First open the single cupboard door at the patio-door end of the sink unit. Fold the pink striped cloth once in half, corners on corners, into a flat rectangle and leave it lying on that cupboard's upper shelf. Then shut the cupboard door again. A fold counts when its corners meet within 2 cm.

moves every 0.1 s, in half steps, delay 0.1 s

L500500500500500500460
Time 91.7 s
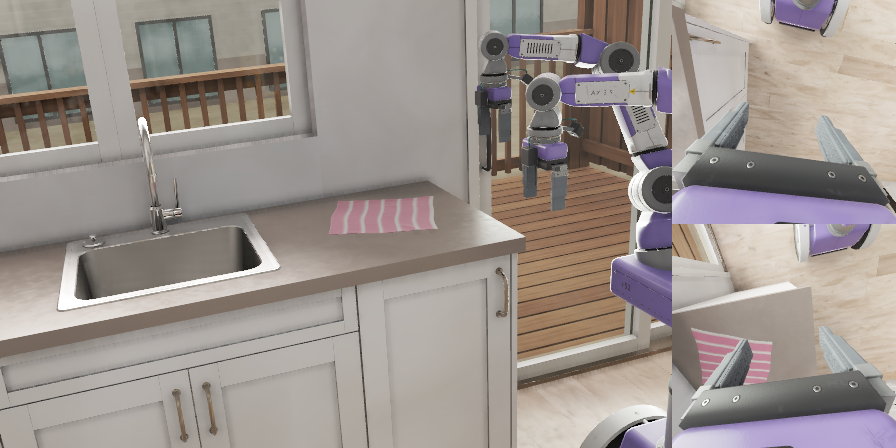C519 R592608707500600500529500404094e665566697 L598623612500600500529500404094e668571584

L500510507501504502460
L501524516500508504460
L503546531501516509500
L502566548503524512460
L504582559502530515471
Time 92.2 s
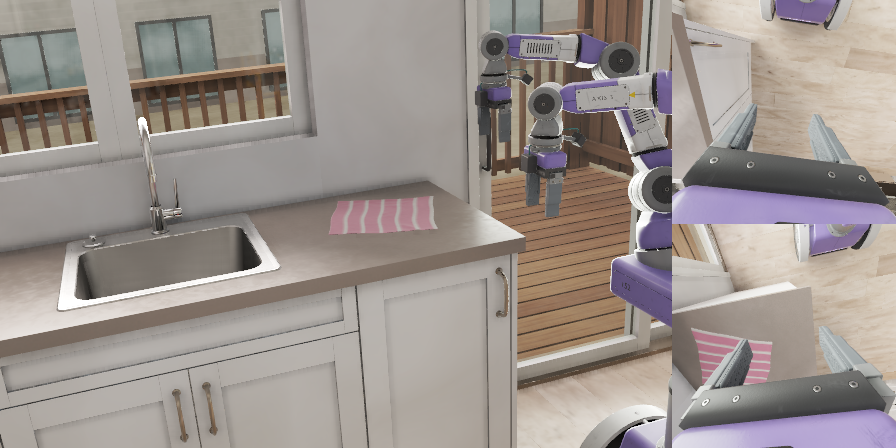C519 R593608707500600500529500404094e665566697 L599632619494600501518502402059e669570584

L503588562502534515500
L503590564503534517500
L503592564503534517500
L504592566503534517500
L504590566503534517500
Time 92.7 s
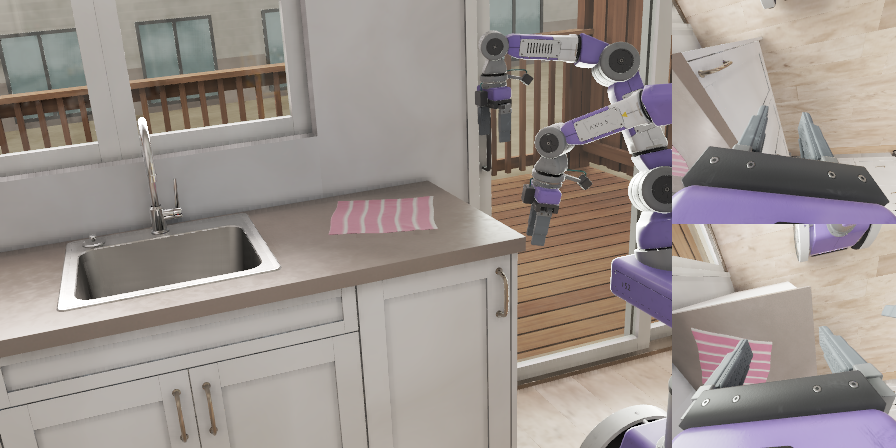C519 R593608707500600500529500404094e665566697 L600656636481598507487505401044e666572589

L504590566503534517500
L504590566503534517500
L504590566504532518500
L504590566504532518500
L503586564506532517500
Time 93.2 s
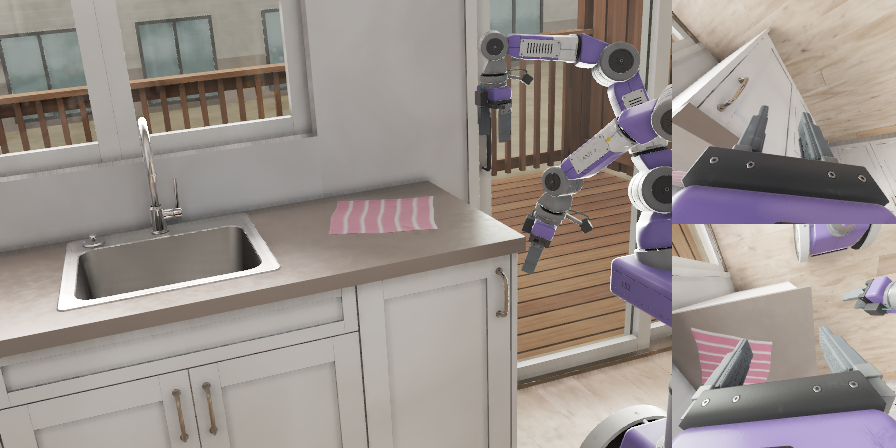C519 R593608707500600500529500404094e665566697 L601680653470594518457504410044e659578601

L501582561507532519500
L497574556510530520500
L496564554514528522500
L493552549517526523500
L490542544519524523500
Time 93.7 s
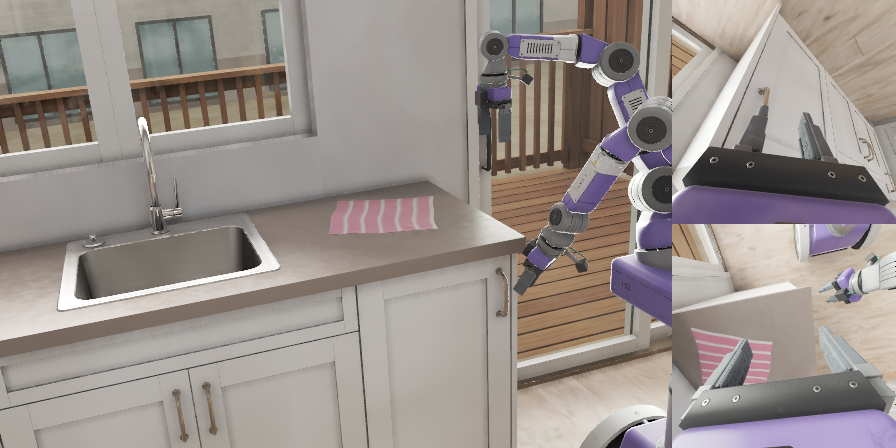C519 R592608707500600500529500404094e665566697 L601699668462585537433502425044e658588621

L487536539520520525500
L486530535522518524500
L484526534521518522500
L481528533517514520500e491556539
L481530533513510513500e490556532
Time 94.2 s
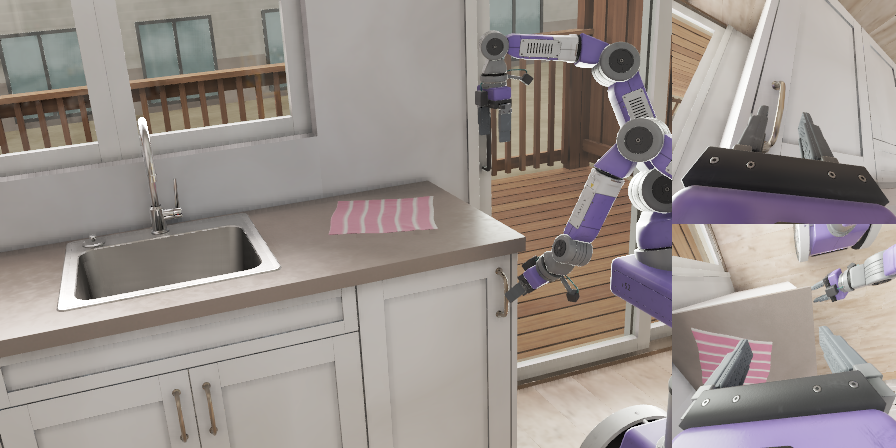C519 R592608707500600500529500404094e665566697 L597708678455568558422500438044e658602637

L481530533507506507500
L478530528
L481526526
L487518517
hold
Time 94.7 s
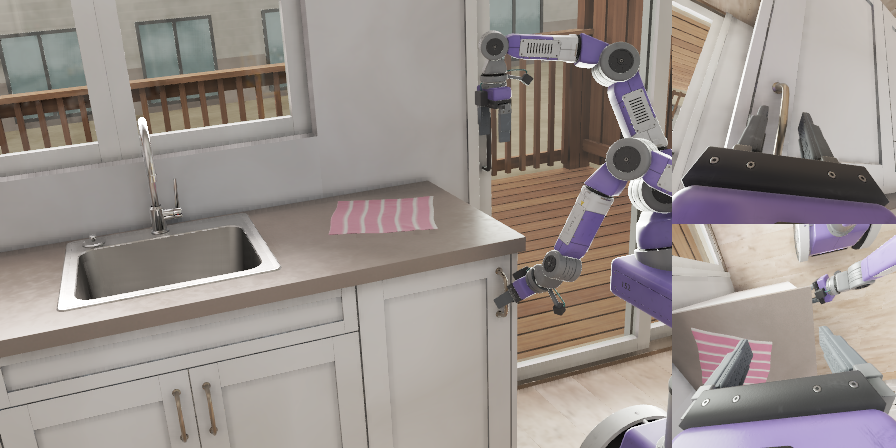C519 R592608707500600500529500404094e665566697 L593714685454565561420500440044e656611640

hold
L500500500500500500460
L500500500500500500460
L500500500500500500460
hold
L500500500500500500465
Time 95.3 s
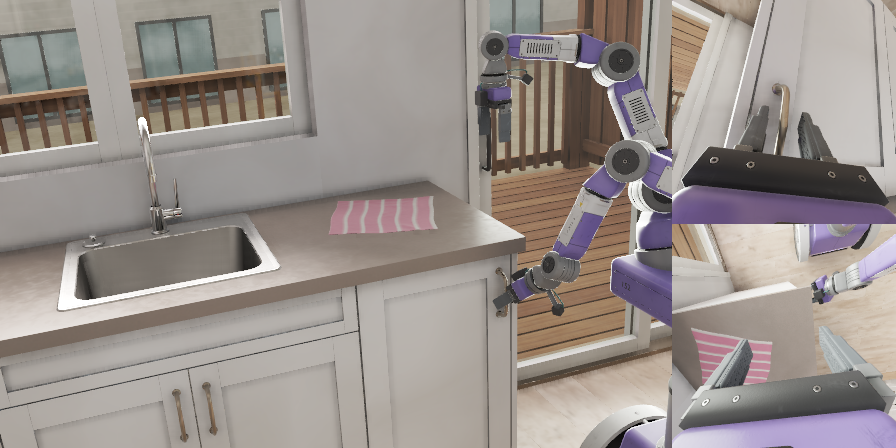C519 R592608707500600500529500404094e665566697 L593715685454564561420500440028e655612640

hold
hold
hold
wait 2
L500500488500504500500
L501500476500508500500
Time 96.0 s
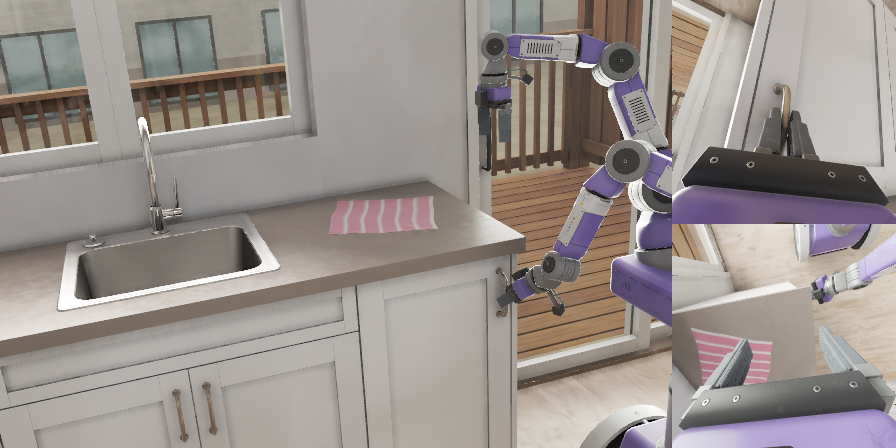C519 R593608707500600500529500404094e665566697 L593715686454564561420500440015e656612641

L502500458500512500500
L504500443500514500500
L503500425500518500500e467494455
L501500415502522499500e464496447
L499500408502524499500
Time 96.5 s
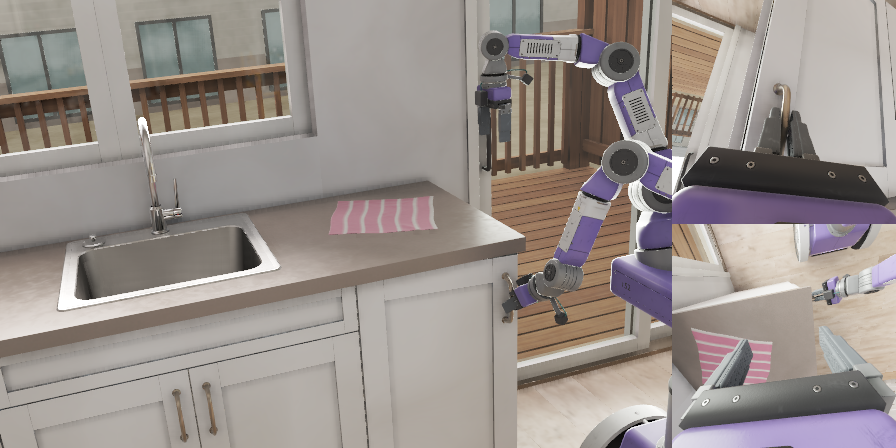C519 R593608707500600500529500404094e665566697 L595715672464564568412500453015e648610630

L494500407500524500500
L489500408500524500500
L485500408500524500500e467514443
L479500410500524500500e470520448
L475500412500524500500e471524447
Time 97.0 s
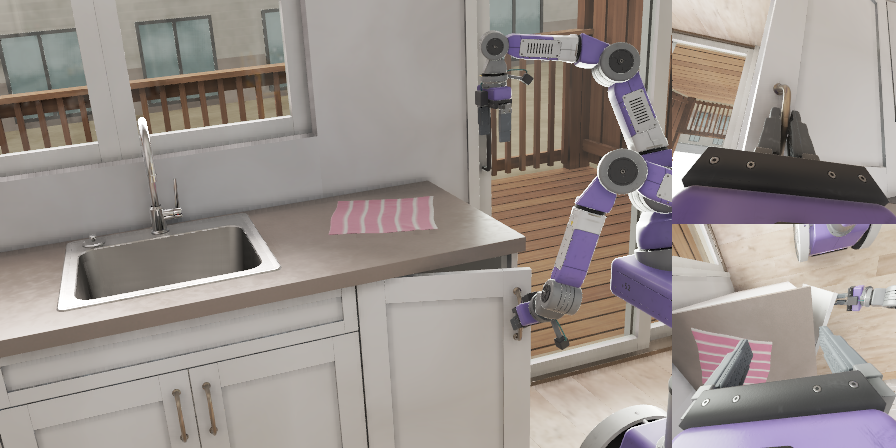C519 R593608707500600500529500404094e665566697 L594715648481564574403500475015e638612614

L470500415500524500500e473532449
L469500420500522500500
L468500435500518500500
L471500447498514501500
L478500464499510503500
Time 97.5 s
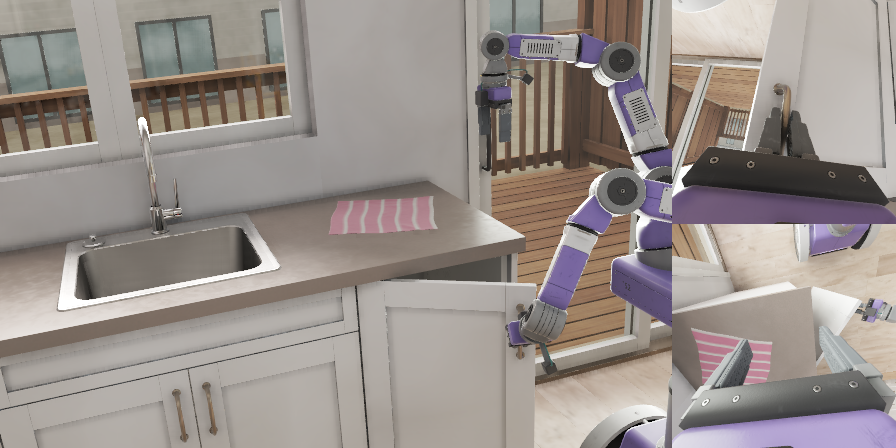C519 R593608707500600500529500404094e665566697 L589715627498564577400501496015e633620602

L482500476499506503500
L488500489500504500500
hold
hold
hold
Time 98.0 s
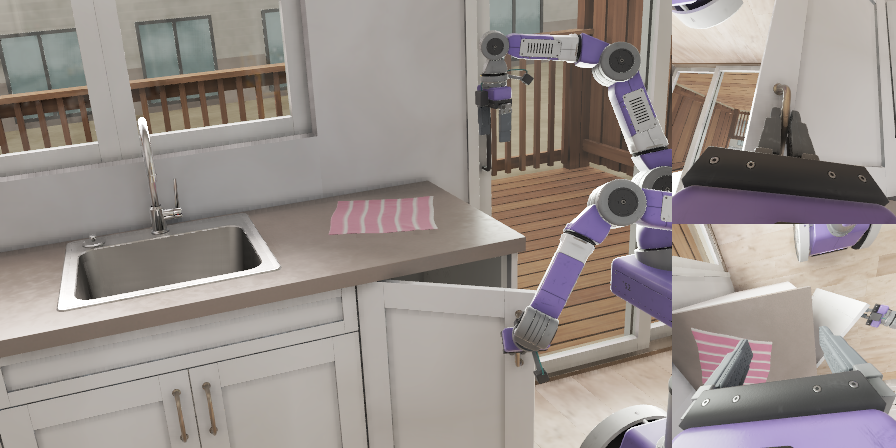C519 R593608707500600500529500404094e665566697 L587715622501564577400500501015e632622599

L500500500500500500500
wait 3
R500500500500500500460 L500500500500500500514
R500500500500500500460
R500500500500500500460
hold
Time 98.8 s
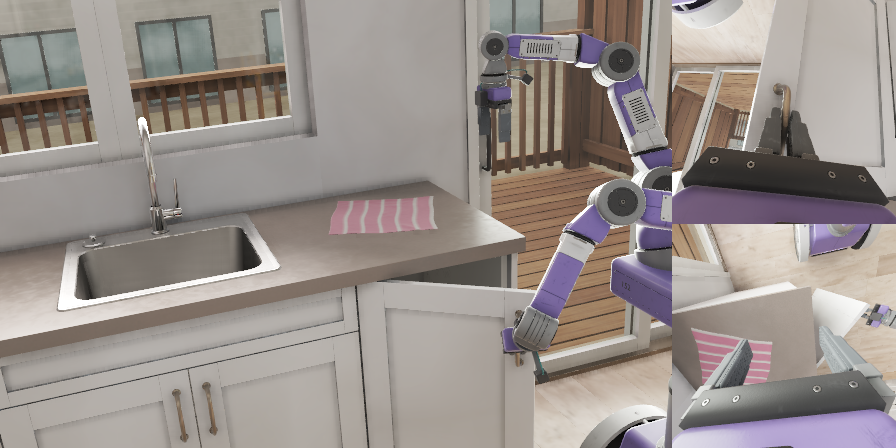C519 R592608707500600500529500404094e665566697 L587715622501564577400500501015e632622599

hold
R500500500500500500460
R500500500500500500460
R500500500500500500470
hold
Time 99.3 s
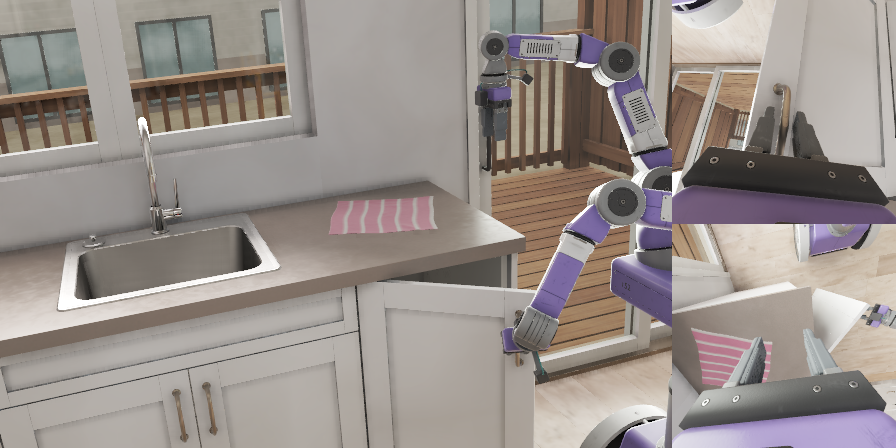C519 R593608707500600500529500404050e665566697 L587715622501564577400500501029e632622599

hold
hold
hold
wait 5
L500500500500498500500e498490475
Le499482453
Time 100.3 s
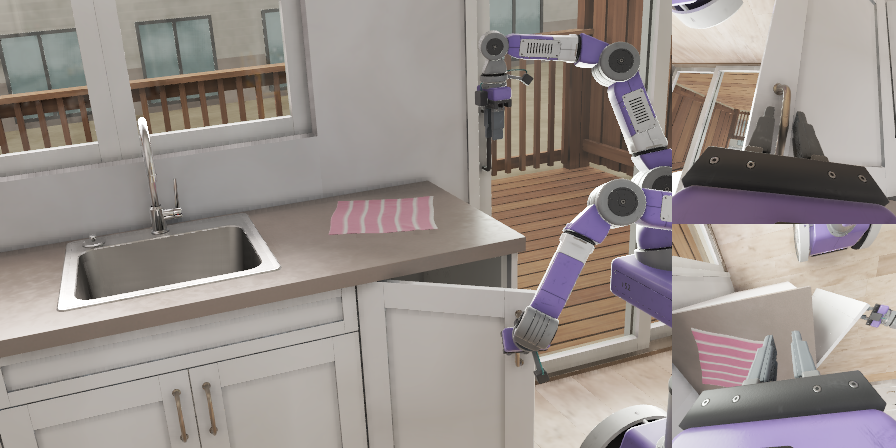C519 R592608707500600500529500404024e665566697 L587715622501564577400500501029e632622599

L499500498e499484446
Le501488450
Le501492450
L497490492e505488455
L496476479e508480464
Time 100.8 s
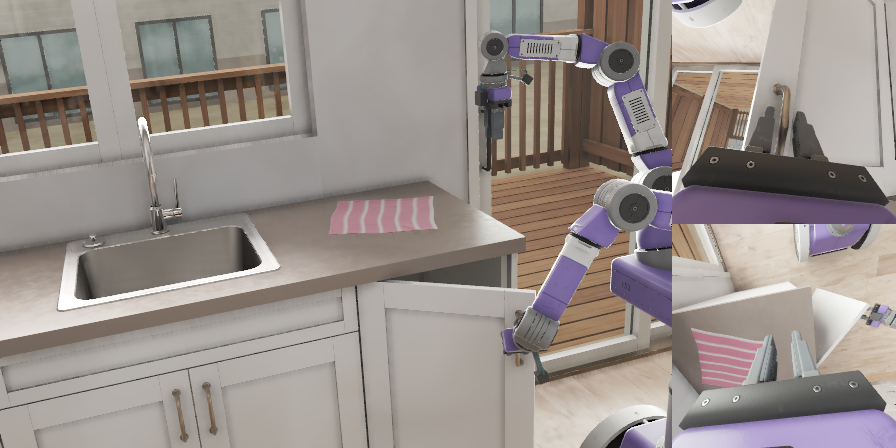C519 R592608707500600500529500404024e665566697 L587715622501564577400500500029e632618584

L501456468499492498500
L510436463498482497500
L514422465495472496500
L520422476494466494500
L521424484494462494500
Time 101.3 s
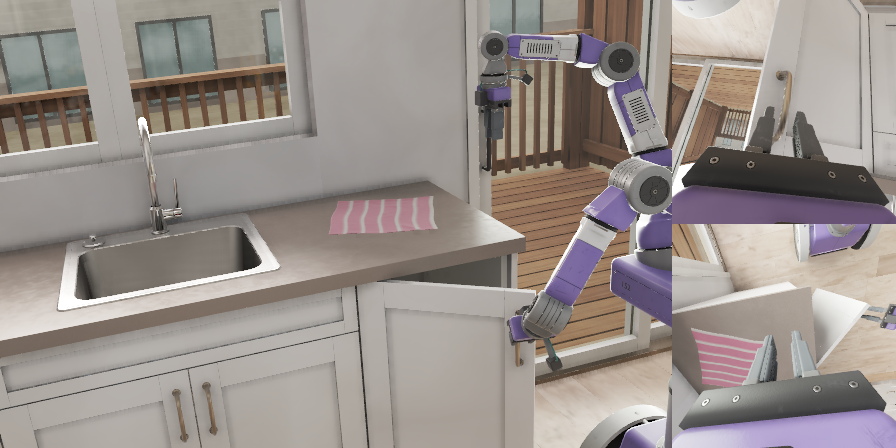C519 R592608707500600500529500404024e665566697 L588702615492566575401502488029e637604580

L523426488494462494500
L524428492494462494500
L523434500496462493500
L521442511496462493500
L519450523493462493500
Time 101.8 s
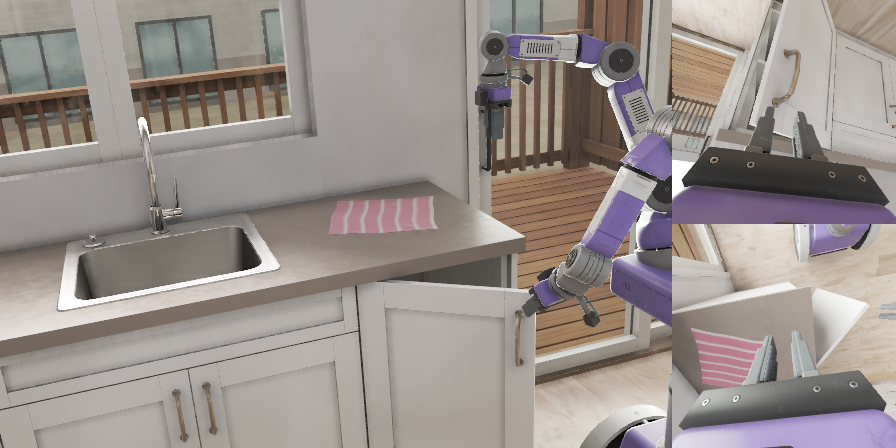C519 R593608707500600500529500404024e665566697 L594683612471570565411505454029e655581580

L522460538493462493500
L522468550494462494500
L522476562494462494500
L524484568494462494500
L527496577494462494500e539484582
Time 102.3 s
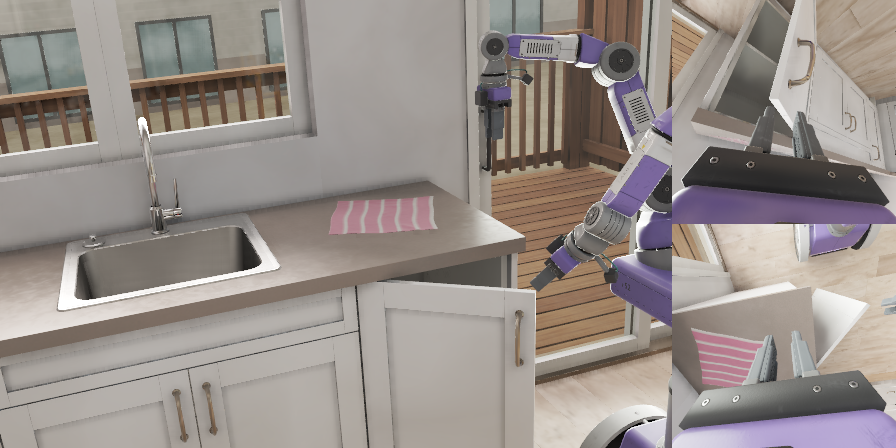C519 R593608707500600500529500404024e665566697 L599672622455575547433507426029e671569586

L529508581493464493500e542494615
L522518581494464494500
L511526574495462496500
L496534557494462494500
L479540542496462493500
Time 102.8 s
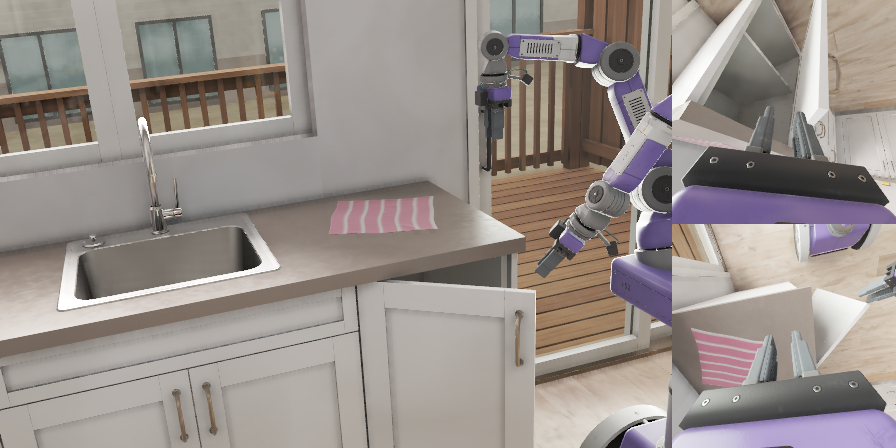C519 R593608707500600500529500404024e665566697 L606676644446581524466505406029e682571620

R491506501501504502500 L466544521496462493500
R482518504500512504500 L457546503494462494500
R467532511501520509500 L452540480495466496500
R455544514503528512500 L453532456496474498500
R446550515505532516500 L457520432499484498500
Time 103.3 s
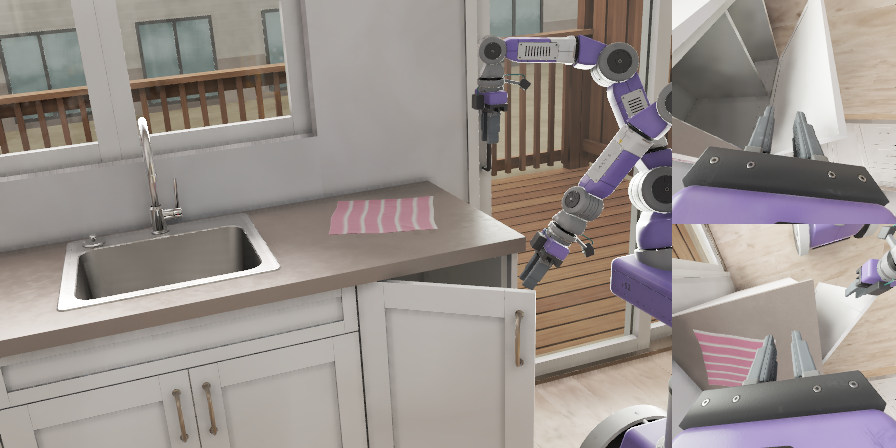C519 R588613709496600501519502402024e663567697 L596687645446584502499501400029e674582631

R444552516505534516500 L461510416499494498500
R445552518503534517500 L463504407
R445552518503534517500 L459504405500500500500
R445550518503534517500 L458502406
R445550518503534517500 L452500405
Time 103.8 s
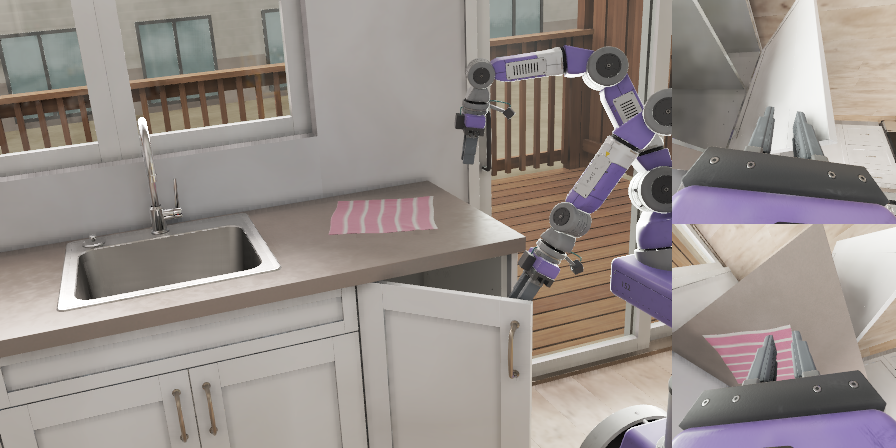C519 R573627713483598508487506401024e656569697 L585690623447585498504500400029e662582618

R445552518505534516500 L445498405
R445552518505534516500 L439500406
R445552518503534517500 L437500414
R446552520503534517500 L438500423
R451552519505532516500 L441498436
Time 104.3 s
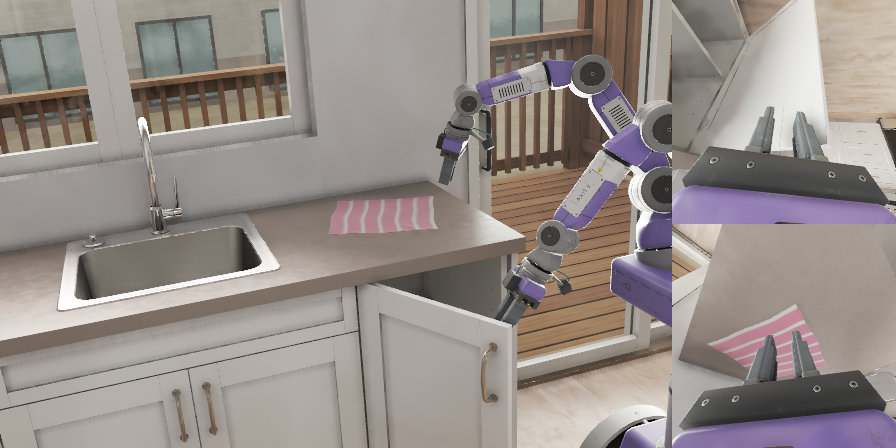C519 R558641719474595519456505411024e646574697 L569690599447585498504500400029e650585593

R458550517504530514500 L446498444
R465550515504528514500 L449500452
R470554512503524512500 L449500456
R476552510502520511500 L452500462
R482544509503516508500 L461500468
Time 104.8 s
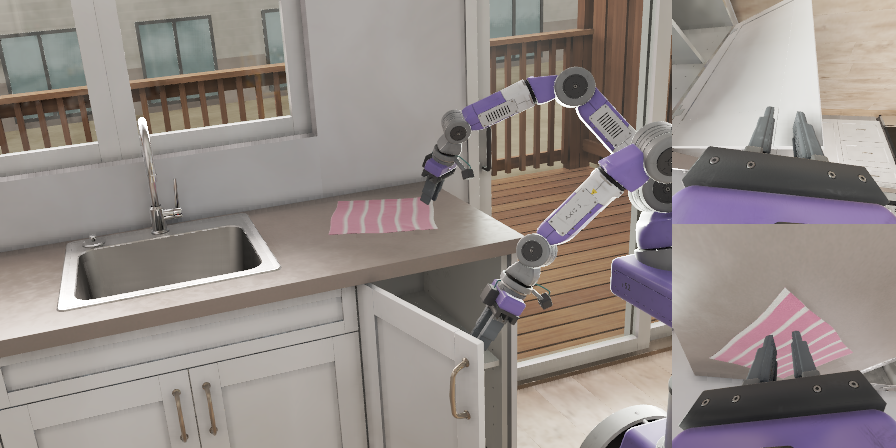C519 R549653722469591529435502424024e638578695 L556690586447585498504500400029e645592579

R490526506501510506500 L475498478
R495510503
R500502500
hold
hold
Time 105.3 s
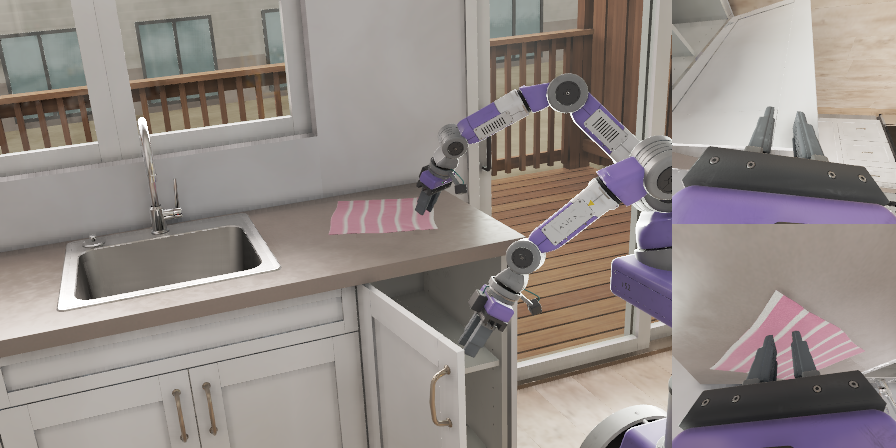C519 R546660724468589532429500429024e634580693 L551689581447585498504500400029e642597574

hold
L500500500
hold
R500514500500502500500
R501532502
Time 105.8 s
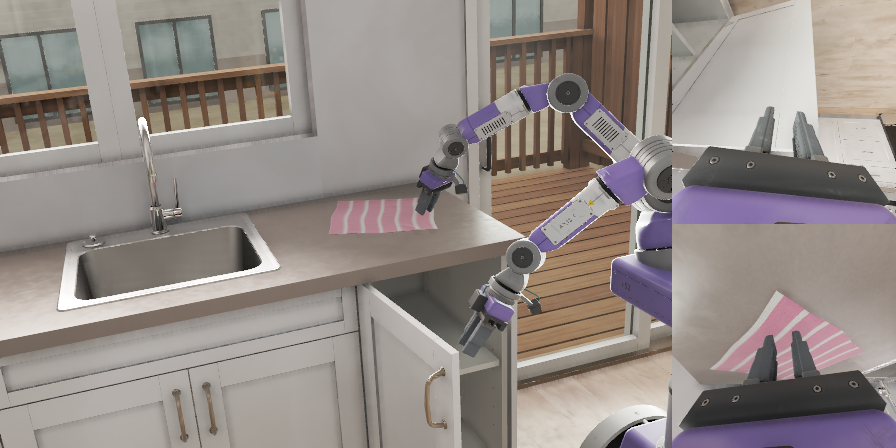C519 R547661724468589532429500430024e634581693 L551689581447585498504500400029e642597574

R501540502
R502536503
R501522502 L500500500
hold
hold
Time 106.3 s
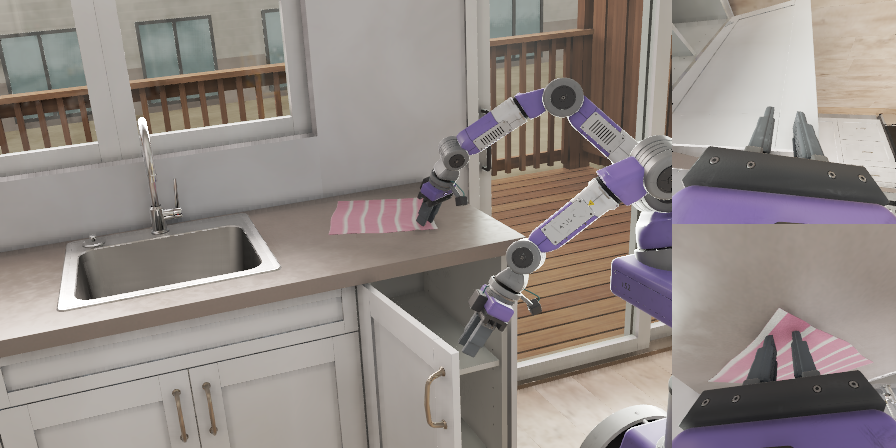C519 R547668724468589532429500430024e632583693 L550689581447585498504500400029e642597574

R500502500
R499504498
R502504499
R508502495500498500500
R518502491500496500500
R531502485500494500500
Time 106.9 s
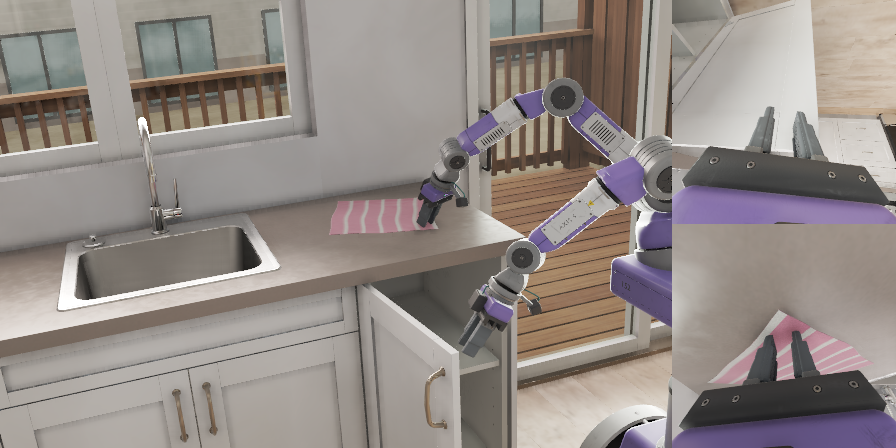C519 R548669723468589532429500429024e633581693 L550690581447585498504500400029e642597574

R543504482500494500500
R554504478500492500500
R558506473499492498500
R558506473499490498500
R560506474499490498500
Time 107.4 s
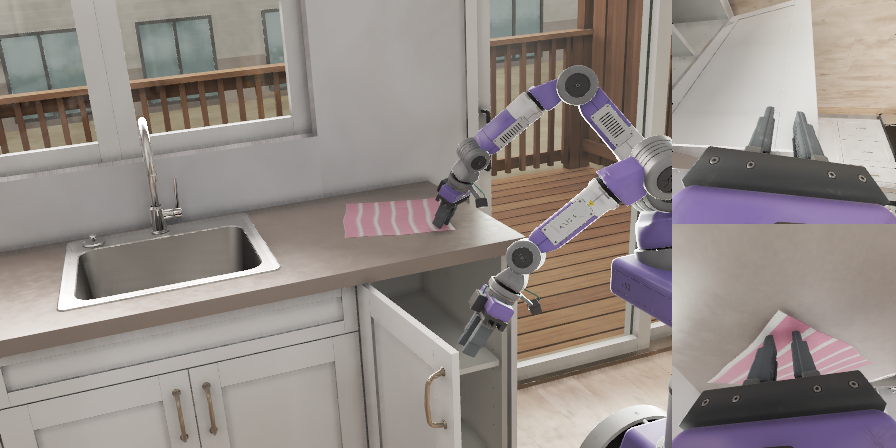C519 R559669718465589530434500425024e641575693 L551689581447585498504500400029e642597574

R562506475501490497500
R563506472501492497500
R560506472499492498500
R560506472499490498500
R558506476499490498500
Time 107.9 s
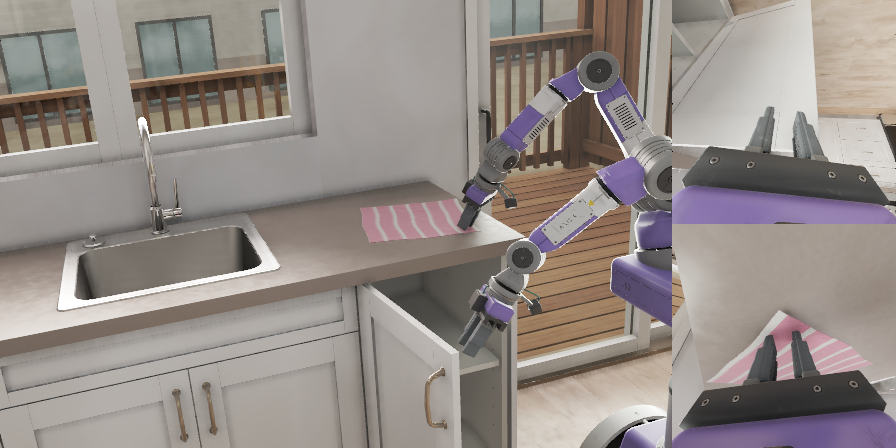C519 R576669710463589527441500419024e656568694 L551689581447585498504500400029e642597574

R553506479499492498500
R539506483
R528506487499496498500
R515506493
R506506499
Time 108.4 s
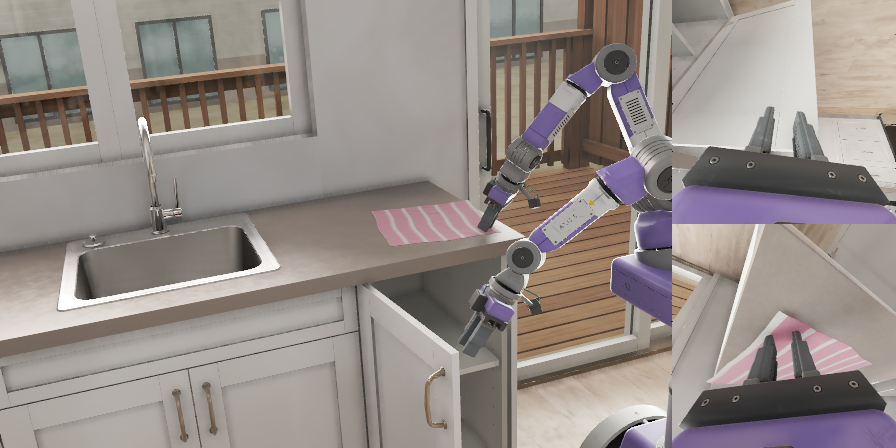C519 R586669705461589524447500415024e664566697 L551689581447585498504500400029e642597574

R503506501
hold
L501500502500500500496
R501492502 L508492509501504502500
R500474500 L520478521500510504500
R488452500501502502500 L538462538501518506500
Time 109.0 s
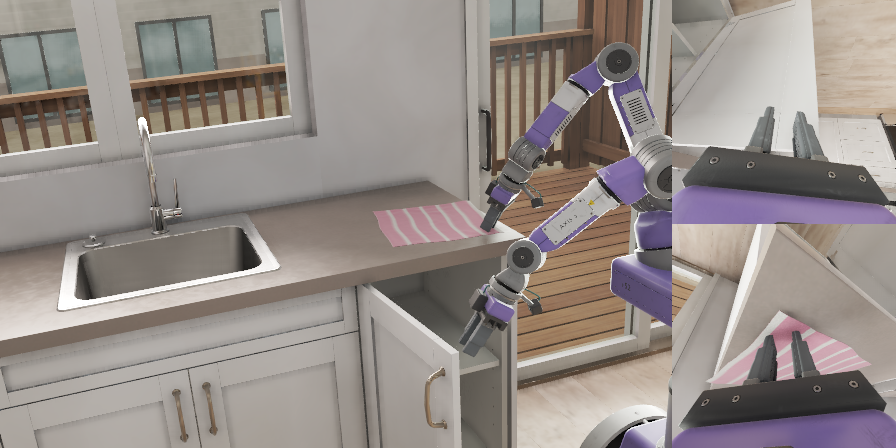C519 R587668705462589524447500415024e665566697 L551689582446584499503500400029e643596574

R477440498503504501500 L551448555501526506500
R449450494504508502500 L553446573503530508500
R422472488506512506500 L550448584503530508500
R404488487506514506500 L547452593503530508500
R402492486507514507500 L545454597503530508500
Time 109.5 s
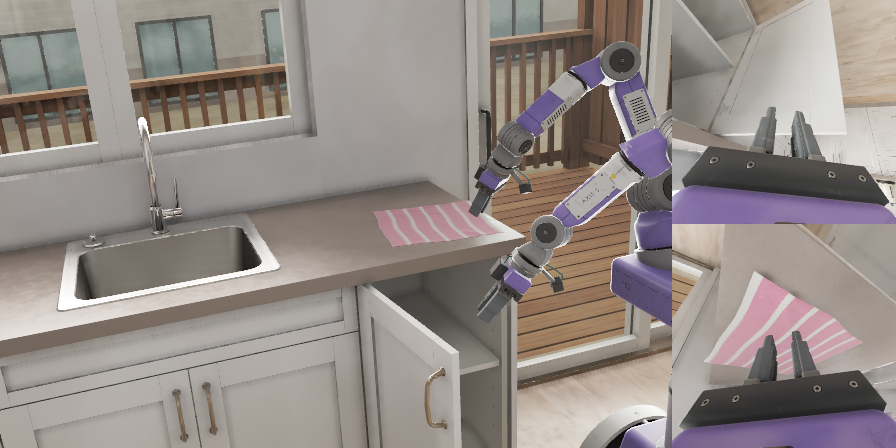C519 R577657704461588529442501419024e663566695 L563676598442580513480501402025e654583574

R404494487505516508500 L543456598503530508500
R404494487505516508500 L543458598503530508500
R404496487507514507500 L542460601504530507500
R404496487507514507500 L539462603504530507500
R412498487507514507500 L537468604503530505500
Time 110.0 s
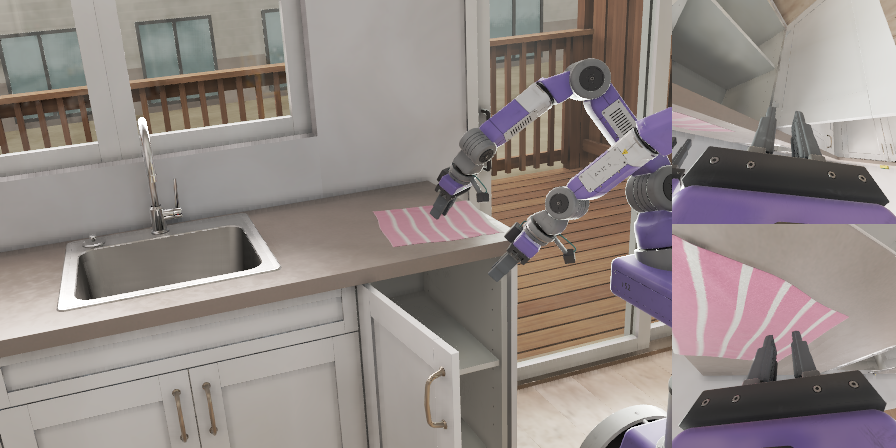C519 R551655701461584539431501427024e641573684 L575665624442575531454501411025e662575578

R420504486505512508500 L535474608501532506500
R430514487504508507500 L533480609502532503500e481514503
R438522487503506505500 L530486611502534503500e471524502
R449524487504504502500 L525494612502534503500e460532508
R463522490503504501500 L523500615501534502500
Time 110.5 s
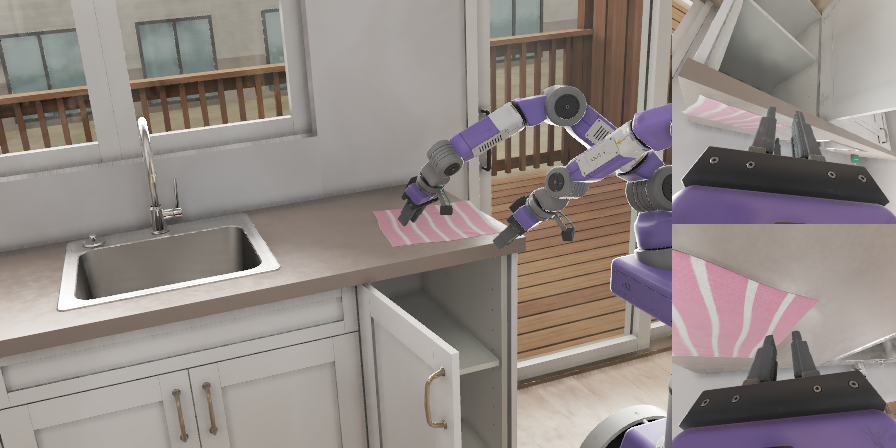C519 R529658697461580546424501435024e622588674 L585658655452572550428500430025e658578580

R479512497501502502500 L520502615503532501500
R492504498 L519506613503532501500
L519508609501532502500
L517508605501532502500
L507506595502526499500
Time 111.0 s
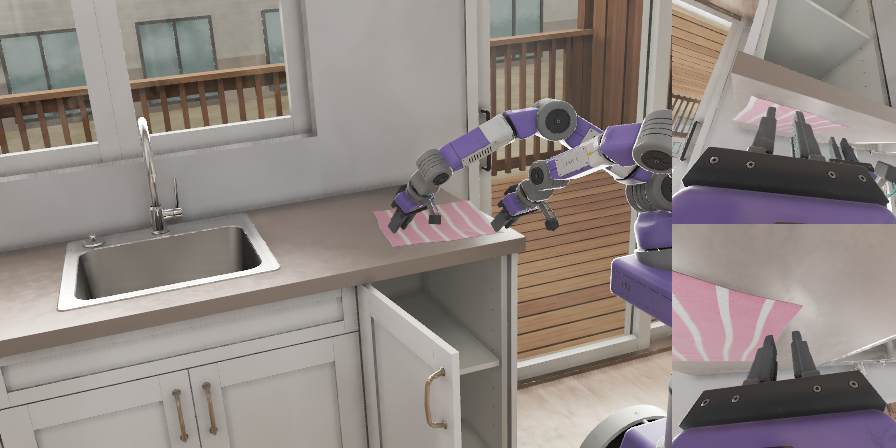C519 R525661696461579547423501436024e619591673 L590659682466571562412500452025e646589587

L498506579502516499500
L492504562501508502500
L489504547501506502500
L491502527
hold
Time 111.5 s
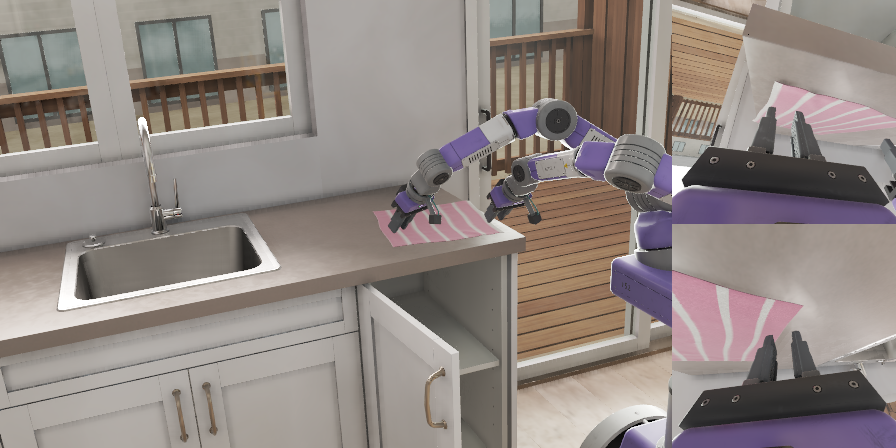C519 R526660696461579547423501436024e620591673 L590660702476571566406500466025e639602599

hold
hold
R500502500
R499514498 L500514500
R501530497 L501530502500498500500
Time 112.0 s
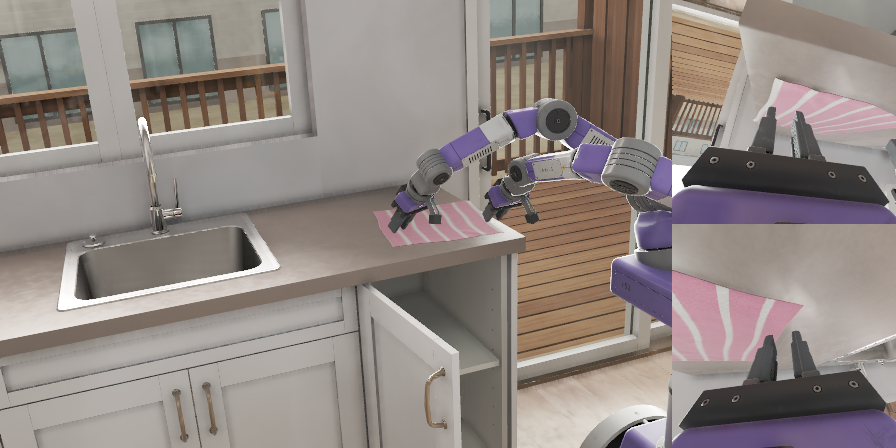C519 R525661696461579547423501436024e620591673 L589660703476571567406500466025e639603600

R501540494499498503500 L500538504
R501538494 L500534504
R500530496 L501522502
R499522498 L502512499
R502522499 L500512500
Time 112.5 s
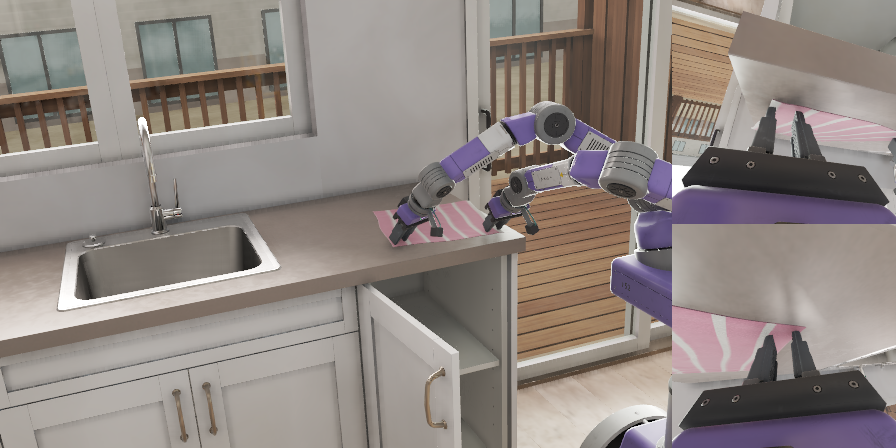C519 R526668695459578547424499435024e618593671 L590668704475570567406500465025e638605601

R500520500
R500516500
R500514500
hold
R500512500 L500510500497500499500
hold
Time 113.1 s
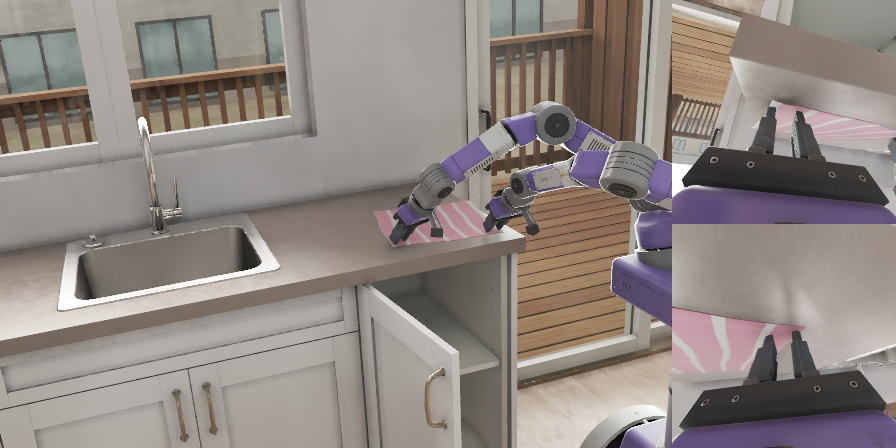C519 R526668695459578547424499435024e618593671 L590668704475570567406500465025e638605601

hold
R506512501498500497490 L493510500497500499490
R513512501498500497490 L487510499497500499490
R517512504499500498490 L483510496497500499490
R515512505 L483510496
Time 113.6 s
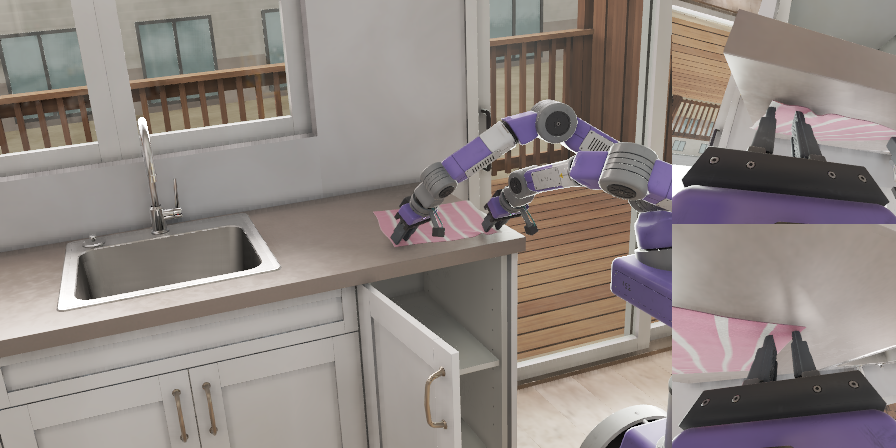C519 R527668695459578547424499435017e619592671 L588668704475570567406500465024e638606602

R508512502501500497493 L489510497499500498492
R506512501500502496493 L494510499499500498493
R504512502498502497493 L494510499497500499493
L494510499498500501493
L497510499498500501495
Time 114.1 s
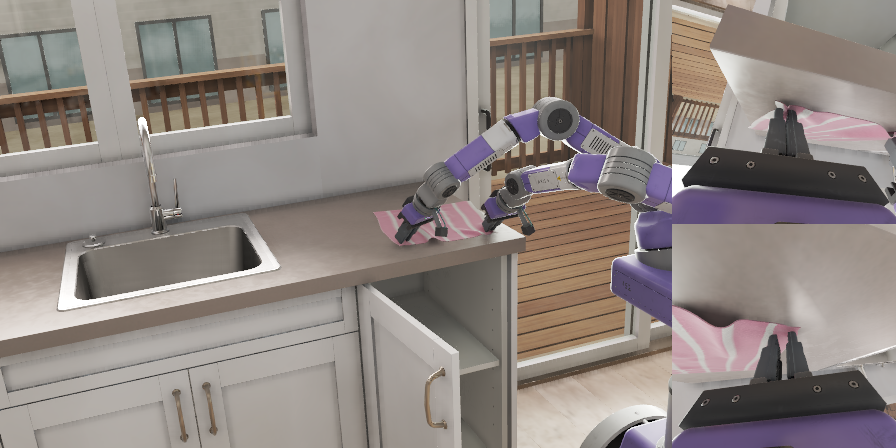C519 R529668695459578547424499436006e620591671 L587668703475570567406500465006e637608601

R501512502501500497495
hold
hold
hold
hold
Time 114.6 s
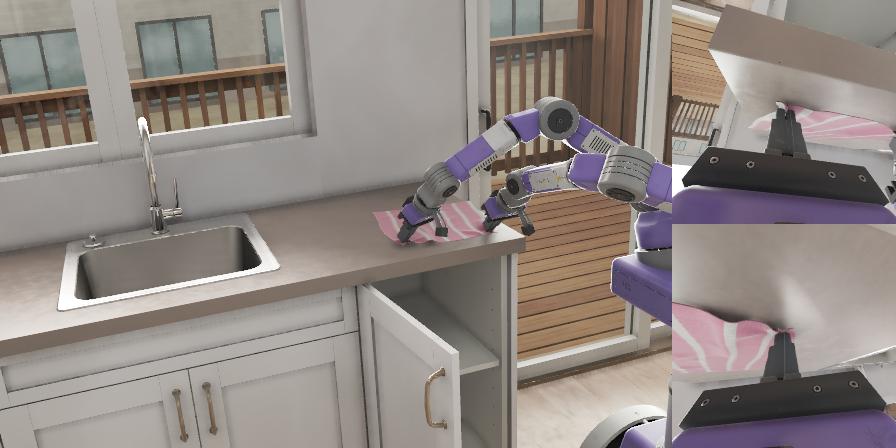C519 R529668695459578547424499435000e620591671 L587668703475570567406499465002e637607601

hold
R496510500499500498528
R488510500
R486508500
R486508500
R488508500
R496506500
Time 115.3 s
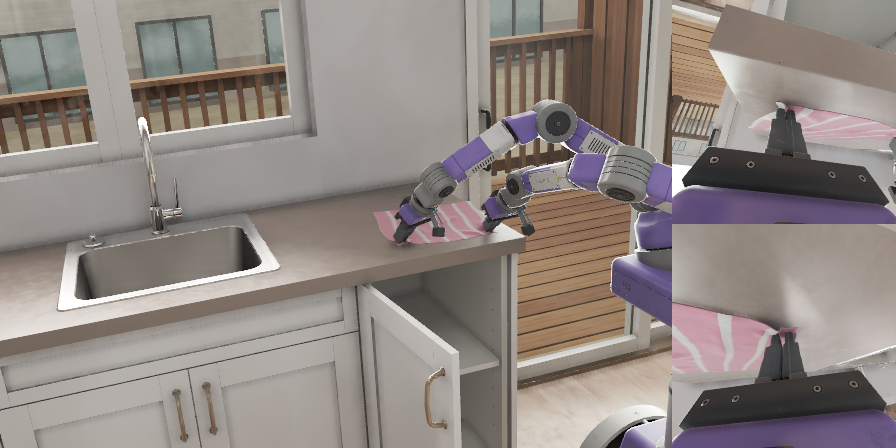C519 R526668695459578547424499435020e618593671 L587668703475570567406499465002e637607601

R501496502501504497500
R502484503501508497500
R502472503499512498500
R507470503499514498500
R504480502
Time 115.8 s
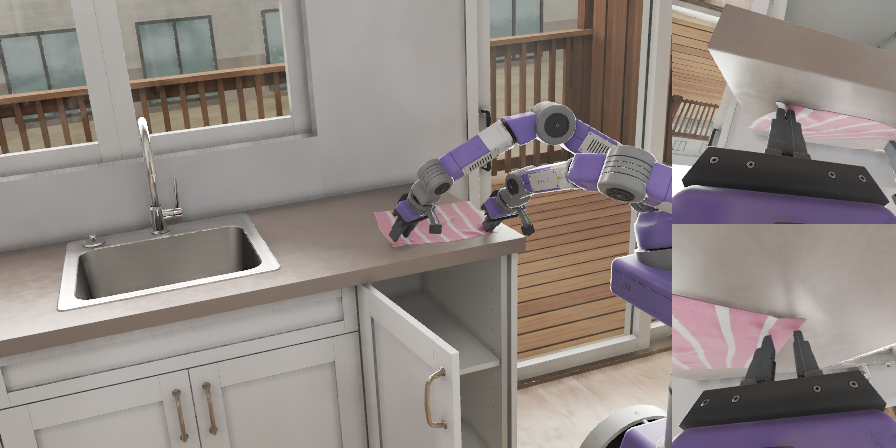C519 R527664695464579549420500440028e618593671 L587668703475570567406499465002e637607601

R501494502
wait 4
R498502501
hold
hold
R500510500
R503524498500502500500
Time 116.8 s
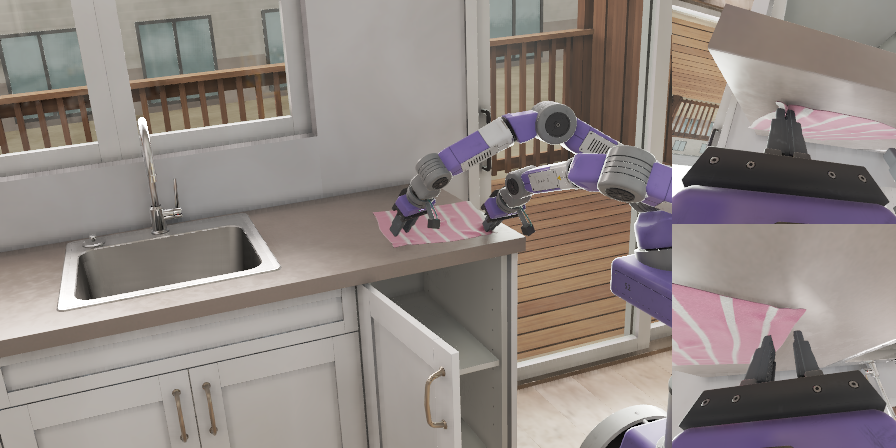C519 R527663695465579550418501442028e618593670 L587668703475570567406499465002e637607601

R505532497
R504532495501502502500
R505528497
R502522499500502500500
R502522499
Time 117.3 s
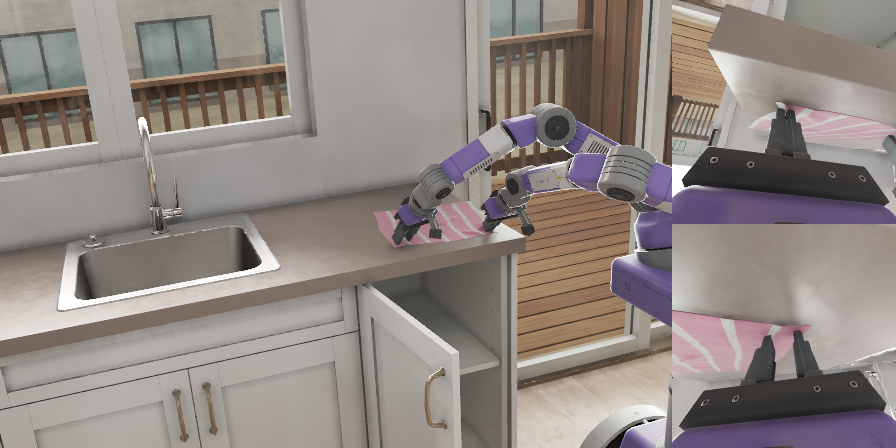C519 R528668695465578551418500443028e618594669 L587668703475570567406499465002e637607601

R502520499
R500518500
R500514500
hold
R500512500
hold
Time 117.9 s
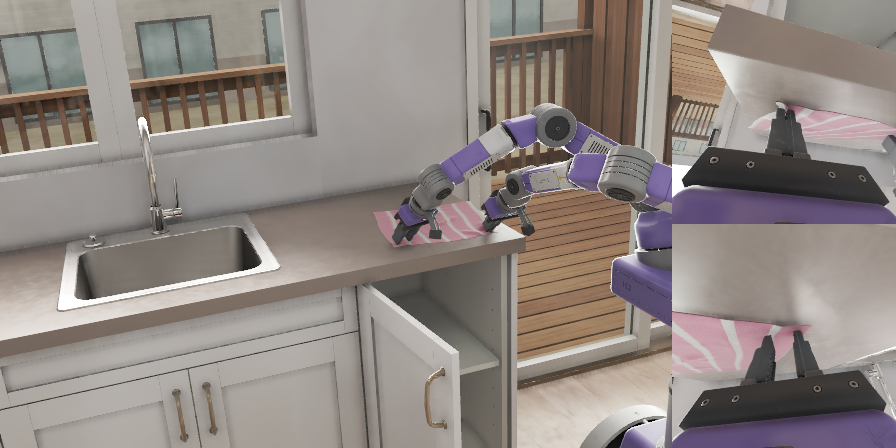C519 R528668695465578552417500444028e618594669 L587668703475570567406499465002e637607601

hold
R507512500499500498490
R514512500499500498490
R518512503498500497490
R517512504498500497490
R511512503499500498491
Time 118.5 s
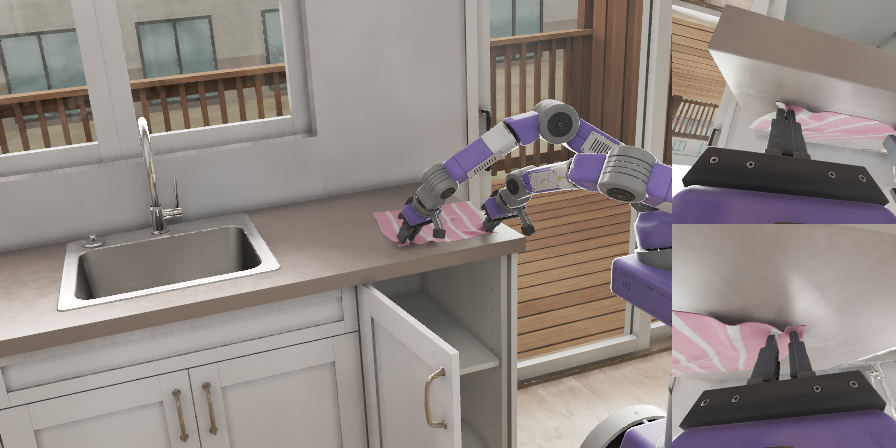C519 R531668695465578551417500444018e619591669 L587668703475570567406499465002e637607601

R506512501499500498491
R501512502499500498491
R501512502499500498495
hold
hold
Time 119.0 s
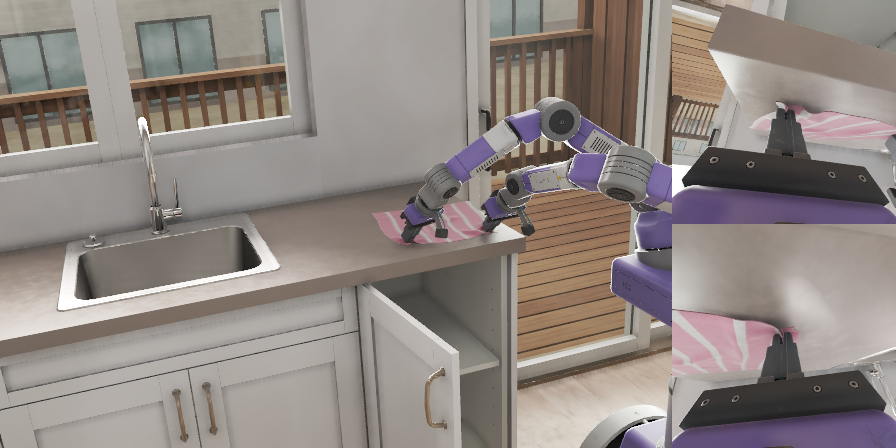C519 R532668695464578551417499444002e620591669 L587668703475570567406499465002e637607601

hold
R500500496501498497500 L497498495502498499500
R498486489501496497500 L496484490503496501500
R496462482501492502500 L497460483508494502500
R497440476502490503500 L499440479513494506500
R497424469505488504500 L497426473516492507500
R495420465505486504500 L495420470517492508500
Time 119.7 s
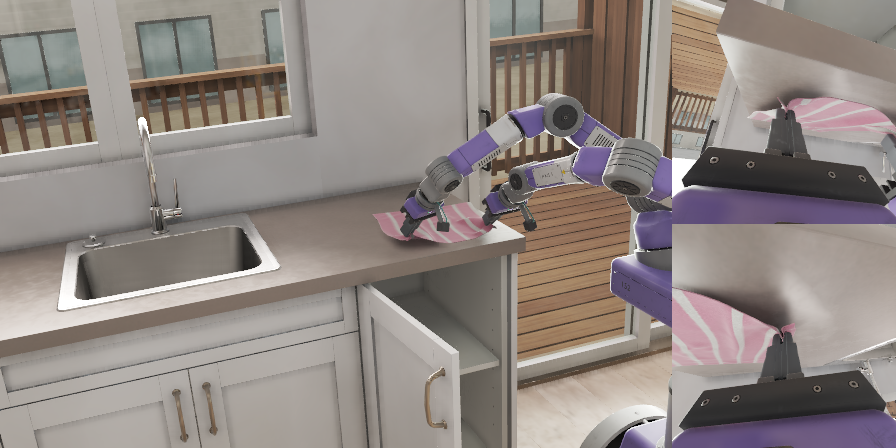C519 R531661691462578550420500440002e623587669 L586660700471566570408500462002e639602597

R494416464505484504500 L494416468517492508500
R495416463506484506500 L496416467520492509500
R494416457507486507500 L498418466522492509500
R495420454507486507500 L495420463522492509500
R494422449508484509500 L495420458522494512500
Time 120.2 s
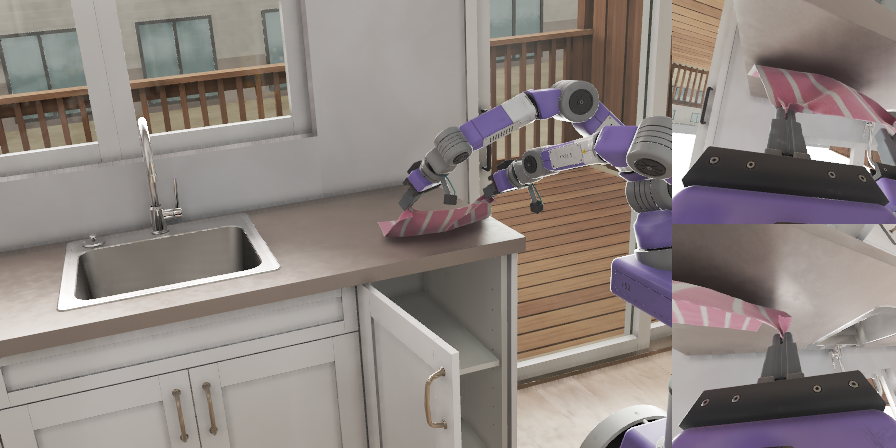C519 R530639681451573548429500429002e630580667 L585639692461550577411500455002e646590585

R496424448509486511500 L496422455525494513500
R495424444510486512500 L497426450526496515500
R495426439511486514500 L497428450527496516500
R496430437510486515500 L498430447527496516500
R496430437510486515500 L498430447528498515500
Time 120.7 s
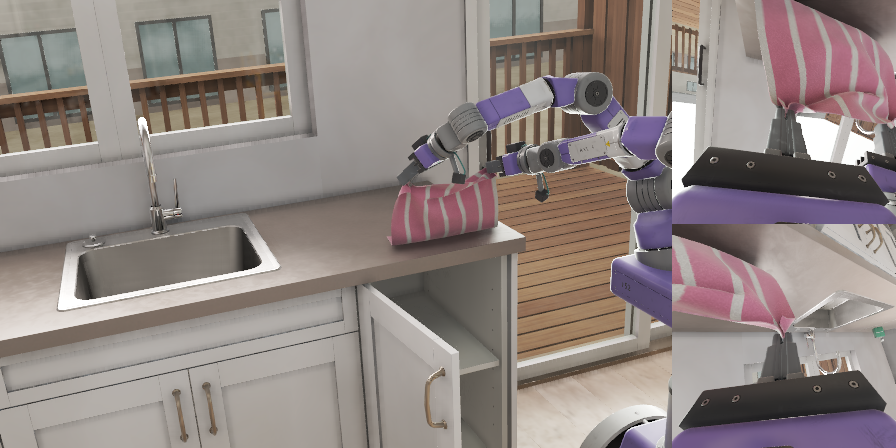C519 R528617665437562546441499420002e637575662 L584616678451524584414500450002e655583568

R497432436510486515500 L497432443530498517500e517506444
R496444434512486516500 L496444441530498517500
R498486440512492516500 L499484449526500515500
R497530450511498514500 L497530457519502512500
R496568472505504508500 L497568476510504505500
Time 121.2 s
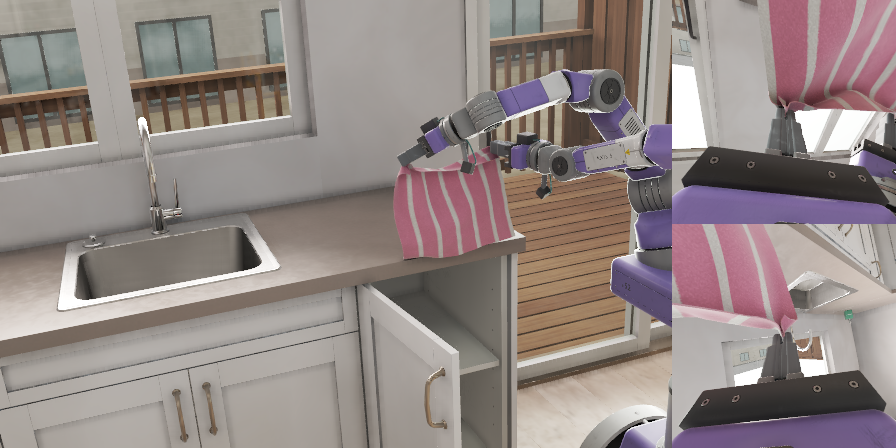C519 R528605650425549545449500414002e639574656 L584604665448498586414500448002e658586557

R497586492502508503500 L497586492501506502500
R500590504501510502500e480522479 L499592506496506498500
R500592504501510502500 L499592506495504496500
R500592504500510500500 L498592504493504497500
R500592504500510500500 L499592503493504497500
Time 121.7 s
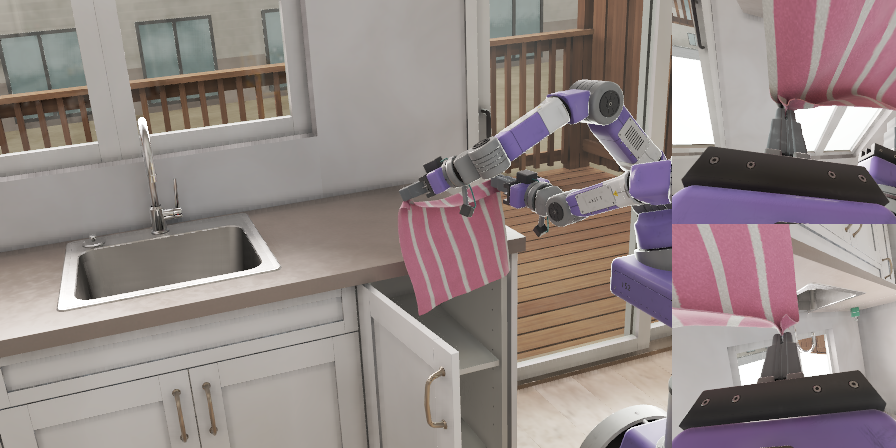C519 R527628647427544552442500418002e634581647 L583628662453496588412500453002e647601554

R499590503501510502500 L499592503495504496500
R499592503501510502500 L499592503496504498500
R499592503500510500500 L499590503496506498500
R500588504500508500500 L499588503495506496500
R502578503500508500500 L499580503493504497500
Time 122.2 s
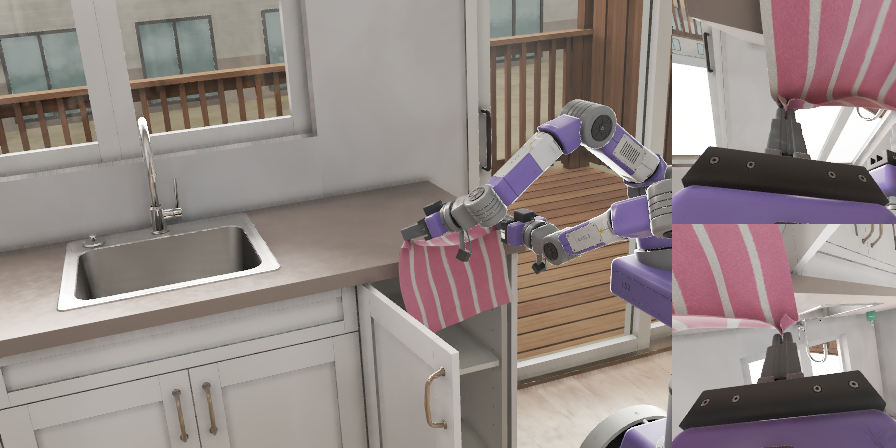C519 R527653648432543559435500424002e627592638 L583652663457500590410501457002e640615554

R502566503500508500500 L499566503
R501548502 L499548503497502499500
R501530502501502502500 L501532502
R500514500501502502500 L500516500499502498500
hold
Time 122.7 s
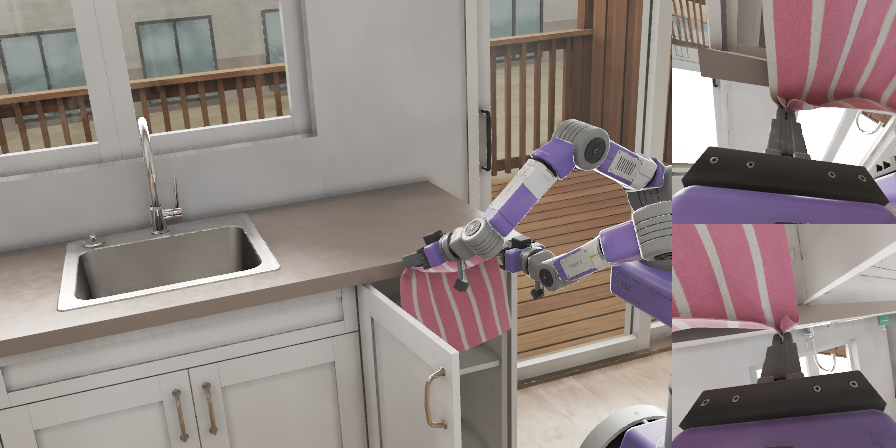C519 R527666649434542562432500427002e624599635 L583665664459503591409500459002e637622556

hold
hold
hold
hold
hold
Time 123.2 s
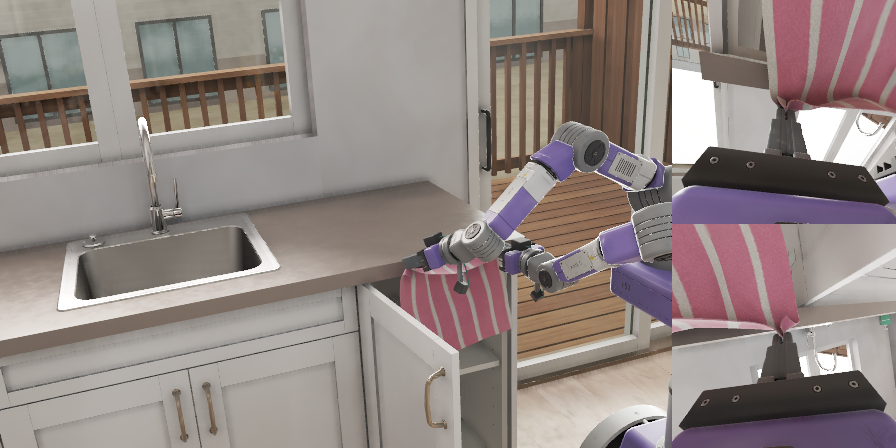C519 R527666649434542563431500428002e624600634 L583666664459504591409501459002e637622556

R502498499
hold
hold
hold
hold
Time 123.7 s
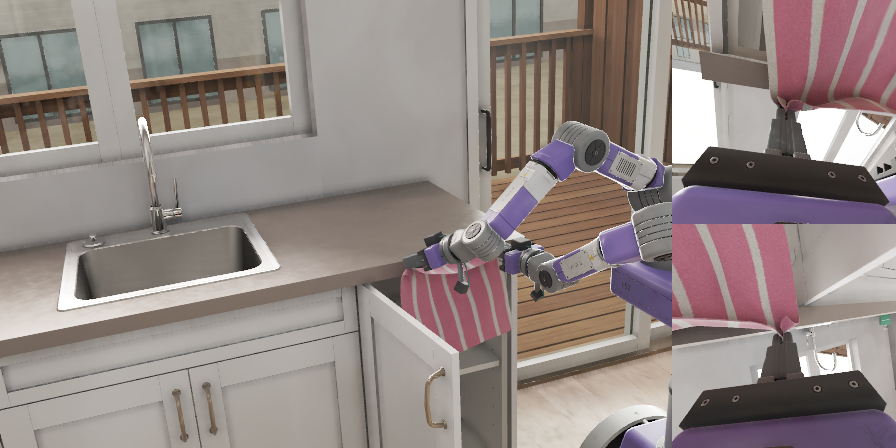C519 R528666648434542563431500427002e624599634 L583666664459504591409501459002e637622556

hold
hold
hold
hold
hold
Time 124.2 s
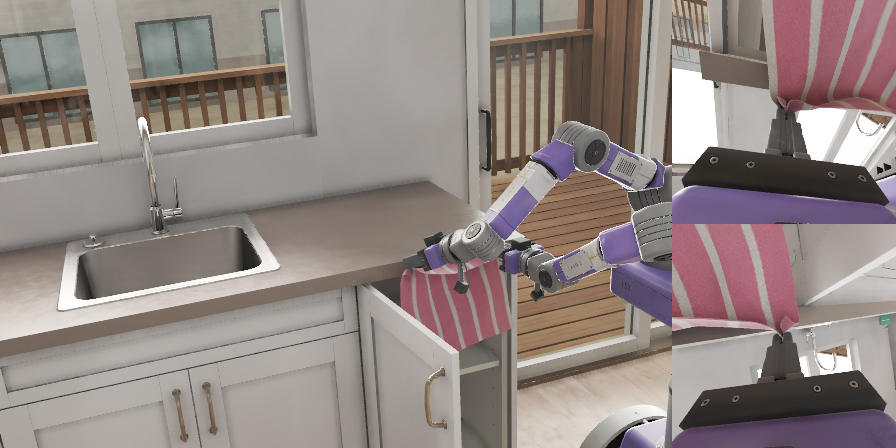C519 R528666648434542563431500427002e624599634 L583666664459504591409501459002e637622556

hold
hold
hold
hold
hold
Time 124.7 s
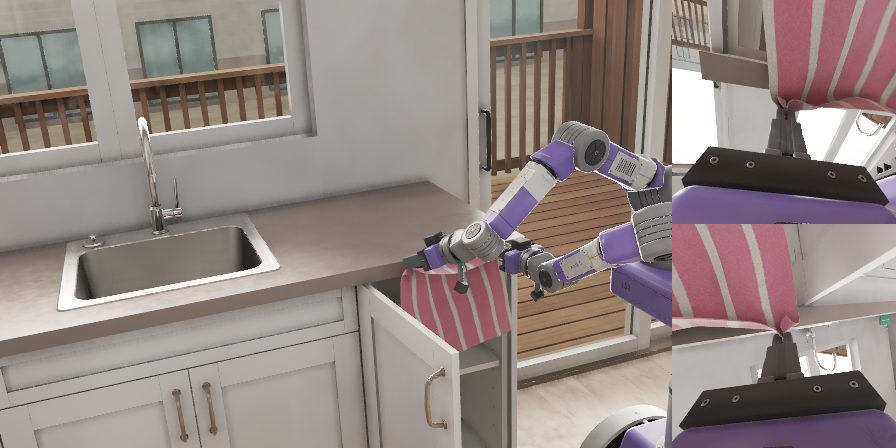C519 R528666648434542563431500427002e624599634 L583666664459504591409501459002e637622556

hold
hold
hold
hold
hold
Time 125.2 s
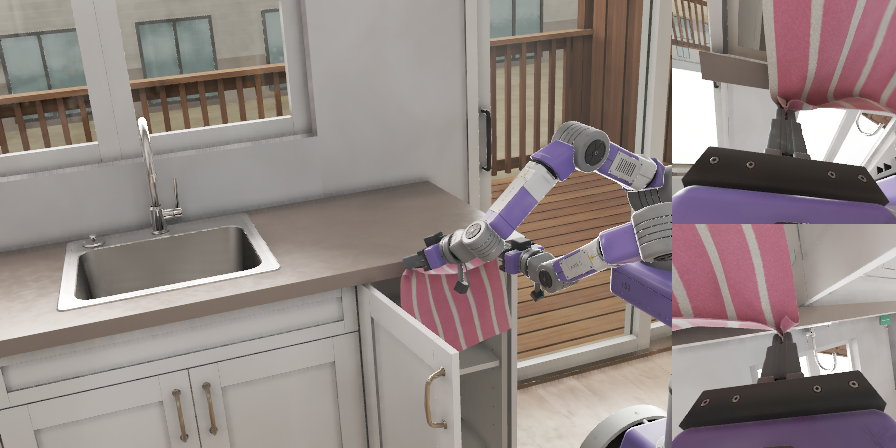C519 R528666648434542563431500427002e624599634 L583666664459504591409501459002e637622556

hold
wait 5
R500506500 L500506500
R500516500e498516504 L500516500e499520498
R500530500e498530504 L500530500e500534500
R500544500e498542501 L500544500e500544500
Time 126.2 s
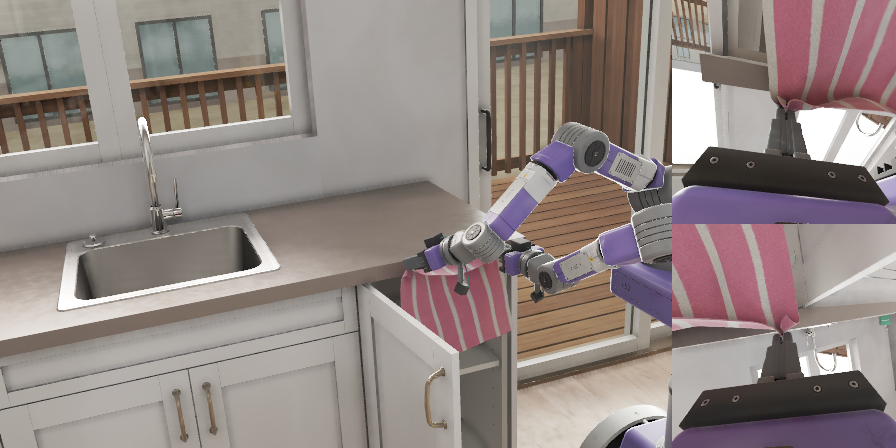C519 R528669648434542563431500427002e624603635 L583668664459504591409500459002e637626556

R500552500e498548497 L501552502e497550502
R500550500e499546498 L500550500e498548501
R500542500e500542500 L500542500e500542500
R500538500e500540500 L500538500e500540500
R500540500e500540500 L501540502e500540500
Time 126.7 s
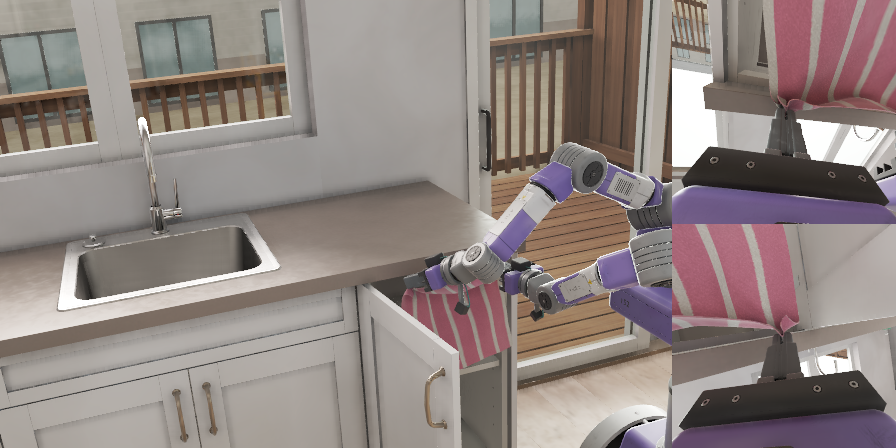C519 R528681648434542563431500428002e623615634 L583681664459504591409501459002e637638556

R500542500e500540500 L500542500e500540500
R500542500e500540500 L500542500e500540500
R500540500e500540500 L500538500e500538500
R500536500e501538502 L500536500e500538500
R500538500e501540502 L500538500e500538500
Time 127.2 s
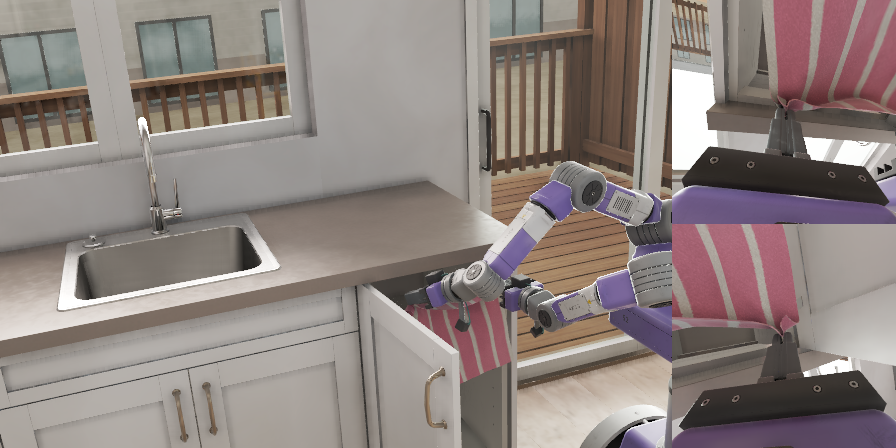C519 R528692648434542563431500427002e623625634 L583692664459504591409501459002e637649556

R500542500e502542499 L500542500e500542500
R500538500e503540501 L500538500e502540499
R500526500e504532502 L500526500e503530498
hold
L500502500
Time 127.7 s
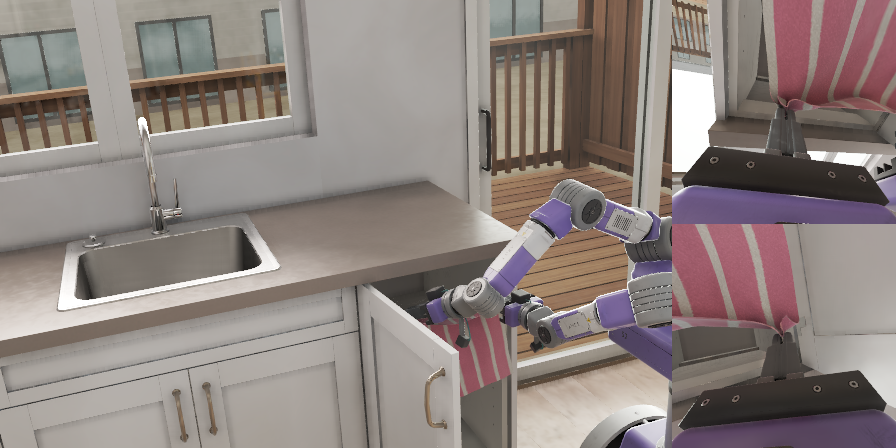C519 R528701648434542563431500427002e624633635 L583700664459504591409501459002e637657556

hold
R500504500
hold
hold
hold
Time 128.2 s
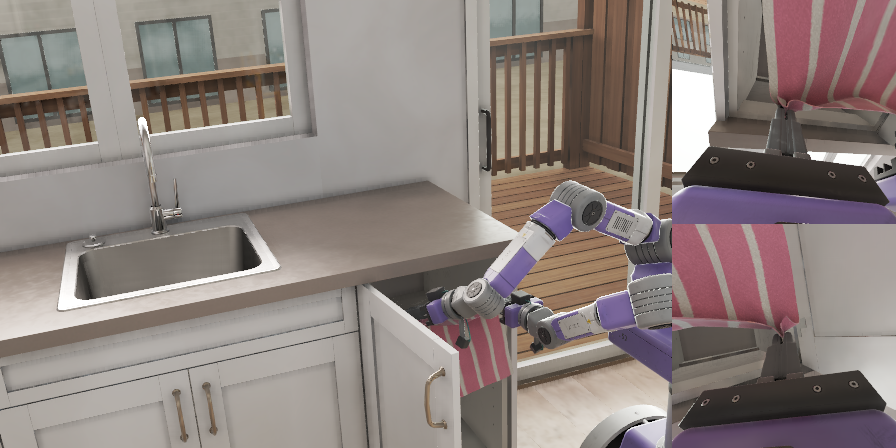C519 R528701648434542563431500427002e624634635 L583700664459504591409501459002e637657556

hold
R496500509503500501500 L496500509503500501500
R491500520505500504500 L493500519504500502500
R486502530508502509500 L487502532507502503500
R484502538512502511500 L482500539510502505500
R479502549514504515500 L479500549513502506500
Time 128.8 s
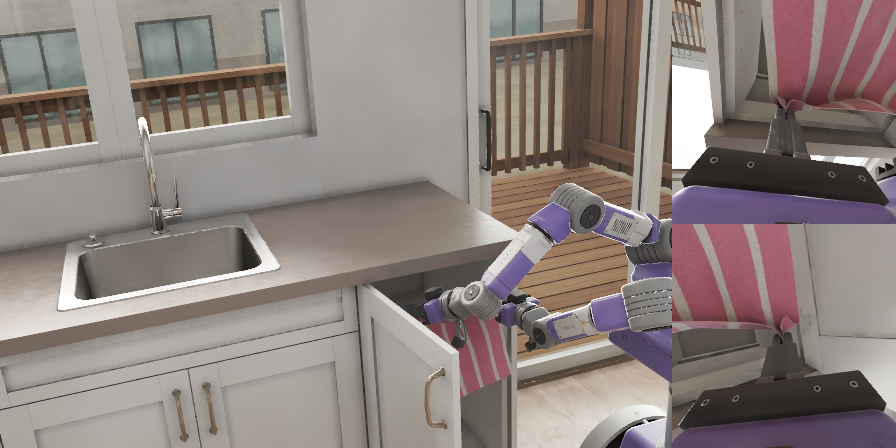C519 R526701653433536565431500428002e623635634 L581700669460500592408501460002e635660559

R477502557515504517500 L476502555513500506500
R475502558516504518500 L475502558513502506500
R476502555518502517500 L474502556510502505500
R478502552517502515500 L478500552510502505500
R483500548513502513500 L481502549509502504500
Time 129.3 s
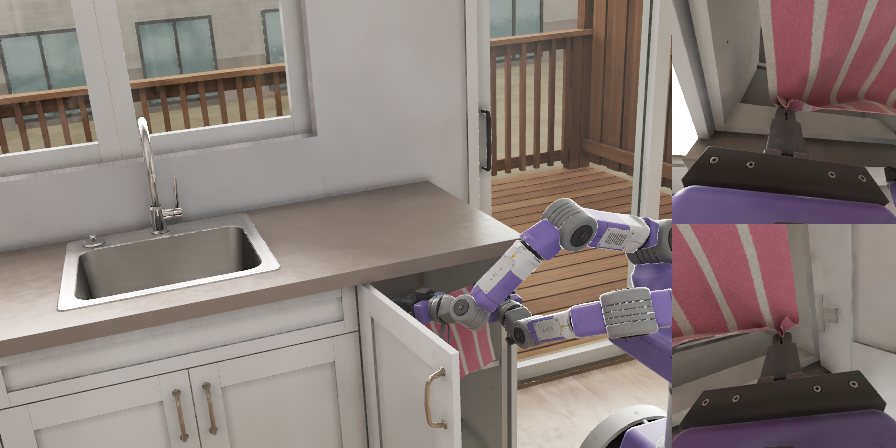C519 R519701668431516571428501430002e619644633 L574701683462487592408500462002e630670572

R485500545510502512500 L483500544507502503500
R486500542511502510500 L484500543506502501500
R486500542511502510500 L486500542506502501500
R487502543511502510500 L487500543504502502500
R489500542511502510500 L488500541504502502500
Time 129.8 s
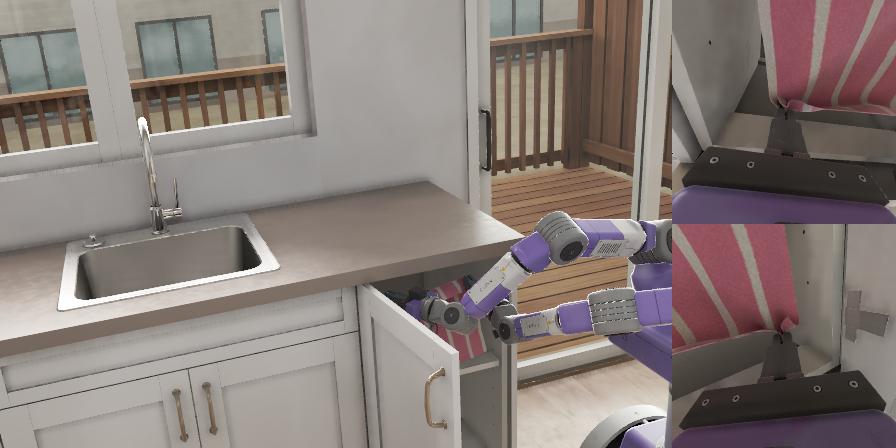C519 R515701681432500573427500432002e614654636 L570701696465480592407500464002e629677589

R490500537510502508500 L488502538504504502500
R490498530507502507500 L490500530
R494502520506502506500 L493500523503502501500
R497500511
hold
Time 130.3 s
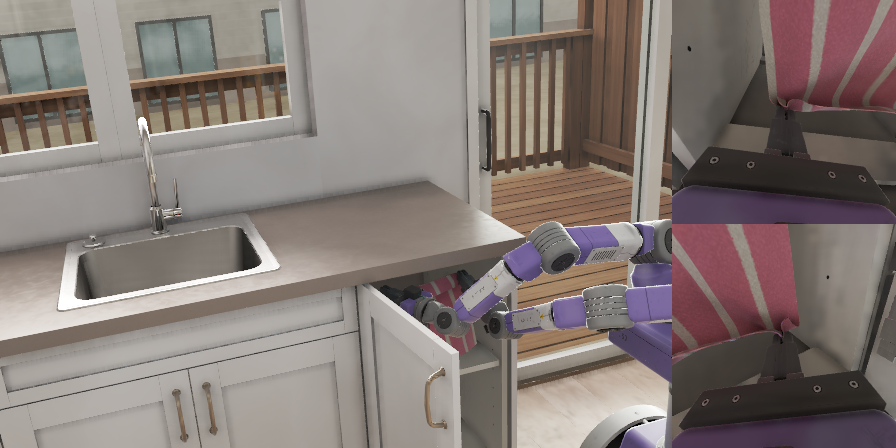C519 R513701688433492574426500433002e611659638 L568701704467478592406500467002e629680597

hold
hold
L500500500
hold
hold
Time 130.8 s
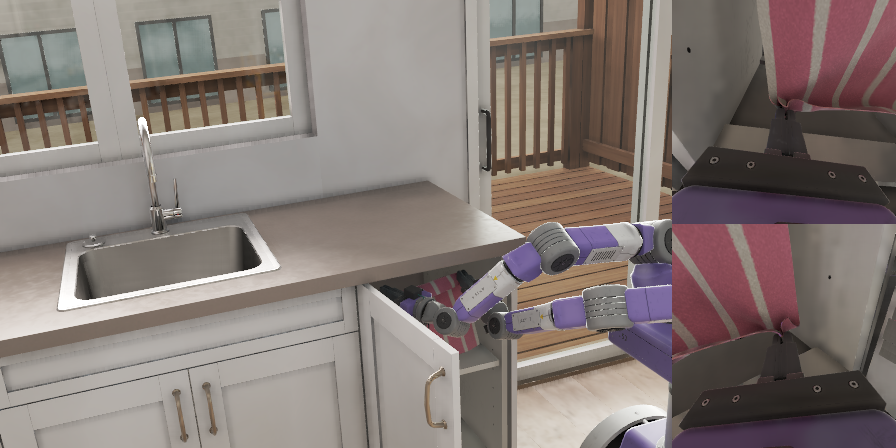C519 R513701688433492574426501433002e611660638 L568701704467477592406500466002e630680598

hold
hold
hold
hold
hold
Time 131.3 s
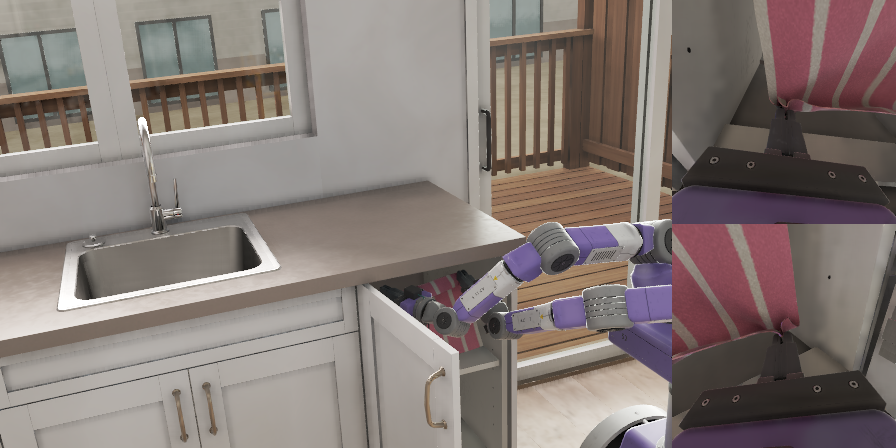C519 R513701688433492574426501433002e611660638 L568701704467477592406500466002e630680598

hold
hold
hold
hold
hold
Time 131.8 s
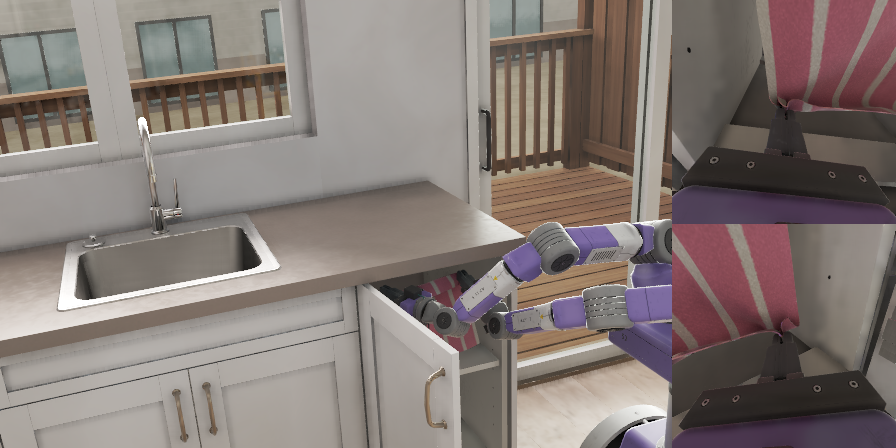C519 R513701688433492574426501433002e611660638 L568701704467477592406500466002e630680598

hold
hold
hold
hold
hold
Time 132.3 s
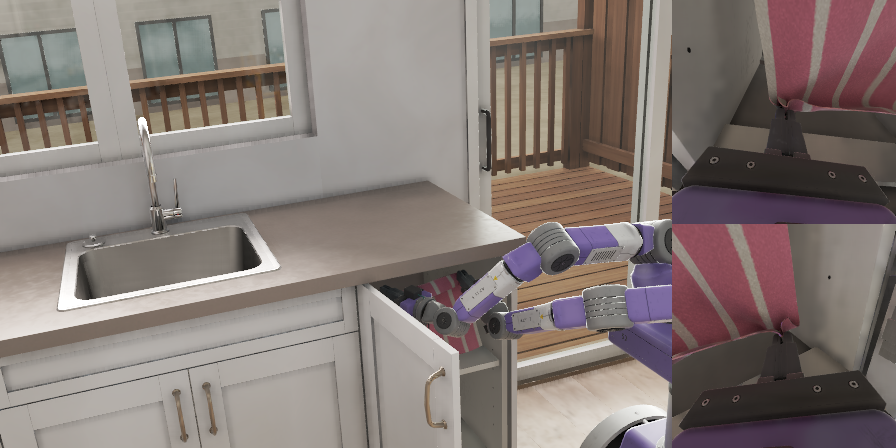C519 R513701688433492574426501433002e611660638 L568701704467477592406500466002e630680598

hold
hold
hold
hold
R502498492 L501500494
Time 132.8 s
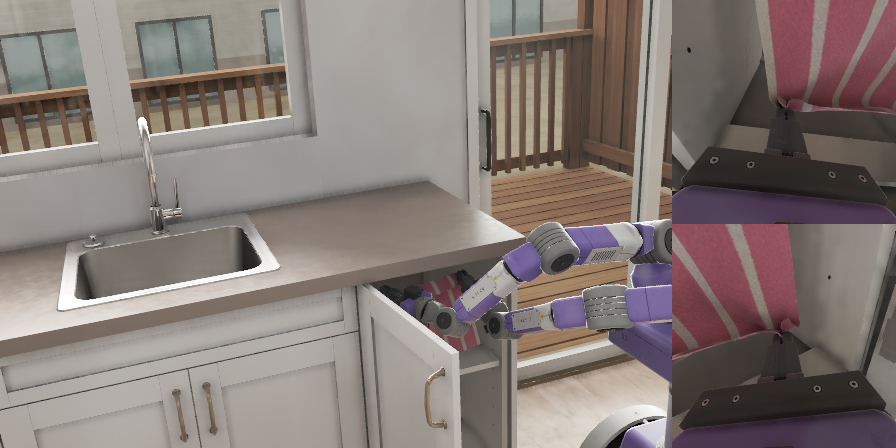C519 R513701688433492574426501433002e611660638 L568701704467477592406500466002e630680598

R505496482499500503500 L505498485499500498500
R509496469 L510498470
R514496458501500502500 L512498459
R516496450 L515500448
R517496444501500502500 L517500444e499494439
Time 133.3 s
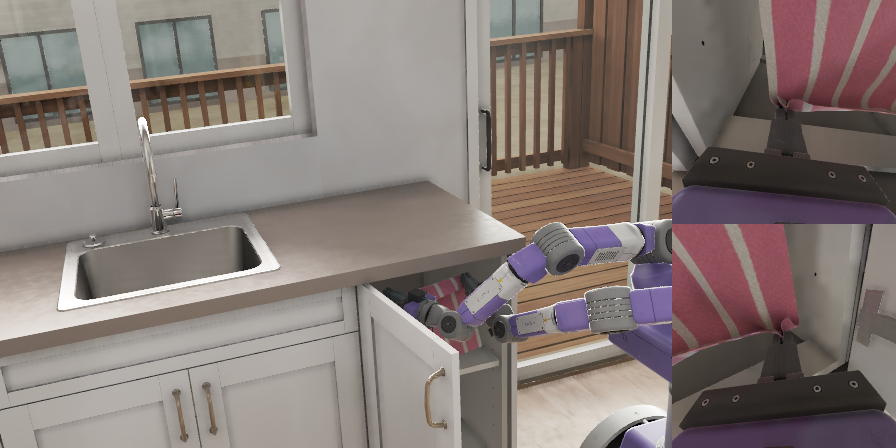C519 R515701681433491574426500433002e613659635 L570700697467478592406500466002e629678591

R516496447 L516502447
R515496453503500501500 L513504454
R511496465 L512504466
R507498477501502502500 L508504479
R501498494 L501504494
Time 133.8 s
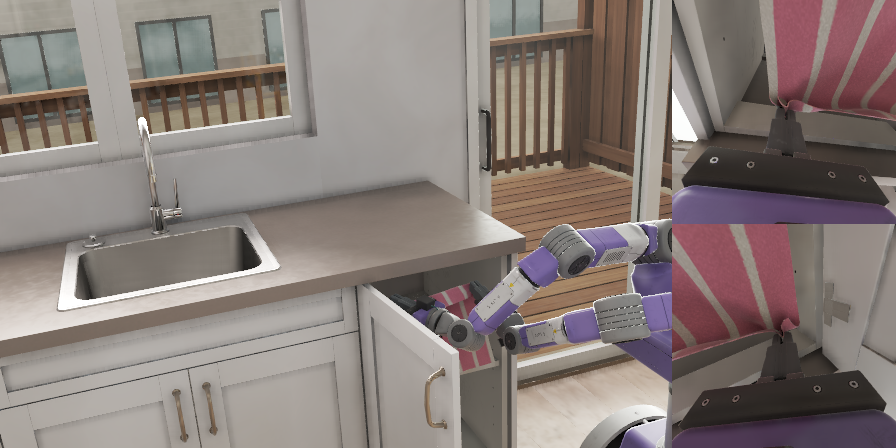C519 R519699669433489574426500433002e616658629 L573701685467478592406500466002e629676578

R497500507 L497506507
R494500520 L496504519
R491500527 L493500526
R490500532 L490498532
R490500537 L488500538
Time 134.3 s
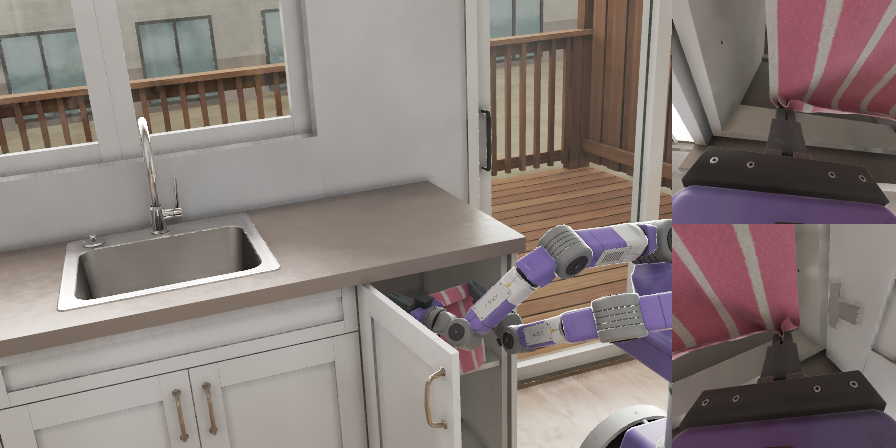C519 R518699673434489574426500433002e615659631 L572702689467478592406500467002e629677582

R488500541 L487502539
R487500539 L487500539
R489498535 L489500535
R492500529 L492500529
R494500520 L494500520
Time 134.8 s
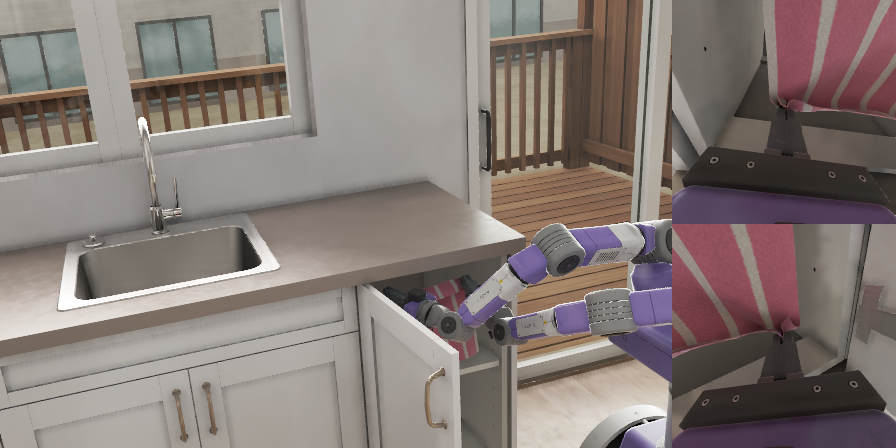C519 R515699683434489574425500433002e613660635 L569702699467478592406500467002e629680593

R497500514 L496500512
L497500507
R499500503
hold
hold
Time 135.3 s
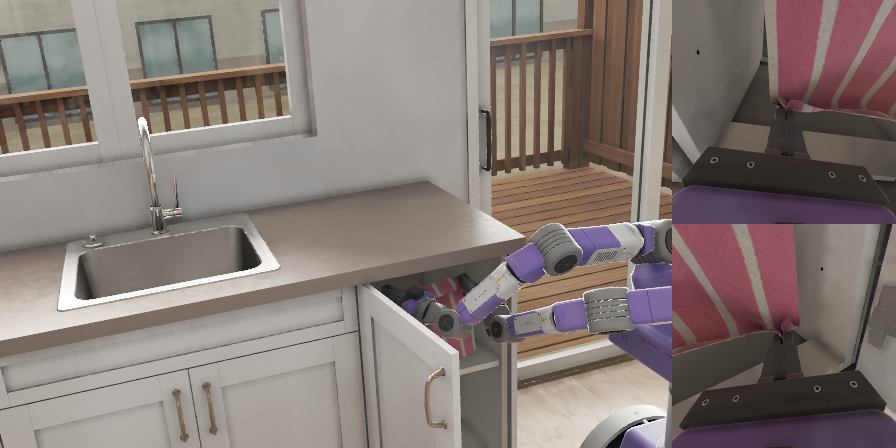C519 R514699685434489574425500433002e612660636 L568702701467478592406500466002e629680595

hold
hold
hold
hold
hold
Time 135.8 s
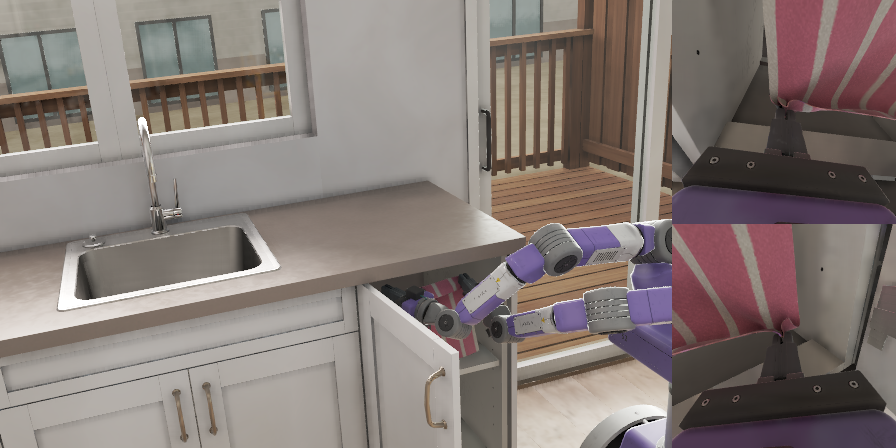C519 R514699685434489574426500433002e612660636 L568702701467478592406500466002e629680595

hold
hold
hold
hold
hold
hold
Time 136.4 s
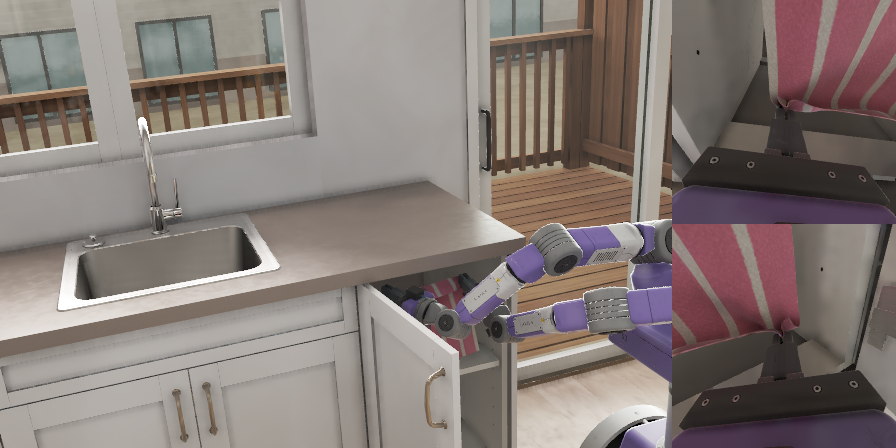C519 R514699685434489574426500433002e612660636 L568702701467478592406500466002e629680595

hold
hold
hold
hold
hold
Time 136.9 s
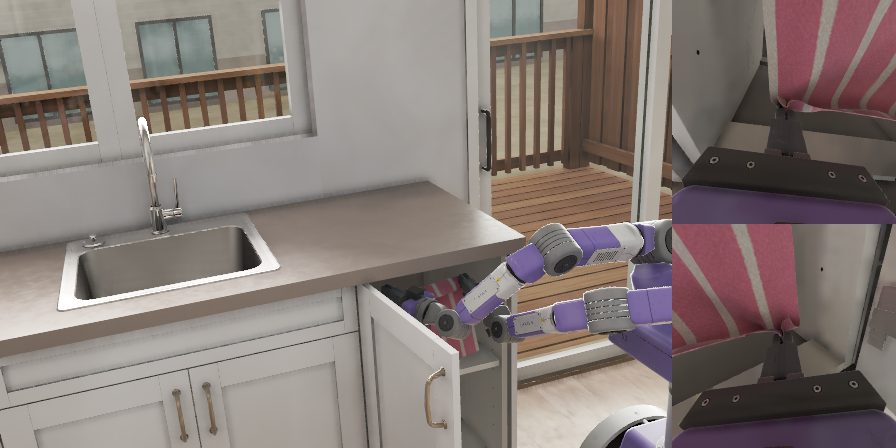C519 R514699685434489574426500433002e612660636 L568702701467478592406500466002e629680595

hold
hold
R501500497502498499500 L503500493
R502500492 L505500485
R505498485 L508498471498500501500
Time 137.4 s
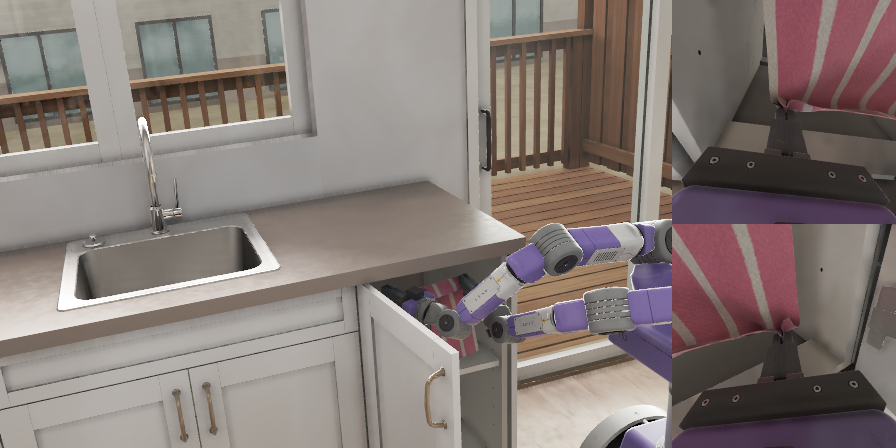C519 R514700684433489573426500433002e612660636 L569702700467478592406500466002e629680594

R506500480 L510498463497500499500
R507500477 L512500455
R507500474 L512502452497502499500
R508500476 L512504452e502492451
R508500479 L511508458497500499500
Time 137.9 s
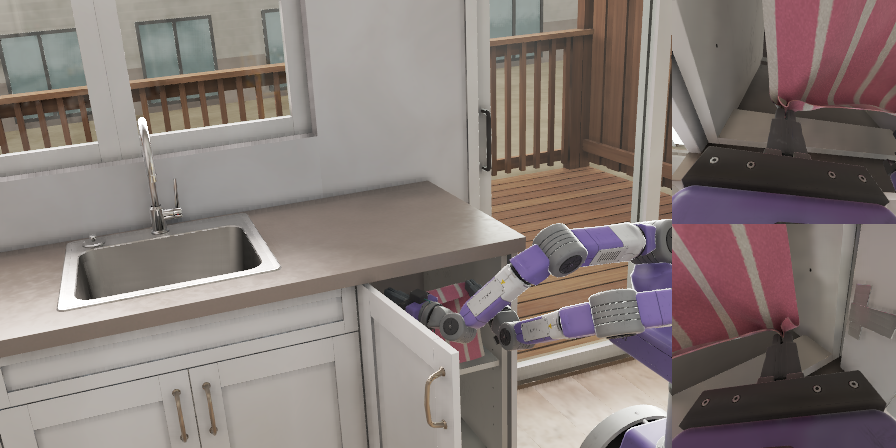C519 R516699678433489573426500433002e614659633 L571702689467480592406500466002e629676584

R505500485 L509514469
R504500491 L505514482
R502500499 L501514497497500499500
R497500507 L497510511
R493500516 L493504523
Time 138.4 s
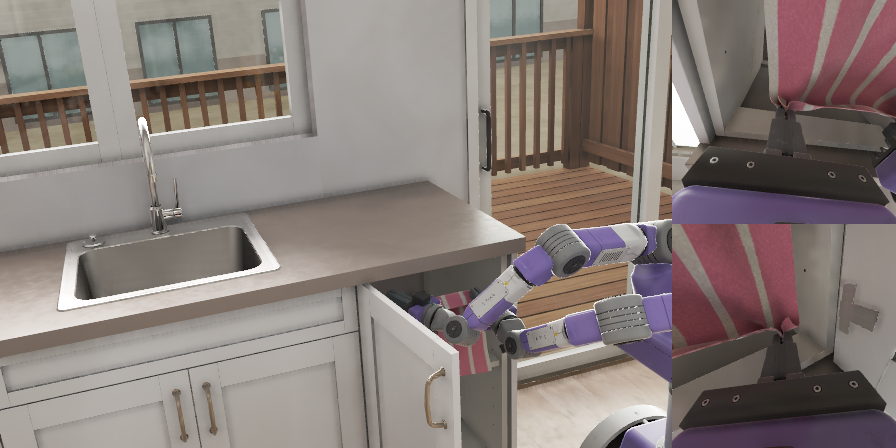C519 R517699676433489573426500433002e615659631 L573705684467482593406500466002e629676577

R493500523 L490502532497500499500
R491500527 L488500538
R490498530 L489498542497500499500
R492500529 L489500542498500497500
R493500526 L490500537
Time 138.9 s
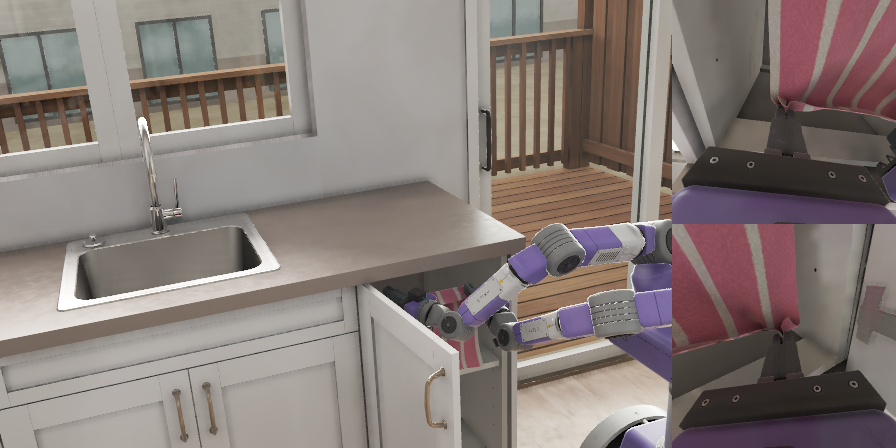C519 R515699683433489573426500433002e613660635 L570706694467485593406500466002e629677588

R495500518 L493500526497500499500
R496500512 L496500517497500499500
L497498507
L499500503
hold
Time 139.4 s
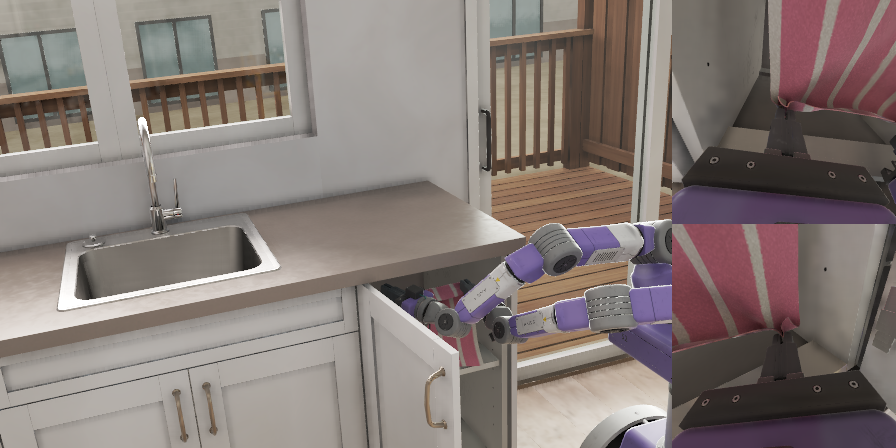C519 R514699686433489573426500433002e612660636 L569706698467486593406500466002e629678592

hold
hold
hold
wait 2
R496496509501500502500 L497502511
R495494518502502503500 L493504523497502499500
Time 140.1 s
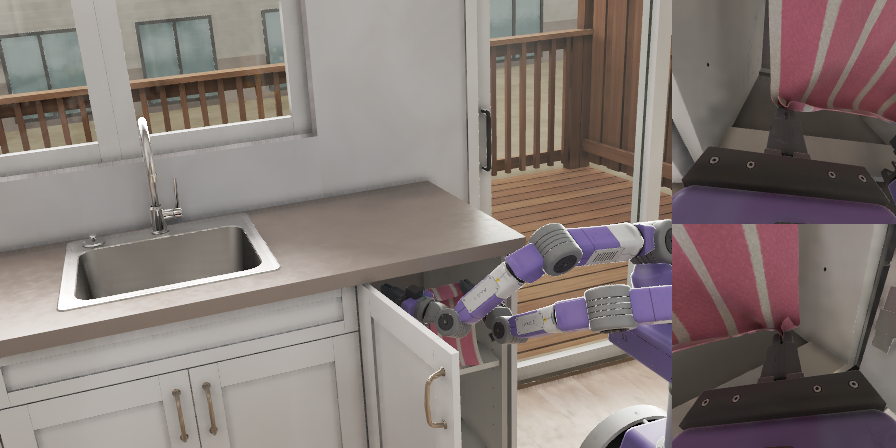C519 R514699686433489573426500433002e612660637 L569706698467486593406500466002e629678593

R492496529502502503500 L491510534494502499500
R491502534 L489514540493502497500
R487518543495500496500 L489522542491500496500
R485534547489500490500 L487528543489498497500
R484542550487500487500 L489534542488498496500
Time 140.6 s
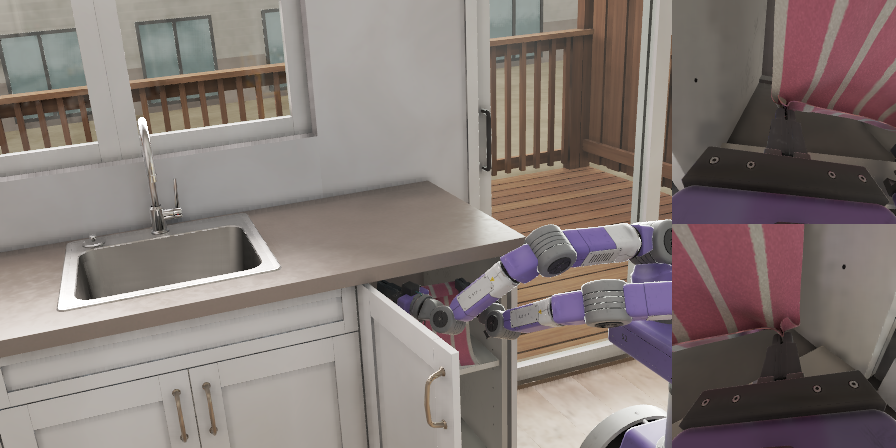C519 R511701695434490574425500433002e609662642 L566709708468492594405500467002e631680605

R486544549487500487500 L489536542487498494500
R485546547485498488500 L488538541486494492500
R485550545485498488500 L488542541484490493500
R489552542488498489500 L488544541481484493500
R489556540488496489500 L488548541480478491500
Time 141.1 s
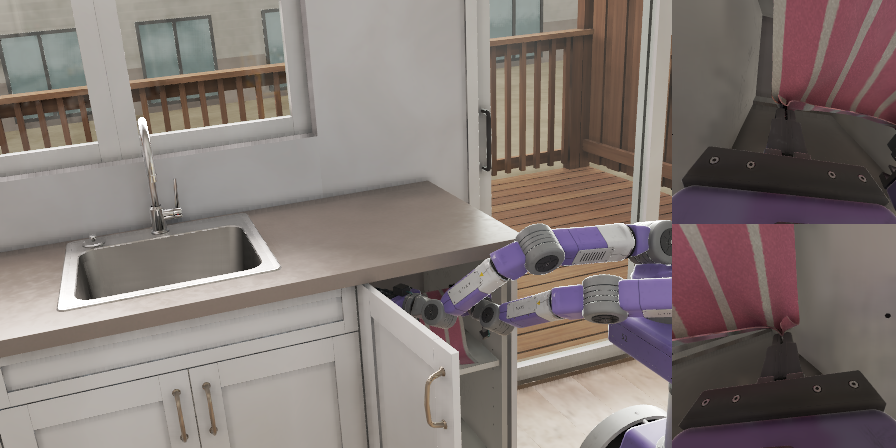C519 R507713708433506574426500433002e606666652 L563720719463506593407500463002e637686620

R489556535487496487500 L488552538479476489500
R491558527486496485500 L490558530478478488500
R496564509485494483500 L495558510479486489500
R502568492483494485500 L502560492481492488500
R505568478483494485500 L504562481481496488500
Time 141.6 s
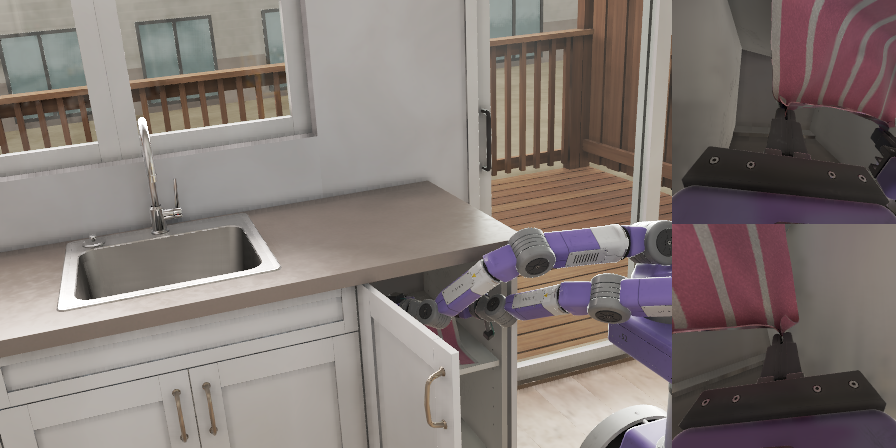C519 R506729714432524569429500430002e604671659 L561734726450527582415500448002e645692632

R508566476485494483500 L507560477484500489500
R510564470485494483500 L508556476485502491500
R510560468486496485500 L511554472486502492500
R513556464487496487500 L512550474489504493500
R513554464490496488500 L514544473489508493500
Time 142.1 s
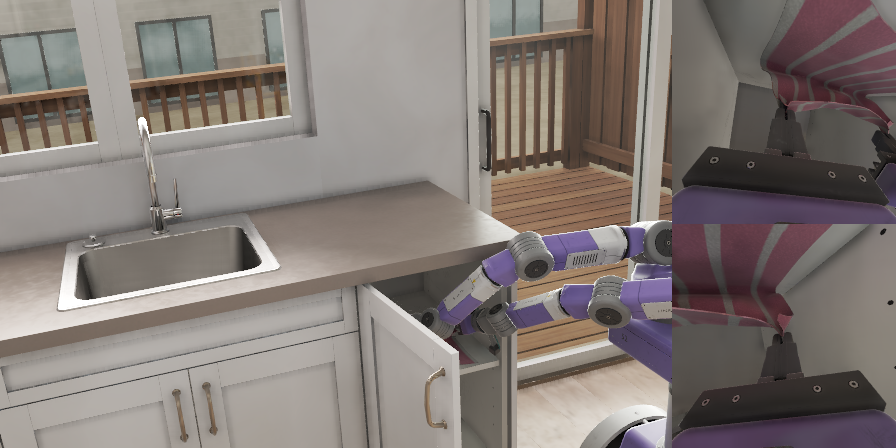C519 R507745707433541562432500427002e604673660 L563748720453542578415499448002e644693631

R515546464491498489500 L515538472490512495500
R515538467493500493500 L513530468492512495500
R511526472495500496500 L511522472495510496500
R509518480498500497500 L508514483496508498500
R504508491 L505508492499506498500
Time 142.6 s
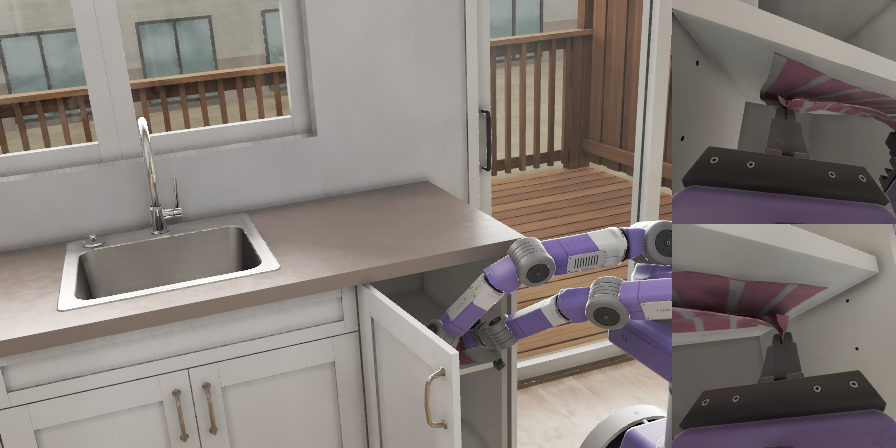C519 R511756698436551558433500426002e604676658 L567758712462550578410500456002e641692627

R502504496
L502500499500500500500
L500500500
hold
hold
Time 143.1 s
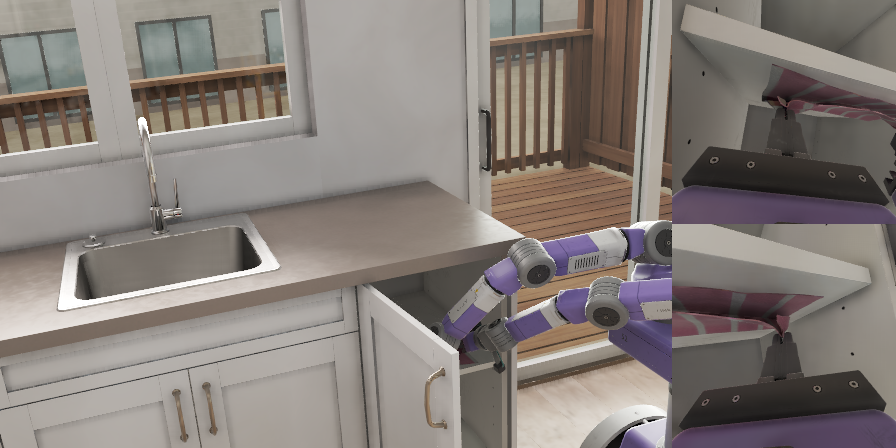C519 R512757697436551558433500426002e604677658 L567758711464550578409500458002e641692627

hold
hold
R500506493497504499500 L501506487503500501500
R503514486495510496500 L506512475504498502500e475490457
R506522480495512496500 L508514467507498503500e470494441
R506522480497512495500 L509514469507500503500
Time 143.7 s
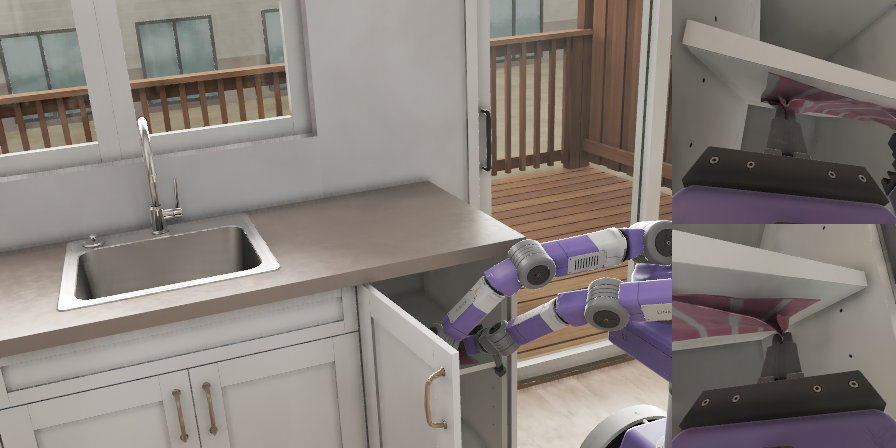C519 R512759695440554559430500429002e604679658 L568760708462548579410500457002e637691619

R504522488497510495500 L508518479504500502500
R502522499 L504518491503500501500
R500520504498502501500 L501520502
R499518506 L499518506
R499510506500502500500 L499512506
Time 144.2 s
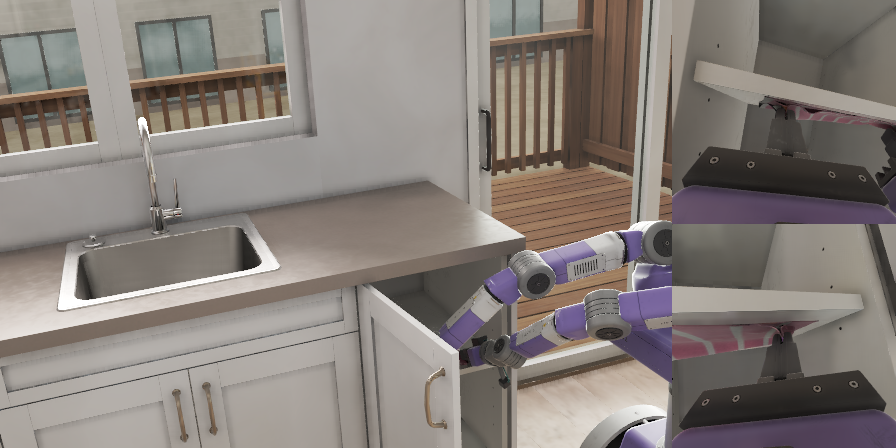C519 R513764693445556561426500433002e605686660 L569764704462545581410500457002e637694616

hold
R500504500
hold
hold
R493504497500498500531 L506504501500500500526
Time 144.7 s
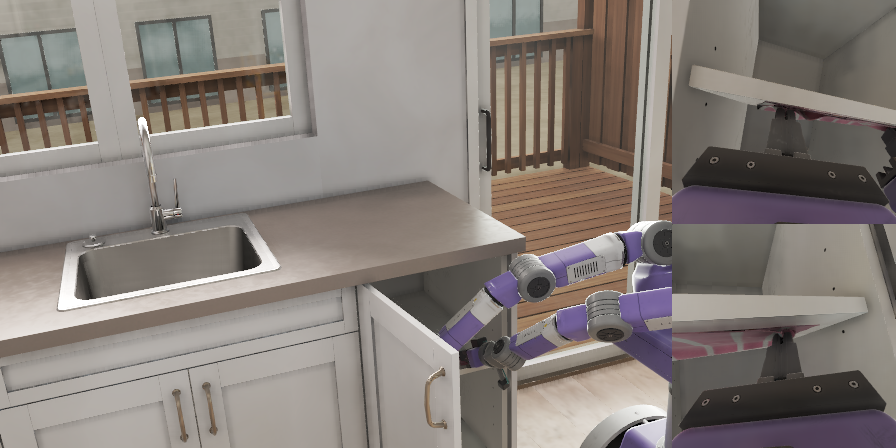C519 R513765694445556562425500434002e605688660 L568765705462545581410500457002e638696618

R486504497 L511504503
R483504496 L515504502
R483502496 L515504502
R488500496 L511502503
R494498499 L506500501
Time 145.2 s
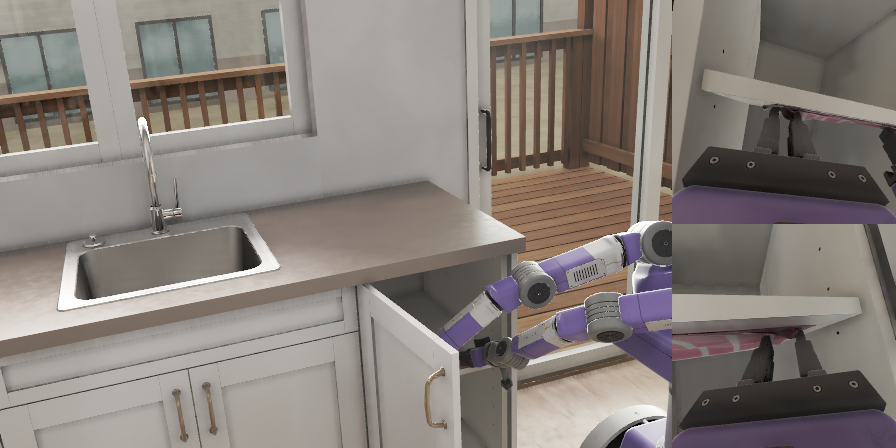C519 R510765693445556562425500433033e606694662 L571765706462545581410500457024e636695615

R499484498 L502486499
R500464496500500500500 L502466496
R504446488 L500446486
R514444482 L502442477
R515450479 L501450476
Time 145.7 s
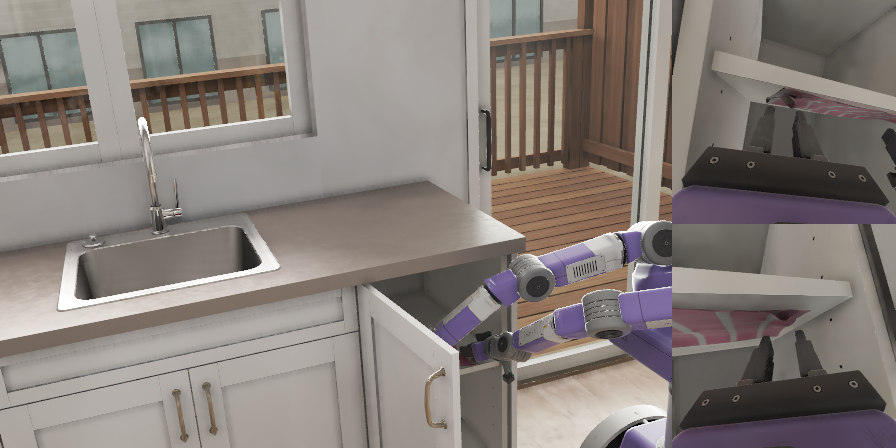C519 R510758691445556562425500433033e604680659 L571757704461545581410500457028e632688607

R513464483 L503464479e488464470
R508482490 L503482489e495472489
hold
hold
L499498498
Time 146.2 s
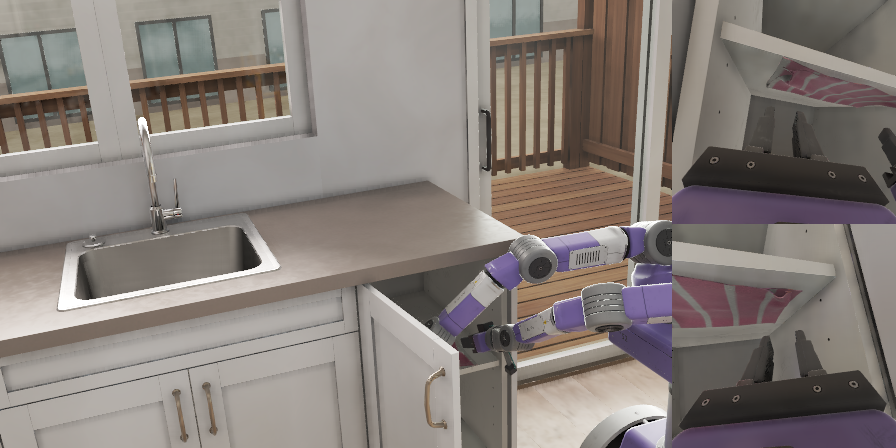C519 R512751688445556562425500433033e604673656 L572751700462545581410500457028e631682603

hold
R500502500 L498502501500500500492
R497514499498500497500 L495516503497498499500
R494528501495500496500 L491530508e510512534
R493540504494498494500 L486542511
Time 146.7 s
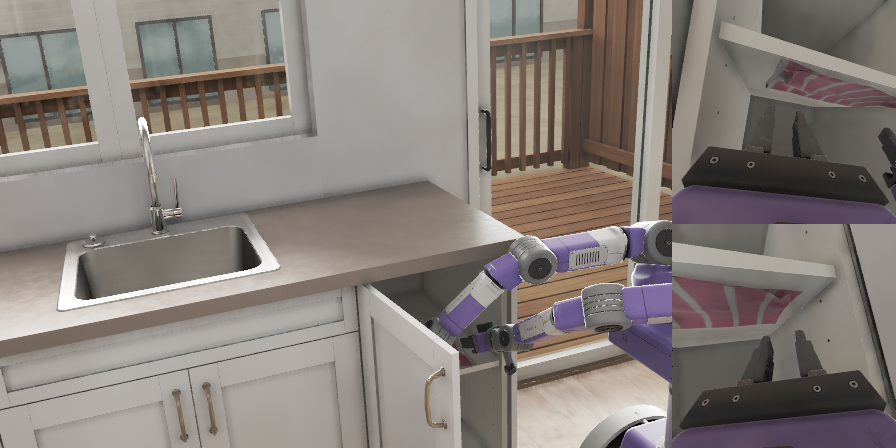C519 R511753688446557561425500433033e604677658 L571753701461546580410500456020e631684606

R493544504494498494500 L484544512497500499500
R494540501495498496500 L488540507
R496532500 L493530507
R497524499 L497524502
R500520500 L498518501
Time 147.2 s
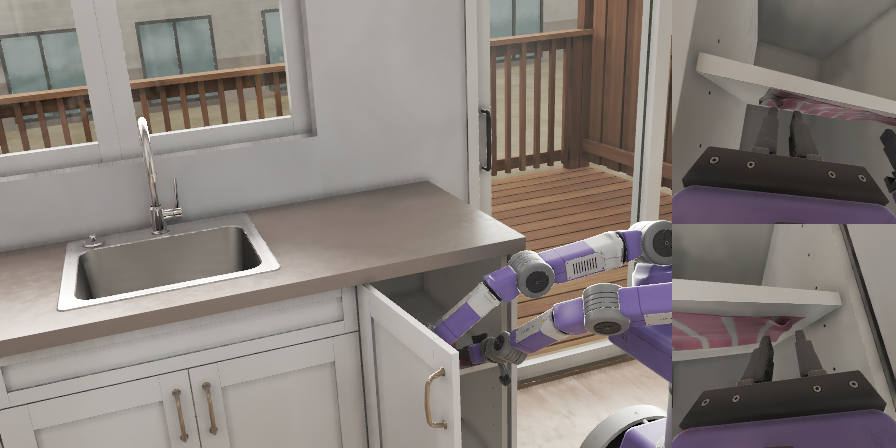C519 R510763689447562558426500433033e605688661 L568763703461547579410500457020e636691616

L500512500
R500504500
hold
hold
R503500501499500498467 L498500501500500500480
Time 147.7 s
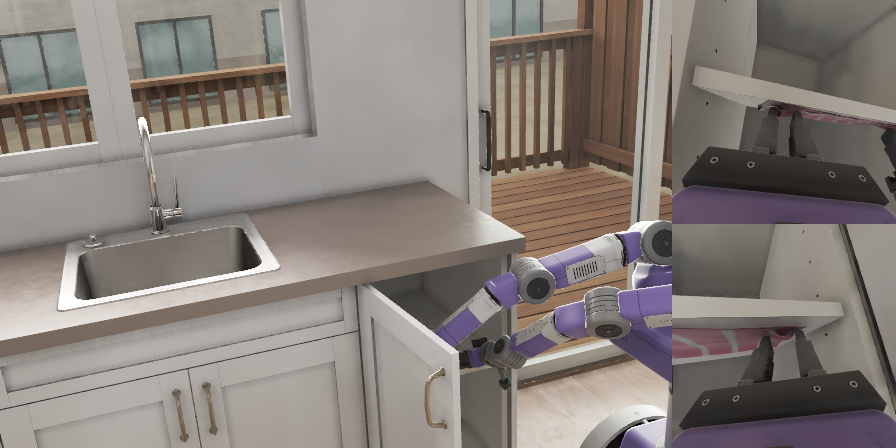C519 R510765689447561558426500433033e605690661 L568765703461547579410500456020e636693616

R506500501 L498498501
R507498503500500500500
R507498503
hold
R503502501
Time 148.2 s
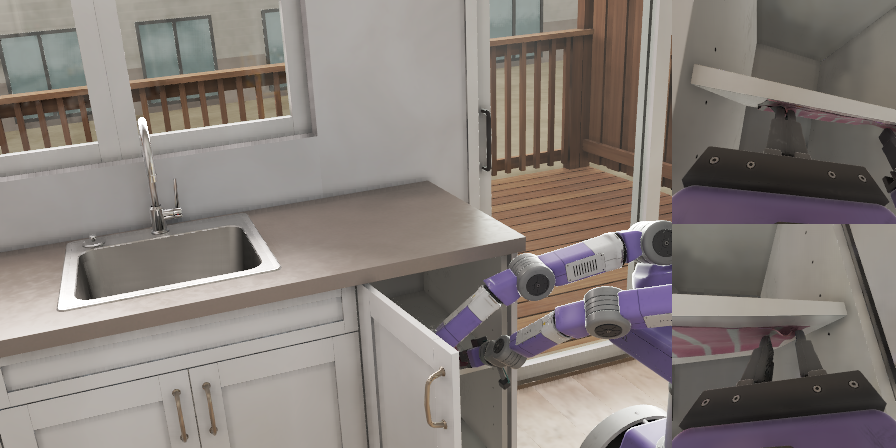C519 R511765689447562558426500432023e605686660 L568764703461547579410500456002e636693617

hold
hold
hold
R500492500 L501498497
R501484502 L503496493
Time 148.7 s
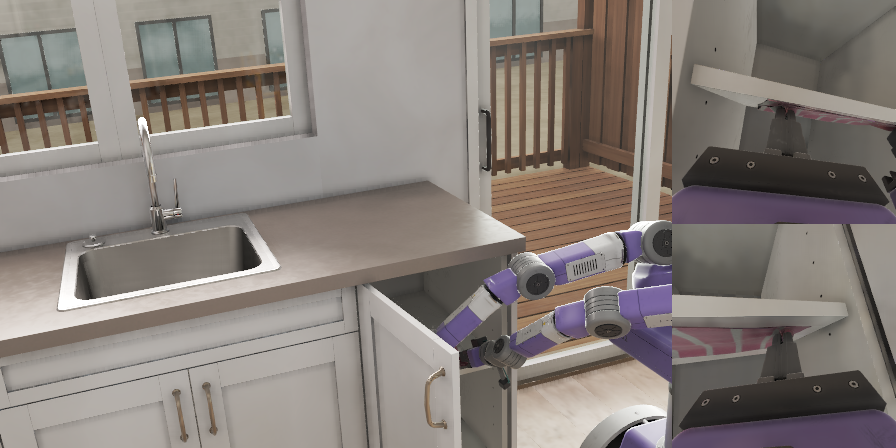C519 R512765689447562558426500433002e605686660 L568764703461547579410500456002e636693617

R501480502 L503496486
R502484503 L505496482502500499500
R502486503500498500500 L507498481
R502488503 L508500483
L504500488
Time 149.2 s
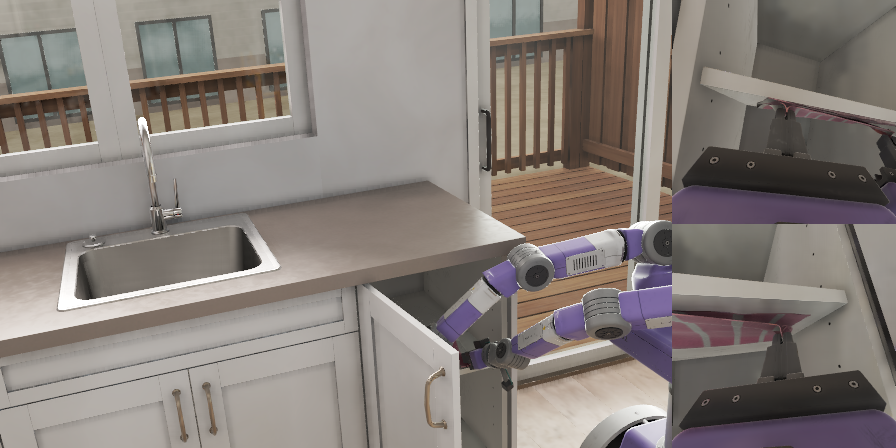C519 R512760690446562558427500432002e604680660 L569764699461547580410500456002e634691611

R500498500
hold
hold
R500512500 L503504501
R501524497501502502500 L504508502
R502528496 L503510501
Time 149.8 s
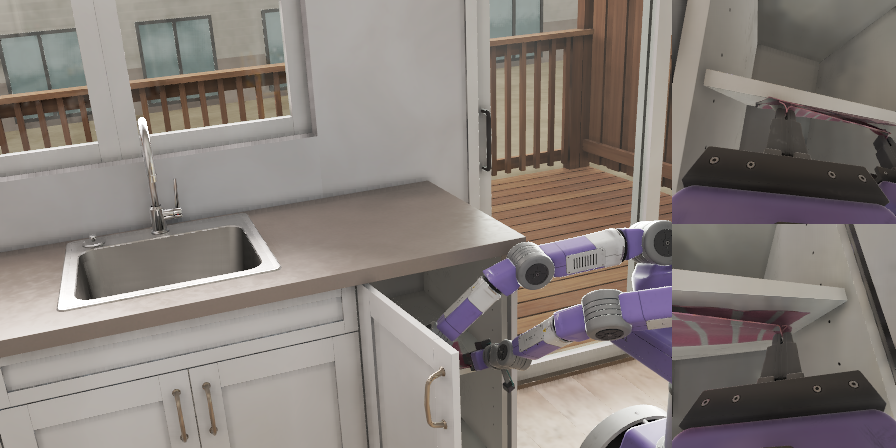C519 R512761690447562558427500432002e604682660 L570764698461547580410500456002e633691609

R501522497 L503508501
R500514500 L502504499497502499500
R500510500500498500500 L501504502
R500504500 L500504504499498498500
R502504499500498500500 L499504510500496500500
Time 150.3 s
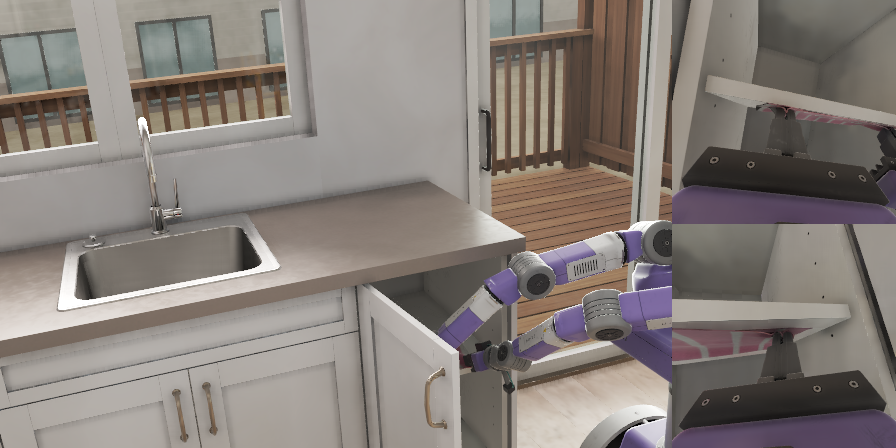C519 R513765690446561558426500432002e605686660 L570765699462547579410500457002e634691610

R500504500499496498500 L496504517500496500500
R500504500499492498500 L495504522500494500500
R500504500499492498500 L496504524500492500500
R502504499500494500500 L497504521500492500500
R500504500500496500500 L499504513
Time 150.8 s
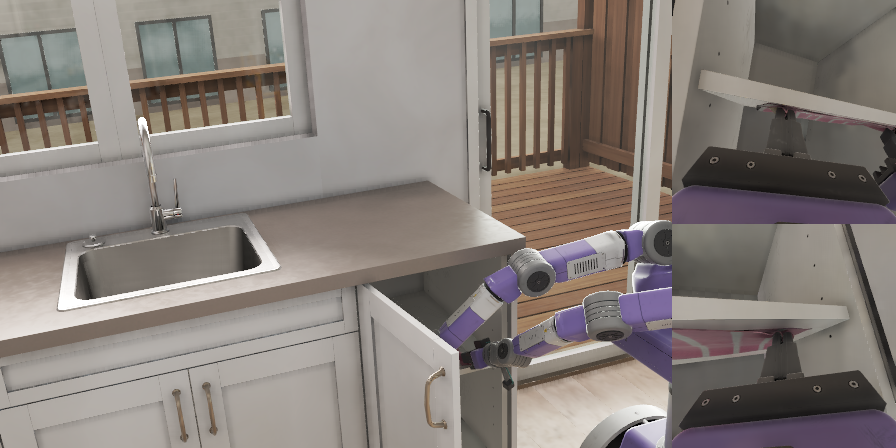C519 R512765690444561556430500429002e604683659 L569765703458547578412500453002e635693613

L500504507499498498500
R500504500499498498500 L500504504499498498500
hold
hold
hold
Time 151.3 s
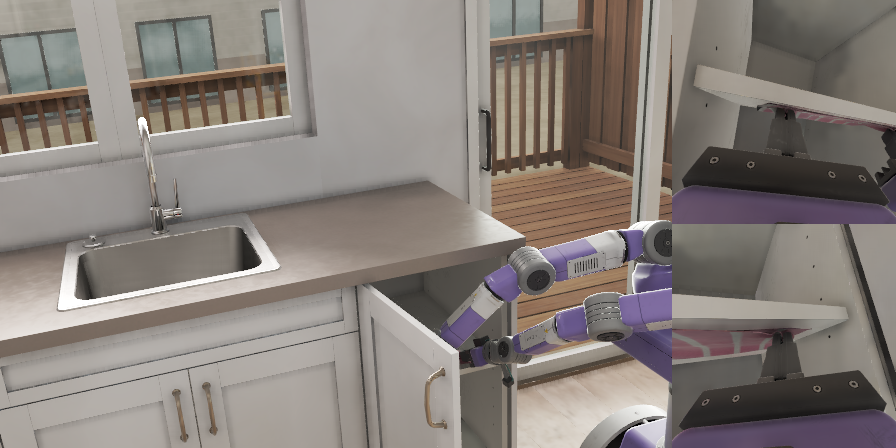C519 R512765690442561554431500427002e604682659 L569765705456547577413500450002e636694615

L501498502
R500506500 L502492499
L502492496
L503496489
L504500488
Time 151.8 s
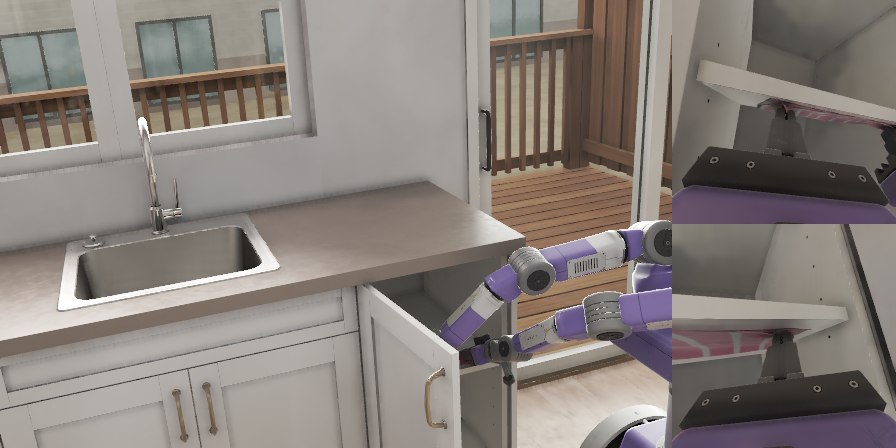C519 R512765690442561554431500427002e604682659 L569764704456547576413500450002e635693613

L503502489
L502508492
L501512497
L500512500
R500504500e500500507
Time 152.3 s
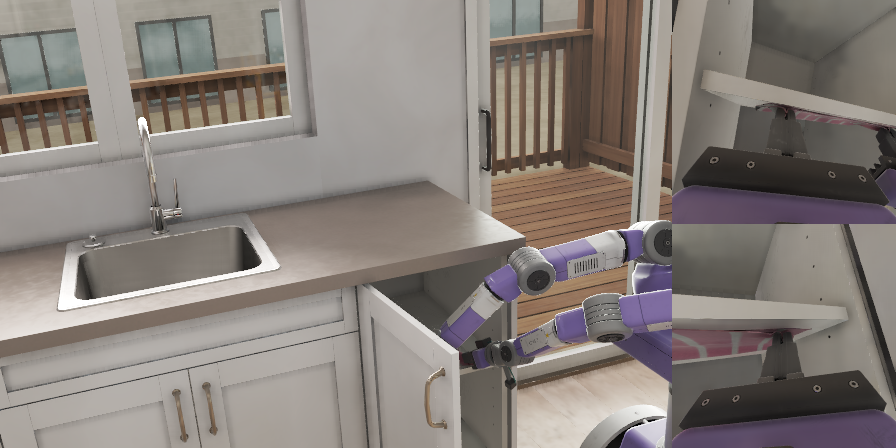C519 R512765690442561554431500427002e604682659 L570765702456547577413500450002e635693611

Re501498509 L500508500
hold
hold
hold
R507504507497504502520 L495508496499500498514
R514504515493506504500 L491508494
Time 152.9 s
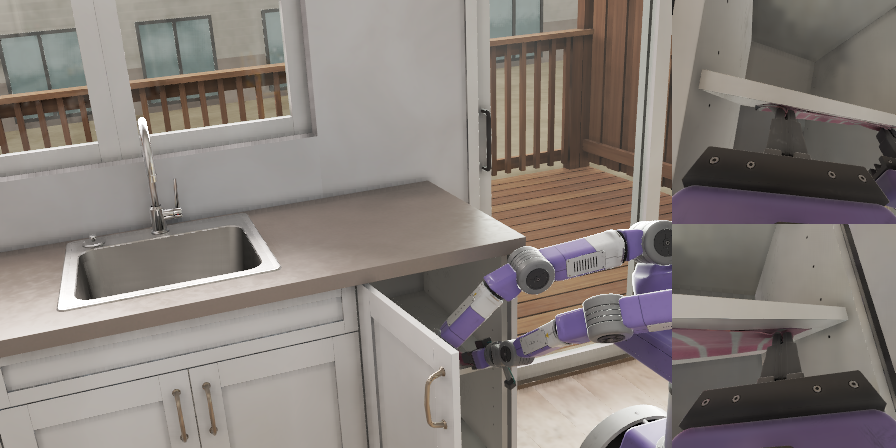C519 R512765689442561554432500427002e604682660 L570765702456547577413500450002e635694611

R512504511 L494508494
R505502504498502501500 L498508497
hold
R500502500498502501500
R499500503493508507500
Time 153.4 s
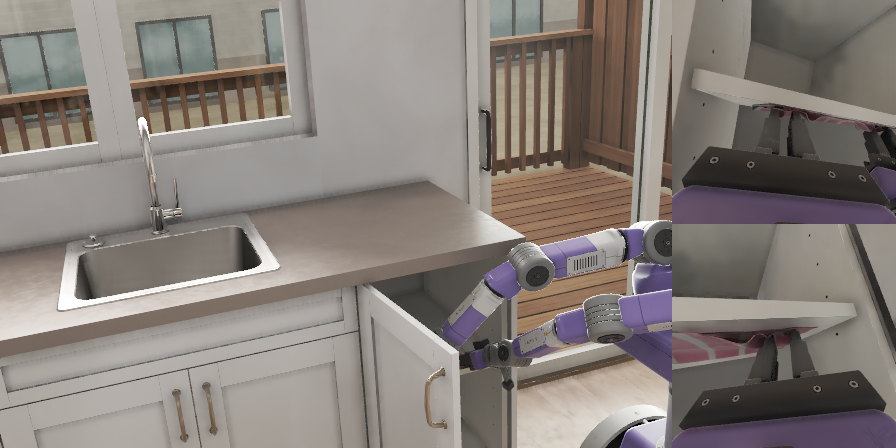C519 R514766691442561554429496429022e604680660 L568765701456547577413500451016e635694612

R499498503487514513500
R497498502486514511500
R491498501488512510500
R483500499493506507500
R477502493498498501500
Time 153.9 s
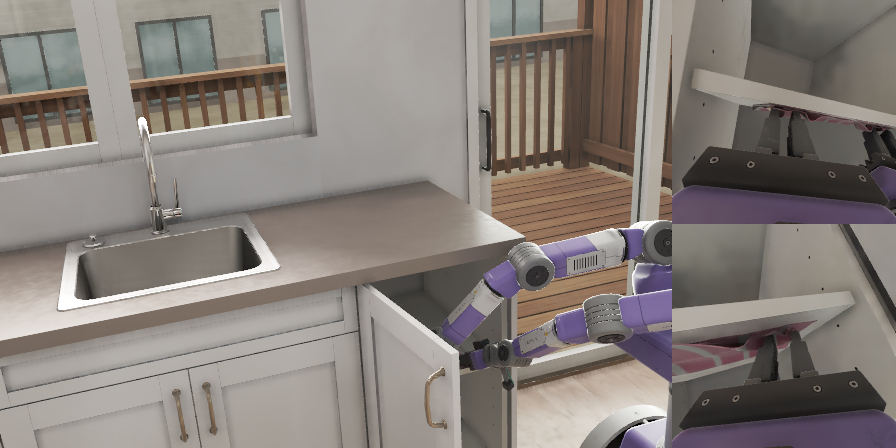C519 R514765692443561554424484438022e604680660 L568765701456547577413500451016e635694612

R473502491500496500500
R470500490500494500500
R472502489500494500500
R477502493500496500500
R483502496
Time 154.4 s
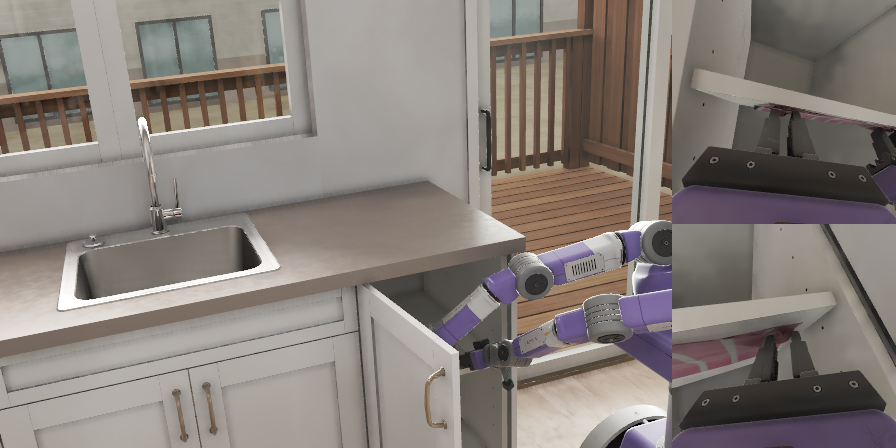C519 R507765689440561552426482435022e605689663 L568765701456547577413500450016e635694612

R489500497
hold
hold
hold
hold
R499484498 L502488499
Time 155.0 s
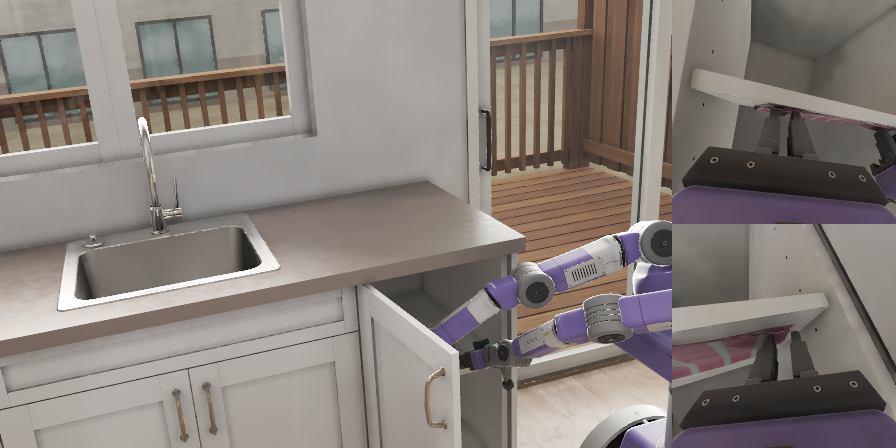C519 R505765689440561551426482435022e606694664 L568765701456547577413500450016e635694612

R502464499502498499500 L504470500e489460490
R512448497510496494500 L506448499500504500500e485442491
R523446495517494489500 L512444497498506501500e485436488
R525454494520494487500 L515450493500506500500e487446480
R523464495519496488500 L516462495500506500500e491460482
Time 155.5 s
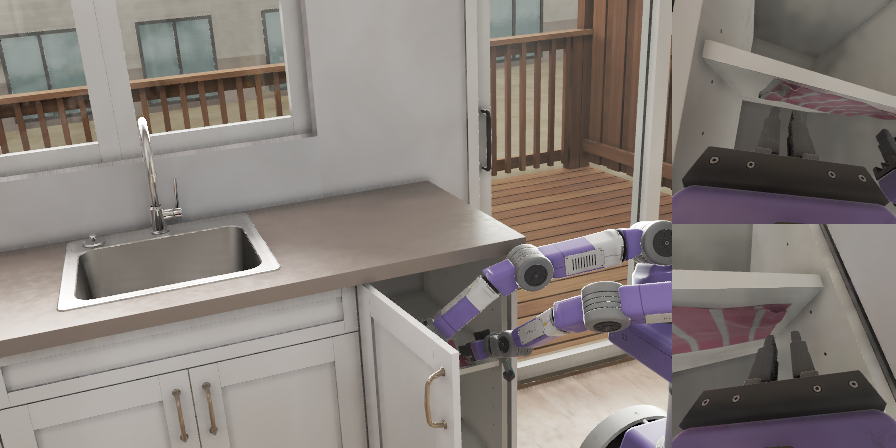C519 R507755688441560554428492431022e604676660 L570755701458547578412500453016e632681608

R515482498512498493500 L508480497500506500500e496480490
R506494499 Le501492497
L500500500
R500500500
R501500497 L501498497500500500484
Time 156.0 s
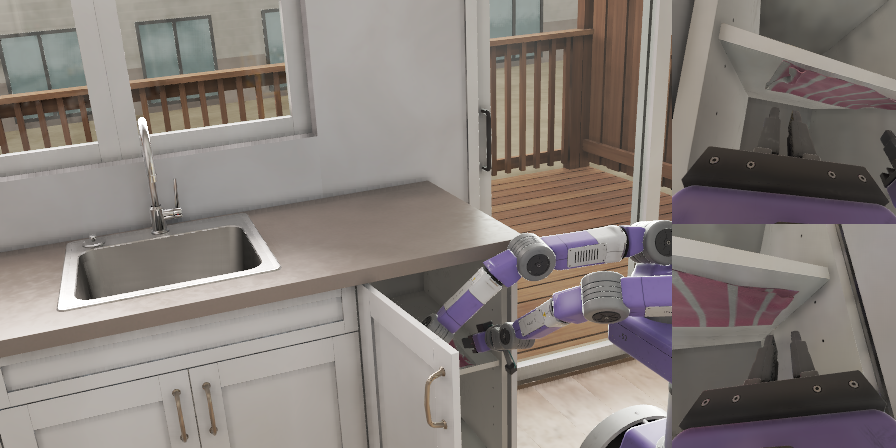C519 R510751687443559558429500430022e604673658 L571751700461547579411500455016e631678607

R510496486 L504500481
R523492469 L508502460500498500500
R539484445 L512504433
R550480429 L515506415500496500500
R556476420 L519506403499496498500
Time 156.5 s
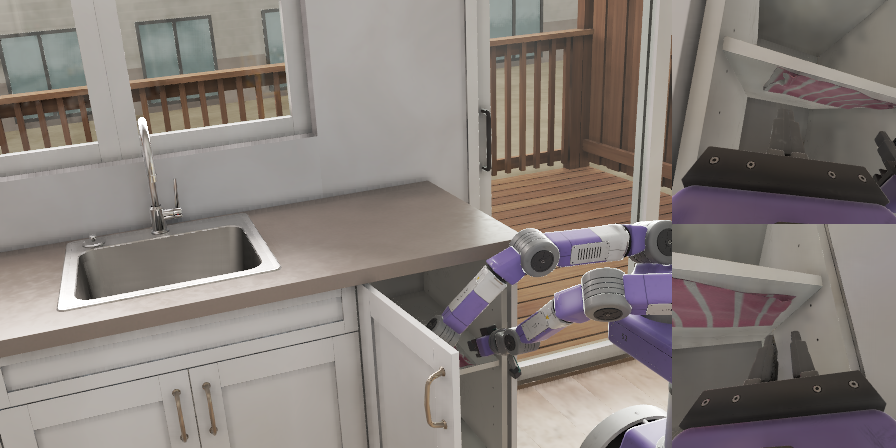C519 R516749679443559557429500430022e607664650 L573752690460547578411500454000e629672598

R559474421e524448452 L521506402
R556466424 L520506400499498498500
R552454429499498498500 L517502399499496498500
R542434443499496498500 L514486399499492498500
R533418458499494498500 L511470401498488497500
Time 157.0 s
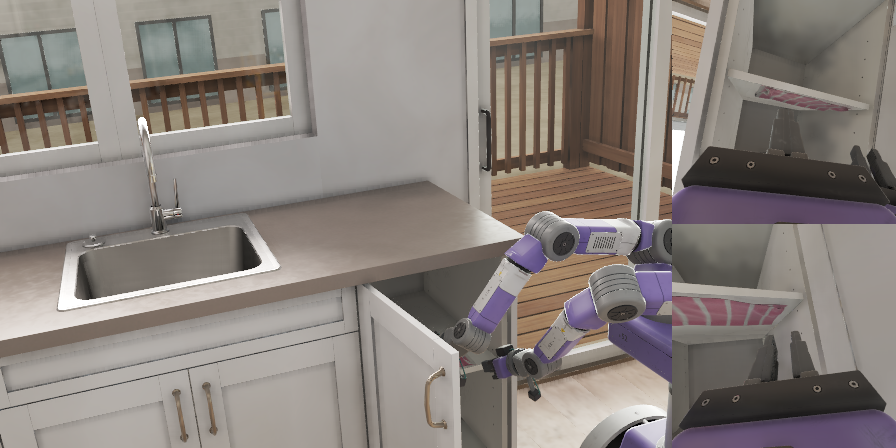C519 R529741660442559557430500429022e613651640 L578753666458548576413500451000e629665584

R523408476500494496500 L504450405497484495500
R515402486500494496500 L499436408497480495500
R509398492498492497500 L499428411497478495500
R509398492498492497500 L497426412497478495500
R508398495498492497500 L497426412496476493500
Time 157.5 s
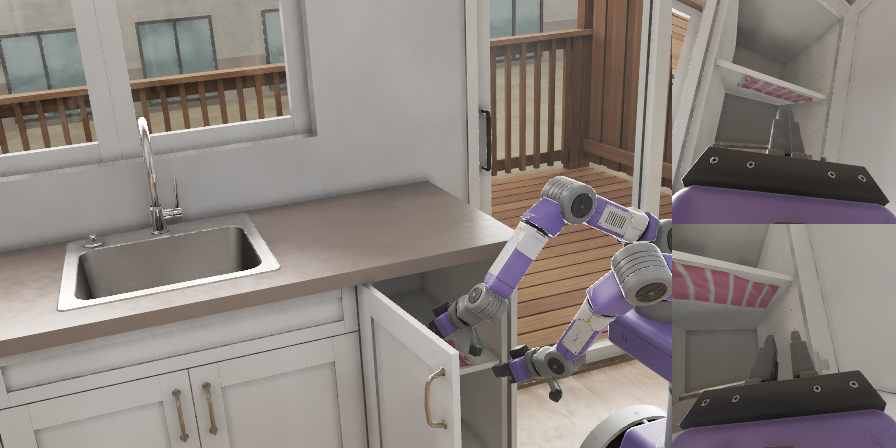C519 R535713653440561552435500424022e624626645 L579737638447552566423502436000e638642567

R508400495498492497500 L497426412496476493500
R508400497498492497500 L497426412497478495500
R508400497498490497500 L497428412497478495500
R503398501498490497500 L497426412496478493500
R503398505498490497500 L497426412496478493500
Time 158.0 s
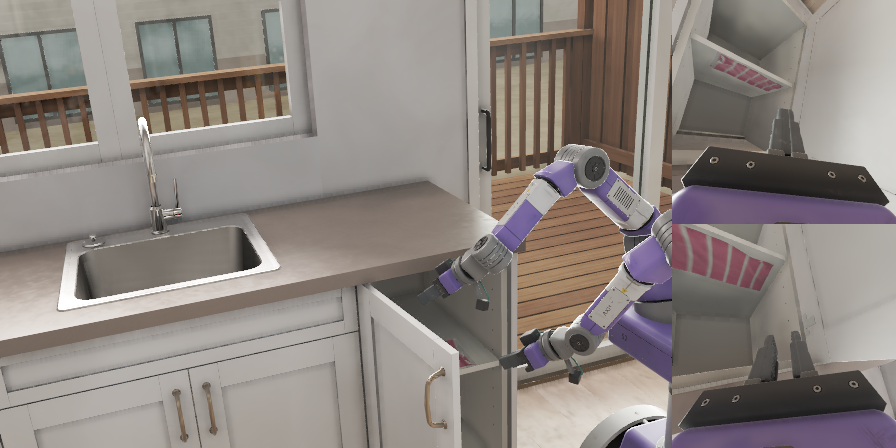C519 R537687652438564545442501419022e634612656 L578718614437558552438504421000e655623557

R501400506497488495500 L497426412496478493500
R499400510497486495500 L495426413497476495500
R495404522497486495500 L484424418495476496500
R492412536497486495500 L469422425494474494500
R484440557497486495500 L451422434496474493500
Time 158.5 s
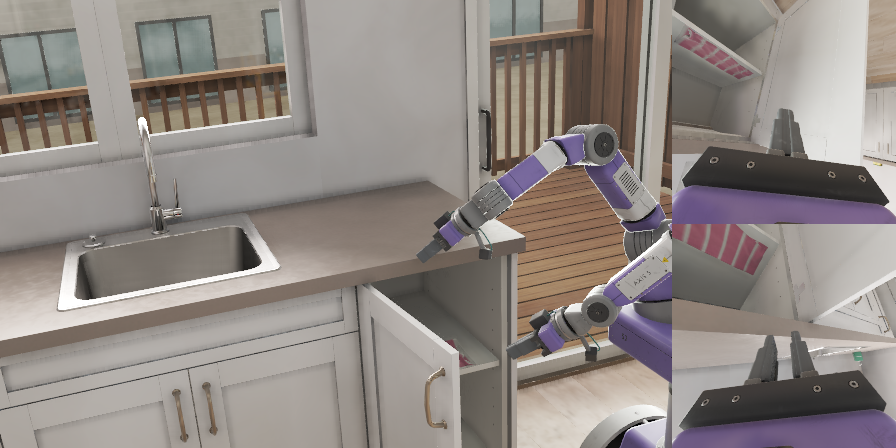C519 R537660656436568535452500412022e642606668 L575698591431563535457503410000e672613551

R477470573498486497500 L441422443496474493500
R478490566498490497500 L431424451496474493500
R485498547499494498500 L427426459496476493500e475508513
R492500524 L424438458497478495500e461520510
R497500507500498500500 L421454457496482498500
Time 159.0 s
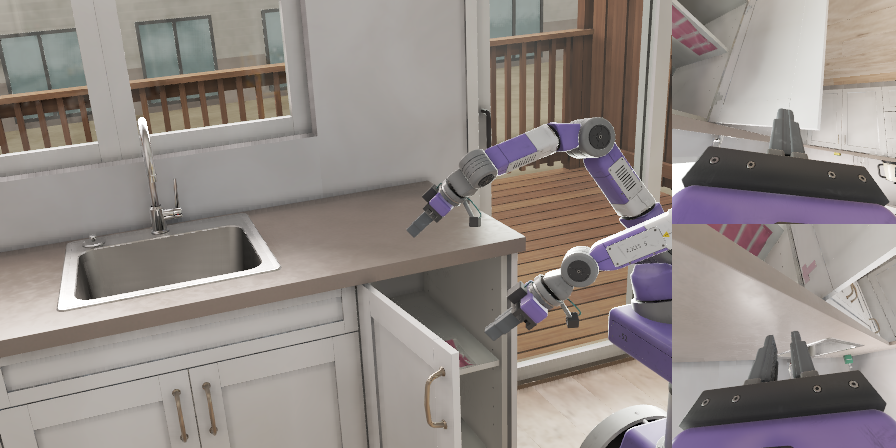C519 R533654670435571528460500408022e642605676 L560679579429568518477501403000e671613551

L418474459497490499500
L414492462
L413504460500498500500
L418512464
L441530473
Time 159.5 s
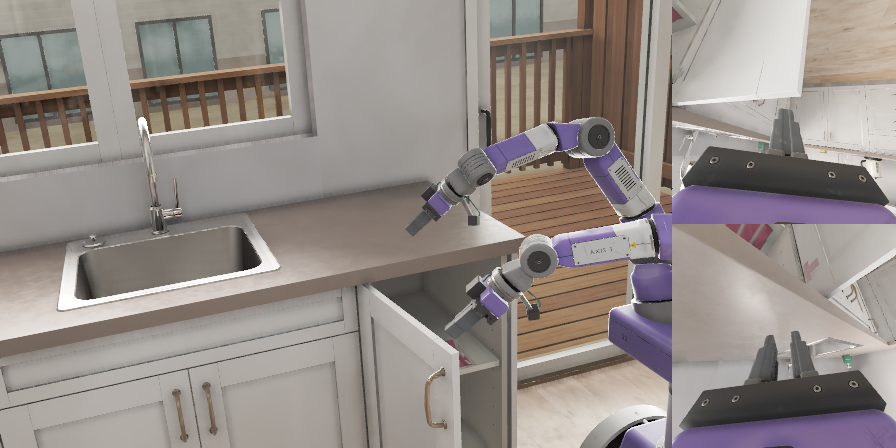C519 R533654671435571528461500408022e643605676 L536673567429570511485501401000e651631554

L464548485
R500500500 L483554492
L493548497
L499528498
L500510500
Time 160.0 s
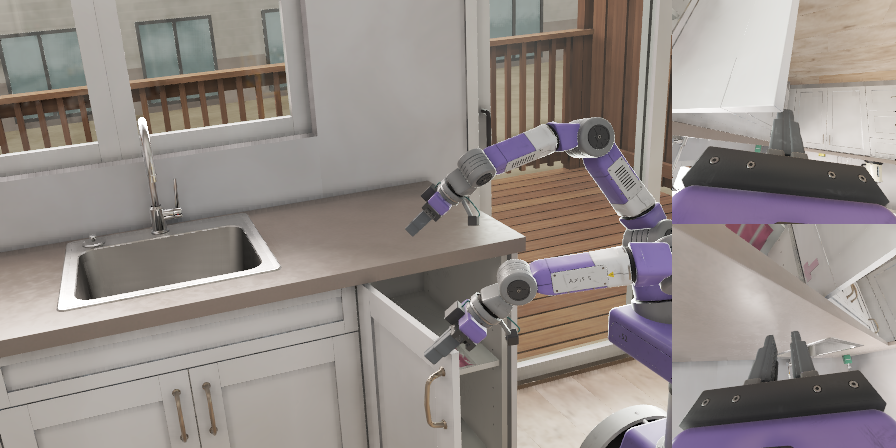C519 R533654671435571528461500408022e642605676 L529684564429570511486500401000e646638554

hold
hold
L513500509500502500500
L528500518500504500500
L545500526500508500500
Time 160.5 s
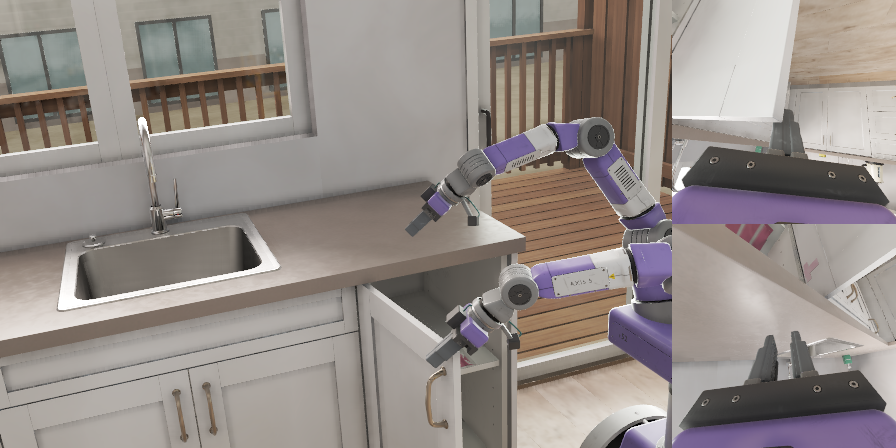C519 R533654671435571528461500408022e642605676 L531686565429569511485500401000e647637553

L553500533500510500500
L561500540500512500500
L568500547500512500500
L574500558500514500500
L578500567499518498500
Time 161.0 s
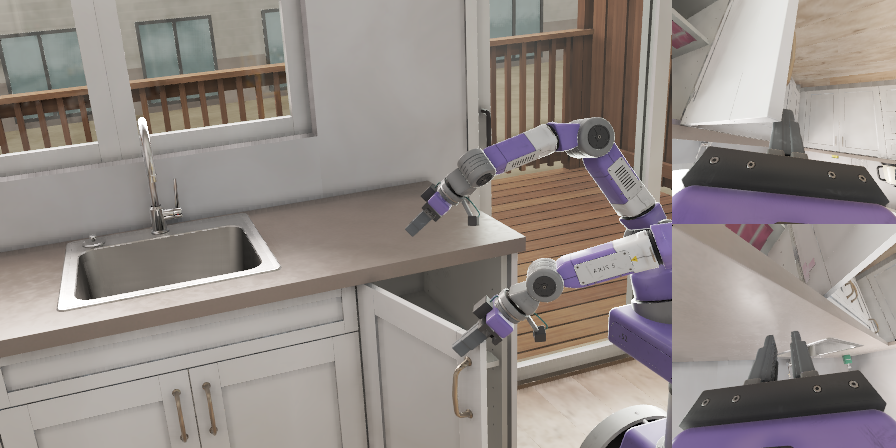C519 R533654671435571528461500408022e642605676 L547686575430569518475500403000e657625550

L577502574499518498500
L573502579500518500500
L568502585502518499500
L563500588502518499500
L554500594500518500500
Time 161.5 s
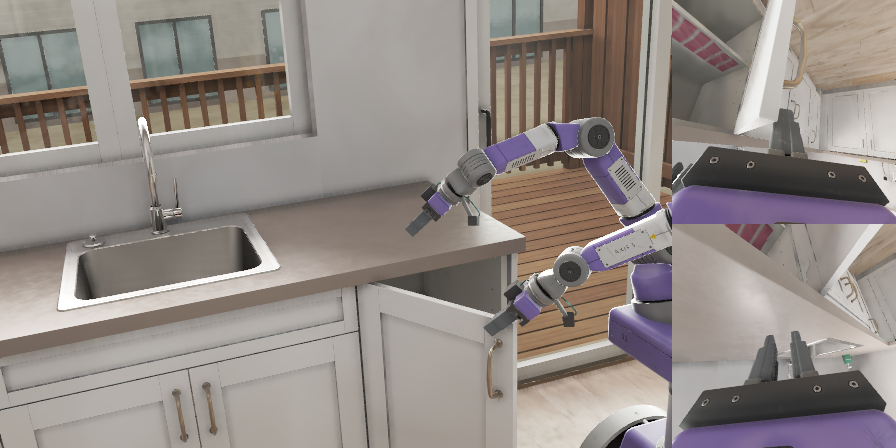C519 R533654671435571528461500408022e642605676 L568686598434569530459500409000e669612555

L547500598499518498500
L534500604500518500500e491490531
L523502604500518500500e480498536
L513504607500520500500
L504504608501520502500
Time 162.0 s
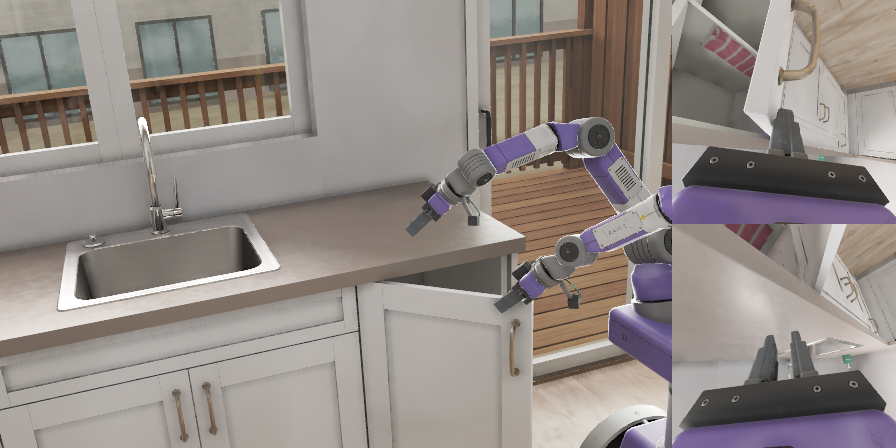C519 R533654671435571528461500408022e642605676 L576686622439569539446500416000e668609563

L501510610506520506500
L498518605511520510500
L499526600514518515500
L497530594516518518500
L495528586517518520500
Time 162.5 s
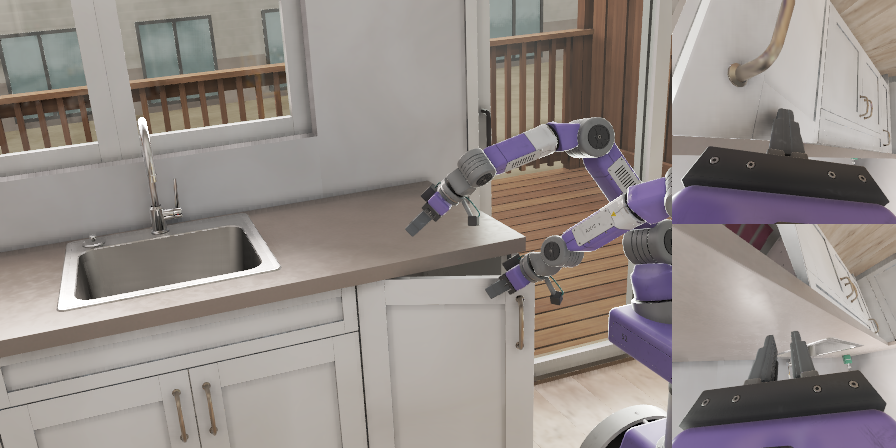C519 R533654671435571528461500408022e642605676 L577691650442561555431501427000e660611579

L490528575518516517500
L488524564516512514500
L488522557511512510500
L489516550507510507500
L489516542506510506500
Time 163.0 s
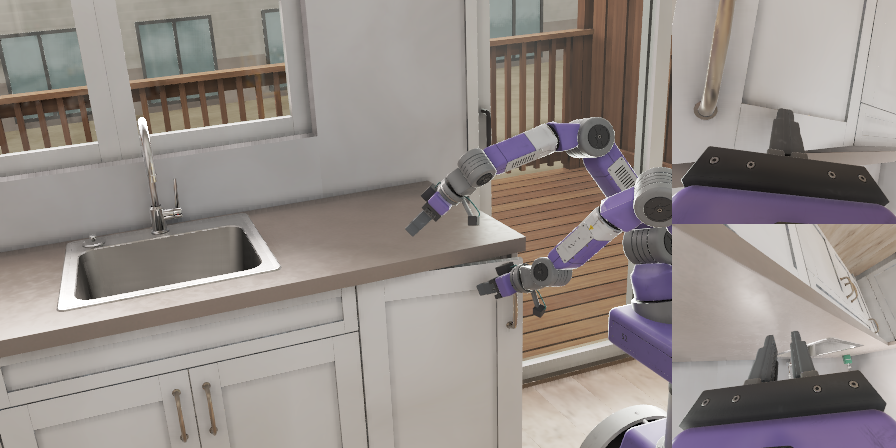C519 R533654671435571528461500408022e642605676 L574697669444545569422500437000e652618595

L489514542505510504500
L487514539504508502500
L491510534504508502500
L493508526
L497504514501504502500
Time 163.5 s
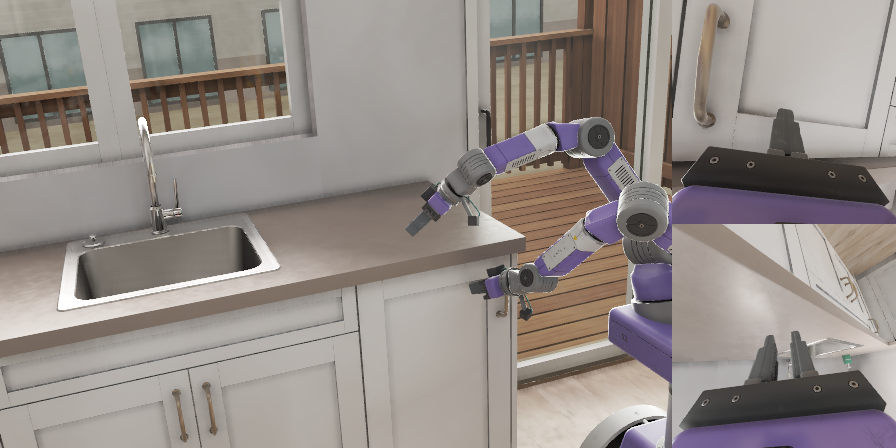C519 R533654671435571528461500408022e642605676 L571701680448541575418500443000e645628599

L499502506
L499500498500500500500
hold
L501500497500500500540
L498500482
L495500463e501494478
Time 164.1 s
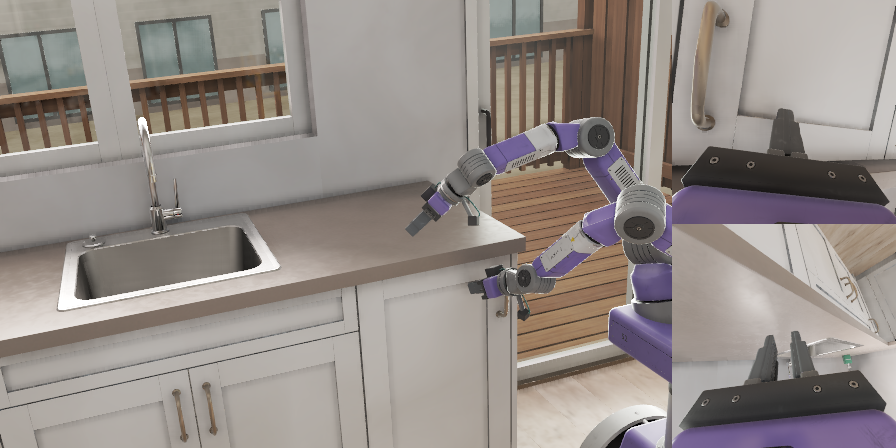C519 R533654671435571528461500408022e642605676 L571701680449540576417500444000e644628599

L491500440e501492464
L489502426
L490500435
L495500454499500498500
L498500478
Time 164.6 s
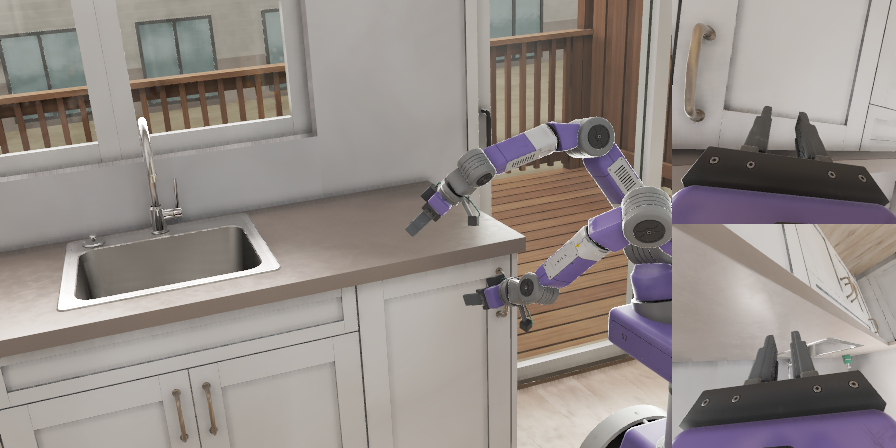C519 R533654671435571528461500408022e642605676 L569701665449540576417500444040e644627589

hold
hold
hold
hold
hold
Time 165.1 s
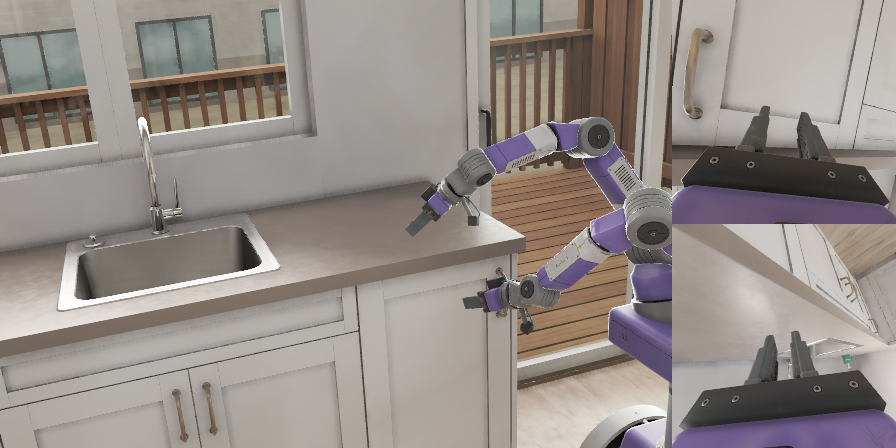C519 R533654671435571528461500408022e642605676 L569701662449541576417500444040e644627587

hold
hold
hold
hold
hold
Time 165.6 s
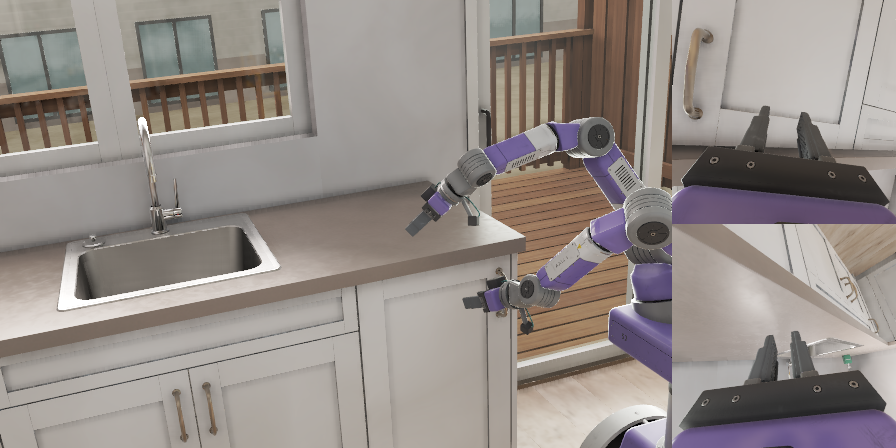C519 R533654671435571528461500408022e642605676 L569701663449541576417500444040e644627587

done
